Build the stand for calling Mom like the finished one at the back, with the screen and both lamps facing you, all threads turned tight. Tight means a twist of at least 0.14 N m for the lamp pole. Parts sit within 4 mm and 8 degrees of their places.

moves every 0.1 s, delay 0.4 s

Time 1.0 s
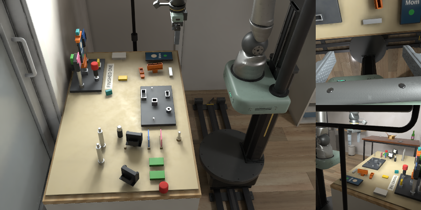C545 R518699556500600500493500600110e603609552

hold
B500496500
B500485500
B500471500
B500458500
B500448500
B500443500
B500442500
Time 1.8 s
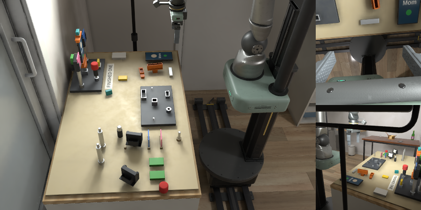C545 R518699560500600500493500600110e603609555

B500444500
B500450500
B500460500
B500473500
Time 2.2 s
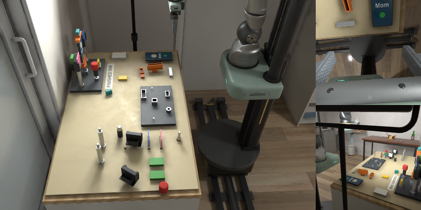C545 R517699583500600500493500600110e602609576

B500487500
hold
hold
hold
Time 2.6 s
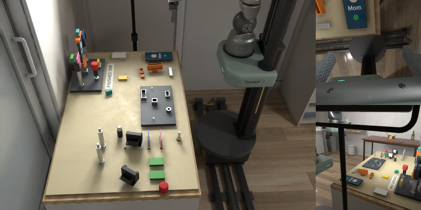C545 R515699604500600500493500600110e600609599

hold
hold
R498493500500498500500
R494487499500493499460
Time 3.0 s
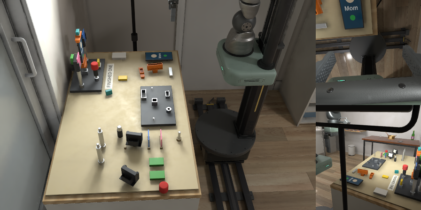C545 R515699605500600500493500600110e600609602

R485495497500480498460
R475507496499468496468
R470515495499462495500
R468518495498460496500
R468519495497459496500
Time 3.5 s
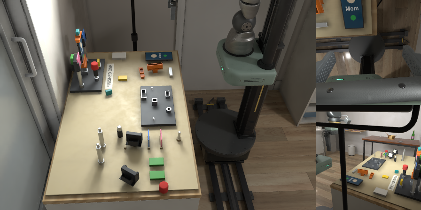C545 R514696605500600500488500599098e599609602

R468521496497459496500
R469521496496460496500
R469521495495460496500
R468522495495459496500
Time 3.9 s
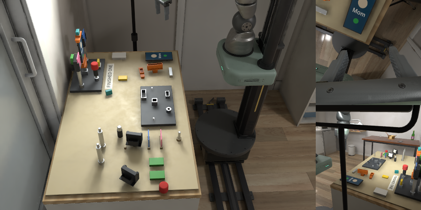C545 R502702603507600500438504578066e582612601

R468523495494459496500
R468523495493460495500
R469523496492460495500
R469524495491460496500
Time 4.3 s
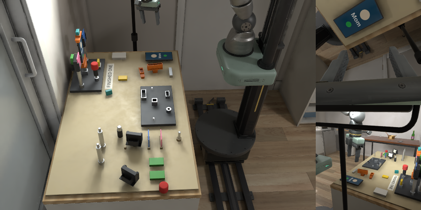C545 R489710601513599501407512534066e563619601

R468525495491460496500
R468525495491461496500
R468526495490461496500
R468527495488461495500
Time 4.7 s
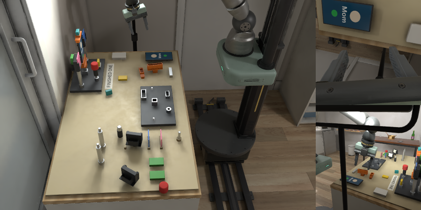C545 R473721598521598501409520465066e545631604

R469528495488462495500
R471528496489464496500
R475526496490469497500
R484523497493481498500e484544497
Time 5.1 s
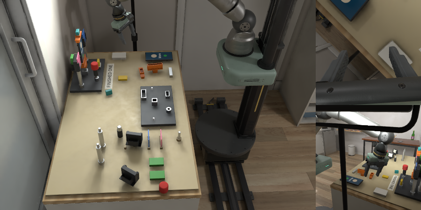C545 R459732595527596502448517417066e529649606

R493518499497492499500e493527505
R498509501499497500500
hold
hold
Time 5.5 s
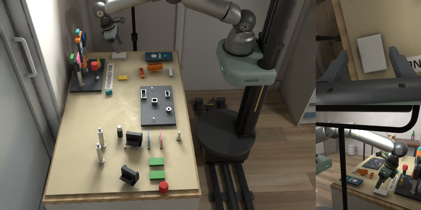C545 R447744593534594503499503400066e515674604

hold
hold
R500500499
hold
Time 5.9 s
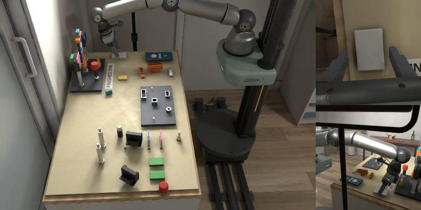C545 R445749593535594502507500400066e513682605

R500501499
hold
hold
hold
R500507500
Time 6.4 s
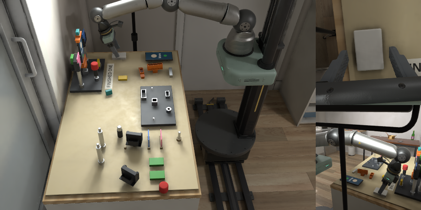C545 R445749593534594502507500400066e513681605

R500515500
R500516500
R500511500500500501500
R500506500
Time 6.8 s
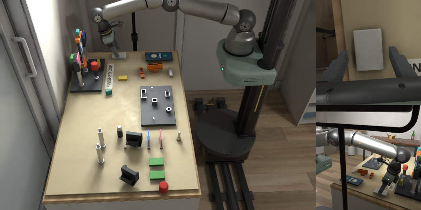C545 R445750593534594502507500400066e513682605

hold
hold
R500499500500500500460
R500499500500500500460
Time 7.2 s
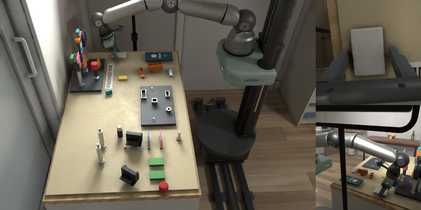C545 R445756593534594503507500400066e513683605

R500500499500500500460
R500500500500500500490
R500500500500500500490
R500500500500500500490
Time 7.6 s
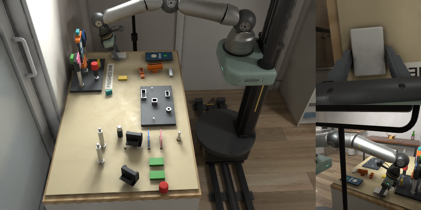C545 R445756593534594503507500400055e513683606

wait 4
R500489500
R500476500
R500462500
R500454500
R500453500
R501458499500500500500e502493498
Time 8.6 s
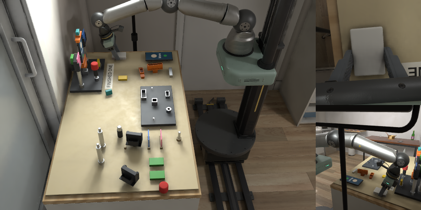C545 R445754593534594503507500400049e513683605

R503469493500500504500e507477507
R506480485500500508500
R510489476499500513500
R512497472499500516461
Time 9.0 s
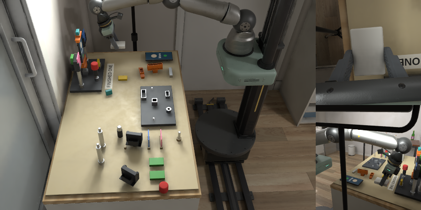C545 R445738593533594503507500400049e515676604

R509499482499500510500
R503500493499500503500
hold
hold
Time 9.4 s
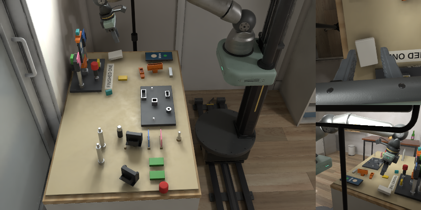C545 R447726586522597502507501400039e521660608

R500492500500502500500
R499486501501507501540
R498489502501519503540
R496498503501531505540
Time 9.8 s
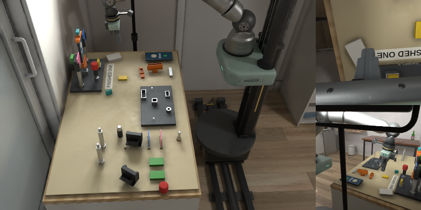C545 R450726581513599501507500400000e526652610

R495505505501537506526
R496507504501539506500
R495508504500540505500
R495509504498541505500
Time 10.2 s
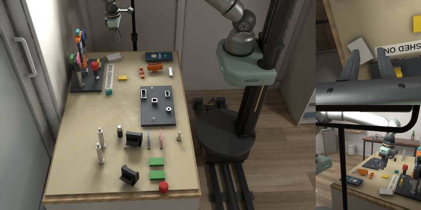C545 R449721582511599500493501400040e528650610

R495510504497540505500
R495511504497540505500
R495512504496540504500
R495511504494540504500
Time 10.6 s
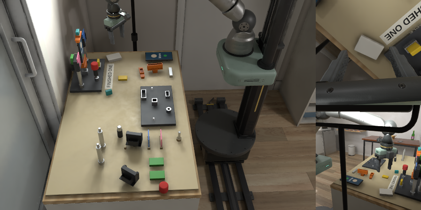C545 R447724583502600497438499421066e531646609

R495512504493540504500
R495513504493539503500
R495514504492539503500
R495514504491539503500
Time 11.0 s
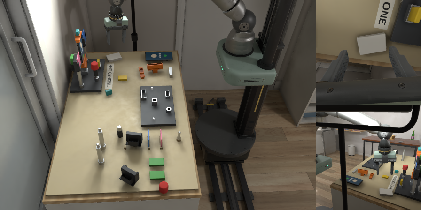C545 R445729585491599494405490472066e534642608

R496515504489539502500
R496517504488538502500
R495518504488536502500
R496519504489532502500
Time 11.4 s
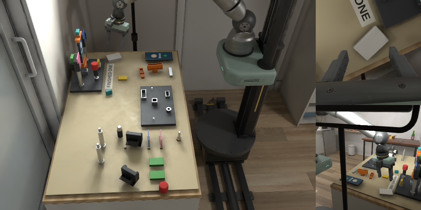C545 R442735587482598491407486533066e535641606

R498519502493521501500
R499516500497510500500
R499509500499504500500
hold
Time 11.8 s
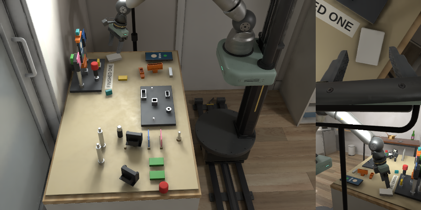C545 R440742589472595487441494581066e535641605

hold
R500500500
hold
hold
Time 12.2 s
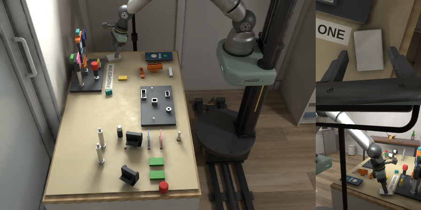C545 R440749589469594487460500592066e533643604

R500500501
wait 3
R500509500
R500517500499499500500
R500517500
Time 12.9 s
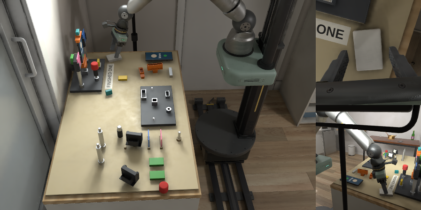C545 R440749590469594487460500592066e533643604

R500511500
R500506499
R500502500
hold
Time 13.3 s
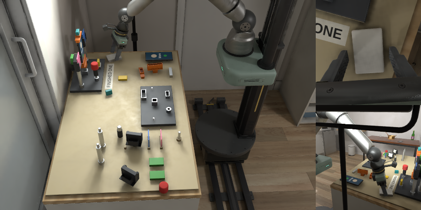C545 R440753590469594486459500591066e531645604

R500500500500500500460
R500500500500500500460
R500500500500500500460
R500500500500500500490
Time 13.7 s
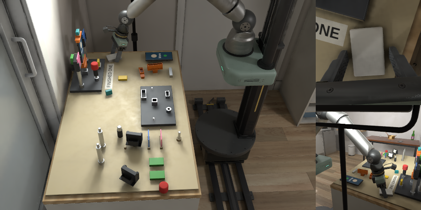C545 R440756590469594485459500591066e530646605

R500500500500500500490
R500500500500500500490
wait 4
R500489500
R500478498501499500500
R502473488506491496500
R505475477511482492500
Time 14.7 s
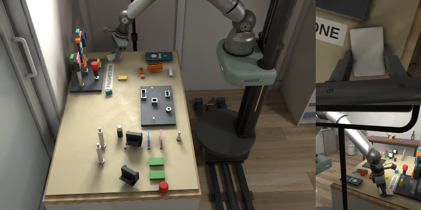C545 R440756590469594486459500591049e530646605

R508480468514474491500
R511484462515468491500
R512487459514464492500
R514488457513462495500
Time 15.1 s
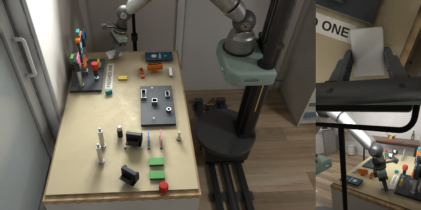C545 R440747586474596489450497587049e532643602

R516490458511460498500
R517491457510460500500
R517492459509461502500
R518493460509462505500
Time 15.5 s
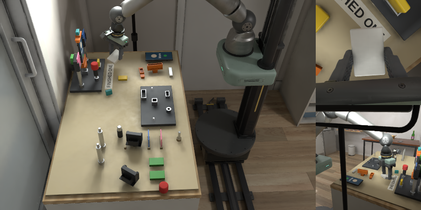C545 R446740569488599501414489550049e532644592

R518494463509463508500
R518495465509465510500
R518495467509467511500
R518495469510469513500
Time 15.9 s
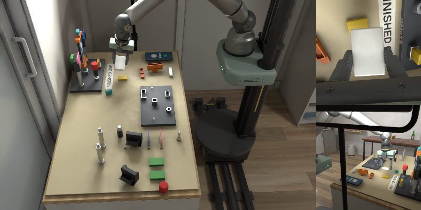C545 R454736551483598508402484489049e536641584

R518496472511471515500
R518496473512473517500
R517496475513476518500
R517496477513478519500
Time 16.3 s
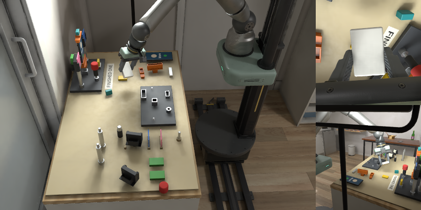C545 R462734536463592508425475438049e545634578

R516496479514480520500
R517496480514482521500
R517497481514484522500
R516498482514486522500
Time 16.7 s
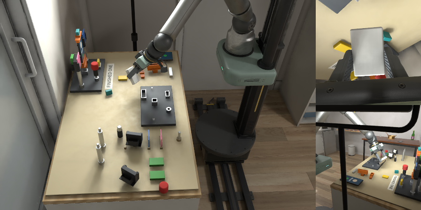C545 R469733525440580504459474413049e559629567

R514500484512489521500
R513504487510491519500
R508510493506495511500
R502514497
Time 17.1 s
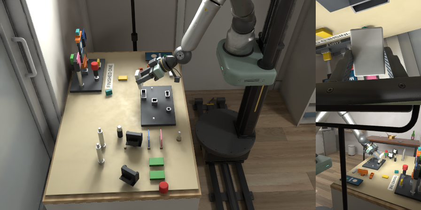C545 R478731516416554498495488401049e571629555

R500510500500500501500
hold
hold
hold
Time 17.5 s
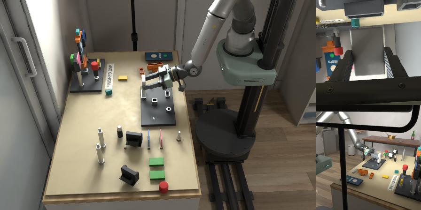C545 R483734512406535493507500400049e572635545

R499501500
R498503500
R498504501
R500504501
R501505500
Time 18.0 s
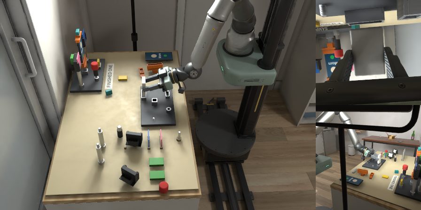C545 R483736512406534493507500400049e571637543

R500506499
R500504500
R500501500
R500500500
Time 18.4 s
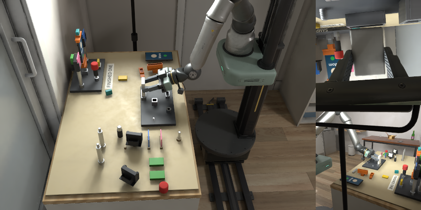C545 R482738512406534493507500400049e570638543

hold
R500501500
R500504500
R500507500
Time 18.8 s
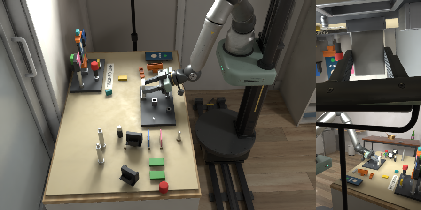C545 R482739512406534493507500400049e570639542

R500508500
R500506500
hold
R500501500500500499512
hold
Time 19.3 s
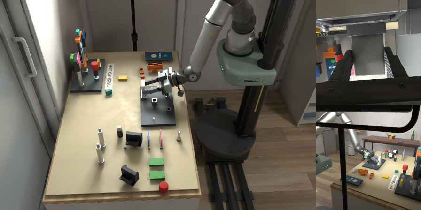C545 R482741512406534493507500400049e569640541

R500500500500500500500
hold
hold
hold
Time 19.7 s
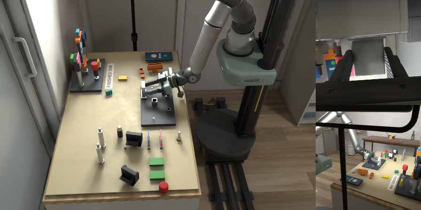C545 R482743512406534493507500400054e568641540

R500491500
R500480500
R500471500
R499468499
R493474498500500497500
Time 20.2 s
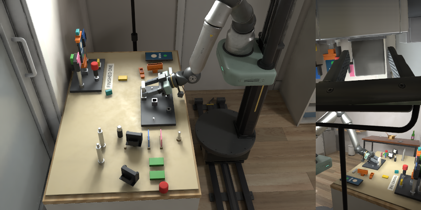C545 R482742512406534494507500400061e568641540

R484483496501500494485
R470494495501500488500
R461502495501500482500
R461505499501500481500
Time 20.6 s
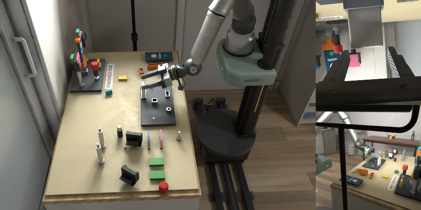C545 R482730511407535493507500400061e572634546

R468507501501500482500
R472508504501500482500e464508522
R473510509501500481500e453509538
R475511515501500479500e451514542
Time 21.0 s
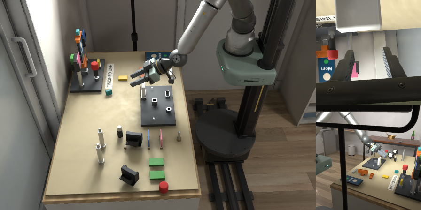C545 R468728509416554495506501400046e569632551

R479512520501499477500
R482514527500499475500
R487515535500499474500
R493516539501499475500
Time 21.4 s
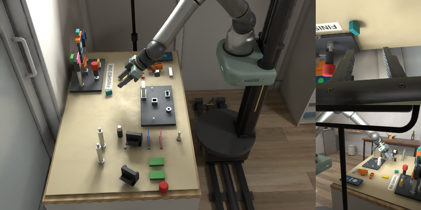C545 R455732512434575497506501400046e554636560

R500516543501499476500
R504517545501500478500
R507517541501500483500
R508516532501500487500
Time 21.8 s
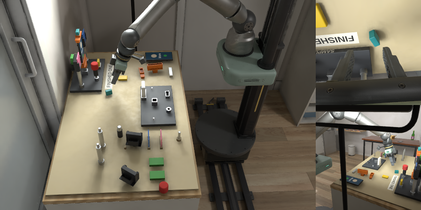C545 R448737522462592498506500400046e534646577

R506515519500500492500
R502516507500500497500
R501511501
hold
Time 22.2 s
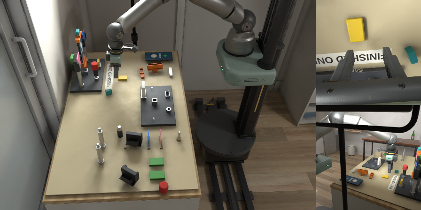C545 R449745543495600500507500400046e524656589

hold
hold
R499508500
R500515500
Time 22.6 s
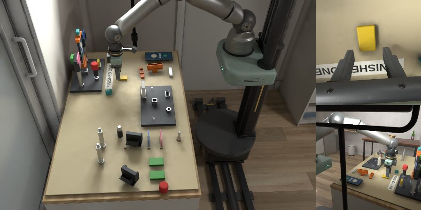C545 R450750546500600500507500400046e522660591

R500515500
R500510500
R500506500
hold
hold
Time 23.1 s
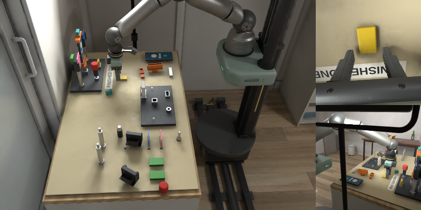C545 R450754546500600500507500400046e521661591

R500500500500499500460
R500500500500499500460
R500500500500500500465
hold
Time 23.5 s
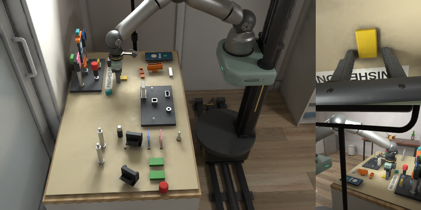C545 R450757546500600500507500400046e521662591

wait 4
R500488500
R501475498500500501500
R503463493500500504500
R507456487500500508500
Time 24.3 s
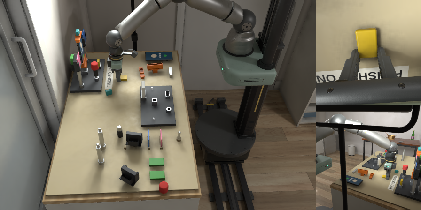C545 R450757546500600500508500400029e521662591

R513456478500500515500
R518462472499500520500
R522470469499500523500
R524477470499500525500
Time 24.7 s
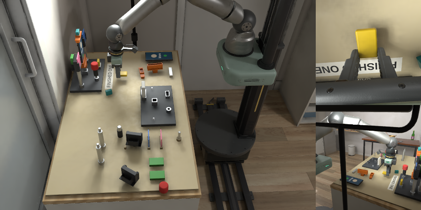C545 R451747545497600500508500400029e524657591

R526483472499500526500
R527488475499500525500
R527492479499500523500
R526494482499501520500
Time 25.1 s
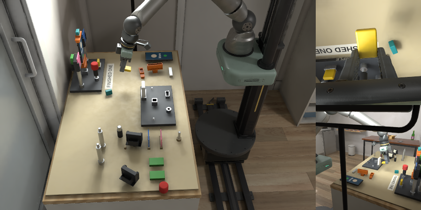C545 R458730534469595498507500400029e540637587

R526496484499501520500
R528498485499501522500
R530499485498500523500
R534500486498500525500
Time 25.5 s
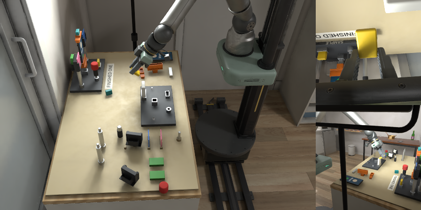C545 R469725524440580496508501400029e562624573

R538503487498500526500
R541507489498500527500
R543511493499500527500
R538517496499500522500
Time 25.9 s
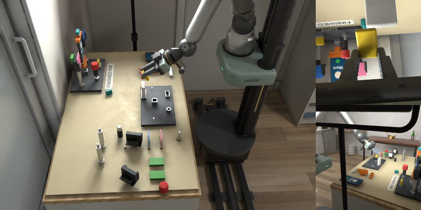C545 R483723517415553495507501400029e573623563

R529521499499500516500
R515522501499501510500
R505520501500501504500
R500513501
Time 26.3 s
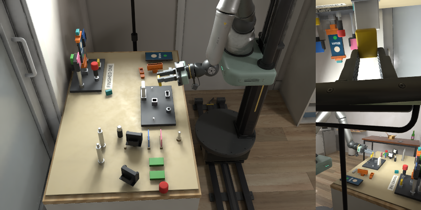C545 R499726513402521493507500400029e576633546

hold
hold
hold
R500503500
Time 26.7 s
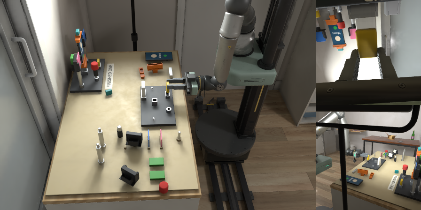C545 R510735513400500493507500400029e576646532

R499506500
R499508500
R500507500
R500505500
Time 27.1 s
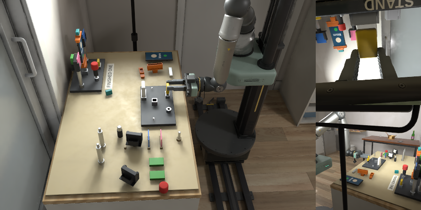C545 R510736513400500493507500400029e575647531

hold
R500500500
hold
hold
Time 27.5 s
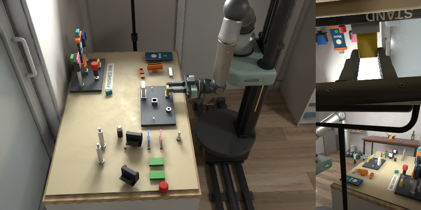C545 R510739513400500493507500400029e575650529

R500503500
R500507500
R500507500
R500505500
hold
R500501500500500500512
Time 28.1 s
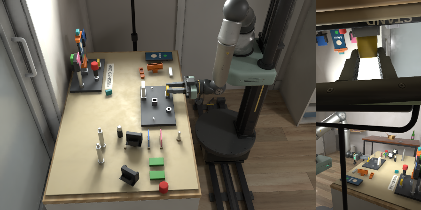C545 R509741513400500493507500400029e574651529

hold
hold
hold
hold
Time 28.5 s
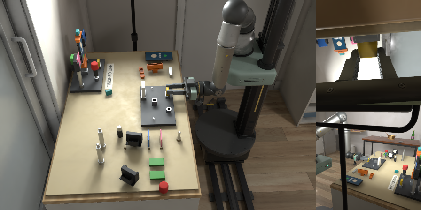C545 R509742513400500493507500400031e574653528

hold
R500490500
R500481500500500498500
R500484504498501491500
R500491509496503483491
R500496513494504478500
R501500515492505476500
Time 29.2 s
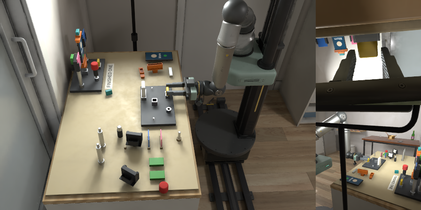C545 R509741513400500493507500400041e574651529

R501502515491505475500
R502502515491506475500
R503503516491508475500
R504504517490509475500
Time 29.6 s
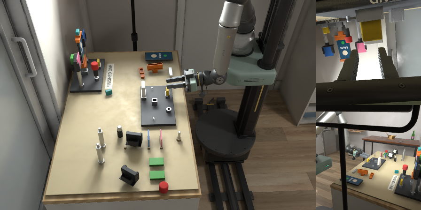C545 R509736516402522496503494400032e575636542

R504503517490509476500
R504503518489510476500
R505503519489512476500
R505503519489514476500
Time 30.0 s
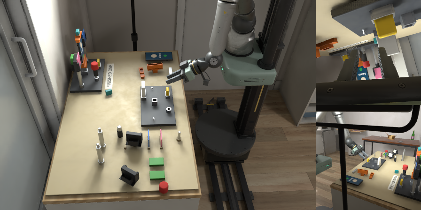C545 R510737523417556500488482402032e576623560

R505503519488515477500
R505503521487515477500
R506503522487517477500
R505502522486518477500
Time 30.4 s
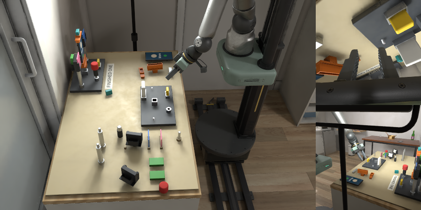C545 R512738532443582500465476409032e578617574

R505503523485519478500
R504503524484520479500
R504503523483521480500
R503504523482521482500
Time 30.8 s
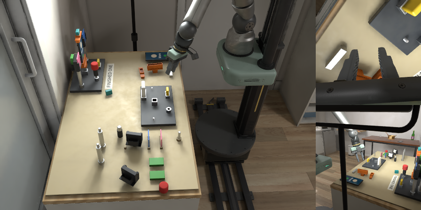C545 R514739541474596493436478426032e573616587

R502505523481520485500
R500506522480520487500e487516553
R500508519481518490500
R499510516482515494500
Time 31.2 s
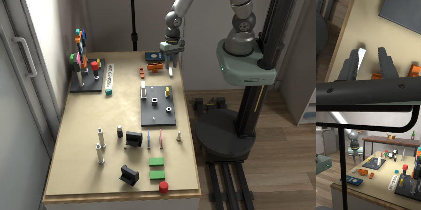C545 R515740551501597474412488454032e565618603

R499513510488509497500
R499514505495504499500
R500510500
hold
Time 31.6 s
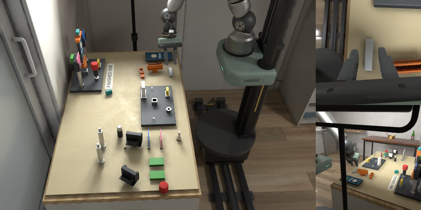C545 R515743560507584446401498484032e559625625

R500500501500500500500
hold
R500502500
R500509500
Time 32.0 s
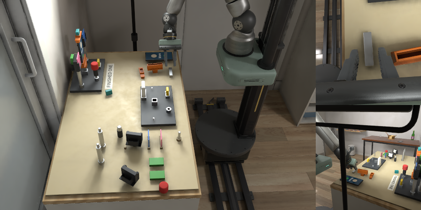C545 R515748563504577436400500493032e555632637

R500515500
R500515500
R500512500
R500506500
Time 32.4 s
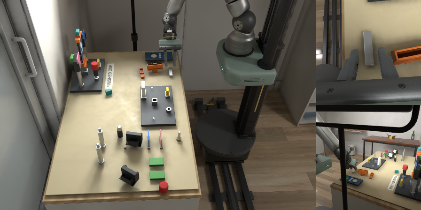C545 R515748563504577436400500493032e555632637

R500502500
hold
R500500501500500500468
hold
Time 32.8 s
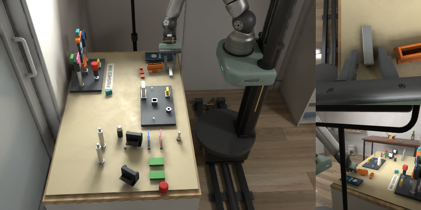C545 R515754563504577436400500493032e550637639

R500500500
hold
hold
hold
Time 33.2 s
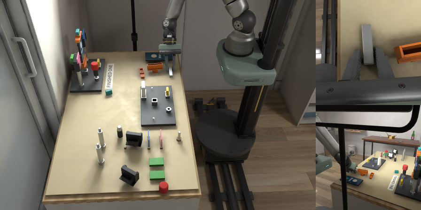C545 R515755563504577436400500493015e550637640

R499489499500501499500
R499477496500504496500
R497471487500514488500
R493470477499524479500
R490474472498529474500
R491480471499531473500
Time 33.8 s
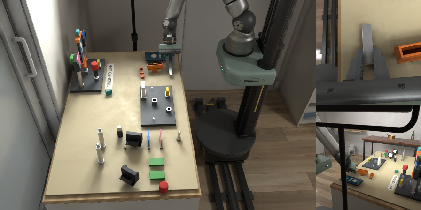C545 R515753563504577436400500493015e551636639

R490484471499532472500
R491486470499531471500
R490487471499531471500
R490488471499531472500
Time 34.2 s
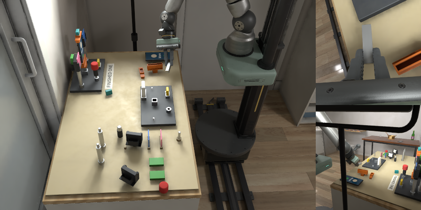C545 R512741554505575434407528524015e556627627

R491490471499531471500
R491491471499530470500
R491492470499530470500
R491493471499530470500
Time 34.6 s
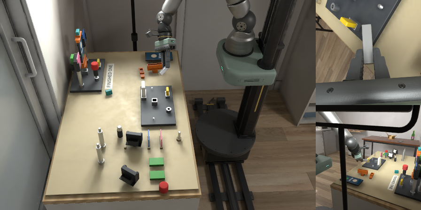C545 R508734541505573432448560561015e556624615

R491493471499529470500
R490493471499529470500
R490494471499529470500
R491496471499529469500
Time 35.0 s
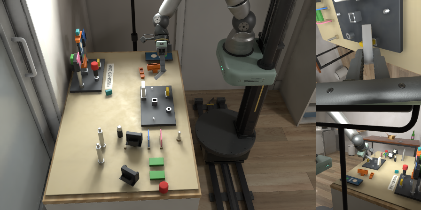C545 R505730528505570429511570571015e554624605

R491498471499528469500
R491499472499527469500
R492503475499525472500
R494508479500520477500
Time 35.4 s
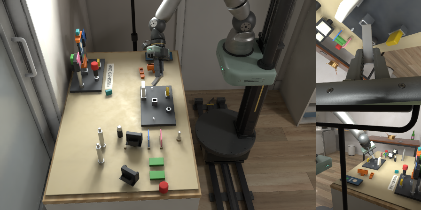C545 R501727515506568427568551552015e551626597

R496512488500511487500
R498515497500504496500
R500510501
hold
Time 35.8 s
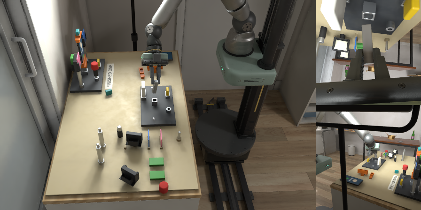C545 R497727503506565424598511517015e548630589

hold
hold
R500503500
R500505500499500501500
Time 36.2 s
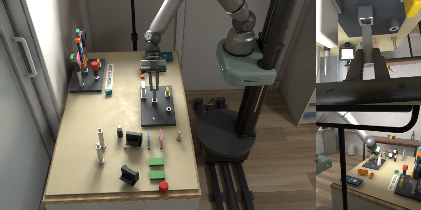C545 R496733499506564424600499507015e544633587

R500507500
R500508500
hold
R500501500
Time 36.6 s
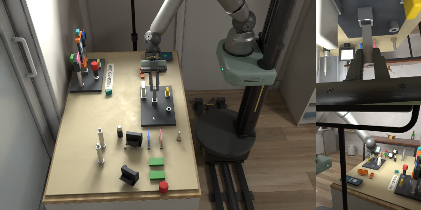C545 R496733499505564424600500507015e544633587

hold
hold
R500506500
R500512500
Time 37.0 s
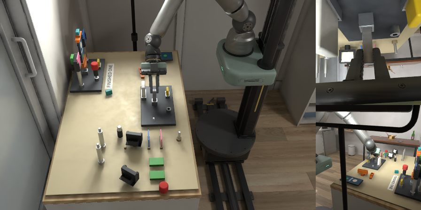C545 R496736499505564423600500507015e542635587

R500512500
R500508500
R500504500
R500501500500500500512
hold
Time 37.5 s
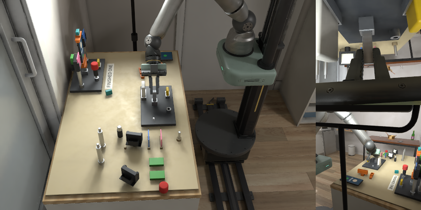C545 R496738500505564423600501507015e540636587

hold
hold
hold
hold
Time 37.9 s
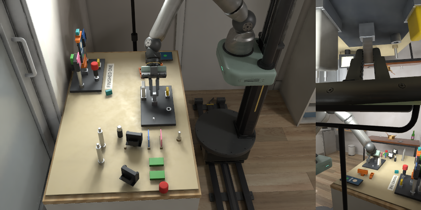C545 R496741499505564423600501507016e539638587

hold
R500491500
R500482501501500500500
R500478505503497503500
R500479511505493507504
R500486524508487514500
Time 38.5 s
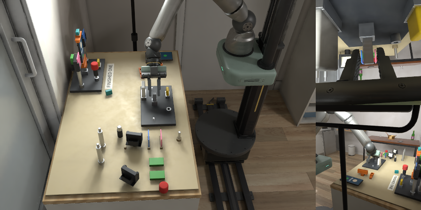C545 R496741499505564423600501507027e539638587

R500493534512481519500
R500499539514478520500
R500501538515476519500
R500502539515475518500
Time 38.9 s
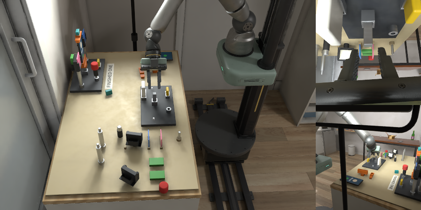C545 R496731503505568427599508515031e546632587

R500503539515474517500
R500504540515473515500
R500504540516473513500
R500505540516472511500
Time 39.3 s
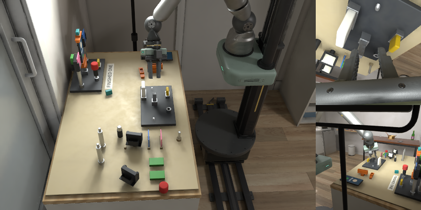C545 R496731520504583445581530550031e554626588

R500506539515471509500
R500507540515471507500
R500508539516471506500
R500511536515473505500
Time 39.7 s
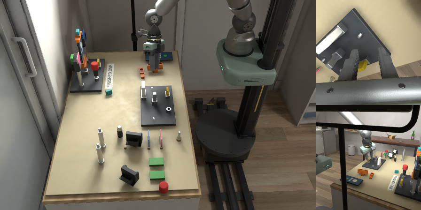C545 R495732538502594466545529584031e559622589

R500513532513476503500
R501514520508485501500
R500514508504494500500
R500509502
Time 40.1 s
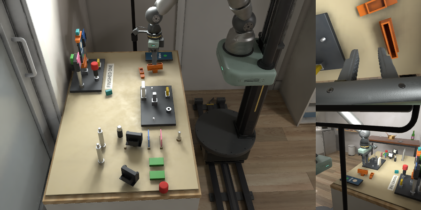C545 R495735553501599487506513599031e560622589

R500503501500500500500
hold
R500500500
R500501499
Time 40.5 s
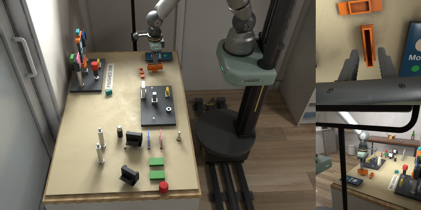C545 R495741563500600500481500598031e558623589

R501509500
R500518500
R500519500
R500514500500499500500
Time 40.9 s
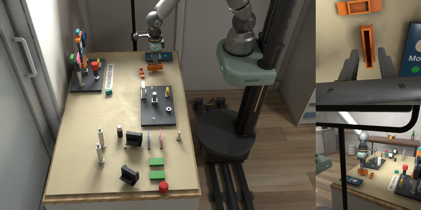C545 R495742563500600500481500598031e557623589

R500507500
hold
hold
R500500500500500500469
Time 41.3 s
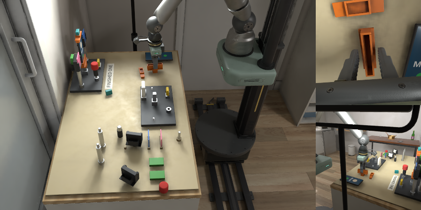C545 R495748563500600500481500598031e554625588

hold
hold
hold
hold
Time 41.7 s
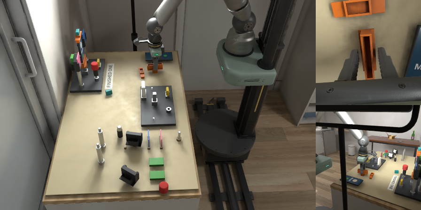C545 R495750563500600500480500598026e553626587

hold
R500491498
R500481494500497500500
R500476482500488500500
R500476469500479500500
R500476460500474500500
R500477457500472500500
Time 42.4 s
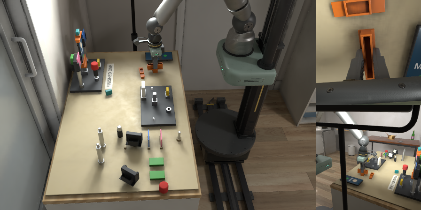C545 R495748563500600500480500598014e554626587

R500480455500471500500
R500482454500470500500
R500482454500469500500
R499483454500469500500
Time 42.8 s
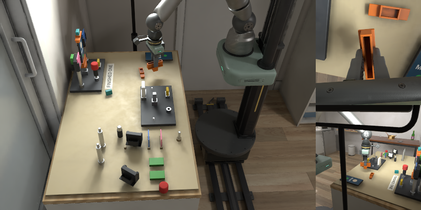C545 R495737550500600500454500589014e557624586

R499484453499470500500
R500486453499470500500
R500489456500471500500
R500493460500473500500
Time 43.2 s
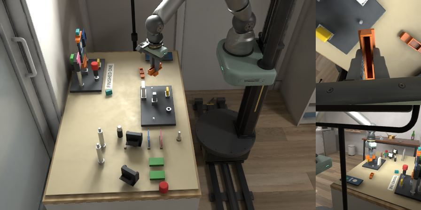C545 R496729530500600501419500559014e556626581

R500500468500479500500
R500506477500486500500
R500511489500493500500
R500514497
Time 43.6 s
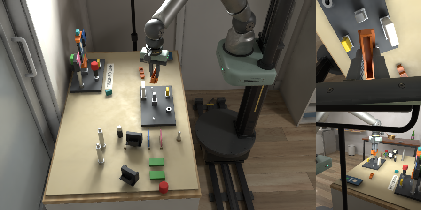C545 R496722510500600500401500516014e551631574

R500509500
hold
hold
hold
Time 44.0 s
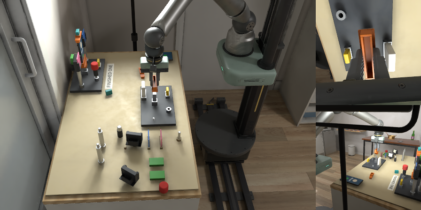C545 R496724499501600501400501493014e547637568

R499504501
R499507501500499501500
R500508500
R500507500
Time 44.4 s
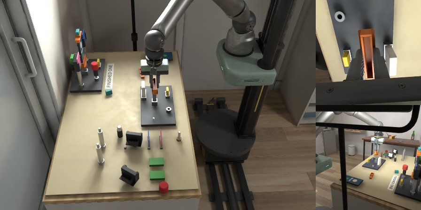C545 R496727499500600501400500493014e547638568

R500505500
hold
hold
hold
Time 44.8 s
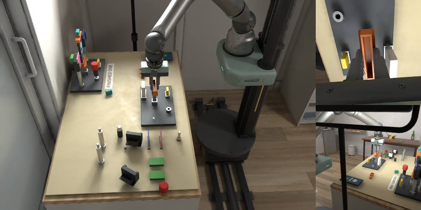C545 R496729499499600501400500492014e546638567

R500505500
R500509500
R500509500
R500506500
R500504500
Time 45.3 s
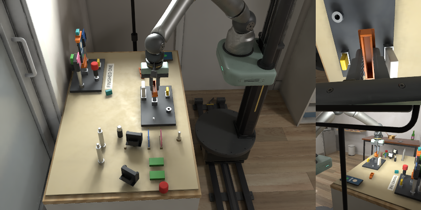C545 R496730499499600501400500492014e546638567

R500502500500500500512
hold
hold
hold
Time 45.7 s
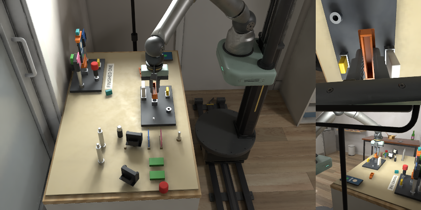C545 R496734499499600501400500492014e545640567

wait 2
R500497500
R500491500e499492501
R500483500e499483501
R499477500e500478500
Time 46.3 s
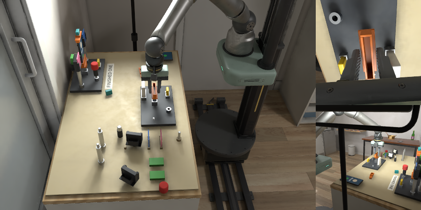C545 R496734499499600501400500492026e545640566

R500475500e501478500
R500477500e501479501
R500482500e499481500
R500488500e498484499
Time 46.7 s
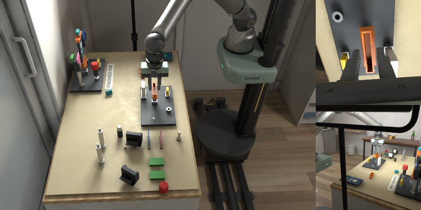C545 R496729500499600501400500492026e545636567

R500496500e499492499
hold
hold
hold
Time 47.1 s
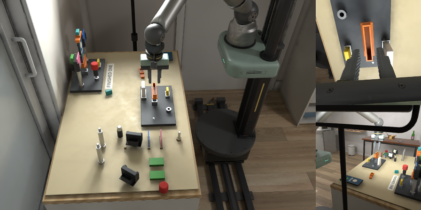C545 R496719499499600501400499492026e545627567

hold
B500501500
B500506500
B500514500
B500523500
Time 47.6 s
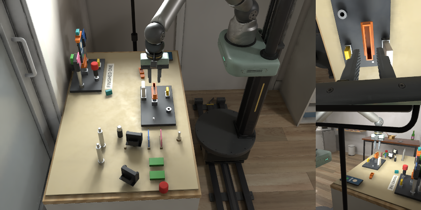C545 R496719499499600501400499492026e545625567

B500532500
B500539500
B500546500
B500552500
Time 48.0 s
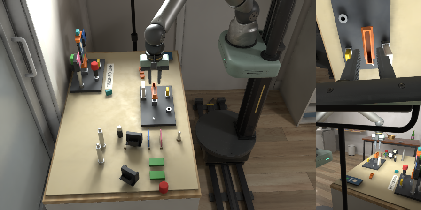C545 R496719496499600500400499492026e545625564

B500557500
B500561500
B500564500
B500566500
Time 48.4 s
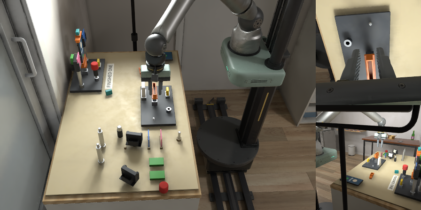C545 R498719477499600500400499492026e546625547

B500568500
B500569500
B500568500
B500567499
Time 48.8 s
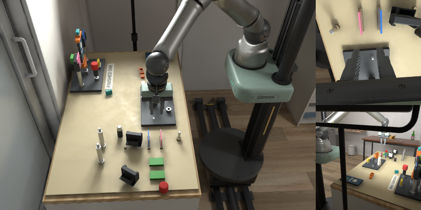C545 R500719450499600501400499492026e548625520

B500564499
B500560500
B500555500
B500550500
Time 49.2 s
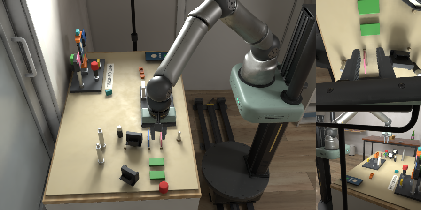C545 R502719419499600501400499492026e550625490

B500544500
B500537500
B500529500
B500521500
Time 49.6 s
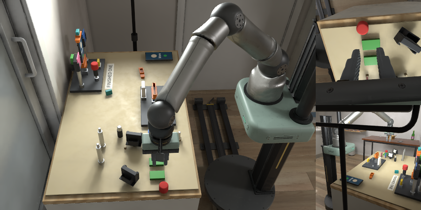C545 R503719393499600501400499492026e552625463

B500513500
B500506500
hold
hold
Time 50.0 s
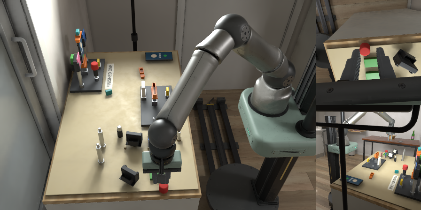C545 R505719378499600501400499492026e553625446

hold
hold
R499492501
R495484504500500500508
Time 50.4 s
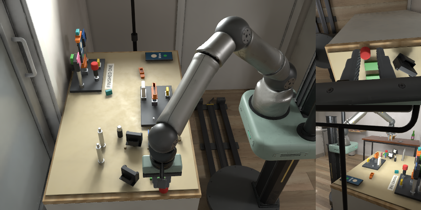C545 R505719375499600501400499492026e554625443

R484484513
R473490522
R466495528
R463498531
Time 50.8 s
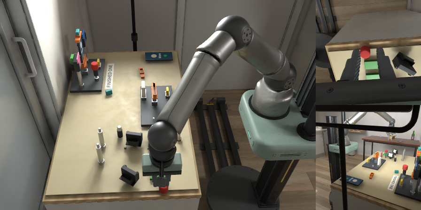C545 R504717376499600501400499492026e554624443

R461501532
R461503532
R461503531
R461504531500501500500
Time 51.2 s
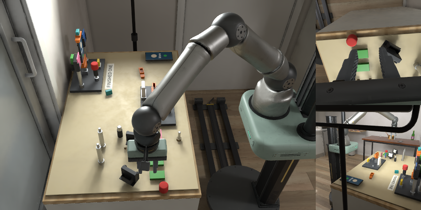C545 R492712386499600501400500492034e551624448

R461506531
R462507532
R462509531
R464510530
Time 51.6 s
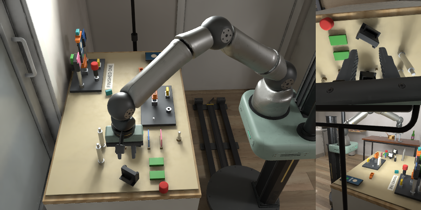C545 R474714399500600501400500492034e544630453

R468512526500500500500
R475513521
R485514512
R493513505
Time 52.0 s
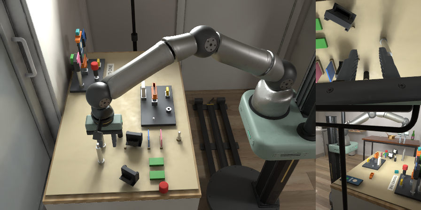C545 R457717413500600500400500493034e535641456

R498508501
hold
R500500500
hold
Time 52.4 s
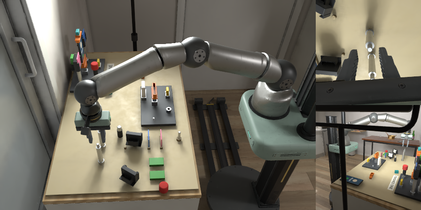C545 R447723420500600500400500493034e529652458

R500502500
R500508500
R500515501
R500522501
R500525501
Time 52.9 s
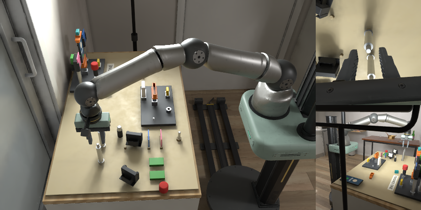C545 R447724421500600500400500493034e528653458

R499524500
R500521500
R500515500
R500510500
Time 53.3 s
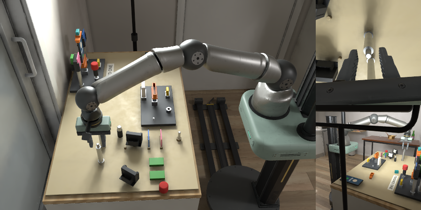C545 R447730421500600500400500493034e528655458

R500506500
hold
hold
R500499500499500500466
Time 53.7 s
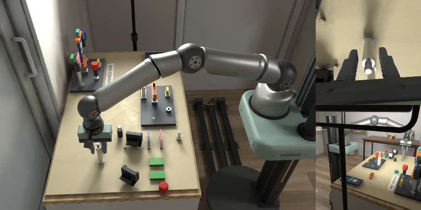C545 R447739421500600500400500493034e526658458

hold
hold
hold
hold
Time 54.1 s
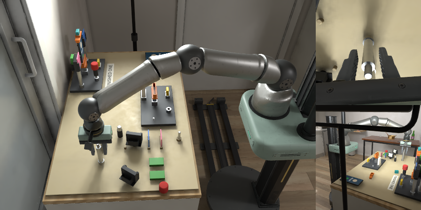C545 R447741421500600500400500493034e526659458

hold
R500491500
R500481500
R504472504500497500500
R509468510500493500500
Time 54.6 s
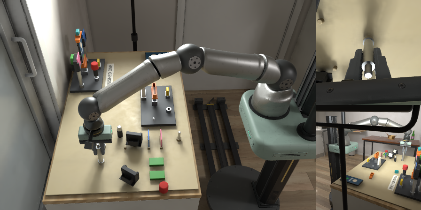C545 R447741421500600500400500493017e526659458

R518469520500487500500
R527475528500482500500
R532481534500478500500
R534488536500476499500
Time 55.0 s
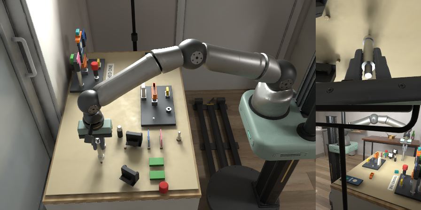C545 R448732422500600500401500490017e528654459

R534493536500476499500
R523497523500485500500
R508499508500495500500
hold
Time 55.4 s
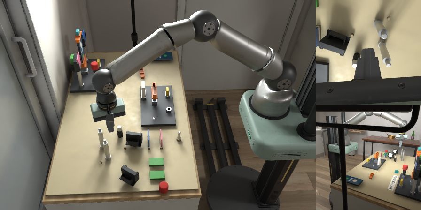C545 R460722435499600500408499461000e536636471

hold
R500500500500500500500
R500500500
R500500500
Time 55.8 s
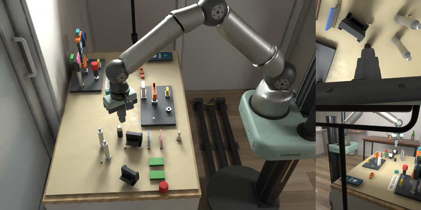C545 R467720443499600500417499445000e543626480

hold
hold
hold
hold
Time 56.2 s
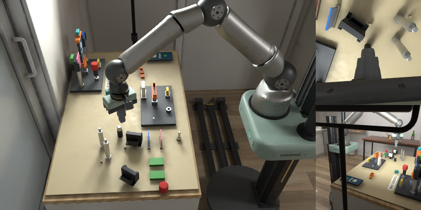C545 R467720444500600500417499445000e543627480

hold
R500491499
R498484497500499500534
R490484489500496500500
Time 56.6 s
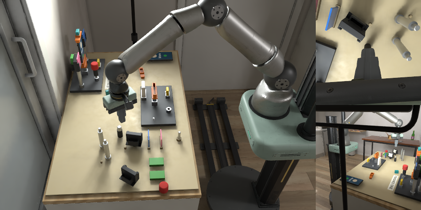C545 R467720444500600500417499445000e543627480

R482491479500494500500
R476501471500492500500
R474508469500490500500
R477515474500491500500
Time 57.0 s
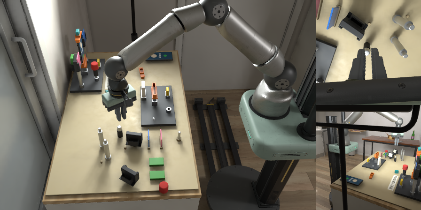C545 R466716443499600500417499444025e543626480

R484518482500494500500
R492517491
R497515496
R499508499
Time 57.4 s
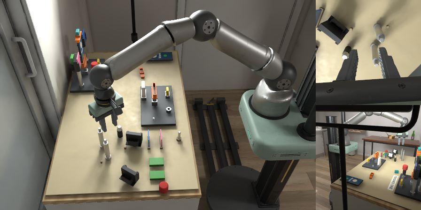C545 R456717430500600499425500433034e536636472

hold
hold
hold
R500508500501499500500
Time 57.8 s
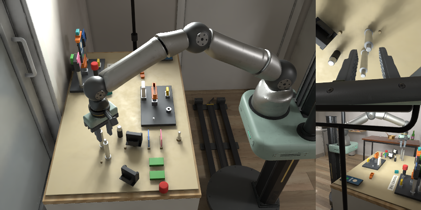C545 R453723426500600500428500431034e531644468

R500517500
R500523500
R500525501
R500524500
R500521500
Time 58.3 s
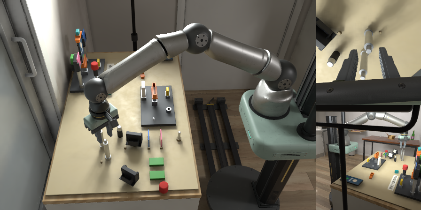C545 R453727426500600500428500430034e531645467

R500515500
R500510500
R500504499
R500501500
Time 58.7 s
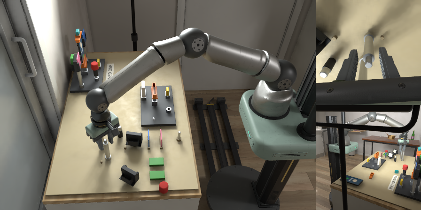C545 R453737426500600500428500430034e529649467

hold
R500500500500500500466
hold
hold
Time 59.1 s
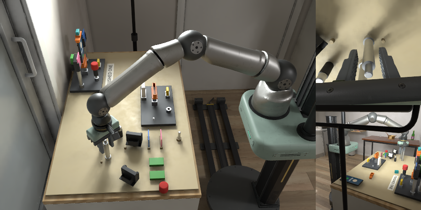C545 R453741426500600500428500430034e528651467

hold
hold
hold
hold
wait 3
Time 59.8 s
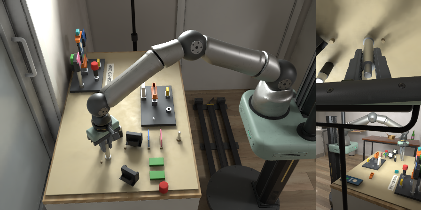C545 R453741426500600500428500430017e528651467

R500490500
R500479501
R502470503500499501500
R507467508500498500500
R518469519500494500500
R527475530500491500500
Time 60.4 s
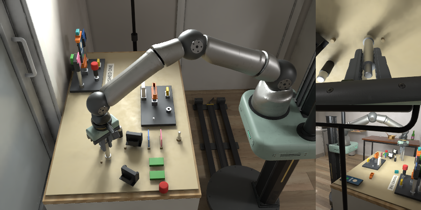C545 R453738426500600500428500430017e528650467

R533481537500489499500
R535488538500488499500
R536493539500488499500
R537496540500488499500
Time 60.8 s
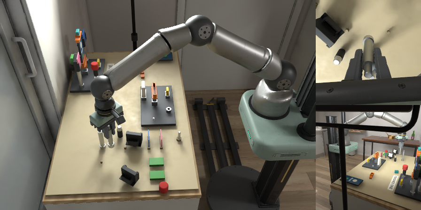C545 R458725432499600500433500425017e533640471

R536499540500487499500
R536503539500487500500
R535506538500488500500
R533510537500489499500
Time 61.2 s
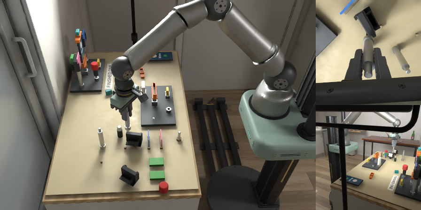C545 R472720448499600500446500416017e545624485

R526515529500491499500
R519519521500494500500
R510520511500497500500
R503517503
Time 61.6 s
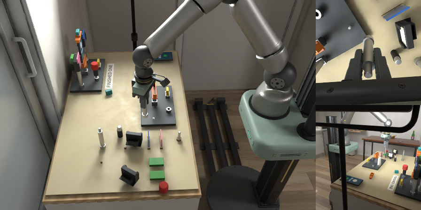C545 R489722467499600500465500406017e558615496

R499510500
R500503500
hold
hold
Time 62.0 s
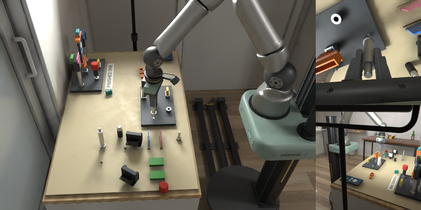C545 R496730475500600500473500404017e562614501

R500503499
R500506499
R500509500
R500510500
R500507500
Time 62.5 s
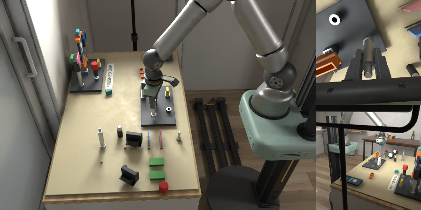C545 R496732475500600500473500404017e560615501

hold
hold
R500501500501515500500
R500501500500531500500
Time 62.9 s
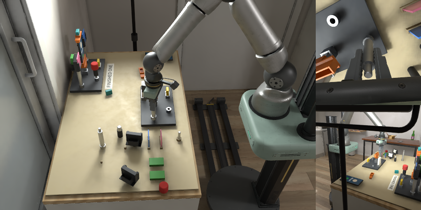C545 R496735475500600500473500404017e558616501

R500501500500543500500
R500501500501550500500
R500501500501554500500
R500501501500554500500
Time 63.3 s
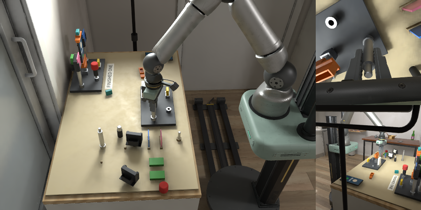C545 R496736475500600500464500407017e558616500

R500500501500554500500
R500500500501554500500
R500500500501554500500
R500500500500554500500
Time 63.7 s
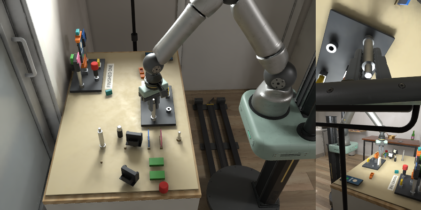C545 R496736475500600500411500455017e558614493

R500500500501554500500
R500500500501554500500
R500500501500554500500
R500500500501554500500
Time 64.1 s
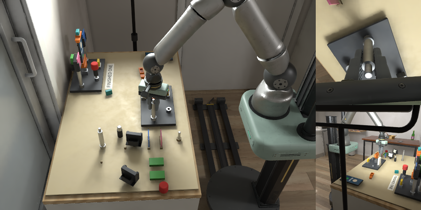C545 R496736475500600500406500535017e559612485

R500500500501554500500
R500500500501554500500
R500500500501553500500
R500500500501553500500
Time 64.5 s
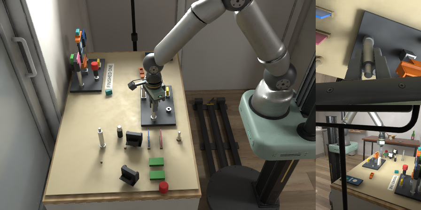C545 R496736475500600500463500593017e559612478

R500500500501554500500
R500500500501554500500
R500500500501554500500
R500500500501554500500
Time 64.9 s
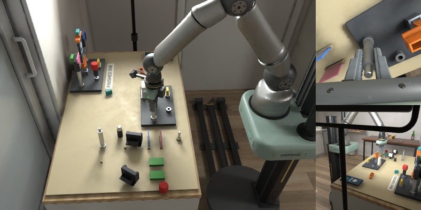C545 R496736475500600500543500590017e559612470

R500500500501554500500
R500500500501554500500
R500500500501554500500
R500500500501554500500
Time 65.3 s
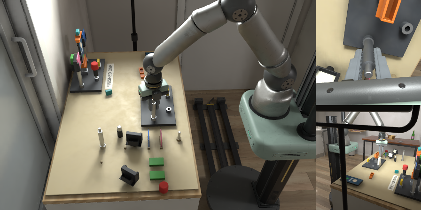C545 R496736475500600500596500529017e559613463

R500500500501554500500
R500499500501552500500
R500499500501545500500
R500499500501537500500
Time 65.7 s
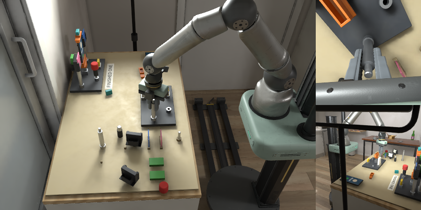C545 R496736475500600500586500449017e559615455

R500499500501521500500
R500499500500507500512
hold
hold
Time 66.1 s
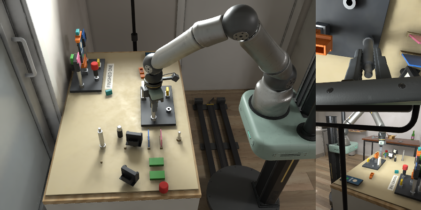C545 R496736475500600500526500403017e559618446

hold
hold
hold
R500500500501485500500
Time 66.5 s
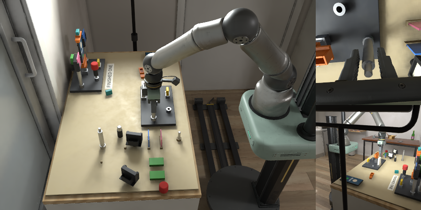C545 R496736475500600500507500400029e559619444

R500500500500470500500
R500500500500459500500
R500500501500451500500
R500500500500448500500
R500500500500448499500
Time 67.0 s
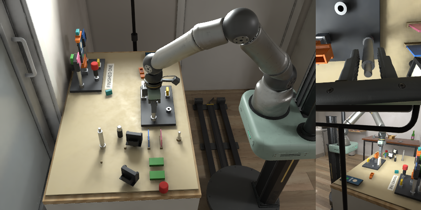C545 R496736475500600501516501401029e559619445

R500500500500448499500
R500500500500449500500
R500500500500449500500
R500500500500448500500
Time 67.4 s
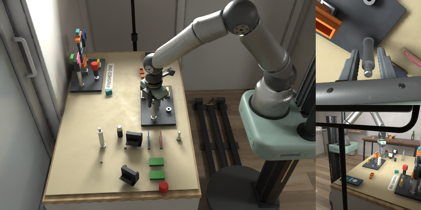C545 R496736475500600501576501435029e559616453

R500500500500448499500
R500500500500448499500
R500500500499448500500
R500500500499448500500
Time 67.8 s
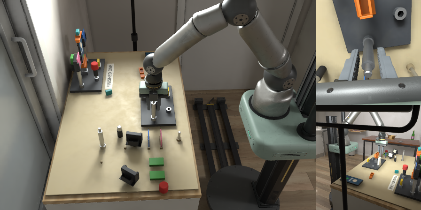C545 R496736475500600501600500509029e559614461

R500500501500448500500
R500500500500448500500
R500500500500448499500
R500500500500448499500
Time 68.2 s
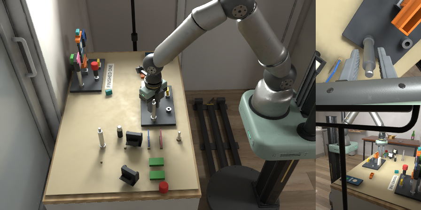C545 R496736475500600501570500571029e559612468

R500500500500448500500
R500500500500448500500
R500500500500448500500
R500500500500448500500
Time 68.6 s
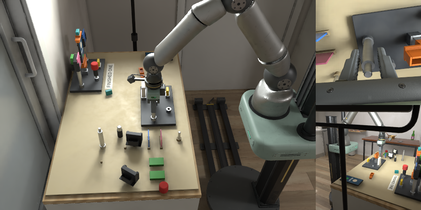C545 R496736475500600500487500599029e559612476

R501500500500448500500
R500500500500448500500
R500500500500448500500
R500500500500448499500
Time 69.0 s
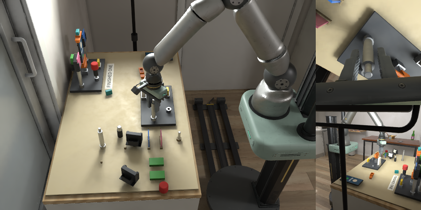C545 R496736475500600500420500560029e558612483

R500500500500448499500
R500500500500448500500
R501500500500449500500
R500501500500448500500
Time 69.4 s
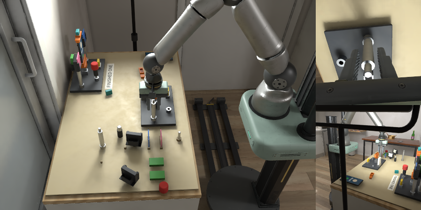C545 R496736475499600500401500484029e558613490

R499500500500448500500
R500500500500450499500
R500500500500456499500
R500500500499465500500
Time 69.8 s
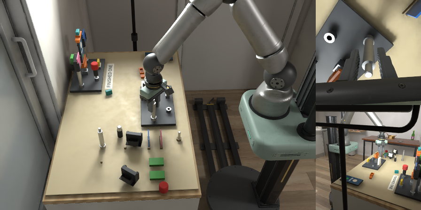C545 R496736475500600501443501418029e558615498

R500500500499480500500
hold
hold
R500500500500500500471
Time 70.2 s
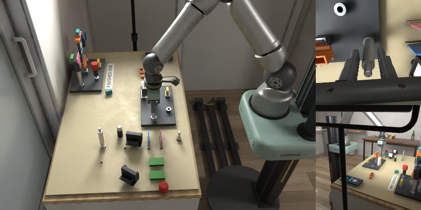C545 R496736475500600501514501401029e557619506

hold
hold
hold
hold
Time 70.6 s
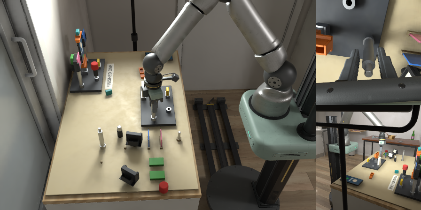C545 R496736475500600500531500405029e557620508

hold
R500500500500515500500
R500500500500531500500
R500500500500541500500
R500500500501548500500
R500500500501552500500
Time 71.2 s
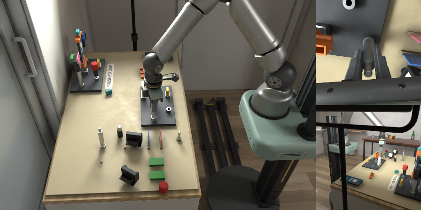C545 R496736475500600500531500405017e557620508

R500500500500552501500
R500500500501552500500
R500500500501552500500
R500500500501552500500
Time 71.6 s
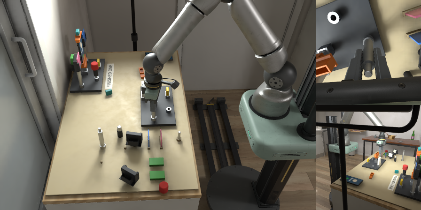C545 R496736475500600500473500404017e558617502

R500500500501552500500
R500500500501552500500
R500500500501552500500
R500500500501552500500
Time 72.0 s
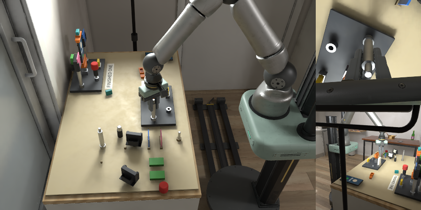C545 R496736475500600500412500453017e558614494

R500500500501552500500
R500500500501552500500
R500500500501552500500
R500500500501552500500
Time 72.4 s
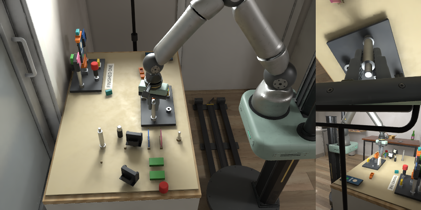C545 R496736475500600500405500531017e558613486

R500500500501552500500
R500500500500552500500
R500500500500552500500
R500500500501552500500
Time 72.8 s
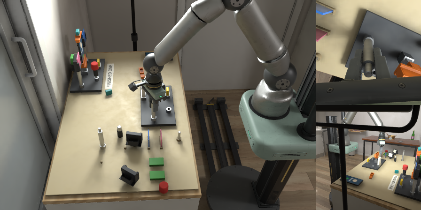C545 R496736475500600500456500590017e559612479

R500500500500552500500
R500500500500552500500
R500500500501552500500
R500500500500552500500
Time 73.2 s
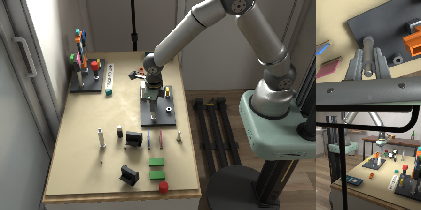C545 R496736475500600500534500594017e559612472

R500500500500552500500
R500500500501552500500
R500500500500552500500
R500500501500552500500
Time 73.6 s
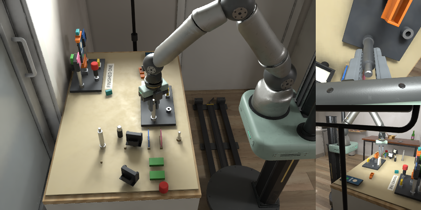C545 R496736475500600500591500542017e559613464

R500500500501552500500
R500500500501552500500
R500500500500551500500
R500500500500544500500
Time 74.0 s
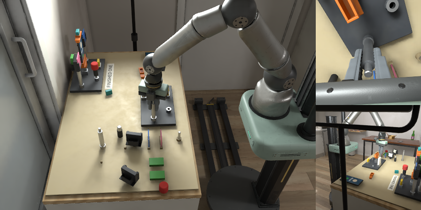C545 R496736475500600500593500464017e559615457

R500500500501535500500
R500500500501520500500
R500500500500507500512
hold
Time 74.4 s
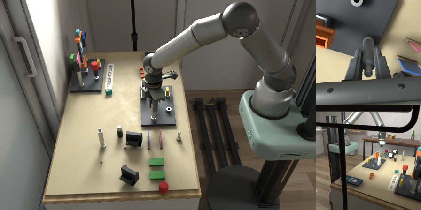C545 R496736475500600500540500408017e558618449

hold
hold
hold
hold
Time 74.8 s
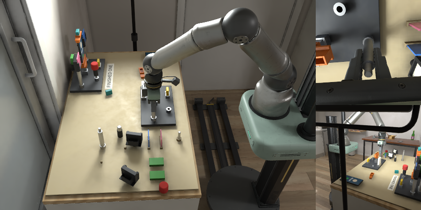C545 R496736475500600500507500400017e558619445

R500500500500485500500
R500500500500469500500
R500500501500459500500
R500500500500452500500
R500500500500448500500
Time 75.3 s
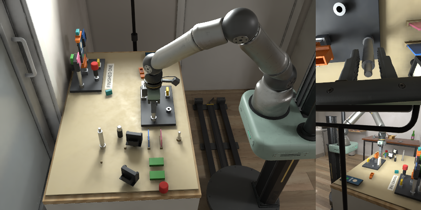C545 R496736475500600500507500400029e558619445

R500500500500448500500
R500500500500448500500
R500500500500448500500
R500500501500448500500
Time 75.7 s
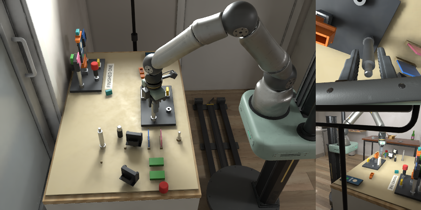C545 R496736475500600500562500421029e558617451

R500500500500448499500
R500500500500448499500
R500500500500448500500
R500500500500448500500
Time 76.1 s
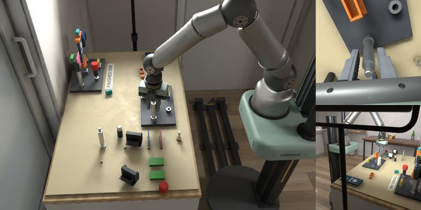C545 R496736475500600500599501489029e559614459

R501500500500448500500
R500500500500449499500
R500500500500448499500
R500500500500448500500
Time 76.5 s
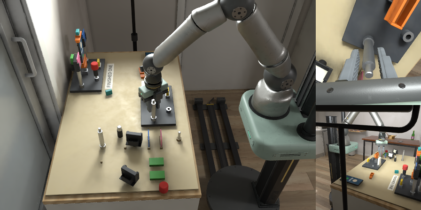C545 R496736475500600501577500564029e559613467

R500499500500448500500
R500500500500448499500
R500501500500448499500
R500500500500448500500
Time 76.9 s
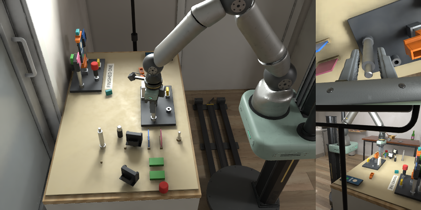C545 R496736475500600501507499600029e558612474

R500500500499448500500
R500500500500448500500
R500500500500448500500
R501500500500448499500
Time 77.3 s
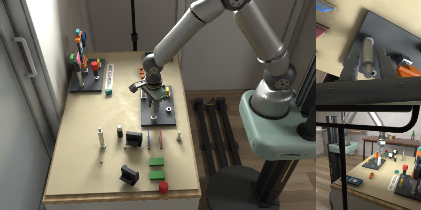C545 R496736475500600501433499575029e558612481

R500500501500449499500
R500500500500448500500
R500500500500448500500
R500501500500448500500
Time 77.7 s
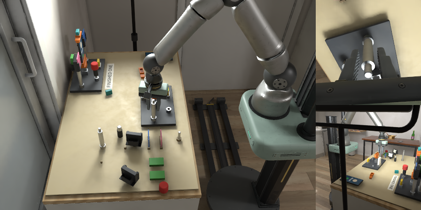C545 R496736475500600501400500504029e558613489

R500500500499448500500
R500500500499448499500
R500500500500449499500
R500500500500456500500
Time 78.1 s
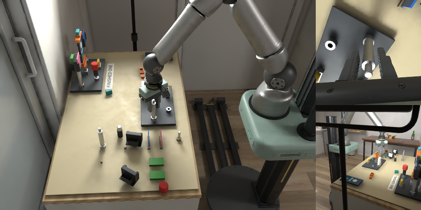C545 R496736475500600501427501431029e558615496

R500500500500465500500
R500500500500480500500
hold
hold
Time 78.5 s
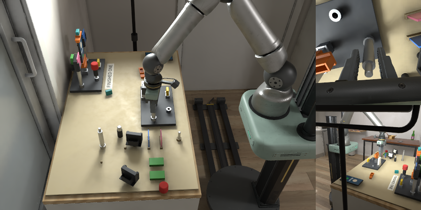C545 R496736475500600500498500400029e557618505

R500500500500501500471
hold
hold
hold
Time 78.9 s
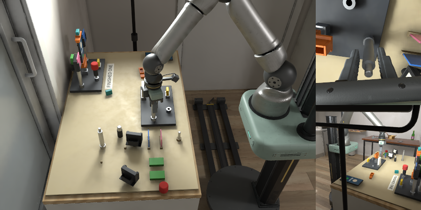C545 R496736475500600501531501405029e557620509

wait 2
R500500500500514500500
R500500500500530500500
R500501500500541500500
R500501500500548501500
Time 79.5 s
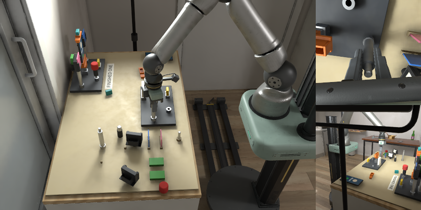C545 R496736475500600501531501405017e557620509

R500501500501552500500
R500501500501552500500
R500501500501552501500
R500501500501552500500
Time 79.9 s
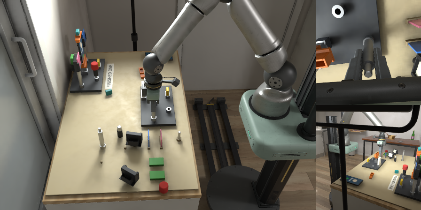C545 R496736475500600500492500400017e557618505

R500501500501552500500
R500501501501552500500
R500501500501552500500
R500501500501552500500
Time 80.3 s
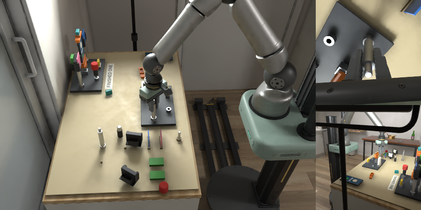C545 R496736475500600500423500436017e558615496

R500501500501552500500
R500501500501552500500
R500501500501552500500
R500501500501552500500
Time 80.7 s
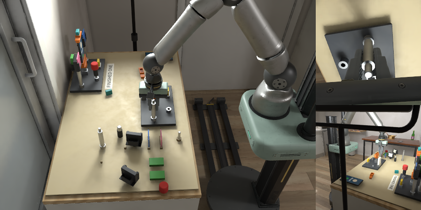C545 R496736475500600500400500501017e558613489

R500501500501552500500
R500501500501552500500
R500501500500552500500
R500501500500552500500
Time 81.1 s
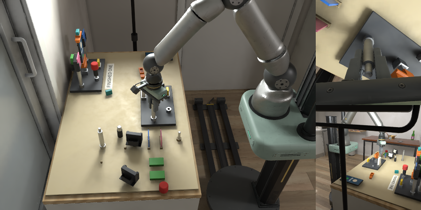C545 R496736475500600500439500579017e558612481

R500501500501552500500
R500501500500552500500
R500501500500552500500
R500501500500552500500
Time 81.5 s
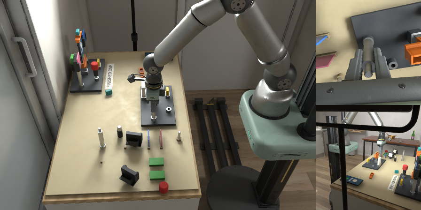C545 R496736475500600500514500599017e558612474

R500501500500552500500
R500501500500552500500
R500501500500552500500
R500501500500552500500
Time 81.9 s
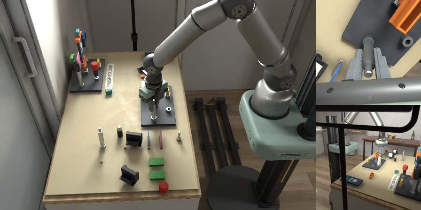C545 R496736475500600500581500559017e559613466

R500501500500552500500
R500501500500552500500
R500501500500553500500
R500501500500551500500
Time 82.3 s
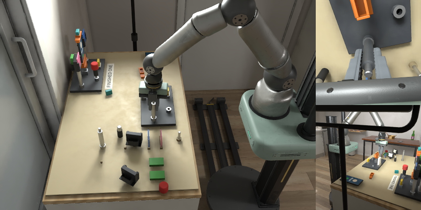C545 R496736475500600500599500483017e558614459

R500501500501544500500
R500501500501535500500
R500501500500520500500
R500500500500506500512
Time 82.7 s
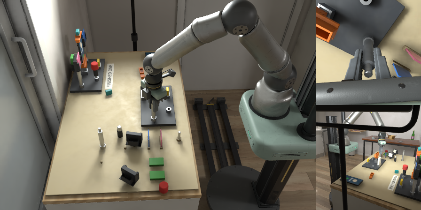C545 R496736475500600500556500417017e558617451

hold
hold
hold
hold
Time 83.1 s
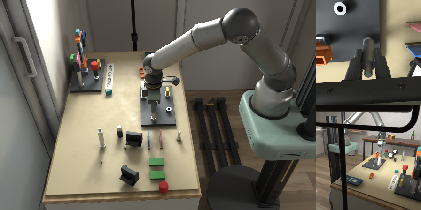C545 R496736475500600500508500400017e558619445

hold
R500501500500486500500
R500501500500470500500
R500500501500459500500
R500499500500451500500
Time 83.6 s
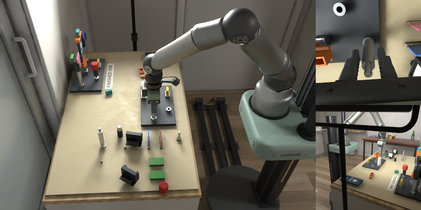C545 R496736475500600500507500400029e558619445

R500500500500448500500
R500500500500448500500
R500500500500448500500
R500500500500448500500
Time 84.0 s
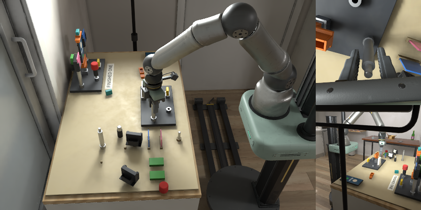C545 R496737475500600500553500415029e558618449

R500500501500448500500
R500500500500449499500
R500499500500448499500
R500500500500448500500
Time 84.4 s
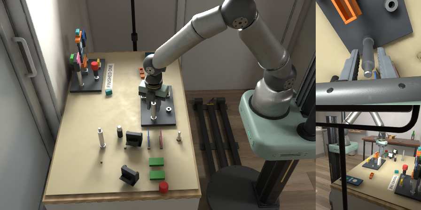C545 R496737475500600501595500470029e558615457

R500500500500448500500
R500500500500448499500
R500500500500449499500
R500500500500448500500
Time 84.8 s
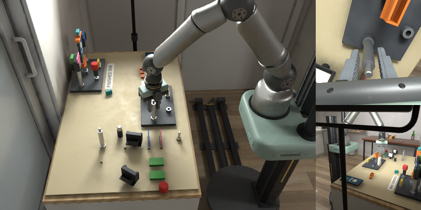C545 R496736475500600501583500556029e558613465

R500500500500448500500
R500500500500448499500
R500500500500448499500
R500500500499448500500
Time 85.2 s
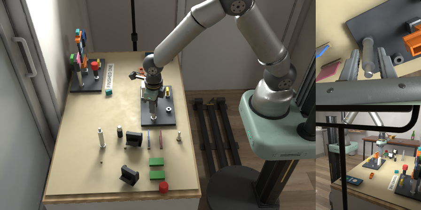C545 R496737475500600501517499598029e558612472

R500500500499449500500
R500500500500449500500
R500500500500448500500
R500501500500448500500
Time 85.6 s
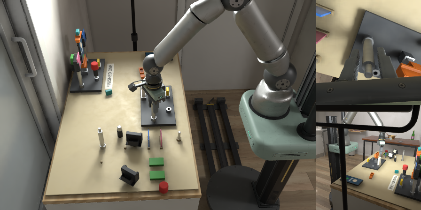C545 R496736475500600501441499581029e558612480

R500501500500448500500
R500500500500448500500
R500499500500448500500
R500500500500448499500
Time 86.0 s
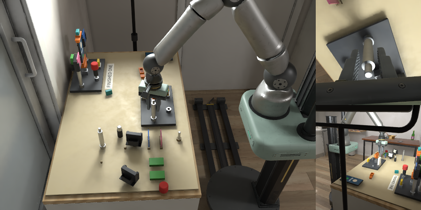C545 R496736475500600500401500514029e558613487

R500501500500448499500
R500500500500448500500
R500500500500448500500
R500500500500449500500
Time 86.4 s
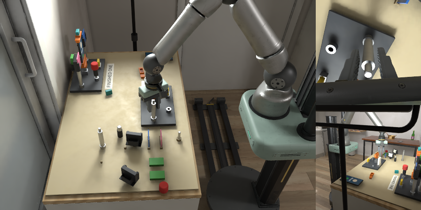C545 R496736475500600500421500439029e558615495

R500500500500456500500
R501500500500465500500
R500500500499481500500
R500501500499494500500
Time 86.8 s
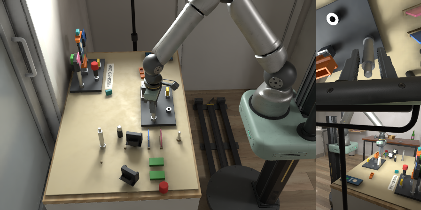C545 R496736475500600501489501401029e557618503

R500500500
hold
R500500500500501500471
hold
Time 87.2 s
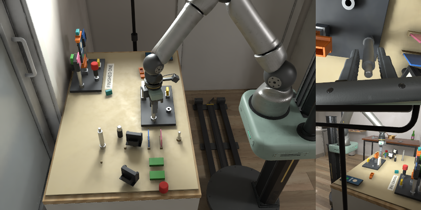C545 R496736475500600500531500405029e557620509

R500500500
hold
hold
hold
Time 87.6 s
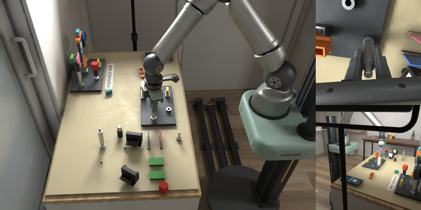C545 R496736475500600500531500405017e557620509

R500500500500514500500
R500500500500530500500
R500500500500541500500
R500500500500548500500
R500500500500552500500
R500500500500552500500
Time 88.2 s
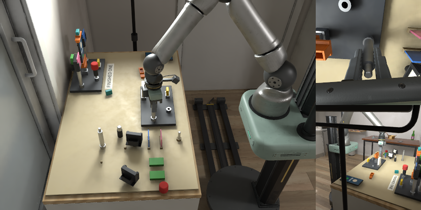C545 R496736475500600500516500401017e557620508

R500500500501552500500
R500500500500552500500
R500500500500552500500
R500500500501552500500
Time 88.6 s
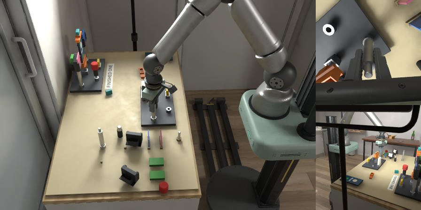C545 R496737475500600500445500416017e557617501

R500500500500552500500
R500500501500552500500
R500500500501552500500
R500500500501552500500
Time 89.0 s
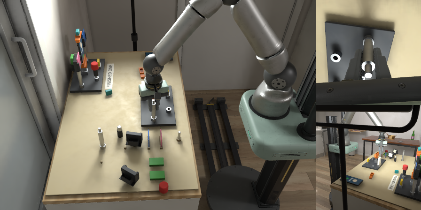C545 R496737475500600500402500481017e558614493

R500500500500552500500
R500500500500552500500
R500500500501552500500
R500500500501552500500
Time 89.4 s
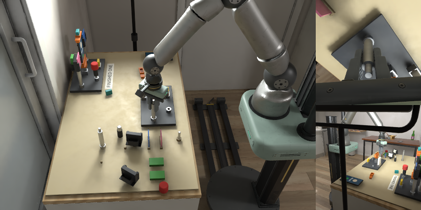C545 R496737475500600500413500549017e558613485

R500500500500552500500
R500500500500552500500
R500500500501552500500
R500500500501552500500
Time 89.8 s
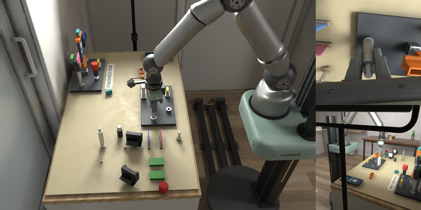C545 R496737475500600500484500599017e558612477

R500500500501552500500
R500500500501552500500
R500500500501552500500
R500500500501552500500
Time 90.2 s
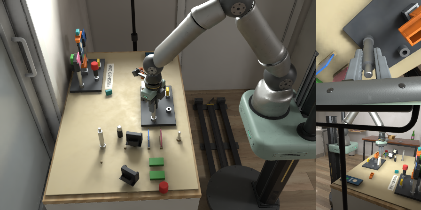C545 R496737475500600500560500580017e558613470

R500500500501552500500
R500500500501552500500
R500500500501552500500
R500500500501552500500
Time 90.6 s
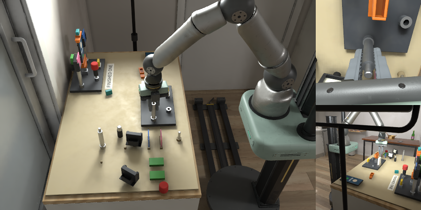C545 R496737475500600500599500513017e558614463

R500500500500552500500
R500500500500551500500
R500500500501545500500
R500500500501535500500
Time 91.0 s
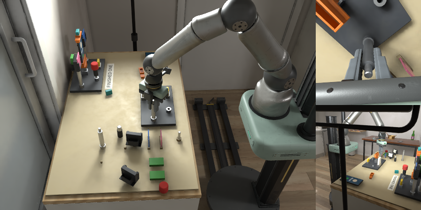C545 R496737475500600500578500438017e558616455

R500500500500521500500
hold
hold
hold
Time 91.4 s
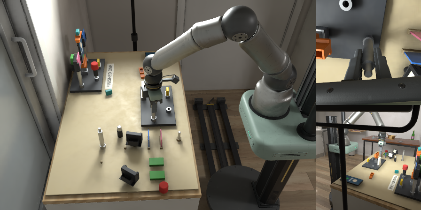C545 R496737475500600500525500403018e558619447

hold
R500500500500501500513
hold
hold
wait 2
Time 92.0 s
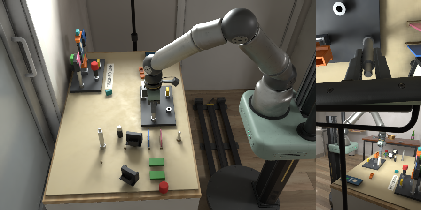C545 R496737475500600500508500400017e558620445

hold
R501491500
R501480500
R500470500
R498465500500498500500
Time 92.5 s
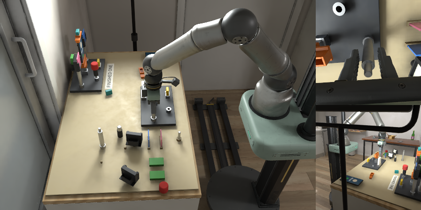C545 R496737475500600500507500400030e558620445

R492470500500492500500
R484478500500483500504
R473486499500472500500
R466491496500464500500
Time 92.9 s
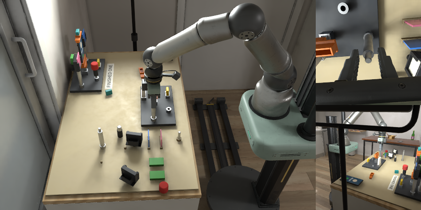C545 R496729475500600500507500400030e562616446

R465495493500461500500
R466497491500460500500
R468498489500460500500
R469499487500460500500
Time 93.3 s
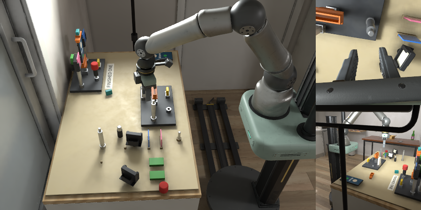C545 R487718474500600500539500408034e563614449

R471499485500459500500
R472500483500459500500
R473501481500460500500
R475502479499460500500
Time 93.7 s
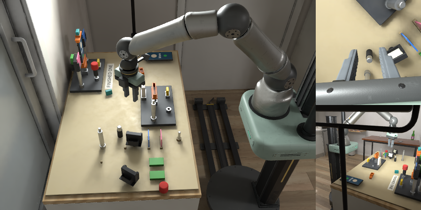C545 R472716470500600500585500447034e554620452

R476502477499460500500
R477503476500460501500
R479505473500460501500
R481506471499460500500
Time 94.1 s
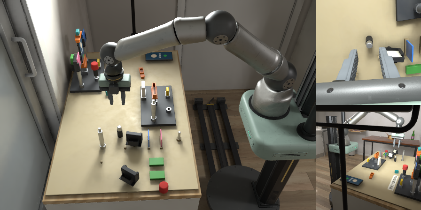C545 R460716461500600501600500507034e546627455

R483508470499462500500
R486510472500467500500
R492512482500479500500
R496514492500491500500
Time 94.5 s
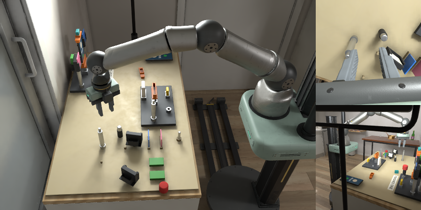C545 R451718450500600500577500564034e539635456

R499509498
hold
hold
hold
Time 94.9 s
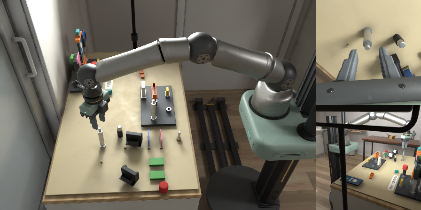C545 R446723440500600500545500589034e533645454

R500508500
R500516501500499500500
R500523501
R500525501
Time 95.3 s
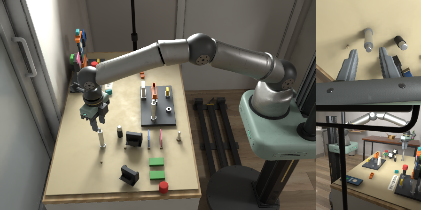C545 R446724440500600500544500590034e533646454

R500524500
R500521500
R500515500e498507496
R500510500
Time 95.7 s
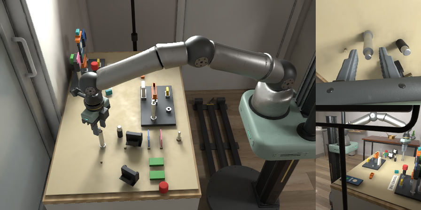C545 R446732440500600500543500590034e532648453

R500505499
hold
hold
R500500500500500500466
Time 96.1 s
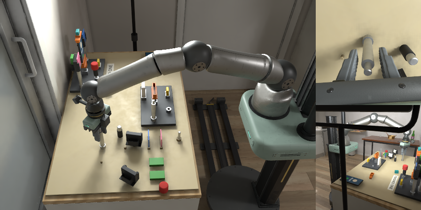C545 R446740440500600500543500590034e530652453

hold
hold
hold
hold
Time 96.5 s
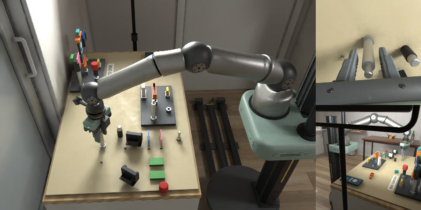C545 R446741440500600500543500590034e530652452

hold
R500490500
R501480501500499500500
R504473507500494501500
R509471516500486500500
R516471527500476500500
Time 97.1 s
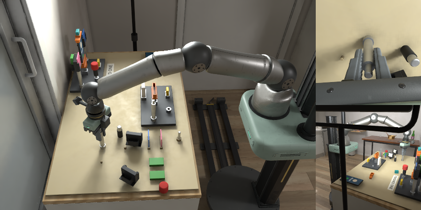C545 R446741440500600500543500590017e530652452

R521476536500468500500
R524480541500463499500
R525484543500462499500
R525487543500461500500
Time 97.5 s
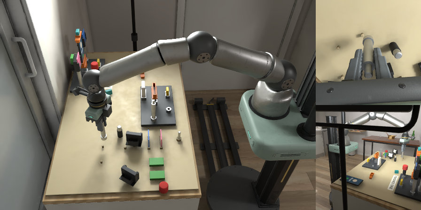C545 R448729445499600500529500596017e533644455

R525489543500461500500
R525490543500461499500
R525491544500460500500
R526493544500460500500
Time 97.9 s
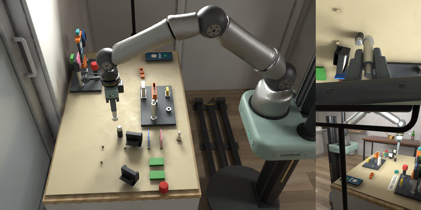C545 R459721463500600500473500596017e541629467

R526494544501460500500
R526495544501459500500
R526496544500459500500
R526498544500460499500
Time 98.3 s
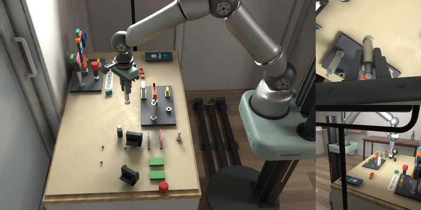C545 R470717483499600499423500564017e550619480

R525500544500460499500
R524502541500462500500
R522505538500465500500
R516512528500474500500
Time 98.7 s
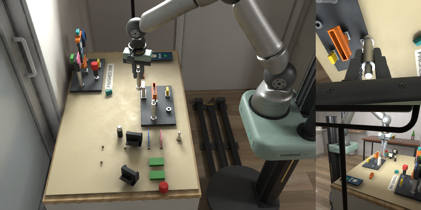C545 R481715503499600500400499507017e559613493

R511519518500483500500
R505526508500491500500
R501530502
R500526500
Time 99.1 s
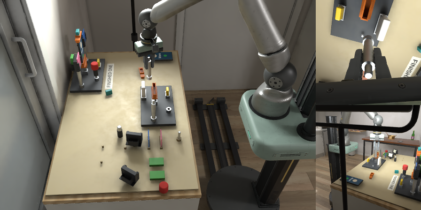C545 R491716521500600500411500454017e566611503

R500518500
R500509500
hold
hold
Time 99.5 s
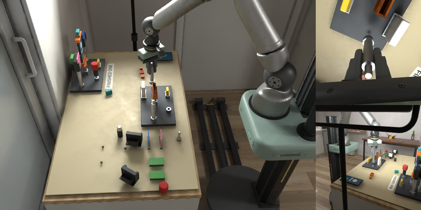C545 R492728524500600500417500444017e564615508

hold
R500503500
R500506500
R500509500
R500510500
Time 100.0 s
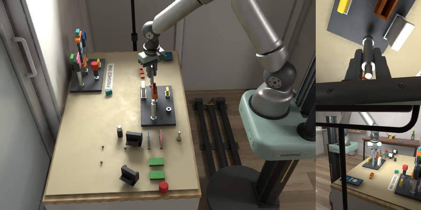C545 R492732524500600500417500444017e562617509

R501506500
R500501500501500501500
R500501500
hold
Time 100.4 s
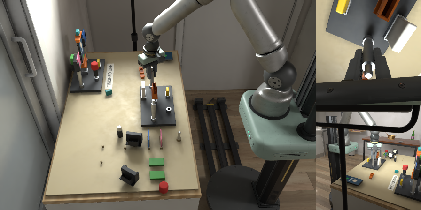C545 R492734524500600500417500444017e561618510

R500501500500502500500
R500501500500515500500
R500501500500529501500
R500501500500541500500
R500501500500550500500e492498481
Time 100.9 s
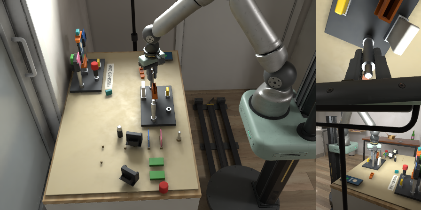C545 R492736524500600500417500444017e560618510

R500501500500553500500
R500501500500553500500
R500501500500553500500
R500501500500554500500
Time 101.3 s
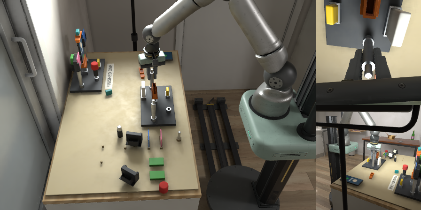C545 R492736524500600500404500471017e559618507

R500501500500554500500
R500501500500553500500
R500501500500553501500
R500500500500553501500
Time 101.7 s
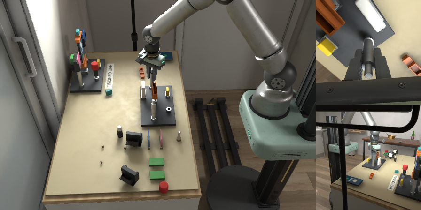C545 R492736524500600500418500557017e556617499

R500500500500553500500
R500500500500553501500
R500500500500553501500
R500500500500553500500e491505481
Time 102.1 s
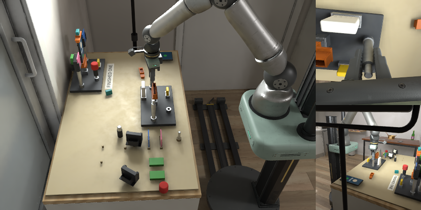C545 R492736524500600500485500599017e553618492

R500500500500553500500
R500500500500552501500
R500500500500552501500
R500500500500553501500
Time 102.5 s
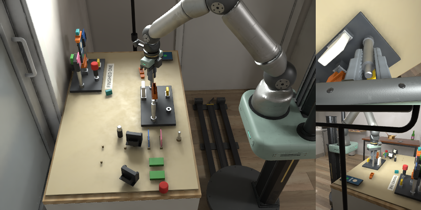C545 R492736524500600500562500579017e550619485

R500500500500553501500
R500500500500553501500
R500500500500553501500e492511481
R500500500500553501500
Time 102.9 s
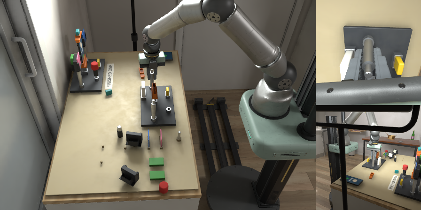C545 R493736524500600500600500509017e547622477

R500500500500553501500
R500500500500553501500
R500500500500553501500
R500500500500551501500
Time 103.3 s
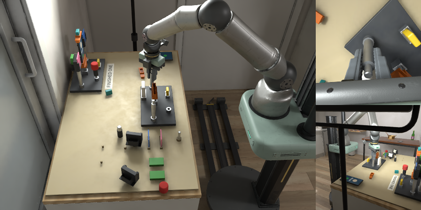C545 R493736524500600500575500434017e543626469

R499500500500545501500
R499499500500535501500
R500499500500520501500e497507492
R500499500500507500512
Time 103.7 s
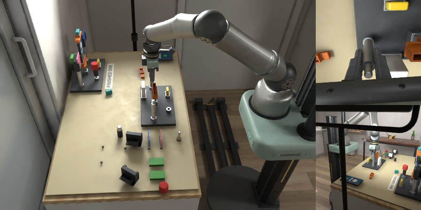C545 R493736524500600500504500400017e540631462

hold
R500500500
hold
hold
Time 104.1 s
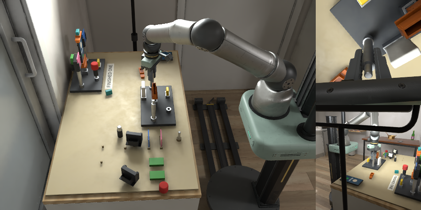C545 R493736524500600500453500412017e538636457

hold
R500500500500485500500
R500500500500470500500
R500500500500459500500
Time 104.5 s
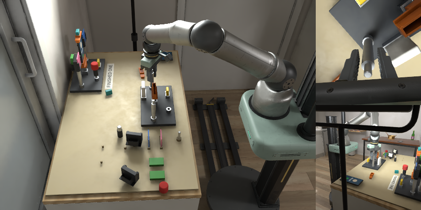C545 R492736524500600500452500412029e538636457

R500500500500451500500
R500499500500448500500
R500499500500447500500
R500500500500447500500
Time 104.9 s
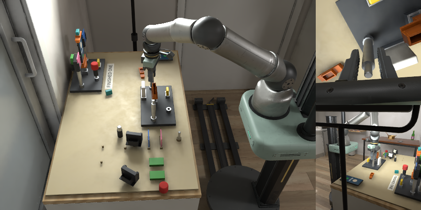C545 R492736524500600500473500404029e539634459

R500500500500448500500
R500500500500448500500
R500500500500448500500e507491514
R500500500500447500500
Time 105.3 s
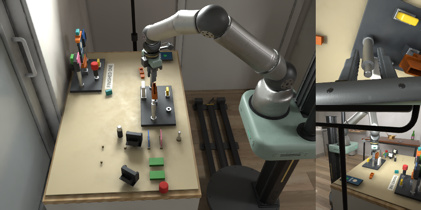C545 R492736524500600500557500418029e542628466

R500500500500447500500
R500500501500448500500
R500500500500448500500
R500500500500448500500
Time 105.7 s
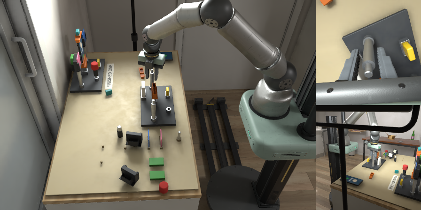C545 R492736524500600500599500484029e545624473

R501500500500448500500
R500500500500447500500
R500499500501447500500
R500500500501448500500
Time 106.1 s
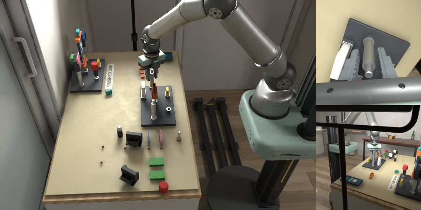C545 R492736524499600500580500560029e549620481

R500500500500448500500
R500500500500448500500e506499514
R500500500500448500500
R500500499500448500500
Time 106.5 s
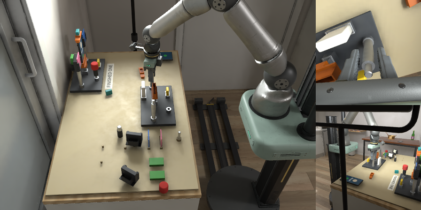C545 R492736524499600501511499599029e552618489

R500500501500448500500
R500500500501447500500
R500500500501448500500
R500500500500448500500
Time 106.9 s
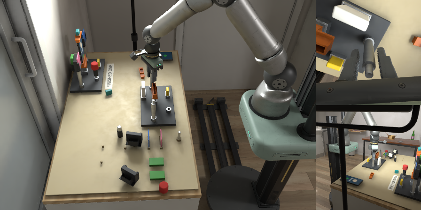C545 R492736524499600500436499577029e555617495

R500501500500448499500
R500501500500448500500
R500500500500447500500
R501499500500447500500
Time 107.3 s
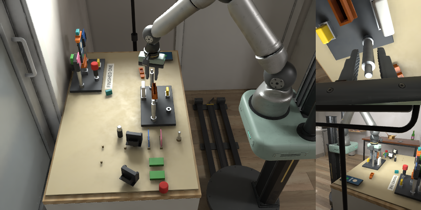C545 R492736524499600501400499508029e558617503

R500500500500449500500e505502513
R500501500500456500500e505504515
R500500500500465500500e508507522
R500500501500480500500
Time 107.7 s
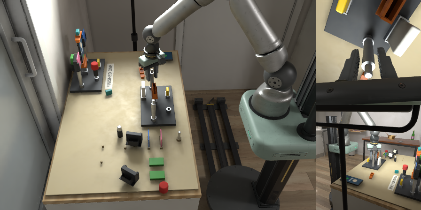C545 R492736524499600500419500441029e560618510

hold
hold
R500500500500500500471
hold
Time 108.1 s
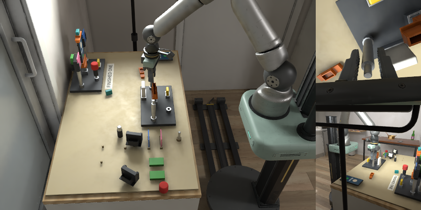C545 R493736524499600500477500403029e563620518

hold
hold
hold
hold
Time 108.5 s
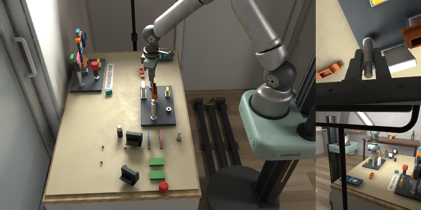C545 R492736524500600500480500402017e563621519

R500500500500515500500e502501505
R500500500500531500500
R500500500500542500500
R500500500500549500500
R500500500500552500500
R500500500500552500500
R500500500500552500500
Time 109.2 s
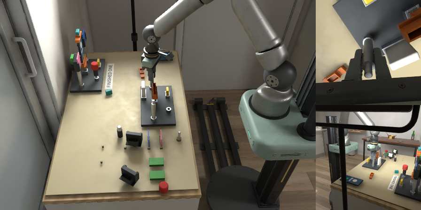C545 R492736524499600500464500407017e563621520

R500500500500553500500
R500500500500553501500
R500500500500552501500
R500500500500552501500
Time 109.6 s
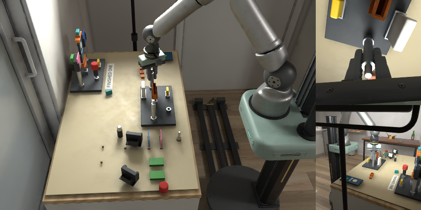C545 R492736524500600500407500464017e561619512

R500500500500552501500
R500500500500552501500
R500500500500553501500
R500500500500552501500
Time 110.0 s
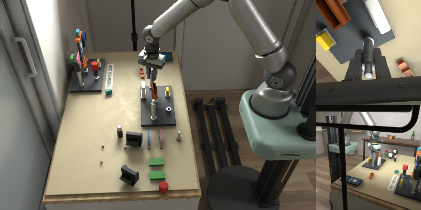C545 R492736524500600500410500543017e558618505

R500500500500552501500
R500500500500553501500
R500500500500553501500
R500500500500552501500
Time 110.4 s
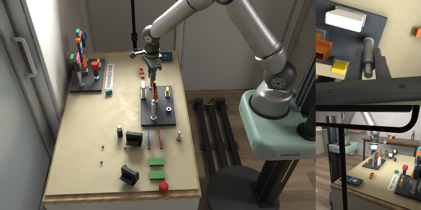C545 R493736524500600500468500595017e555617498

R500500500500552501500
R500500500500552501500
R500500500500553501500
R500500500500553501500
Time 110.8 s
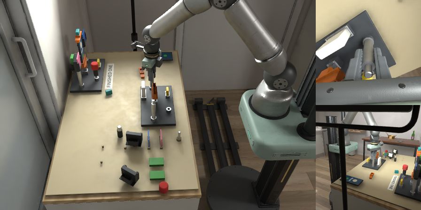C545 R493736524500600500547500588017e553618491

R500500500500552500500
R500500500500552500500
R500500500500552501500
R500500500500552500500
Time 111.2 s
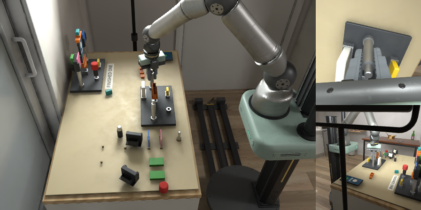C545 R493736524500600500596500527017e550619484

R500500500500553500500
R500500500500553500500
R500500500500552500500
R500500500500552500500
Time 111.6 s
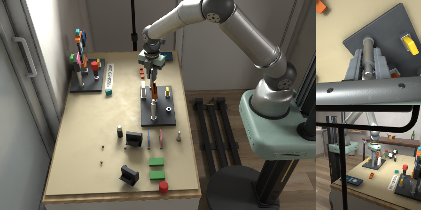C545 R492736524500600500587500450017e547622477

R500500500500551500500e492513480
R500500500500545500500e491515480
R500500500500535500500
R500500500500520500500
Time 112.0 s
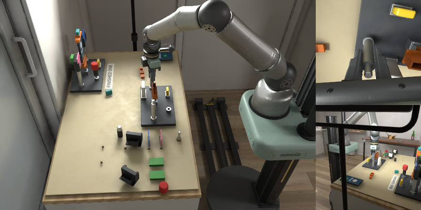C545 R492736524500600500524500403017e543626469

R500500500500507501512
hold
R500500500500499500500
hold
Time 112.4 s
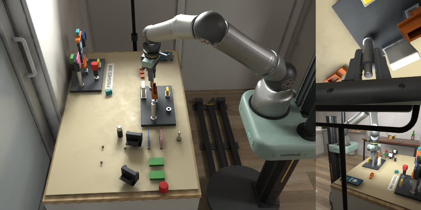C545 R492736524500600500458500409017e540632462

hold
hold
R500500500500486500500
R500500500500470500500
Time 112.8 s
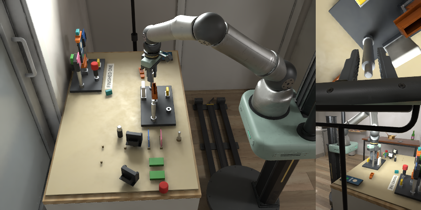C545 R492736524499600500452500412029e540632461

R500500500500458500500
R500500500500451500500
R500500500501448500500
R500499500501448500500
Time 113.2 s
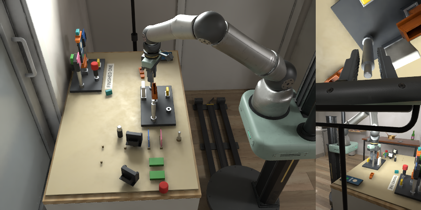C545 R492736524500600500467500406029e540631462

R500499500500448500500
R500500500500447500500
R500500500500447500500
R500500500500448500500e506494514
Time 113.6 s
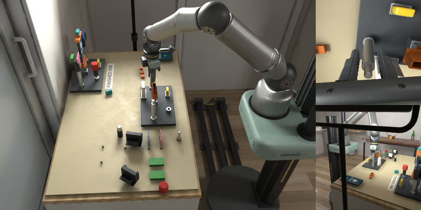C545 R492736524499600500530501405029e543626469

R500500501500448500500
R500500500500448499500
R500500500500448500500
R500500500500448500500
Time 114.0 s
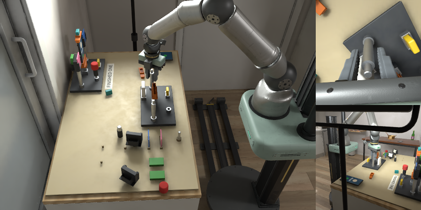C545 R492736524499600500594501465029e547622476

R501500500501447500500
R500500500501447500500
R500500500500448500500
R500500500500448500500
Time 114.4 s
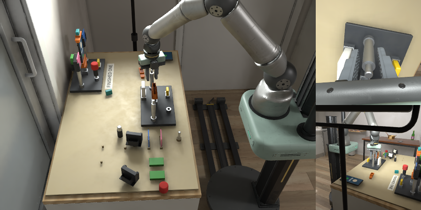C545 R492736524499600500590501543029e549620483

R500500500500448500500
R500500500500447499500
R500500500500447500500
R500500500500448500500
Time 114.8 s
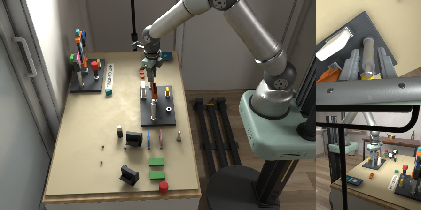C545 R492736524499600500531500595029e552618491

R500500500501448500500
R500500500501448500500
R500500500500448500500
R500500500500448500500
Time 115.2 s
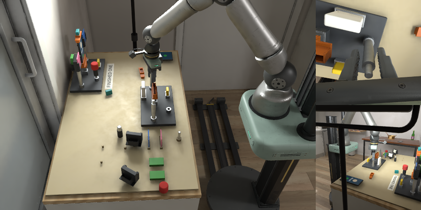C545 R492736524499600500453500588029e555617498

R500500500500447500500
R500500500500447500500
R500500500500448500500
R500500500500448500500
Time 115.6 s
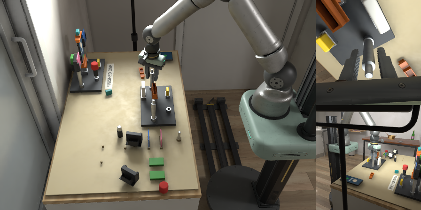C545 R492736524499600500404499528029e558618505

R500500500500448500500
R500500500500449500500
R500500500501455500500
R500501500500465500500
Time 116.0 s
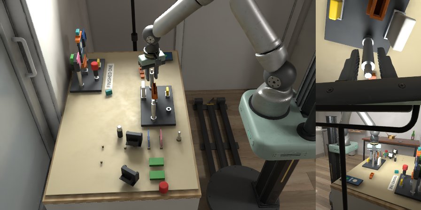C545 R492736524499600500414499449029e561619513

R500501500500480500500
hold
hold
R500500500500501500471
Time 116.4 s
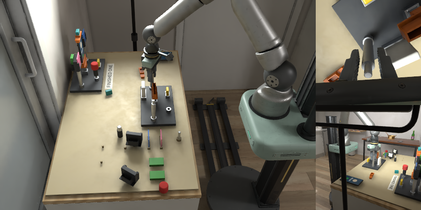C545 R492736524499600501469500405029e563621520

hold
R500500500500500500500
hold
hold
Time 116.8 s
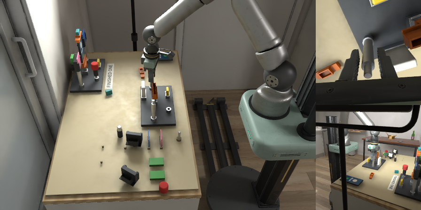C545 R492736524499600500480500402028e564622522

hold
R500500500500515500500
R500500500500530500500
R500500500500541500500
R500500500500549500500
R500500499500552500500
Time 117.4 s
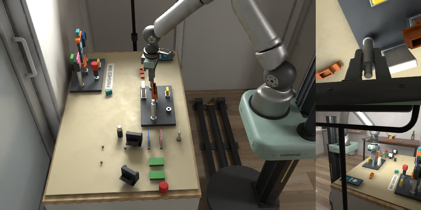C545 R492736524499600500476500403017e564622522

R500500499499552500500
R500500500499553500500
R500500500500553500500
R500500499500552501500
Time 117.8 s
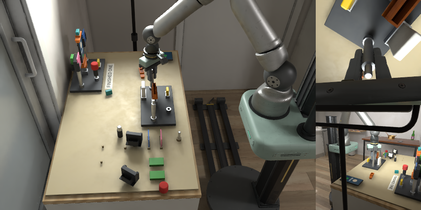C545 R492736524500600501421500438017e562620516

R500500499500552501500
R500500500500553501500
R500500500500552501500
R500500500500552501500
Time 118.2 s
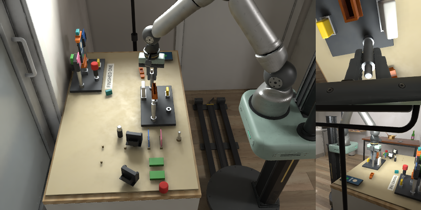C545 R492736524500600501401500514017e559618509

R500500500500552501500
R500500500500553501500
R500500500500553501500
R500500500500552501500
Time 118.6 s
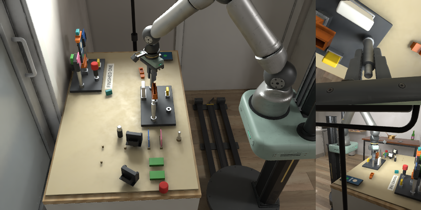C545 R493736524500600500441500581017e556618502

R500500500500552501500
R500500500500552501500
R500500500500552501500
R500500500500552501500
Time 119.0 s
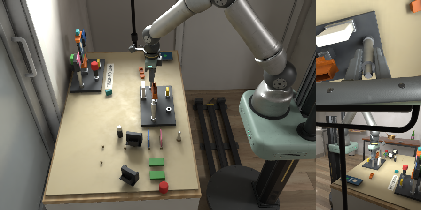C545 R493737524500600500518500598017e554618495

R500500500500553501500
R500500500500553501500
R500500500500552500500
R500500500500552500500
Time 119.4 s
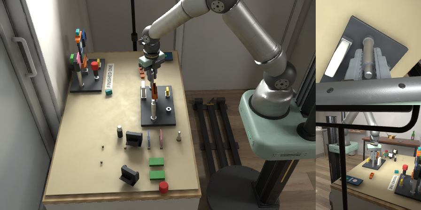C545 R493737524500600500583500555017e551619488

R500500500500552500500
R500500500500553500500
R500500500500553500500
R500500500500552500500
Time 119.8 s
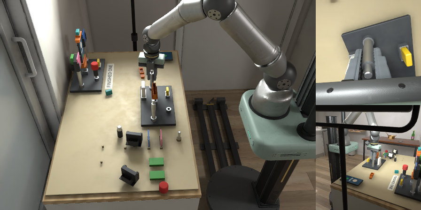C545 R492737524500600500598500478017e548621480

R500500500500552500500
R500500500500552500500
R500500500500551500500
R500500500500545500500e493512483
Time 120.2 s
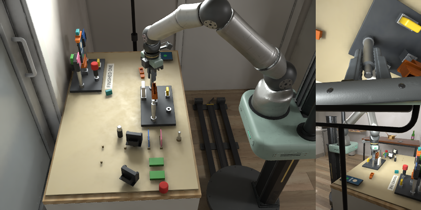C545 R492737524500600500551500414017e545624473

R500500500500535500500
R500500500500520500500
R500500500500507500512
hold
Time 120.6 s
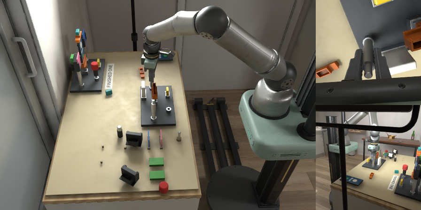C545 R492737524500600500476500403017e541629466

R500500500
hold
hold
hold
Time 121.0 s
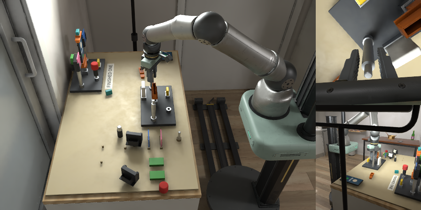C545 R492737524500600500452500412029e540632462

R500500500500485500500
R500500500500469500500
R500500500500458500500
R500500500500451500500
R500500500500448500500
R500499500500448500500
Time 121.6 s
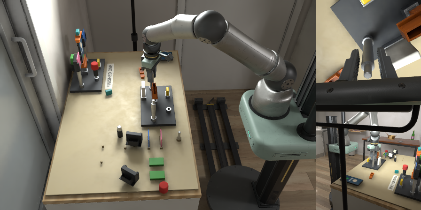C545 R492737524500600500467500406029e540631463

R500499500500448500500
R500500500500448500500
R500500500500448500500
R500500500500448500500
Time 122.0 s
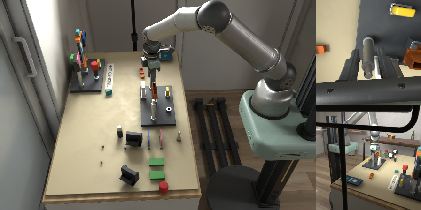C545 R492737524500600500540500408029e543626470

R500500500500448500500
R500500500500447500500
R500500500500448500500
R501500500500448500500
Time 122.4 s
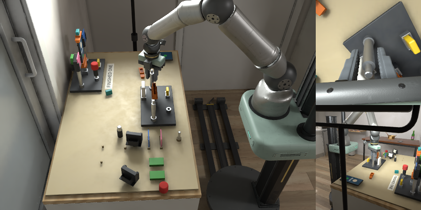C545 R492737524500600500594501465029e547622477

R500500500500448500500
R500500500500448500500
R500500500500447500500
R500500500500447500500
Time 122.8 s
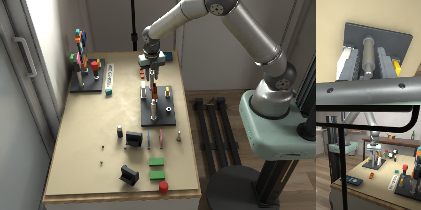C545 R492737524499600500590500543029e550620485

R500500500501448500500
R500500500501448500500
R500500500500447500500
R500500500500448500500
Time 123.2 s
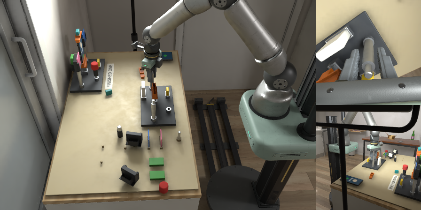C545 R492737524499600500531500595029e553618493

R500500500500448500500
R500500500500448500500e505501513
R500500500500448500500
R500500500501447500500
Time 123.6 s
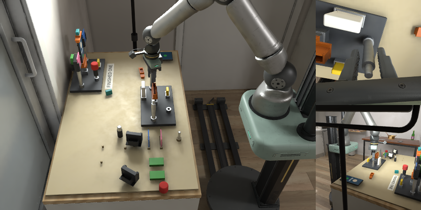C545 R492737524499600500453499588029e556618500

R500500501501448500500
R500500500500448500500
R500500500500447500500
R501501500500447500500
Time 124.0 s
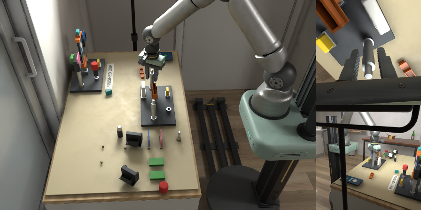C545 R492737524499600500404499527029e558618506

R500501500500448500500
R500500500500449500500
R500500500500456500500
R500500500500465500500
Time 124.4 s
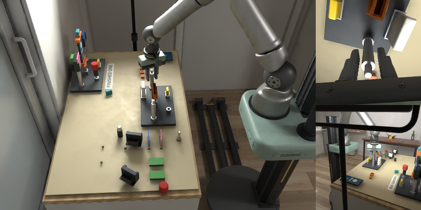C545 R492737524499600500414499449029e561619513

R500500500500480500500e503503509
hold
hold
R500500499500500500500
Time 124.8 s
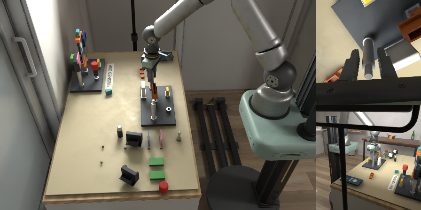C545 R492737524499600500462500407029e564622521

R500500500500500500471
hold
hold
hold
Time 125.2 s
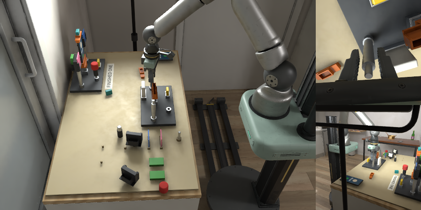C545 R492737524499600500479500402029e564622523

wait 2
R500500500500515500500
R500500500500531500500
R500500500500541500500
R500500500500548500500
R500500500500552500500
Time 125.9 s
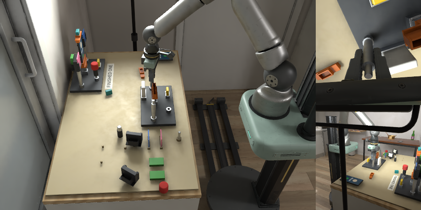C545 R492737524499600500480500402017e564622523

R500500500500553500500
R500500500500552500500
R500500500500552500500
R500500500500553500500
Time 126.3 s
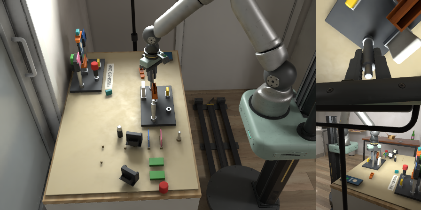C545 R492737524499600500428500430017e562620517

R500500500500553500500
R500500500500552501500
R500500500500552501500
R500500500499553501500
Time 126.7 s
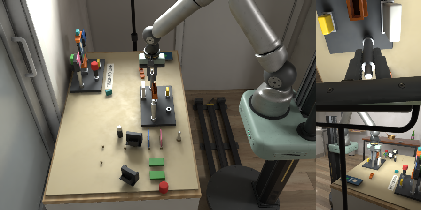C545 R492737524500600500400499504017e559618510

R500500500500553501500
R500500500500552501500
R500500500500552501500
R500500500500552501500
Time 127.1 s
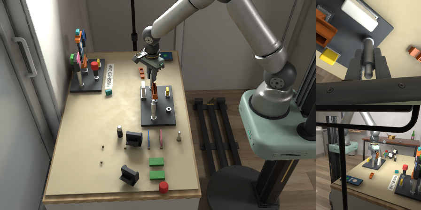C545 R492737524500600501434499575017e557618502

R500500500500553501500
R500500500500552501500
R500500500500552501500
R500500500500553501500
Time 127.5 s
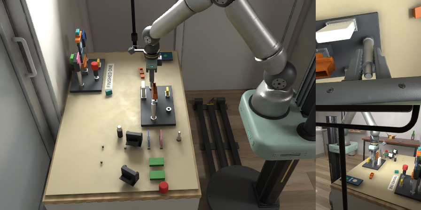C545 R492737524500600500508500600017e554618496

R500500499500553501500
R500500499500552501500
R500500499500552501500
R500500500500552500500
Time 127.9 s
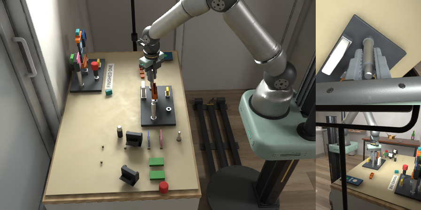C545 R492737524500600500578500563017e551619488

R500500500500552500500
R500500499500552501500
R500500499500553501500
R499500500500553500500
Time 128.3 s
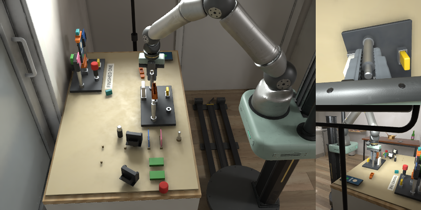C545 R493737524500600500599500487017e548621481

R499500500500552500500
R500500500500552501500
R499500500500551501500
R499500500500545500500
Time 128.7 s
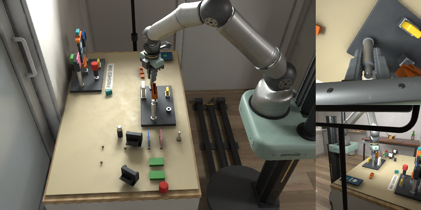C545 R493737524500600500559500420017e545624474

R500500500500536500500
R501500499500521500500
R501500499
hold
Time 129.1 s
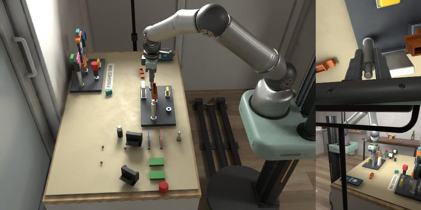C545 R492737524499600500485500401017e542628466

hold
R500500499500501500513
hold
hold
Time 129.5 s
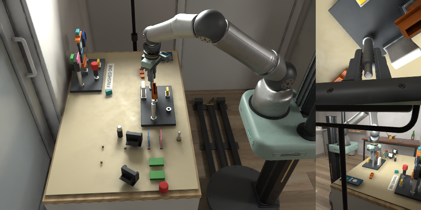C545 R492737524499600500453500412017e540631463

hold
hold
hold
R500490501
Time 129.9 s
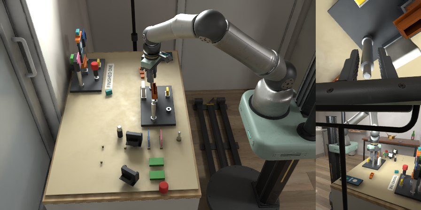C545 R492737524499600500452500412030e540631463

R500478501
R500468500
R500463499500499500500
R500465498500497500500
R500472494500493500540
R497482482500481499540
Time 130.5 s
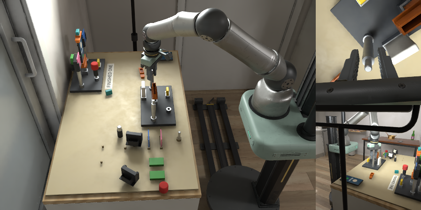C545 R492732524499600500452500412030e542629463

R495490470500468499533
R494496464500461500500
R494498463500459500500
R495499463500459500500
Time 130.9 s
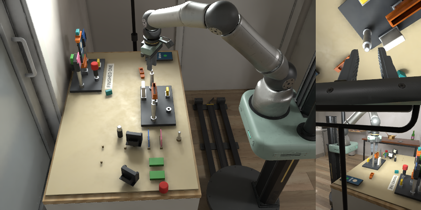C545 R492718523499600500457500410044e549622461

R494500462500459500500
R494501462500459500500e509495494
R494501463500459500500
R494501463500459500500
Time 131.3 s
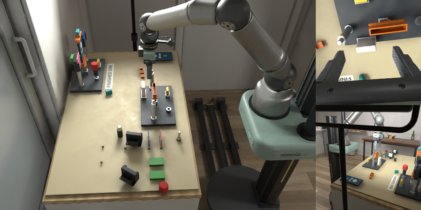C545 R490715508499600500511500401077e556616459

R495502463500459499500
R494502462500459499500
R494502463500459500500
R495503463500459500500
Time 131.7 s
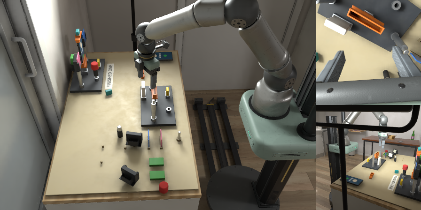C545 R488715493499600500562501422077e561613457

R494503463500459500500
R494503463500459500500
R494504463500459500500
R495504463500459500500
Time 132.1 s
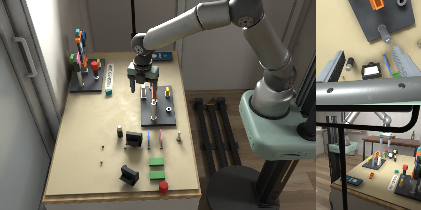C545 R486716476500600500597500474077e563612456

R494504463499459499500
R494505463499459499500
R494505463500459500500
R495505462500459500500
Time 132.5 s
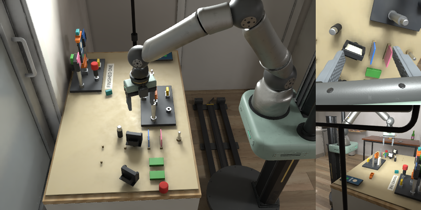C545 R484717458499600501590500544077e562613454

R494506463500459500500
R493507463500459500500
R494507463500459500500
R495508463499459500500
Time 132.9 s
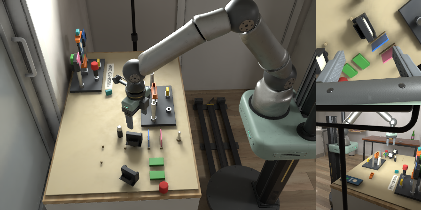C545 R482719441500600500545500589077e559615452

R495509463499459500500
R494511463500459500500
R494513463500460500500
R495518469500467500500
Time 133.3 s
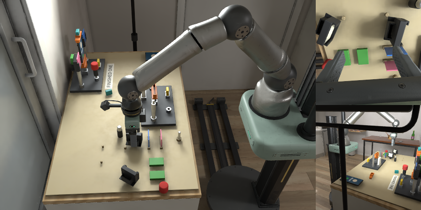C545 R479722424500600501483499599077e555620449

R497521477500475500500
R498521488499486500500
R499517497
R500510500
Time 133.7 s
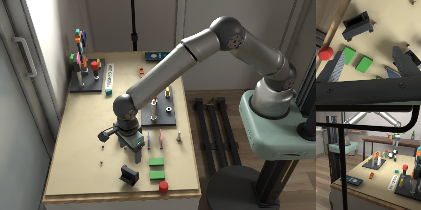C545 R477727408500600500429500570077e549628446

R501503499500500501500
hold
R500500501
hold
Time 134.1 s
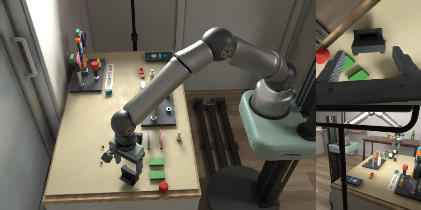C545 R476736402500600500414500551077e544634443

R500500500
R500503500
R499510500e498506495
R499516501
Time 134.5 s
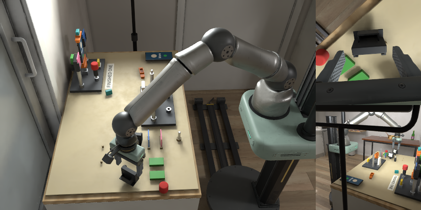C545 R476736402499600500414500551077e544634443

R500518500
R500515501
R500511500
R500506500
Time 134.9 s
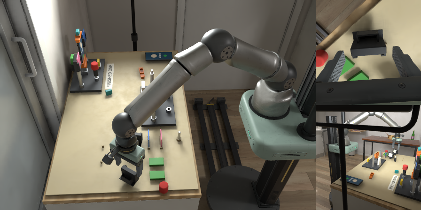C545 R476738402500600500414500551077e544635442

R500502500
hold
R500500500500500499460
R500500500500500499460
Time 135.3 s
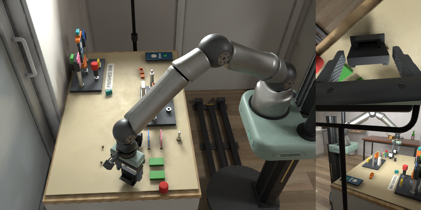C545 R476745402500600500414500551077e542639441

R500500500500500500460
R500500500500500500490
R500500500500500500490
R500500500500500500490
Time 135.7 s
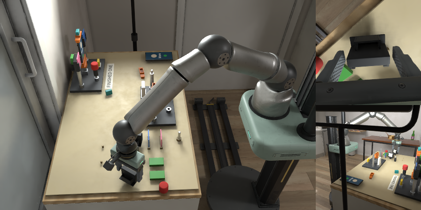C545 R476746402500600500414500551076e542639441

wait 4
R500490500
R500479503500501500500
R504472514500506500500
R508471527500510500500
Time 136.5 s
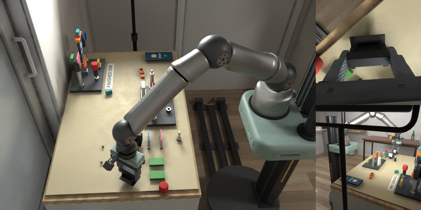C545 R476746402500600500414500551061e542639441

R511471537500513500500
R513473542500516500500
R513474544500517500500
R513475545500517499500
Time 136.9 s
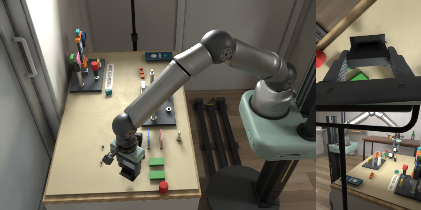C545 R477738404500600500416500554061e545634443

R513476546501517499500
R513477546501518500500
R514478546500518500500
R514479547500517500500
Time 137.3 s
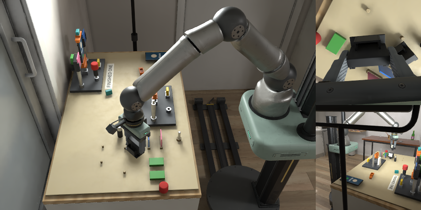C545 R482726422499600500431500572061e553620453

R513480547500518499500
R514481546500518499500
R514483545500517500500
R512486542500516500500
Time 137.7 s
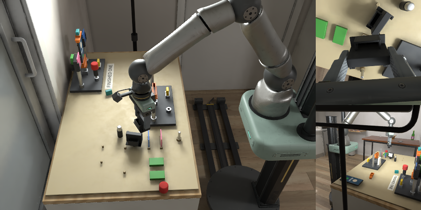C545 R487716443500600500453500588061e563611462

R510493534501513500500
R507502525501509500500
R503509513500505500500
R501514504
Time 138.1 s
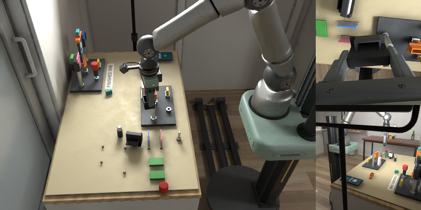C545 R493707464500600500478500598061e572604469

R500510500
hold
R500500500
hold
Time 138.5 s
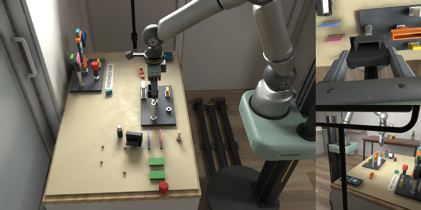C545 R496707475500600500493500600061e574603472

hold
hold
R500503500
R500507500
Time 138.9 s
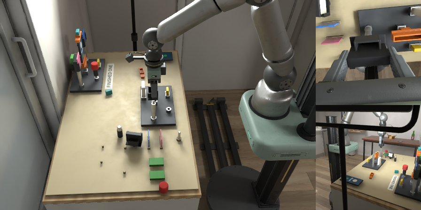C545 R496710475500600500493500600061e573604472

R500509500
R500508500
hold
hold
hold
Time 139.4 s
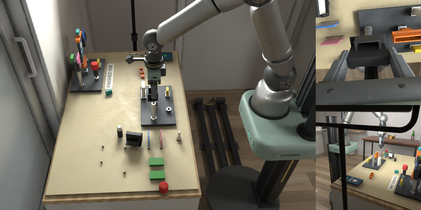C545 R496712475500600500493500600061e572604472

hold
R500504499
R500508500
R500508500
R500506500
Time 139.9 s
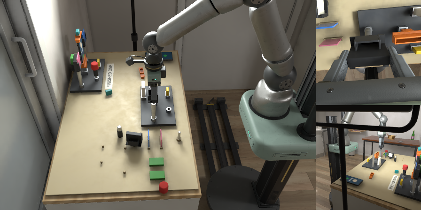C545 R496714475500600500493500600061e571605472

hold
R500501500500500500512
hold
hold
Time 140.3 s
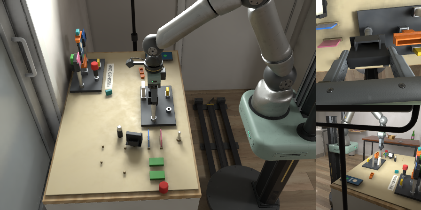C545 R496716475500600500493500600061e570605472

hold
R500500500
hold
hold
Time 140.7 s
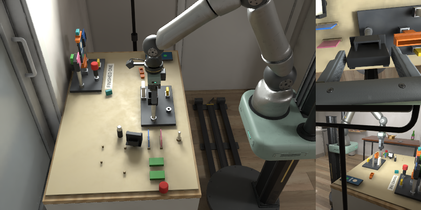C545 R496717475500600500493500600073e570606472

R500490500
R500479500
R500470500
R498468497500501500460
R492477487500503500460
R484491475500505500460
R477505464500506499500
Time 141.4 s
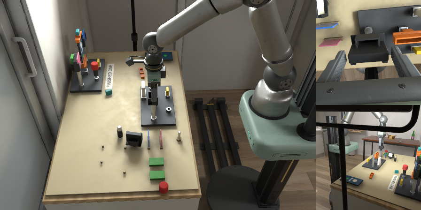C545 R496713475500600500493500600073e572604472

R474515459500507500500
R475524460500508500500
R477530463500507500500
R480538469500506500500
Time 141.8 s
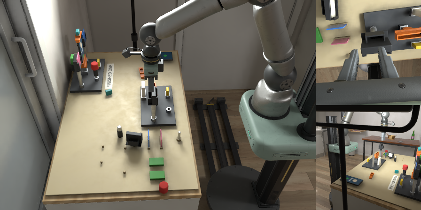C545 R492703469500600500497500600032e574604470

R484543476500505501500e474524480
R490542485500503501500
R496539493
R499530499
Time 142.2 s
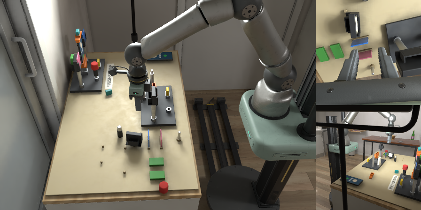C545 R482712452501600500508500600032e561612462

R500521501
R500510500
hold
hold
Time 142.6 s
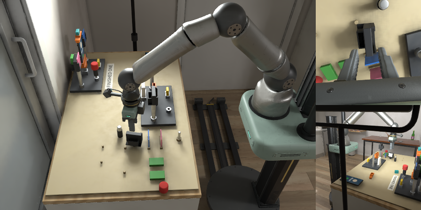C545 R477731444500600501513499599032e551621455

hold
hold
R500510501
R500519501
R500519500
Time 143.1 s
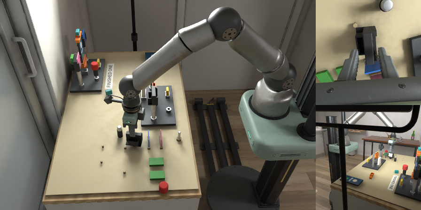C545 R477736444500600500513500599032e549624455

R500513500
R501507500
hold
hold
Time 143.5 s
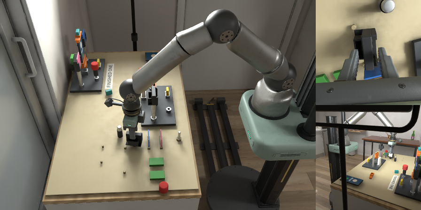C545 R477741444500600500513500599032e547626454

R499500500500500500468
R499500500
R500500500
hold
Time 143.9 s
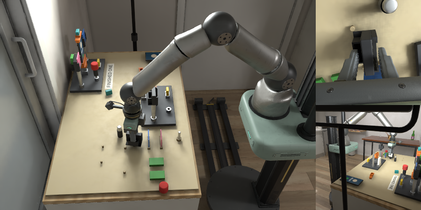C545 R478744444500600500513500599032e546627454

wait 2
R500489500
R500478501
R497467510500504500500
R494462520500509500500
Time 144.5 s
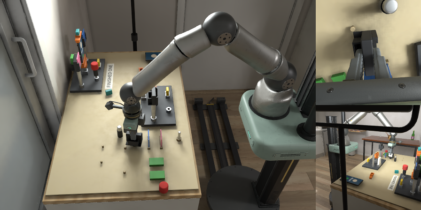C545 R477744444500600500513500599015e546627454

R493463531500514500500
R494468539500518500500
R495473544500520500500
R498475545500521500500
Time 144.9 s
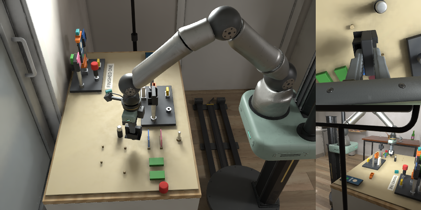C545 R476733447500600500518500598015e549623455

R501478546500522500500
R503479548500523500500
R506481548500523500500
R509483548500524500500
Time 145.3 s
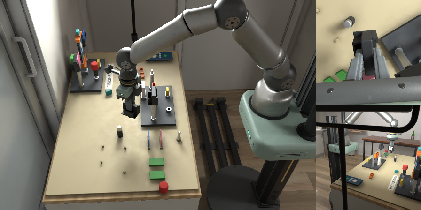C545 R474720465500600500544500590015e553618462

R512485548500524500500
R515486547500524500500
R518487546500524500500
R521489545500523499500
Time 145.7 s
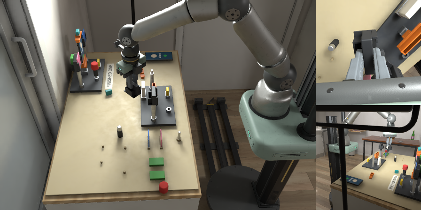C545 R475711486500600500572500569015e556615468

R523492543501522499500
R524496539501521500500
R521501530500516500500
R516506521500511500500
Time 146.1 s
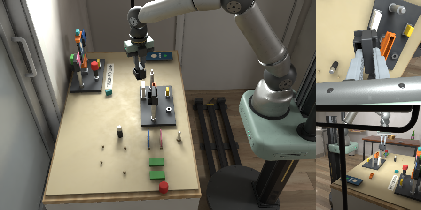C545 R482705507500600500593500537015e559612474

R508512510500506500500
R503514502
R500510500
hold
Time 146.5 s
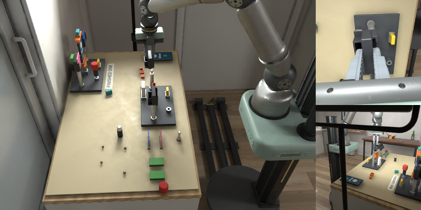C545 R490704521500600500599500512015e562610479

hold
hold
R500501500
R500502500
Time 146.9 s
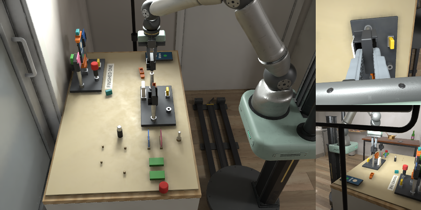C545 R493709524500600500600500507015e561610480

R500505500
R500506500
R500504500
hold
R500500500
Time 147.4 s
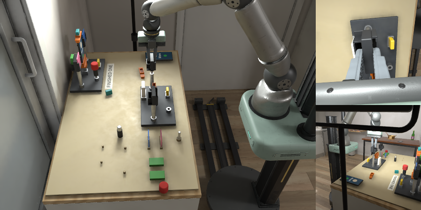C545 R493709524500600500600500507015e561611480

hold
R500501500
R500504500
R500507500
R500507500
R500505500
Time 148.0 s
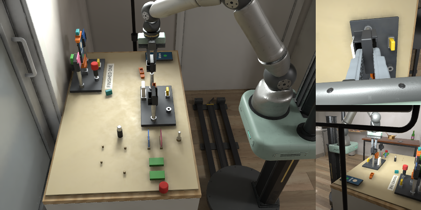C545 R493711524500600500600500507015e560611480

R500503500
R500501500500500500512
hold
hold
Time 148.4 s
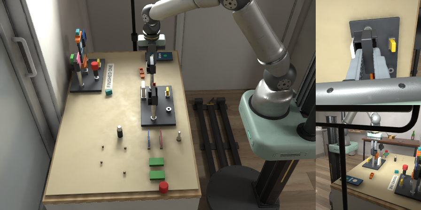C545 R493714524500600500600500507015e559612480

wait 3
R500490500
R500480498
R501478488
R503482475500500500493
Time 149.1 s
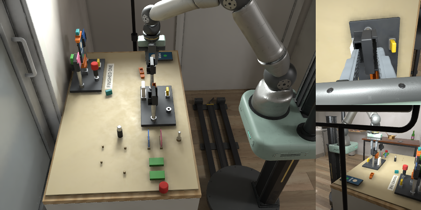C545 R493714524500600500600500507027e559612480

R505486461
R506491452
R507495448
R507498447
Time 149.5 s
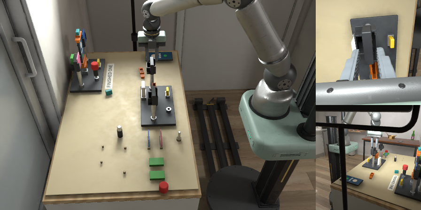C545 R493709523500600500600500507027e562610479

R507500446
R507502446
R506505448e511497483
R506507449
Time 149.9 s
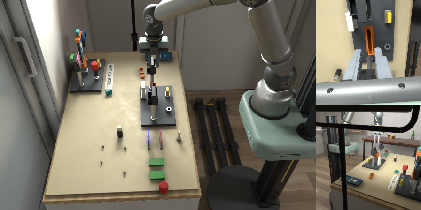C545 R496703502500600500600500507020e571605472

R507511448
R507515449
R506522452
R505528457
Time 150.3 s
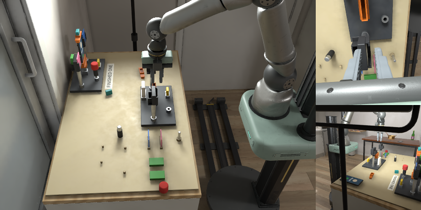C545 R499704478500600500600500507020e578602465

R504537469
R503545480
R500544491
R500539498
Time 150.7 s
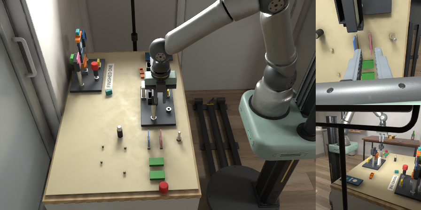C545 R503711456500600500600500507020e579603458

R500529500
R500520500
R500510500
hold
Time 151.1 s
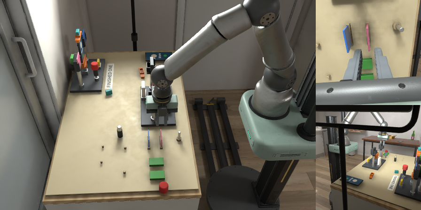C545 R504729446500600500600500507020e571609450

R500500500
hold
R500501500
R500508500
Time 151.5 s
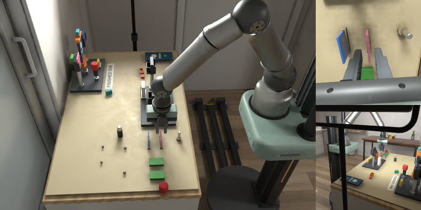C545 R504739446500600500600500507020e565613448

R500514500
R500514500
R500511501
hold
R500502500
hold
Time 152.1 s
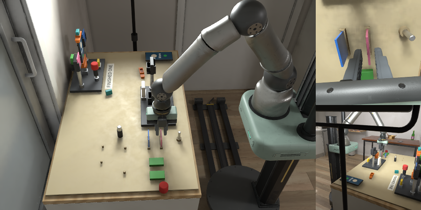C545 R504742446500600500600500507020e563615447

R500500500500500500480
hold
hold
hold
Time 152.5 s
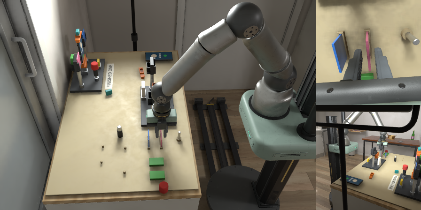C545 R504745446500600500600500507020e561616447

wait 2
R500491499
R500481499
R501472500
R500466501
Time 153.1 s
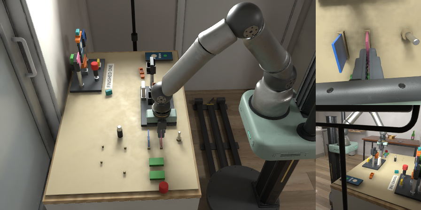C545 R504745446500600500600500507003e561616447

R500459501
R500453502
R499451505
R498452510
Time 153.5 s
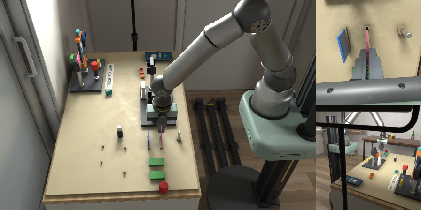C545 R504736446500600500600500507003e566613448

R497454516
R497457522
R495462529
R494468535
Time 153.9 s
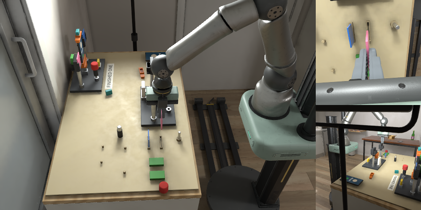C545 R504715448500600500600500507003e577605454

R494478538
R495488538
R495501531
R496511521
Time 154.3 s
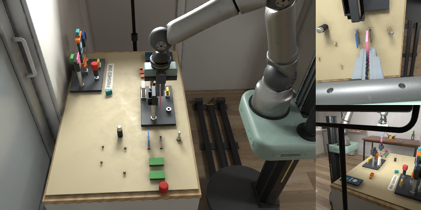C545 R502698457500600500600500507003e584600461

R498516511
R500515503
R500509500
hold
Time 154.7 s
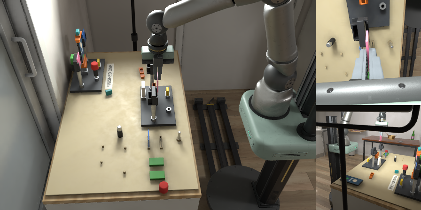C545 R499693474500600500600500507003e583600465

hold
hold
hold
R499502500
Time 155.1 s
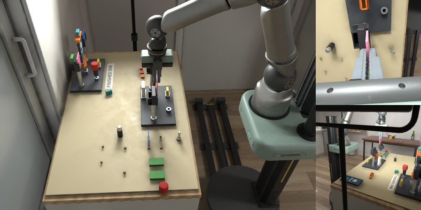C545 R499698475500600500600500507003e580601465

R498504500
R498505500
R499504499
R500506500
R500507500
hold
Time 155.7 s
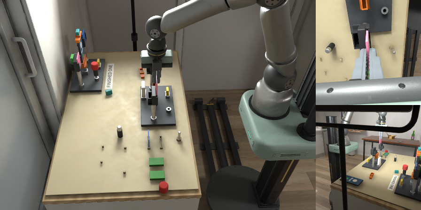C545 R499699475500600500600500507003e580602465

R500501500
hold
hold
R500506500
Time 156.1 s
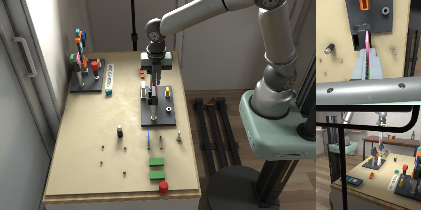C545 R498701475500600500600500507003e578602464

R500512500
R500515500
R501514500
R500512500
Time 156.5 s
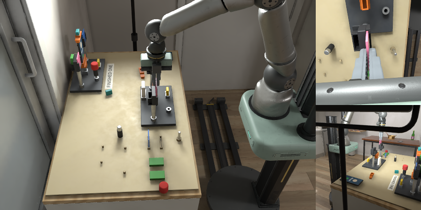C545 R498702475500600500600500507003e578602464

R500508500
R500504500
R500501500500500500512
hold
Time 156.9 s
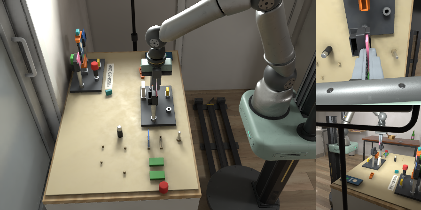C545 R499709475500600500600500507003e576603463

hold
hold
hold
hold
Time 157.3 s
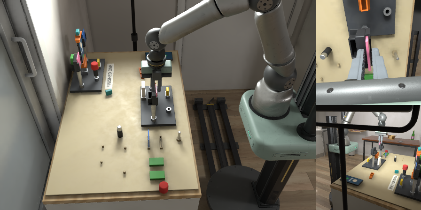C545 R498710475500600500600500507015e575604463

R500490500
R500481498500500500505
R498482489
R494490478
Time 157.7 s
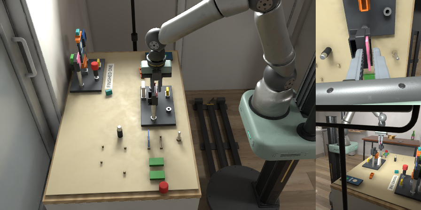C545 R498710475500600500600500507015e574604463

R491503465
R489516458
R489528457
R490535462
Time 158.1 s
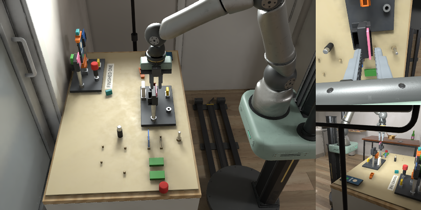C545 R498704473500600500600500507020e577603463

R493541470e479518477
R495545478
R496543487
R498539494
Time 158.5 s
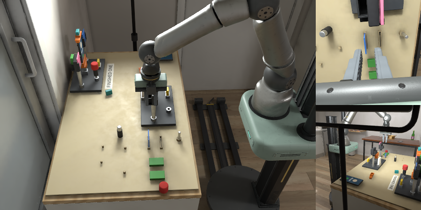C545 R494710456500600500600500507020e572606456

R500529498
R500520499
R500510500
hold
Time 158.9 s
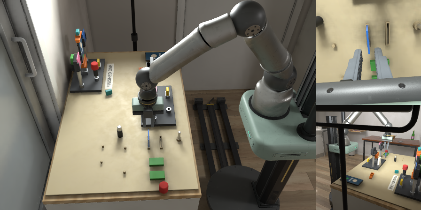C545 R492731446500600500600500507020e563615447

hold
hold
R499507500
R499514500
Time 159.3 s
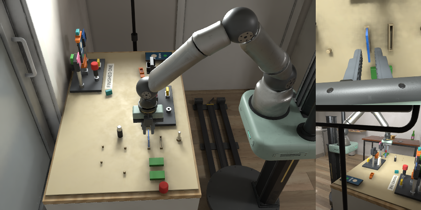C545 R492739445500600500600500507020e558619446

R500515500
R501511500
R500506500
hold
hold
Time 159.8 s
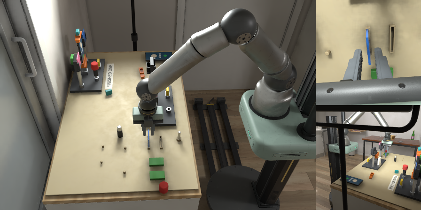C545 R491742445500600500600500507020e557620445

R500500500500500500480
R500500500
hold
hold
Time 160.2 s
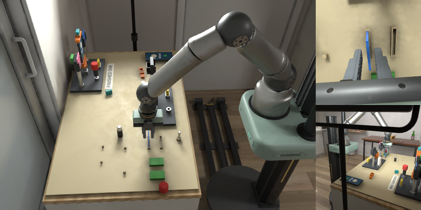C545 R492745445500600500600500507020e555622445

hold
hold
R500491500
R500480500
R499471502
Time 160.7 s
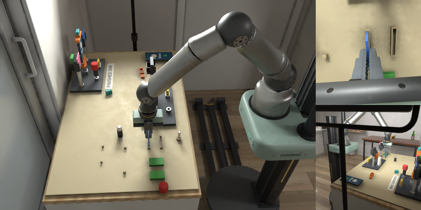C545 R492745445500600500600500507003e555622445

R498466505
R494462513
R491460523
R489463532
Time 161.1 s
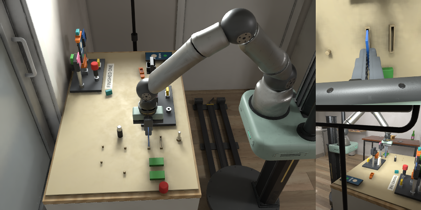C545 R492739445500600500600500507003e557620445

R490468536
R491471540
R492473542
R495475544
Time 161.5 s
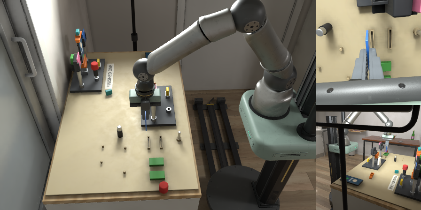C545 R488722453500600500600500507003e563614450

R497477545
R500479546
R503481546
R506483546
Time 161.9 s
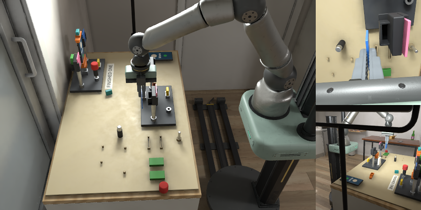C545 R484709471500600500600500507003e564610458

R508484547
R512485547
R515487546
R517491543
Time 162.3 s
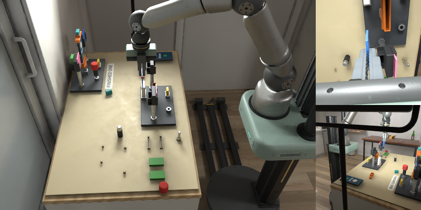C545 R484701489500600500600500507003e565608466

R517495539
R516500530
R513506520
R507512510
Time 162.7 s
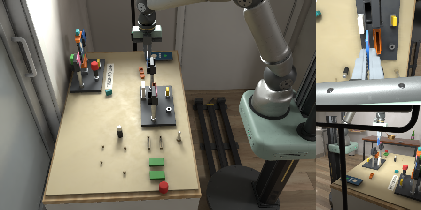C545 R490694512500600500600500507003e567607474

R502514503
R500510500
hold
hold
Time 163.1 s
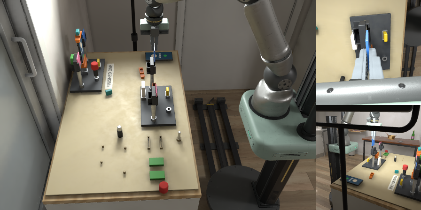C545 R496695524500600500600500507003e568606479

hold
hold
R498501499
R497503499
R498504500
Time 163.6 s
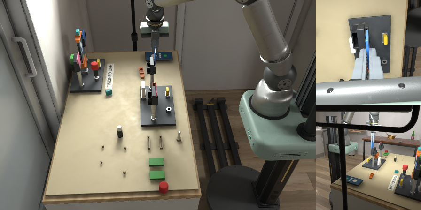C545 R496699524500600500600500507003e567607479

R499504500
R500506500
R500507500
hold
R500501500
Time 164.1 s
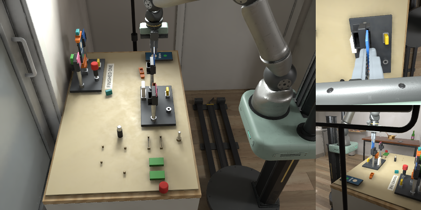C545 R495700524500600500600500507003e566607479

hold
hold
R500507500
R500513500
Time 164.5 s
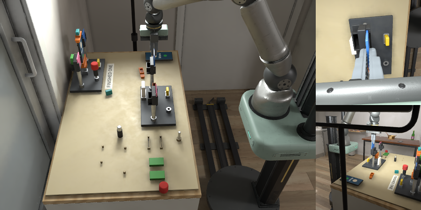C545 R495702524500600500600500507003e565608479

R500515500
R500514500
R501511500
R500508500
R500504500
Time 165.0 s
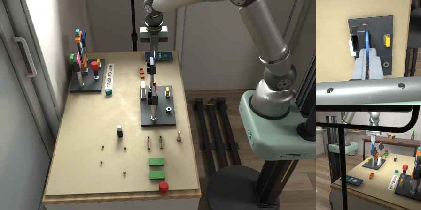C545 R495705524500600500600500507003e564608479

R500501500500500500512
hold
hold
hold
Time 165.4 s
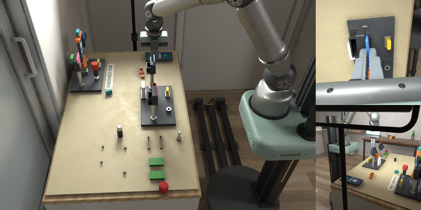C545 R495710524500600500600500507003e562610480

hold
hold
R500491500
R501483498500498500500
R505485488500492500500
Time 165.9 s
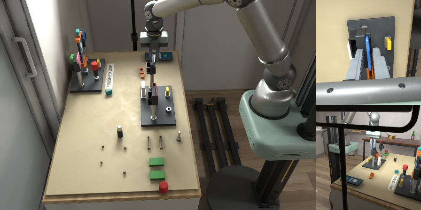C545 R495710524500600500600500507015e562610480

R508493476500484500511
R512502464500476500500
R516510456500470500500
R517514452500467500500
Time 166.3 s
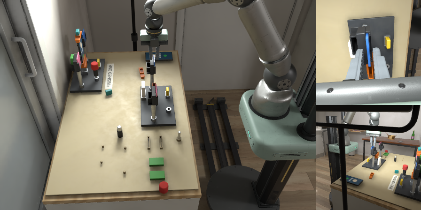C545 R495706524500600500600500508015e564608480

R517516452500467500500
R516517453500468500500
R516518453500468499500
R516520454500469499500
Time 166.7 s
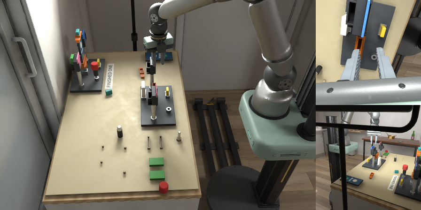C545 R501707509500600500591500542026e573604476

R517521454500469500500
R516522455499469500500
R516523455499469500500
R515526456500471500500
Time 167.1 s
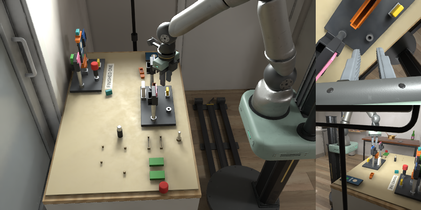C545 R509714488500600501559500581026e579601473

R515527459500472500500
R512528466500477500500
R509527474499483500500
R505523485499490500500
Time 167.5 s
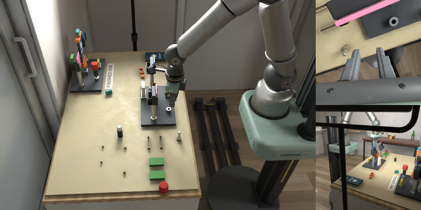C545 R516724468500600500515500599026e580601469

R502518495500496500500
R501510499
R500503500
R500500500
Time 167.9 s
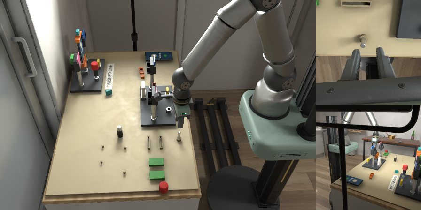C545 R522735454500600501482499598026e574604464

hold
R500501500
R500507500
R500513500
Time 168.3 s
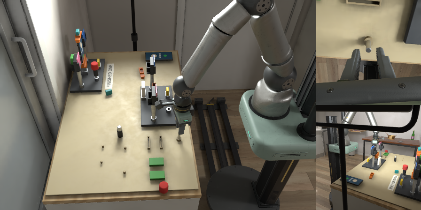C545 R523741451500600500476500597026e570606462

R499516501
R500516501
R500513500
R500508499
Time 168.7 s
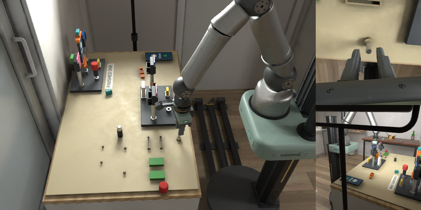C545 R523744451500600500476500597026e569607462

R500504500
hold
hold
R500500500500500500474
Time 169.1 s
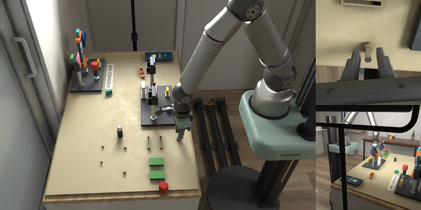C545 R522750451500600500476500597026e564610461

hold
hold
hold
hold
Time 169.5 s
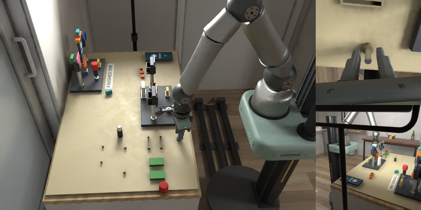C545 R523750451500600500476500597023e563611460

hold
R500491500
R500482501e515490501
R499475506500499500500e519487504
R496473513500498499500e520487511
R493472524500497500500e518488517
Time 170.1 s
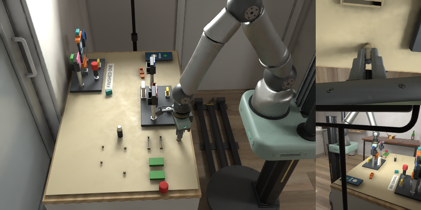C545 R522750451500600500476500597009e563611460

R491474535500495500500e515490520
R489479542500494500500
R488483544500494500500
R488487543500494500500
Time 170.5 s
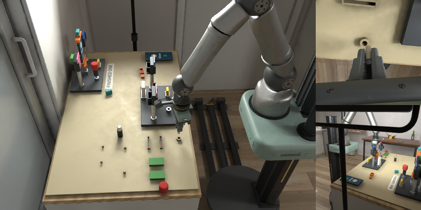C545 R522740454500600500474500597009e570606463

R489492541500495500500
R491500534501496500500
R493507526501496500500
R496517514
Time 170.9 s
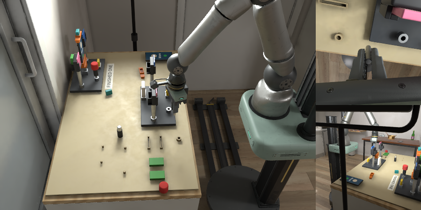C545 R517731471500600500466500594009e575603472

R499524505
R500522500
R500516500
R500509500
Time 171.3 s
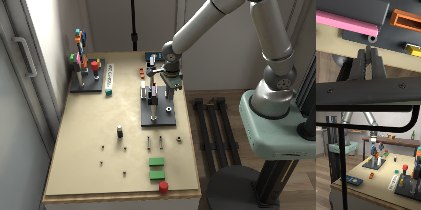C545 R512730486500600500460500592009e572604478

hold
hold
hold
R500503500
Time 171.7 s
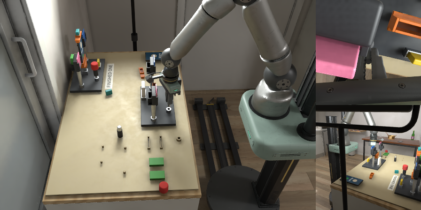C545 R512739488500600500459500591009e565608479

R500506500
R500508500
R500508500
hold
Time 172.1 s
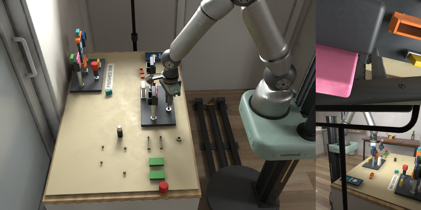C545 R512740488500600500459500591009e565608479

hold
hold
R500505500
R500509500
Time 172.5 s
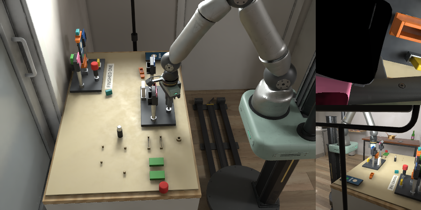C545 R512743488500600500459500591009e562609479

R500508500
R500505500
hold
R500501500500500500512
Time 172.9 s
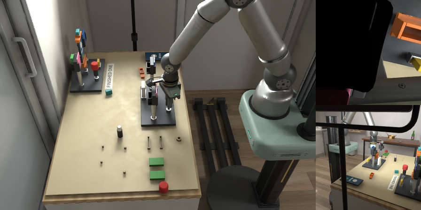C545 R512745488500600500459500591009e562610479

hold
hold
hold
hold
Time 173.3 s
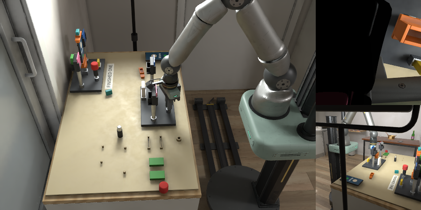C545 R512746488500600500459500591009e560611480

hold
hold
hold
R500490500
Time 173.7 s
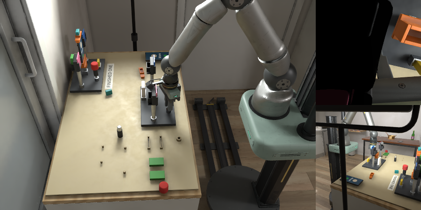C545 R512747488500600500459500591021e560611480

R500477500
R500464499
R500455499500500500517
R498449499
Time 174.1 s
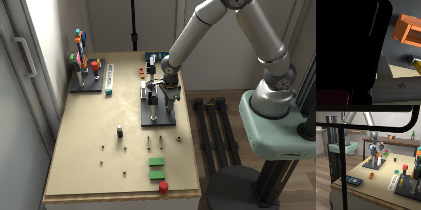C545 R512746488500600500459500591021e560611480

R496447498
R490449495500501499500
R483453490500502499500
R473464483500503500500
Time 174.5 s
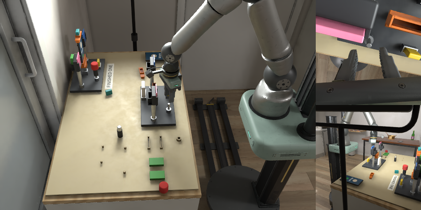C545 R512729487499600500459500591038e571605479

R465477478500503500500
R459495475500504500500
R456510474500504500500
R458520474500504500500
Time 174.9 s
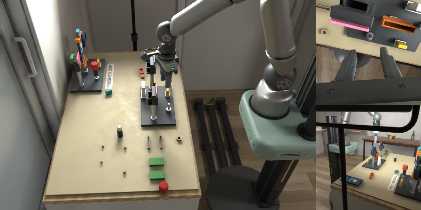C545 R506707484500600500461500592038e582600477

R461527475500504500500
R463532477499504501500
R464535478499503501500
R466537480500503501500
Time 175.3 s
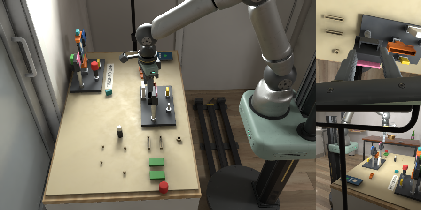C545 R488706473500600501467500594038e571604474

R469538481500503500500
R474536484500502500500
R480533488500502501500
R488526493
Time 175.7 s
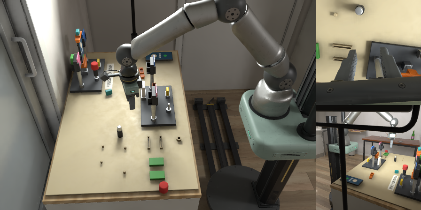C545 R472720462500600500472500596038e553616469

R495518498
R499510500
hold
hold
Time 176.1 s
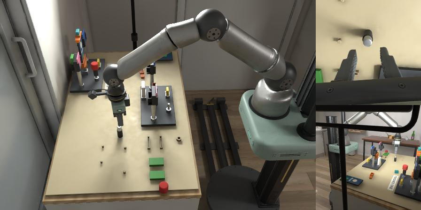C545 R462736455500600500476500597038e541630464

R500499500
hold
hold
R500509500
R500518500
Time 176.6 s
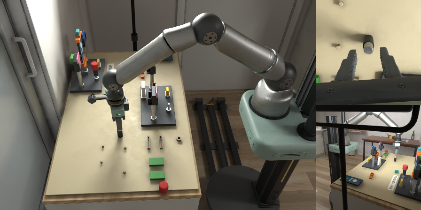C545 R462739455500600500476500597038e538633464

R500523500
R500523500
R500518500
R500512500
R500505500
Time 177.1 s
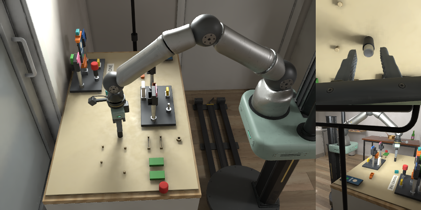C545 R462742455500600500476500597038e537635463

hold
hold
R500500500500500500462
hold
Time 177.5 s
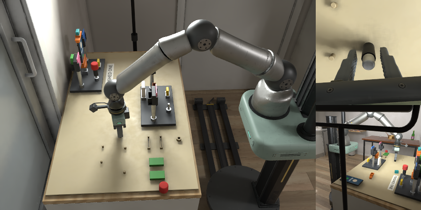C545 R461751455500600500476500597038e534639463

hold
hold
hold
hold
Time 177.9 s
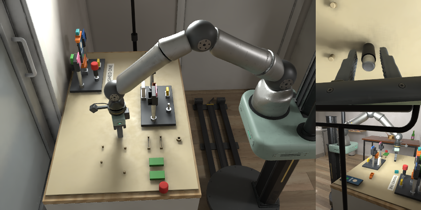C545 R461751455500600500476500597023e534640463

R500490500
R501478501
R505466503
R509458506500499500500
R515454509
R520455512500498499500
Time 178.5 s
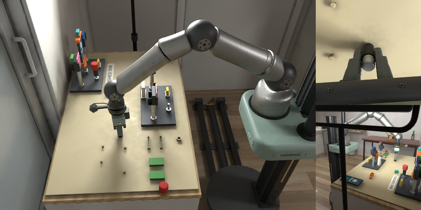C545 R461750455500600500476500597020e535639463

R523457515500498499500
R525460516500497499500
R528462517500497500500e533472506
R530463518500497500500
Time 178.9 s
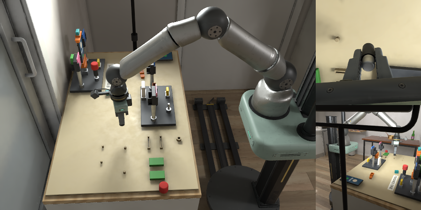C545 R465733457499600500475500597020e543627465

R532465519500497500500
R534469522500497499500
R537474523500496499500
R539481524501496500500
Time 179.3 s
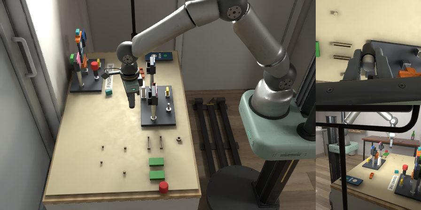C545 R476714465500600500471500596020e557614469

R540494524501496500500
R538508523500497499500
R530525519500497499500
R522539515
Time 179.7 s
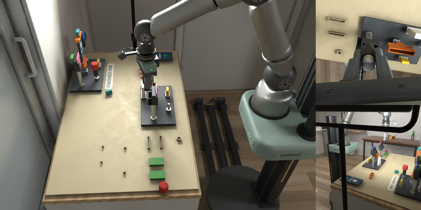C545 R491700474500600499466500594020e574603474

R514546509500499500500
R509547505500499500500
R504543502
R501537501
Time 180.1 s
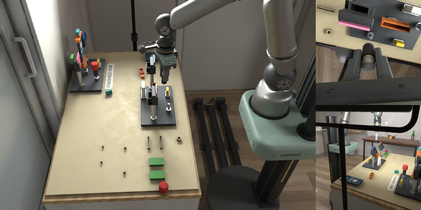C545 R507704485500600500461500592020e585599477

R500528500
R501518500
R500509500
hold
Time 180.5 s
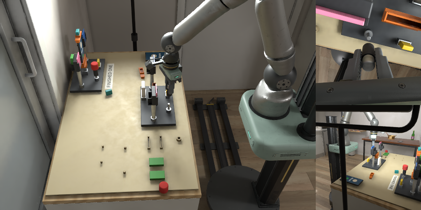C545 R512724488500600500459500591020e576602478

hold
hold
R500503500
R500506500
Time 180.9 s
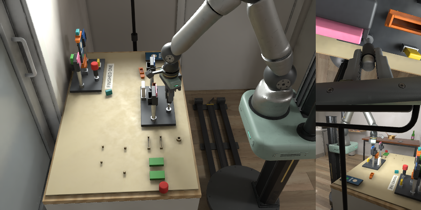C545 R512733488500600500459500591020e570605479

R500508500
R500508500
hold
hold
hold
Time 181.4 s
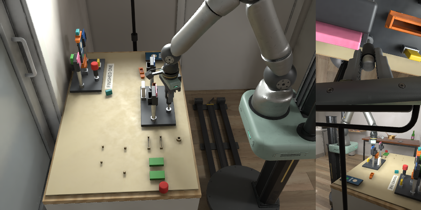C545 R512734488500600500459500591020e569606479

R500504500
R500507500
R500507500
R500505500
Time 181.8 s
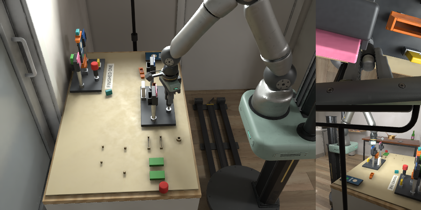C545 R512736488500600500459500591020e567606479

hold
R500500500500500500513
hold
hold
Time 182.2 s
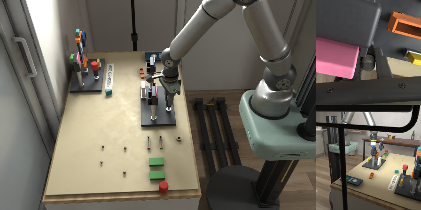C545 R512738488500600500459500591020e566607479

hold
hold
hold
R500491500
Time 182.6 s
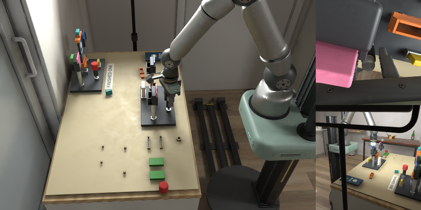C545 R512739488500600500459500591033e565608479

R500480500
R500473500
R500472497500500500517
R499479484
R498489469
R497496456
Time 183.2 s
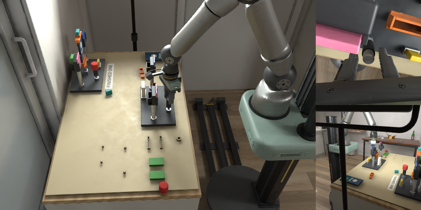C545 R512733488500600500459500591033e568606479

R496500450
R496502449500499500500
R496503449500497500500
R496504449500495500500
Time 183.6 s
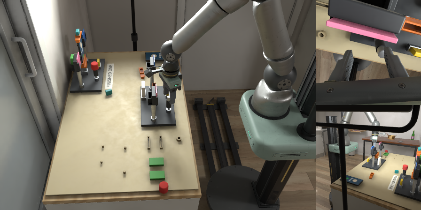C545 R511725478500600500459500591050e575602476

R497506449500494500500
R496507449499492500500
R497507449499490500500
R497508449500489500500
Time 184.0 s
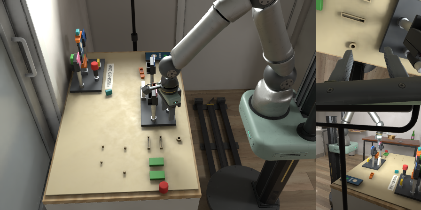C545 R510726455500600501457499590050e574604468

R496510449500489500500
R496511450499488500500
R496512450499487500500
R496514451500487500500
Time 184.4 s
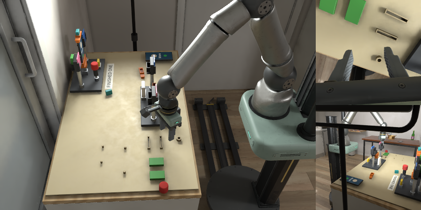C545 R509729433500600500445500584050e570607460

R497517453500487500500e488520472
R497519461500488500500
R498520470500491501500
R499519482499495501500
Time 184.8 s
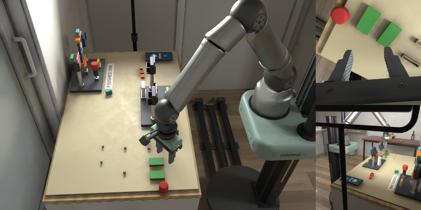C545 R508734410500600500430500572050e564614450

R500516493499498500500
R500509499
hold
R500500500
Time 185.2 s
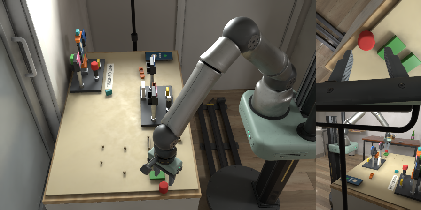C545 R507743394500600501420500560050e558623438

hold
R500502501
R500507501
R499513500
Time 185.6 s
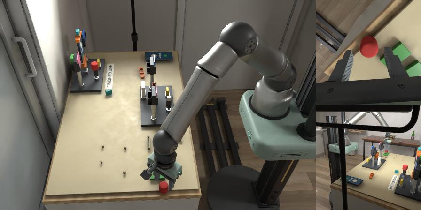C545 R507746393500600500419500559050e557625437

R499516500
R500515500
R500512500
R500508500
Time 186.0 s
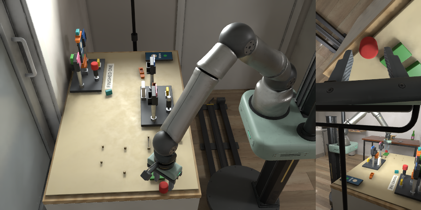C545 R507748394500600500419500559050e556626436

R500504500
hold
R500500500
R501500500500500500497
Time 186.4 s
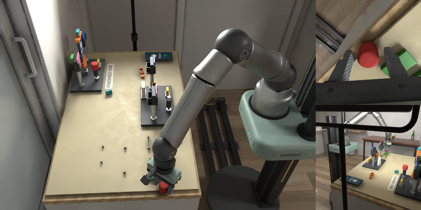C545 R507754393500600500419500559050e554630435

hold
R500500500
R500500500500500500497
hold
R500500500500500500497
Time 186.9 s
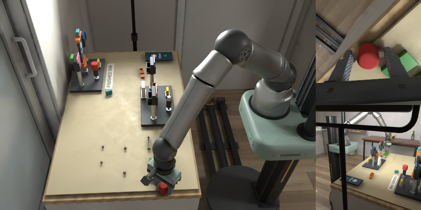C545 R507755394500600500419500559050e553630434

hold
R500500500500500500497
hold
R500500500500500500497
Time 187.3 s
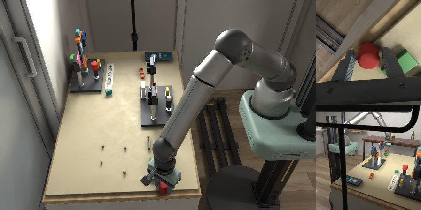C545 R507755393500600500419500559044e553630434

hold
R500500500500500500497
hold
R500500500500500500497
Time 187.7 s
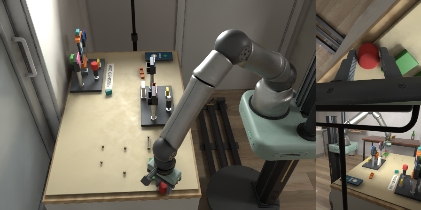C545 R507755393500600500419500559038e553630434

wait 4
R501491503
R504481508
R511476521500501500500
R516477534500502500500
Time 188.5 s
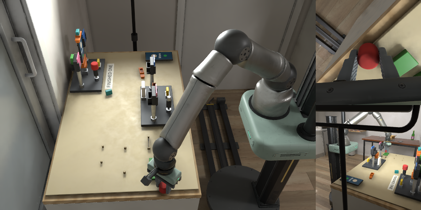C545 R507755394500600500419500559033e553630434

R518478543500502500500
R517479546500502500500
R515480548501503500500
R512481549501503500500
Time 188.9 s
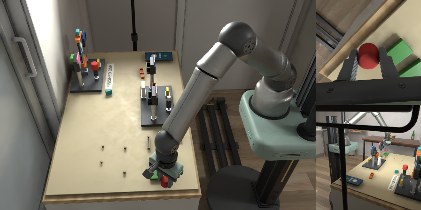C545 R509748398500600500420500559033e557624439

R510482550500503499500
R508483551500503499500
R505483551
R503483551500502500500
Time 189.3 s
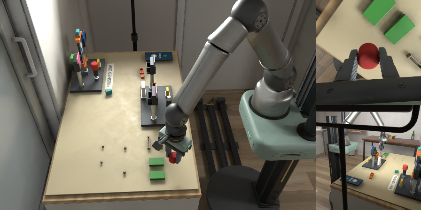C545 R516739418499600500422500563033e565612451

R500484552500503500500
R498485552501503500500
R496487551501503499500
R493487551500503500500
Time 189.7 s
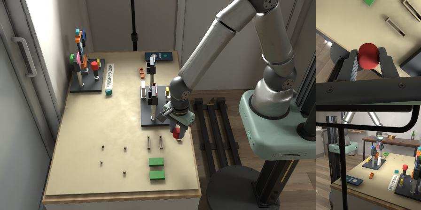C545 R519731441500600500424500565033e574604464

R490489550500503500500
R489492547
R489498538501502500500
R491504527
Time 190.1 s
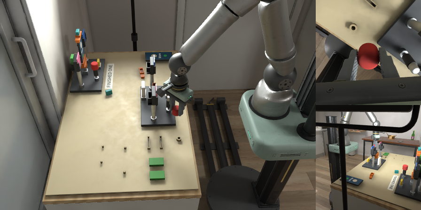C545 R518724464500600500427500569033e580600473

R495510514500501500500
R498514505
R500510500
hold
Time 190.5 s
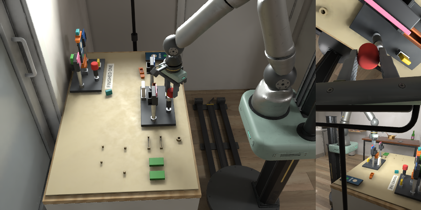C545 R513721484500600500430500571033e579601479

hold
hold
R499504500
R499507500
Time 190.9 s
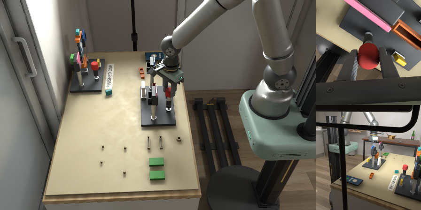C545 R512726488500600500431500572033e575603481

R500509500
R500508500
R500504500
hold
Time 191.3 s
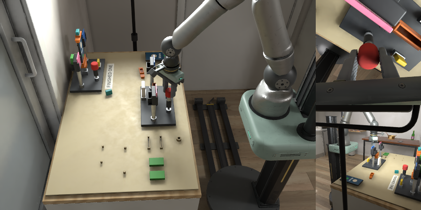C545 R512726488500600500431500572033e575603481

hold
R500505500
R500509500
R500508500
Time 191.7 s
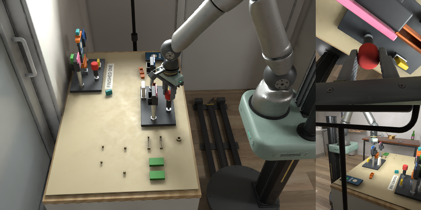C545 R512729488500600500431500572033e572604481

R500505500
hold
R500501500500500500512
hold
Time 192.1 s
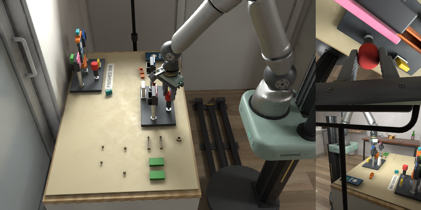C545 R512731488500600500431500572033e571605481

hold
hold
hold
hold
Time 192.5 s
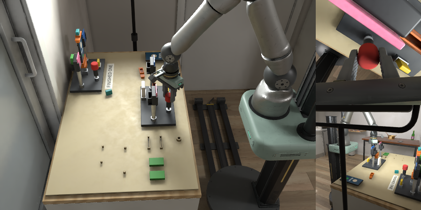C545 R512733488500600500431500572033e570605481

R500490500
R500479499
R502473494501501499500
R504474487501503496505
R507481472501507492500
R509490457501510488500
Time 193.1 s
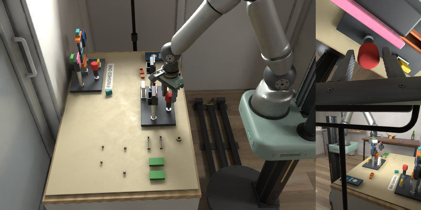C545 R512731488500600500431500572045e571604481

R507499449502511485500
R504504449503512485500
R502508449503512485500
R499510449504512485500
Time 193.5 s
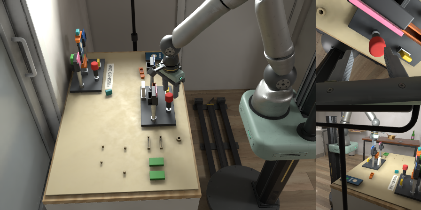C545 R514720481506600501435503576050e577601478

R495512451505511485500
R493514451505511485500
R490516453505511485500e463537470
R487517454506510485500e464542470
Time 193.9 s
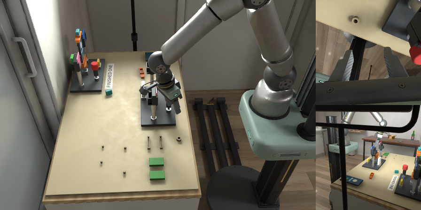C545 R516721461525597503449511585050e568607469

R484518455507509486500
R482519458507509487500
R480521460507509487500
R479523463507508488500
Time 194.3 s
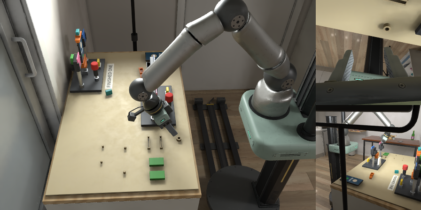C545 R514727437550586504470513594050e552620457

R480524470506506490500
R483524478504504493500
R490522488502503496500
R496518496
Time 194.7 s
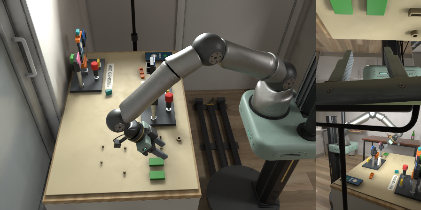C545 R507736417568573505486506599050e537644445

R498509500
hold
hold
hold
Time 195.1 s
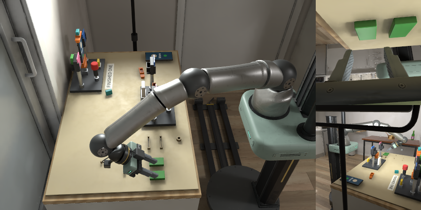C545 R500746407577564506493500600050e529670439

R500508500
R501515501
R501515501
R500510500
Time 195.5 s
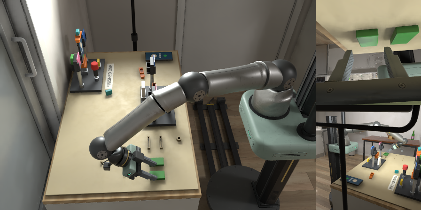C545 R500748407576564505493500600050e529672439

R500506500
hold
R500500500
R500500500500500500460
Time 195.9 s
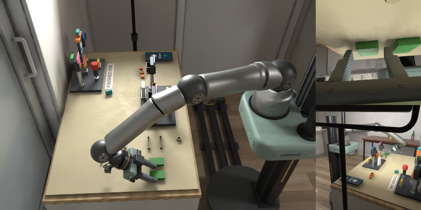C545 R500754407576564505493500600050e528675439

R500500500500500500460
R500500500500500500467
hold
hold
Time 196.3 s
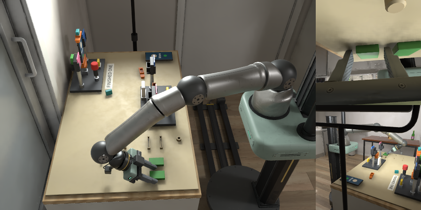C545 R500755407576564505493500600047e528676438

hold
R500488500
R500475501501500500500
R499462504503502501500
R499454508505504500500
R499450515508507500500
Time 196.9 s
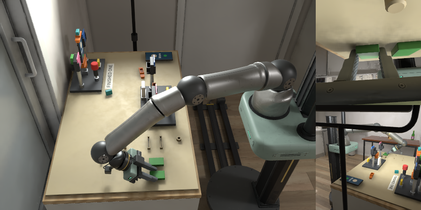C545 R500754407576564505493500600033e528676438

R499452521512510501500
R498456527516513502500
R497459532519516502500
R497463536521519502500
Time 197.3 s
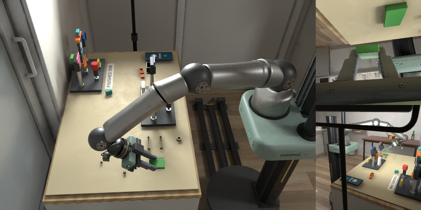C545 R499736410576565505498494600033e530665440

R496467540523521502500
R496471543525522503500
R496475545526523503500
R497478547527524503500
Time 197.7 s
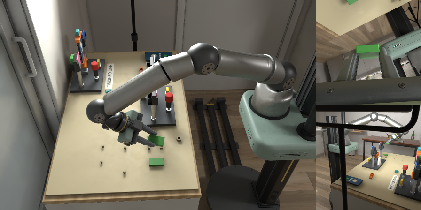C545 R498717422575566505520470593033e534649445

R496480549527525503500
R495483549527526503500
R495486550528527503500
R496488550528527503500
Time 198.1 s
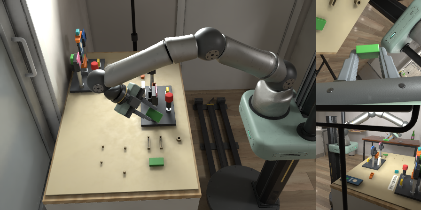C545 R496705442573568505551441563033e538638450

R496490551528527504500
R496493552528528504500
R495494552528529503500
R495496552528529503500
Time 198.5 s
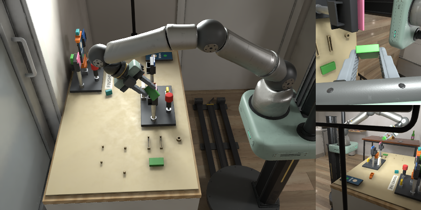C545 R494698464571570504570429508033e540634455

R495498552528529503500
R496500552527529504500e488515514
R496503551527529504500
R496506549526529503500
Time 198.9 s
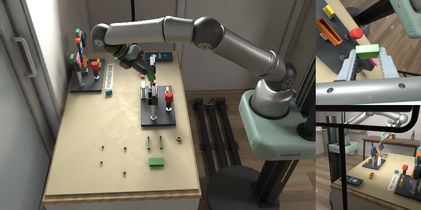C545 R491694487568573504564443449033e538635460

R496509545523526503500
R497514534517519502500
R498518521511513502500
R499519510506506501500
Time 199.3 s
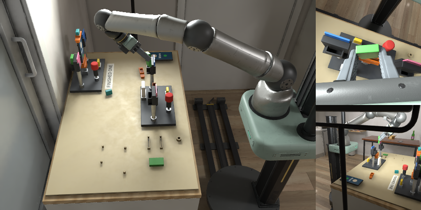C545 R489695507566575505538472412033e532642467

R500516503
R500510500
hold
hold
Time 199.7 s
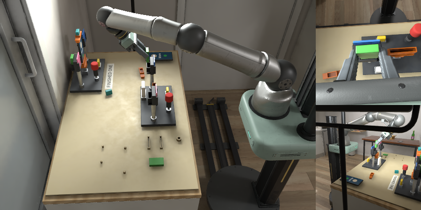C545 R487702523564577505507500400033e528650475

hold
hold
R502501500
R503503500
R502504500
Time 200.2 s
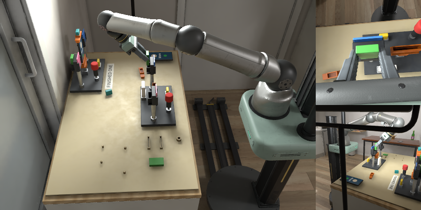C545 R487705523564577505508500400033e527651474

R501505500
R500506500
R500506500
R500504500
hold
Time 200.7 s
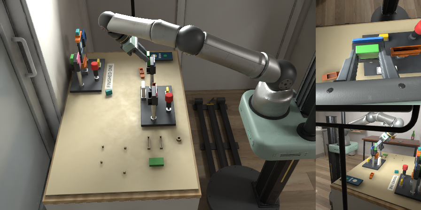C545 R488706524564577505508500400033e527651474

hold
R500506500
R500512500
R500512500
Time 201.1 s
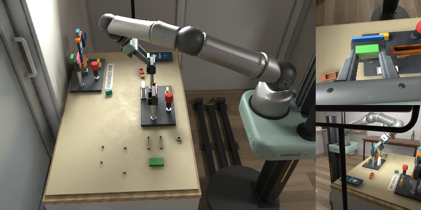C545 R488709524564576505508500400033e527652473

R500508500
R500504500
R500501500500500501512
R500500500
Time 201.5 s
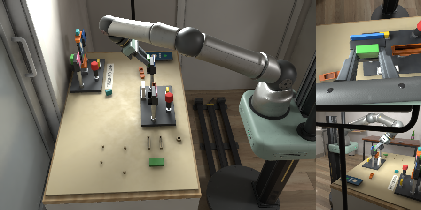C545 R488711524564577505508500400033e527653473

hold
hold
hold
R498491500
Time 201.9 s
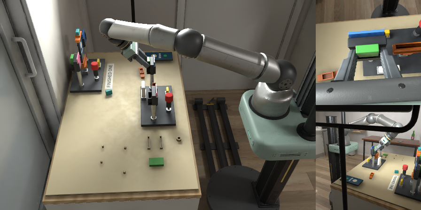C545 R488714523564577505508500400038e526653473

R496481499499500499500
R498477494497496499500
R501478487493491499505
R503482472484482497500
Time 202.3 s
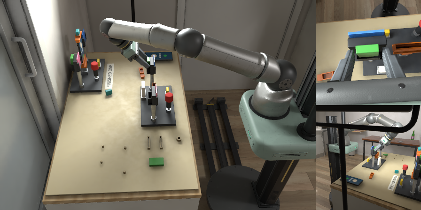C545 R488713523564577505508500400045e526653473

R504490460476474495500
R504495454473470495500
R504498453473470495500
R504501454472470495500
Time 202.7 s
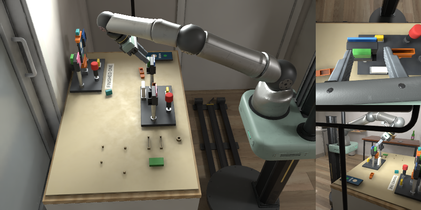C545 R488703519564576505518491402050e528649473

R504504454471470495500
R504505454471471495500
R504506454471472495500
R504507454470473495500
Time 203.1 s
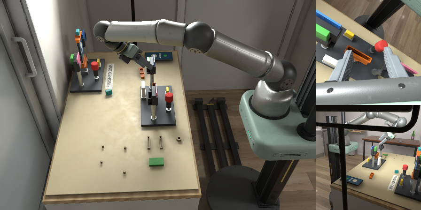C545 R490702499569572505555453431050e532642465

R504509454470473495500
R504511454470473495500
R504513454469473495500
R504515454468474495500
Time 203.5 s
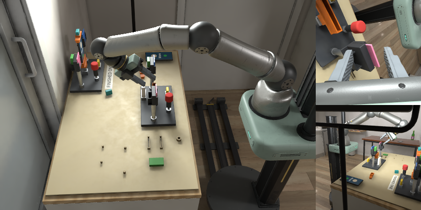C545 R492704478572569506569429487050e535639460

R504517454468474495500
R504520454468474495500
R504524455469476495500
R504529457470477496500
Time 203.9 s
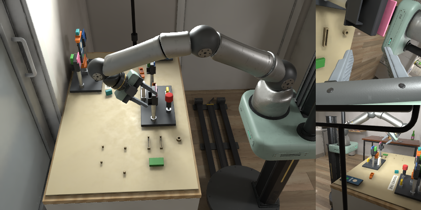C545 R494708460576565506558429541050e535640456

R503533460471479496500
R503538465475482496500
R502543472480486497500
R502542482486491498500
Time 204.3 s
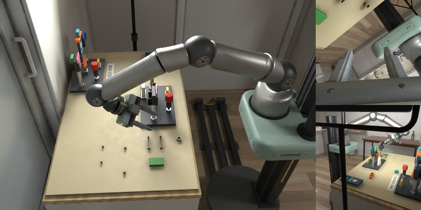C545 R497719438579560506522462590050e532647453

R501539491493495499500
R501530496497499500500
R501521498
R500510501
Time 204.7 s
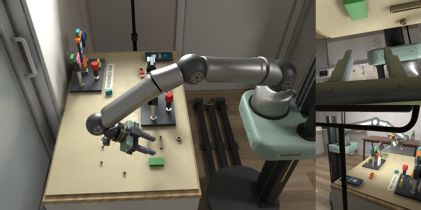C545 R498736423582558506496496600050e528662449

hold
hold
R500500500
R500501500
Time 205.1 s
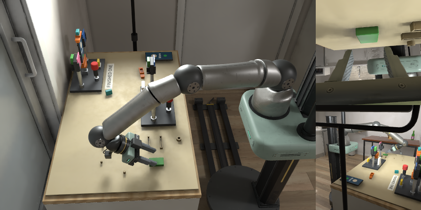C545 R499748422582557505493500600050e526672447

R500508500
R501514500
R501515500
R500511500
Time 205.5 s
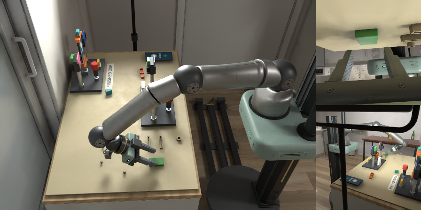C545 R499748422582557505493500600050e525672447

R500506500
hold
hold
R500499500500499500460
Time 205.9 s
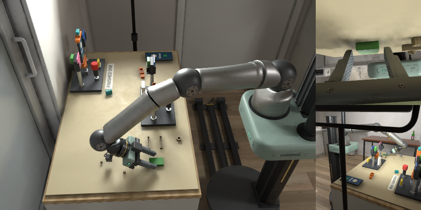C545 R499754422582557505493500600050e525676447

R500500500500499500460
R500500500500500500460
R500500500500500500490
R500500500500500500490
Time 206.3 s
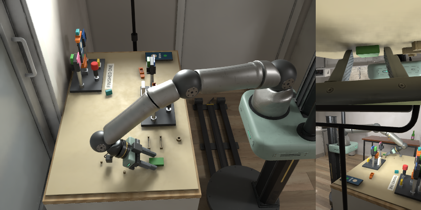C545 R499755422582557505493500600050e525677447

R500500500500500500490
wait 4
R500490501
R500478503497498500500
R499467510487490501500
R497460517477483502500
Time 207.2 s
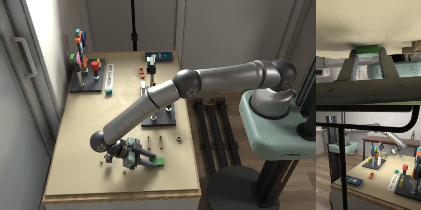C545 R499754422582557506493500600033e525677447

R496459521471479502500
R497462523469476502500
R497465523469475503500e508467522
R497467523469474503500
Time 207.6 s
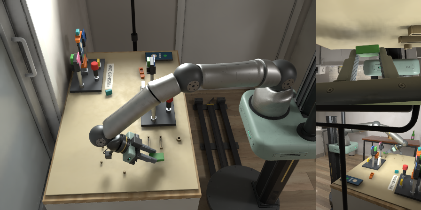C545 R499746424581558506486509599033e526669449

R497469523469474502500
R496470523470473502500
R496471523470473503500
R497472523471472503500
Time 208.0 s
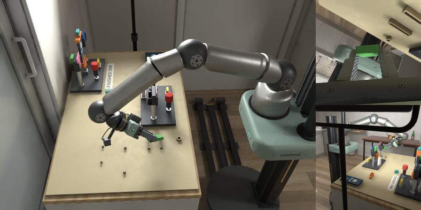C545 R497729434577564506454549574033e528652459

R497474524471472502500
R497475523472471502500
R497476523472471503500
R497477523472471503500
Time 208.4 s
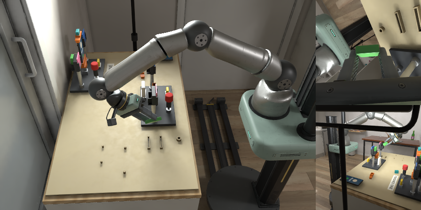C545 R495715444572569505432570521033e532642470

R497480524473470502500
R496482523474469503500
R496484523474469503500
R497487523475469503500
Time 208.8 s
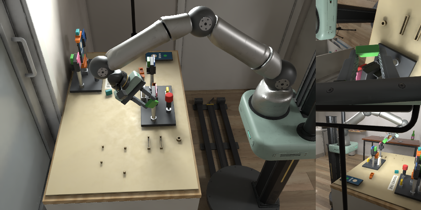C545 R494704454568574505434564460033e536636481

R497494523476469503500
R497502521477470503500
R497515516483478502500
R498525509491487501500
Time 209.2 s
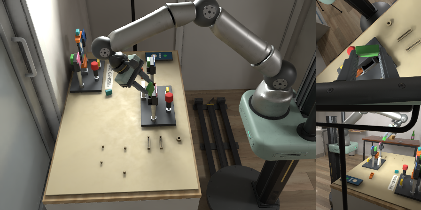C545 R492696465562578505463535414033e539632491

R500525503496494500500
R500519501
R500510500
R500503500
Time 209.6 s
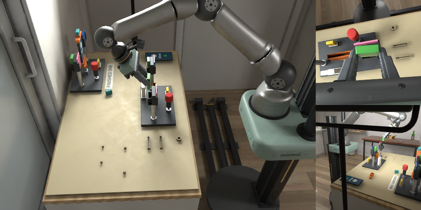C545 R491697474558582504502504400033e541633500

R500500500
hold
hold
R502501500
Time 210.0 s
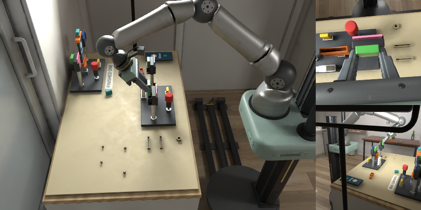C545 R490705475558582504507500400033e539636502

R504503500500500501500
R503504500
R501504500
R499506500
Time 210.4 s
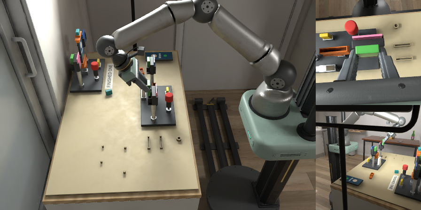C545 R490705475558582504507500400033e539636502

R500507500
R500505500
hold
hold
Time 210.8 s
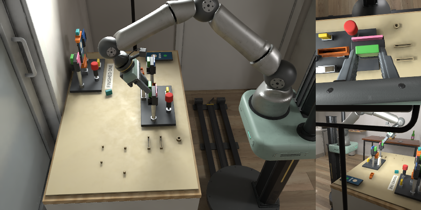C545 R491707475557582504507500400033e540635502

hold
hold
hold
R501495500
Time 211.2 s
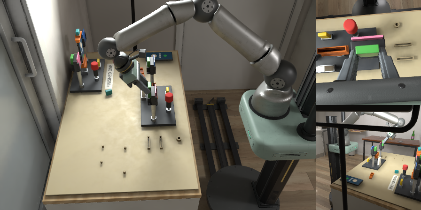C545 R491708475557582504507500400033e540636502

R500489500
R500492500
hold
hold
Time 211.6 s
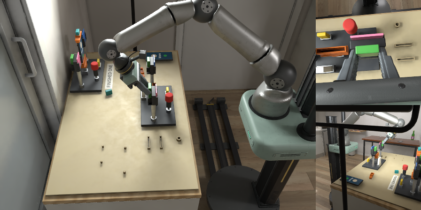C545 R491709475557582504507500400033e539636502

R499501500
R499502500500500499500
R499502500
R500502500
R500504500
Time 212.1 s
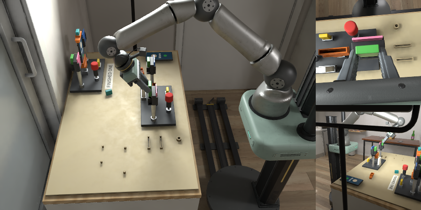C545 R491706475557582504507500400033e540635502

R500506500
R500505500
hold
hold
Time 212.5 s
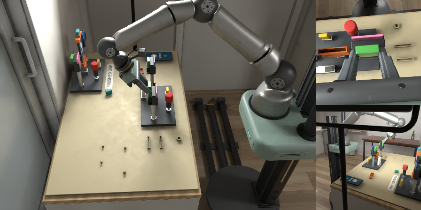C545 R491707475558582504507500400033e539636502

hold
hold
R501499500
R501495500
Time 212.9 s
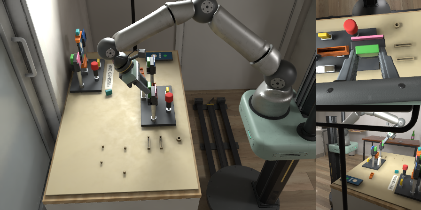C545 R491708475557582504507500400033e539636502

R501494500
hold
hold
hold
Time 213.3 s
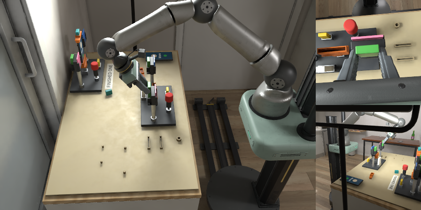C545 R491708475557582504507500400033e539636502

hold
hold
hold
R501501500
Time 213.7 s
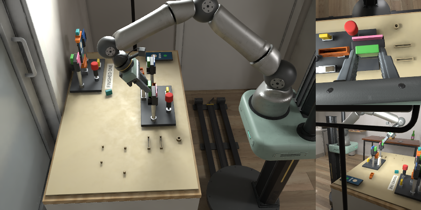C545 R491706475557582504507500400033e540636502

R502502500500500501500
R502502500
R501502500
R500505500
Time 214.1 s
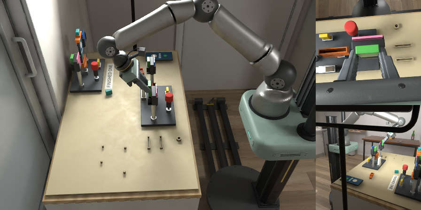C545 R491706475557582504507500400033e540636502

R500506500
R500504500
hold
hold
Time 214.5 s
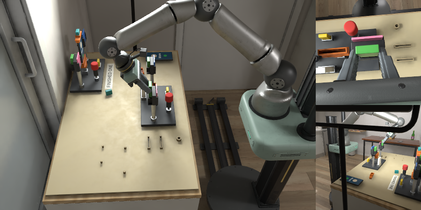C545 R492707475557582504507500400033e540635502

R500506500
R500512500
R500512500
R500508500
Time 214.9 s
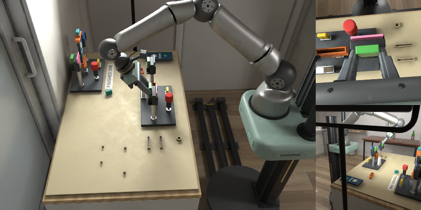C545 R492709475557582504507500400033e540636502

hold
R500501500500500500512
hold
hold
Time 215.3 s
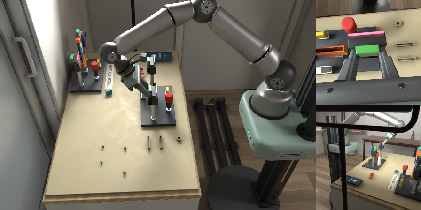C545 R492713475557582504507500400033e539637503

hold
hold
hold
R498494500
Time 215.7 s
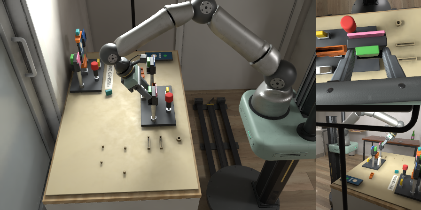C545 R492714475557582504507500400045e539637503

R496487500
R497480500
R499476500
R500476500
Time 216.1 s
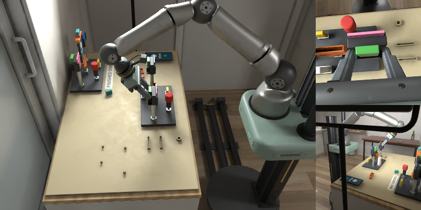C545 R492713475557582504507500400045e539637503

R501481500
R500489500
hold
hold
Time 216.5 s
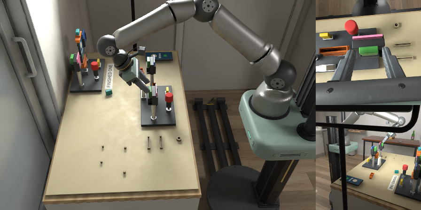C545 R491704475556582504507500400045e540635502

hold
hold
B500495500
B500486500
B500476500
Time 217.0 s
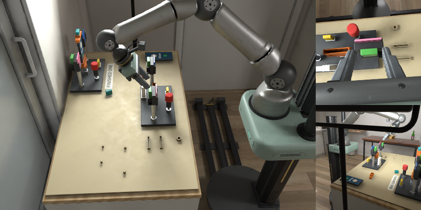C545 R491700475557582504507500400045e541633501

B500466500
B500457500
B500450500
B500445500
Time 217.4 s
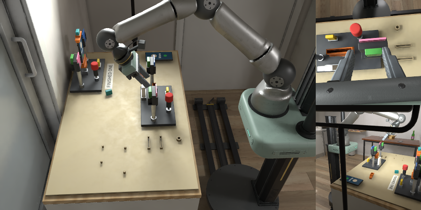C545 R490700478557582504507500400045e541633504

B500440501
B500436501
B500434500
B500433500
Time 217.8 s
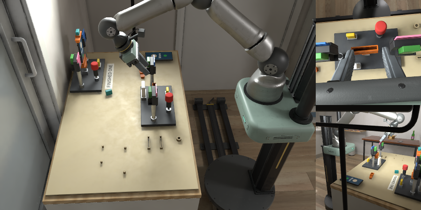C545 R489700495557582504507500400045e540633522

B500434500
B500437500
B500441500
B500447501
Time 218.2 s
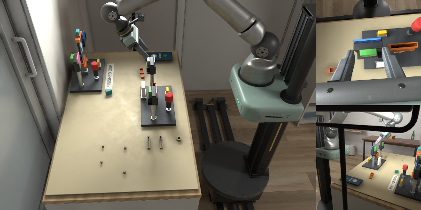C545 R487700527557582504507500400045e538633549

B500453501
B500461500
B500469500
B500479500
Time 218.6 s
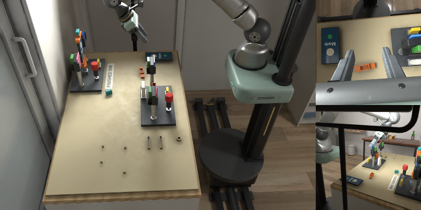C545 R485700554557582504507500400045e536633578

B500489500
hold
hold
hold
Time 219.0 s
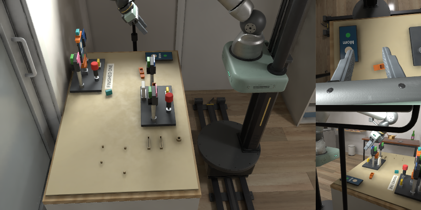C545 R484700570557582504508500400045e534633596

hold
hold
R501493501
R503489503500500499540
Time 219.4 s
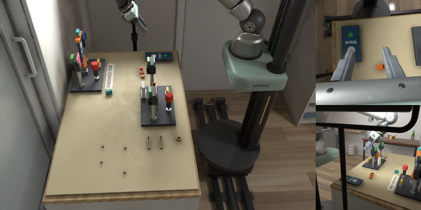C545 R484700572557582504508500400045e534633598

R507502508500500498540
R511522514500500496531
R514537519500500495500
R516544520500500495500
R516546519500501495500
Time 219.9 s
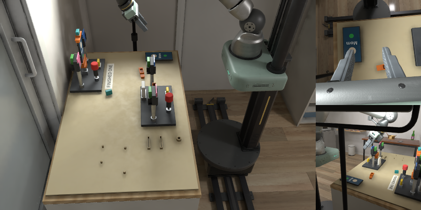C545 R484698572557582504508500400056e535632598

R516548519500501495500
R515549519500500495500
R514548517501500496500
R511544514501500496500
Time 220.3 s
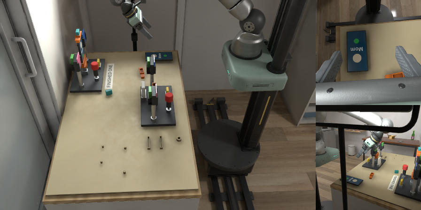C545 R490712580563578505508500400087e534636604

R509537511500500497500
R505529507
R502520503
R500511501
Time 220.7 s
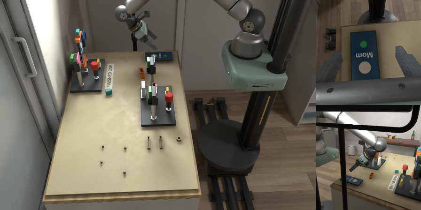C545 R497733588568573505507500400087e531645610

R500503500
hold
hold
hold
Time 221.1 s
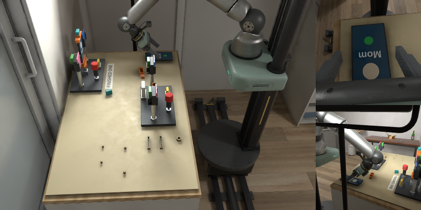C545 R499747592571571505507500400087e528653612

hold
hold
R500499499
hold
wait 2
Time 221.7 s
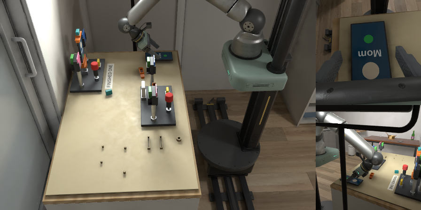C545 R499748592570571505507500400087e528653613

R501509500
R502517500
R502517500
R501512500
R500507500
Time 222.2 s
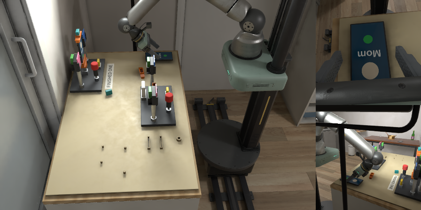C545 R499747591570571505507500400087e528653612

hold
hold
R500500500500500500460
R500500500500500500460
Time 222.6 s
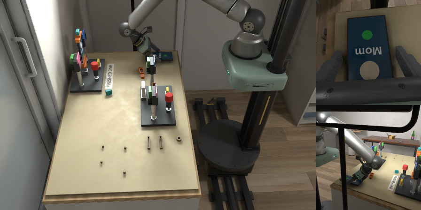C545 R500754591570571505507500400087e526657613

R500500500500500500460
R500500500500500500490
R500500500500500500490
R500500500500500500490
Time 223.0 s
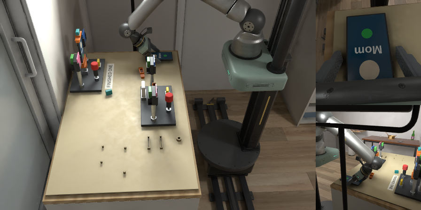C545 R500754591570571505507500400082e526658613

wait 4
R501490498
R505481495500500502500
R514476485500500508500
R521475474499500513500
R524475466499500517500
R523477462499500519500
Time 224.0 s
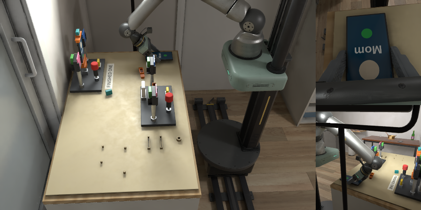C545 R500753591570571505507500400070e526656613

R520476459499500520500
R516476457498500521500
R512476455498500522500
R508476454499500522500
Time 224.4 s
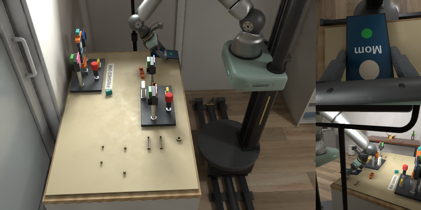C545 R508743581556583504507500400070e537637612

R504476453499500523500
R500475452498500523500
R495475451498500523500
R491476451499499524500
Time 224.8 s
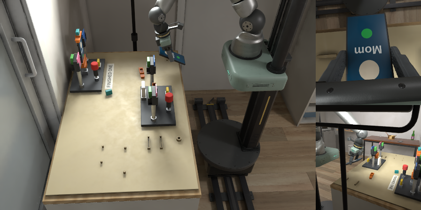C545 R516732562526596502507500400070e554616603

R486476452499499524500
R482476453498500523500
R478477453498500523500
R475478453499500523500
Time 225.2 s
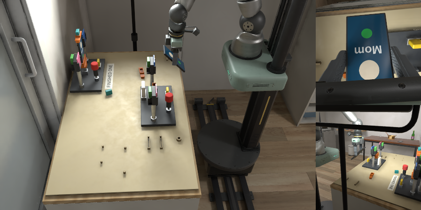C545 R517722541491600499507500400070e571602586

R472481456499500521500
R470485462499500519500e477509484
R473491470499500515500
R479498479499501511500
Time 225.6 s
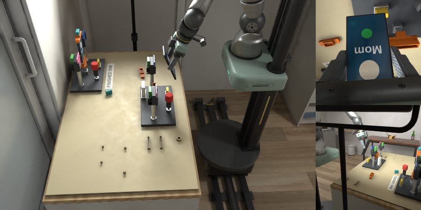C545 R511713523461592497508500400070e580598572

R487507489500501506500
R495513498500500502500
R499510501
hold
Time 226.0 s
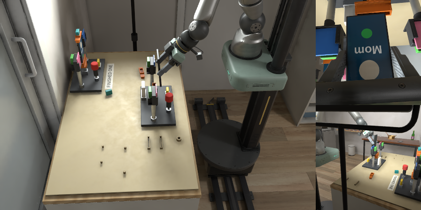C545 R499705502434575494509500400070e572601564

hold
hold
R499501501
R499503500
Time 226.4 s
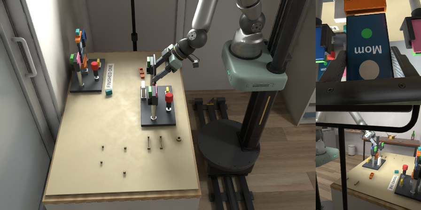C545 R495709499430571494508500400070e566604561

R499504500
R500504500
R500505500
R500506500
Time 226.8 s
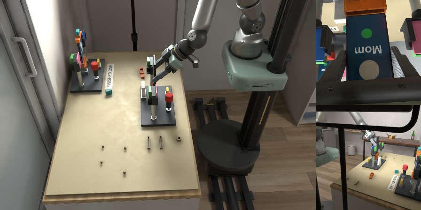C545 R495709499430571494508500400070e566605561

R500504500
hold
hold
R500506501
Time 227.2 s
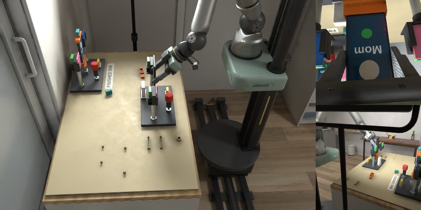C545 R495712499430571494508500400070e564606560

R500511501
R500510500
R501507500
hold
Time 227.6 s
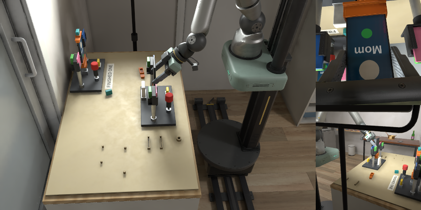C545 R495713499430571494508500400070e563606560

R500501500500500501512
hold
hold
hold
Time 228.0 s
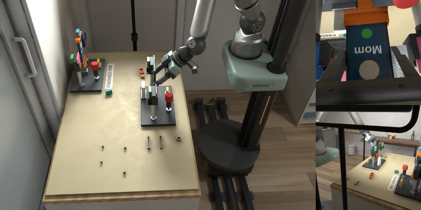C545 R495717499430571494508500400070e560608558

hold
hold
R500490500
R500479500
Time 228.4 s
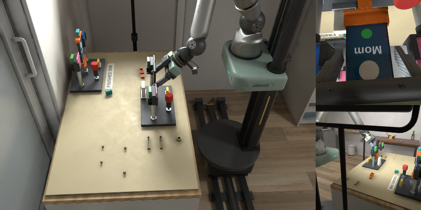C545 R495717499429571494508500400082e560608558

R501466500
R500459500
R500456500
R499459501500501499500
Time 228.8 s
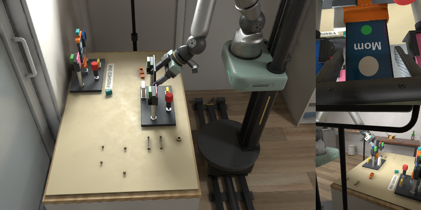C545 R495715499429570494508500400082e562607559

R497468507497504496500
R495479515493508493460
R492493527488515489460
R490505538484521485460
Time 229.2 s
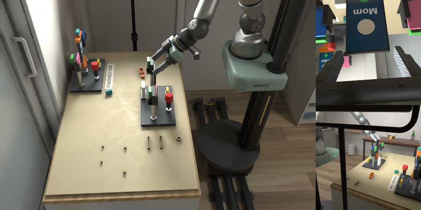C545 R495696499429571494508500400082e574601563

R488512543483524483485
R488517544485526483500e483505519
R488522543487527483500e476508520
R489525542488528482500
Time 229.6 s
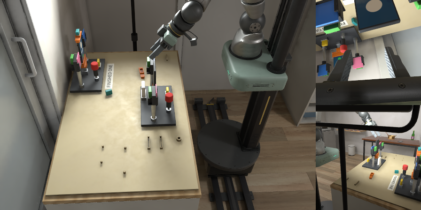C545 R492689508439579496490487401042e581598567

R490528541490528483500
R490532540492527484500
R490535537494526485500
R491537534497524487500
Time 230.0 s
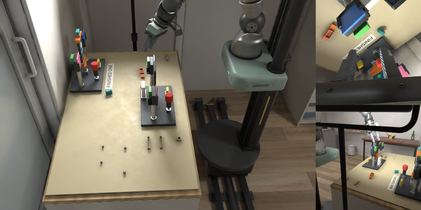C545 R487696525457590497453475415037e575600575

R493540531498521488500
R494543527499519490500
R494546522500515492500
R496547515500511494500
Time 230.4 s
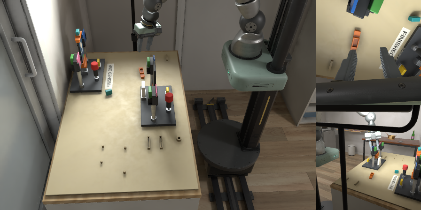C545 R482712545483599498415485450037e561606583

R497543509500507497500
R499537505500503499500
R500528502
R500519500500500500500
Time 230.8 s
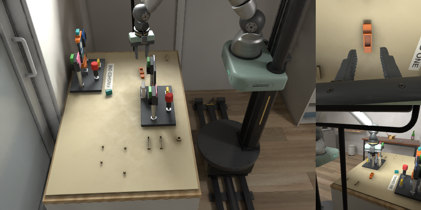C545 R479732555498600500403498475037e547617586

R500509500
R500502500
hold
hold
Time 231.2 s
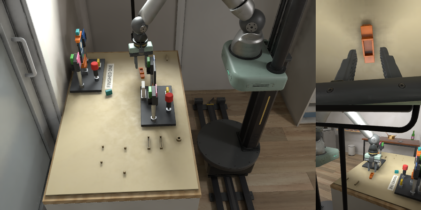C545 R478747557500600500402500479037e538625587

R500510500
R500519500
R500519500
R500513500501500500500
R500507500
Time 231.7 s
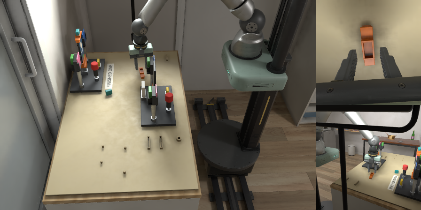C545 R478748557500600500402500479037e537627587

R500503500
hold
hold
R500499500500500500463
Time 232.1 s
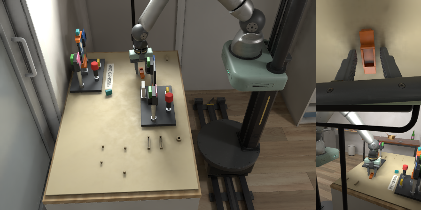C545 R478755558500600500402500479037e533631586

R500499500
hold
hold
hold
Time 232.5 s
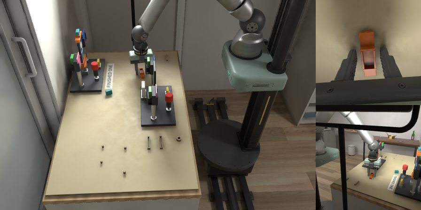C545 R478756558500600500402500479037e533631585

hold
R500490500
R500477500
R500463500
R500454500
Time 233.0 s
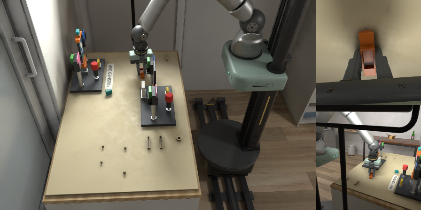C545 R478756557500600500402500479020e533631585

R501449498
R501448496
R502449489500501500500
R505452482
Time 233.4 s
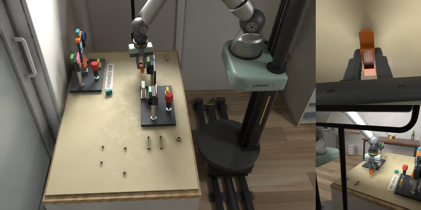C545 R478744558500600501402500479020e538626586

R508456473500502499500
R509459467
R510464463500502500500
R512468460500503500500
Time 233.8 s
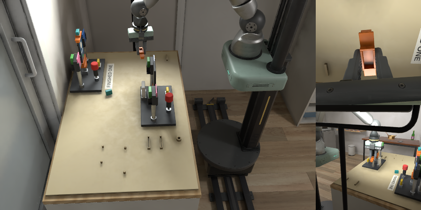C545 R479723555500600500402500480020e548615586

R512472457500503500500
R512475455500503500500
R513479454500503500500
R514482453499503500500
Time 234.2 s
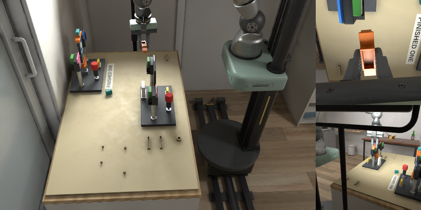C545 R484703539500600501401500483020e556609580

R513486453
R513491455500502500500
R510499463500503500500
R507506474
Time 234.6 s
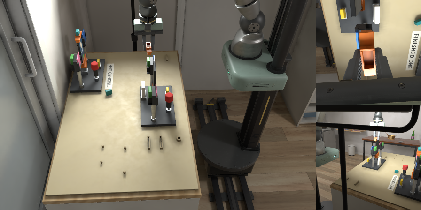C545 R489694522500600501401500487020e559607572

R504512487
R501515496
R500511500
hold
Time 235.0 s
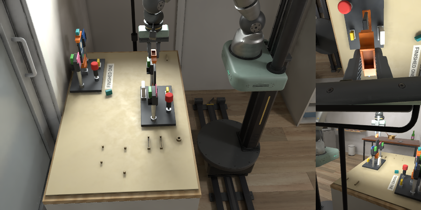C545 R496690501500600500400500492020e558608564

hold
hold
R500503500
R500506500e495503502
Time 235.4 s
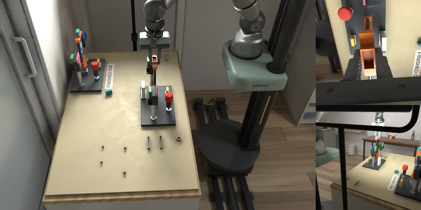C545 R496695499500600500400500492020e556610562

R500508500
R500508501
R500505500
hold
R500500500
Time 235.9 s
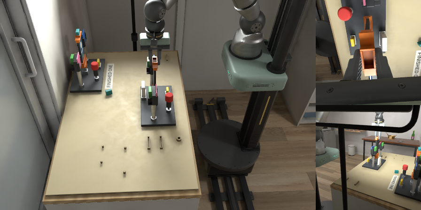C545 R496696499500600500400500492020e556610562

hold
R500500500
R500503500
R500505500
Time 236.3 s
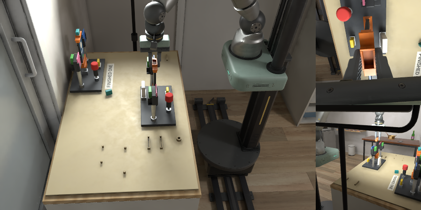C545 R496699499500600500400500491020e555611562

hold
R500501500501500500512
R500500500
hold
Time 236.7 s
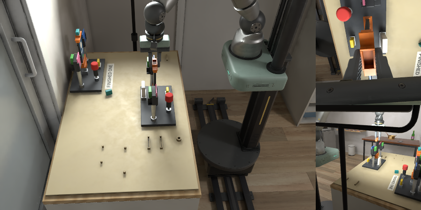C545 R496699500500600500400500492020e555611562

hold
hold
hold
R500489500
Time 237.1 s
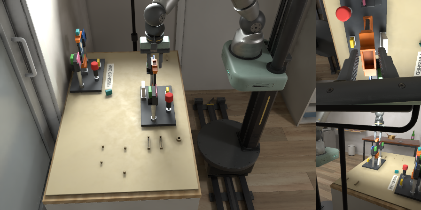C545 R496700500500600501400500492032e554611562

R499479500
R495476502500503500500
R487480505500508500497
R473494510500517500500
R461509514500525500500
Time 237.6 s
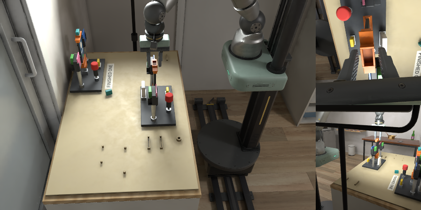C545 R496697500500600501400500491032e555611562

R456521516500528500500
R456526517499528500500
R457530516499527501500
R458533515500526501500
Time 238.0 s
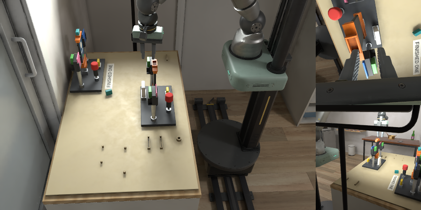C545 R488691503500600501401500511029e554612562

R461535514500525500500
R463536514500523500500
R464539513500522501500
R467541512500521501500
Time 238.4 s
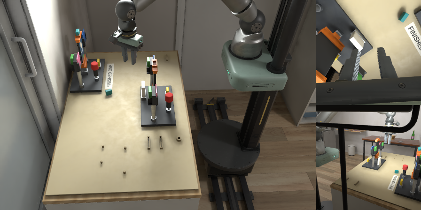C545 R468703509500600500414500551029e542622560

R471544511500518500500
R475546509500515500500
R483545505500511501500
R491540504500506501500
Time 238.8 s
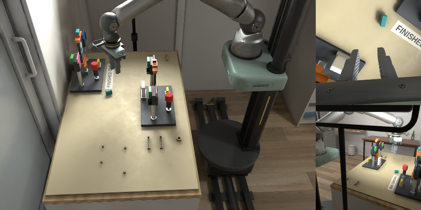C545 R451720515500600500437500578029e530637556

R496530502500503501500
R499521501
R500510500
R500503500
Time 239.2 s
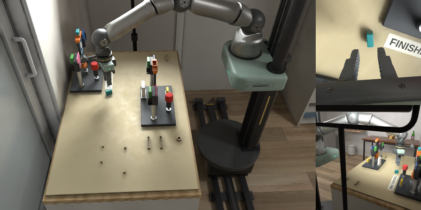C545 R442740518501600500455500589029e522654553

hold
hold
R501508500
R501515500500499500500
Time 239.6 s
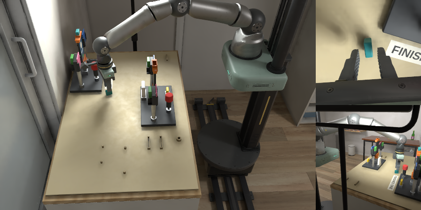C545 R441747519500600500456500590029e520659553

R500516500
R500511500
R500506500
hold
hold
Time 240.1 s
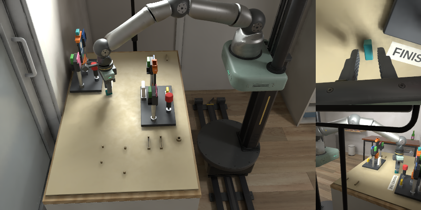C545 R442751519500600500456500590029e519661553

R500500500500500500471
hold
hold
hold
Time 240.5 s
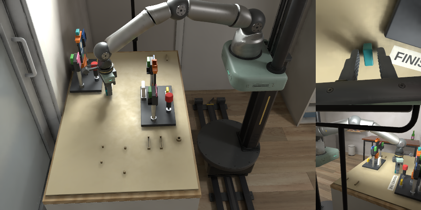C545 R441754519500600500455500589029e519662553

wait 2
R501488500
R502475499500499500500
R509463497500495500500
R516456494500490499500
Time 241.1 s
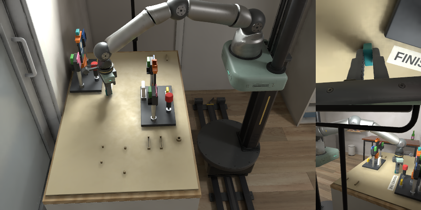C545 R441754519500600500455500589013e519663553

R522453492500486499500e516462508
R526455490500483500500
R529456489500481500500
R532457488500480499500
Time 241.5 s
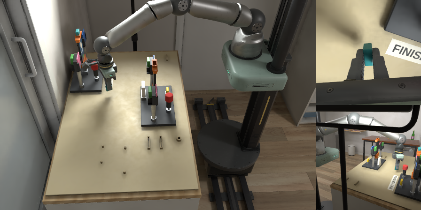C545 R443744518500600500452500588013e521655553

R533459488500480499500
R534460488500479500500
R536461487500478500500
R536462486500477499500
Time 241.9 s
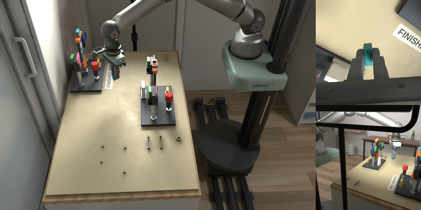C545 R454724514499600500432500573013e530637557

R537464486500476499500
R538465486500476500500
R537468486500477500500
R534473487500479499500
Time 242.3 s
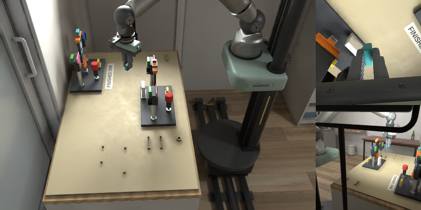C545 R470706509499600500412500547013e541623559

R528483490500483499500
R522493492500486500500
R511505495500492500500
R503513498
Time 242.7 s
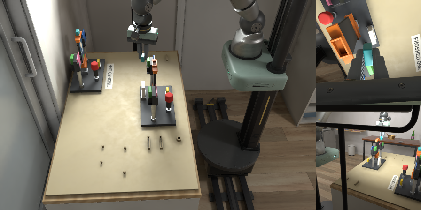C545 R487690503499600500401499512013e553612562

R500511500
hold
hold
hold
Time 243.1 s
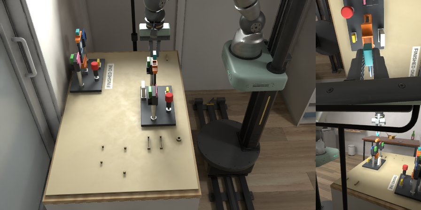C545 R496687500500600500400500491013e558609563

R499503500
R499507500
R500509500
R500508500
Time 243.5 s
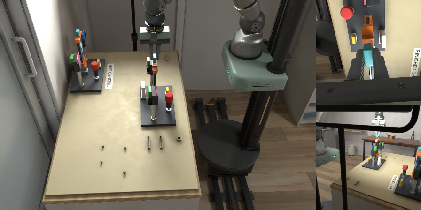C545 R496690499500600500400500492013e558609562

R500504500
hold
hold
R500502500
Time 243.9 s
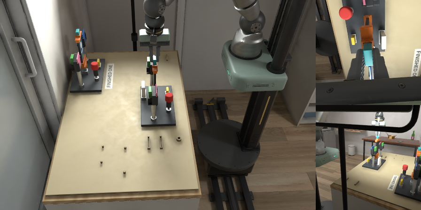C545 R496692500500600500400500492013e557610562

R500505500
hold
R500501500500500500512
hold
hold
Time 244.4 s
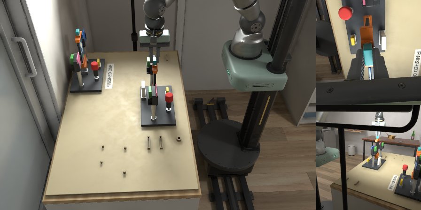C545 R496693500500600500400500492013e557610562

hold
R500491500
R502481500
R511475500
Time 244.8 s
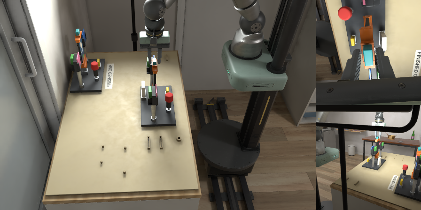C545 R496695500500600500400500492025e556610562

R522474501500500500540
R533475502500500500540
R541479502500500500540
R541484502
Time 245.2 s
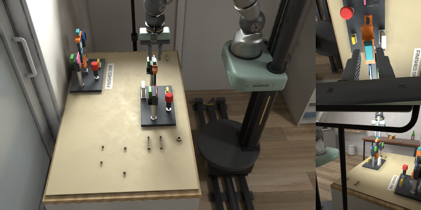C545 R497689500500600500400500492025e558609562

R536488502
R528492501
R520495501
R510498501
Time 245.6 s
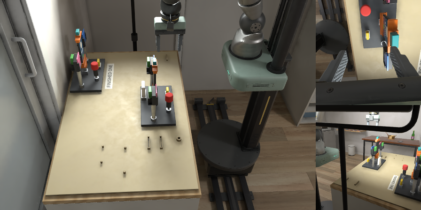C545 R512679501499600499400499492070e571602565

hold
hold
hold
hold
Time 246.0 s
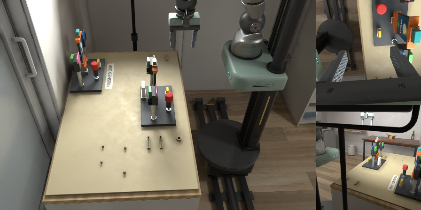C545 R523676501500600500400500492070e583598566

hold
hold
hold
hold
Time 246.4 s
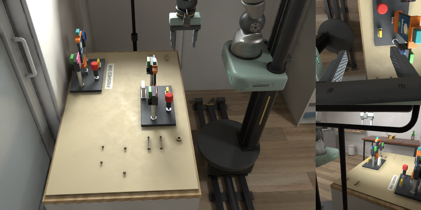C545 R524676501500600500400500492070e584597567

hold
hold
hold
hold
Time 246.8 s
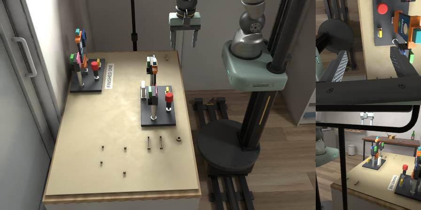C545 R524676501500600500400500492070e584597567

hold
hold
hold
hold
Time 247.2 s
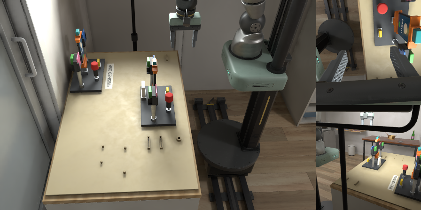C545 R524676501500600500400500492070e584597567

done
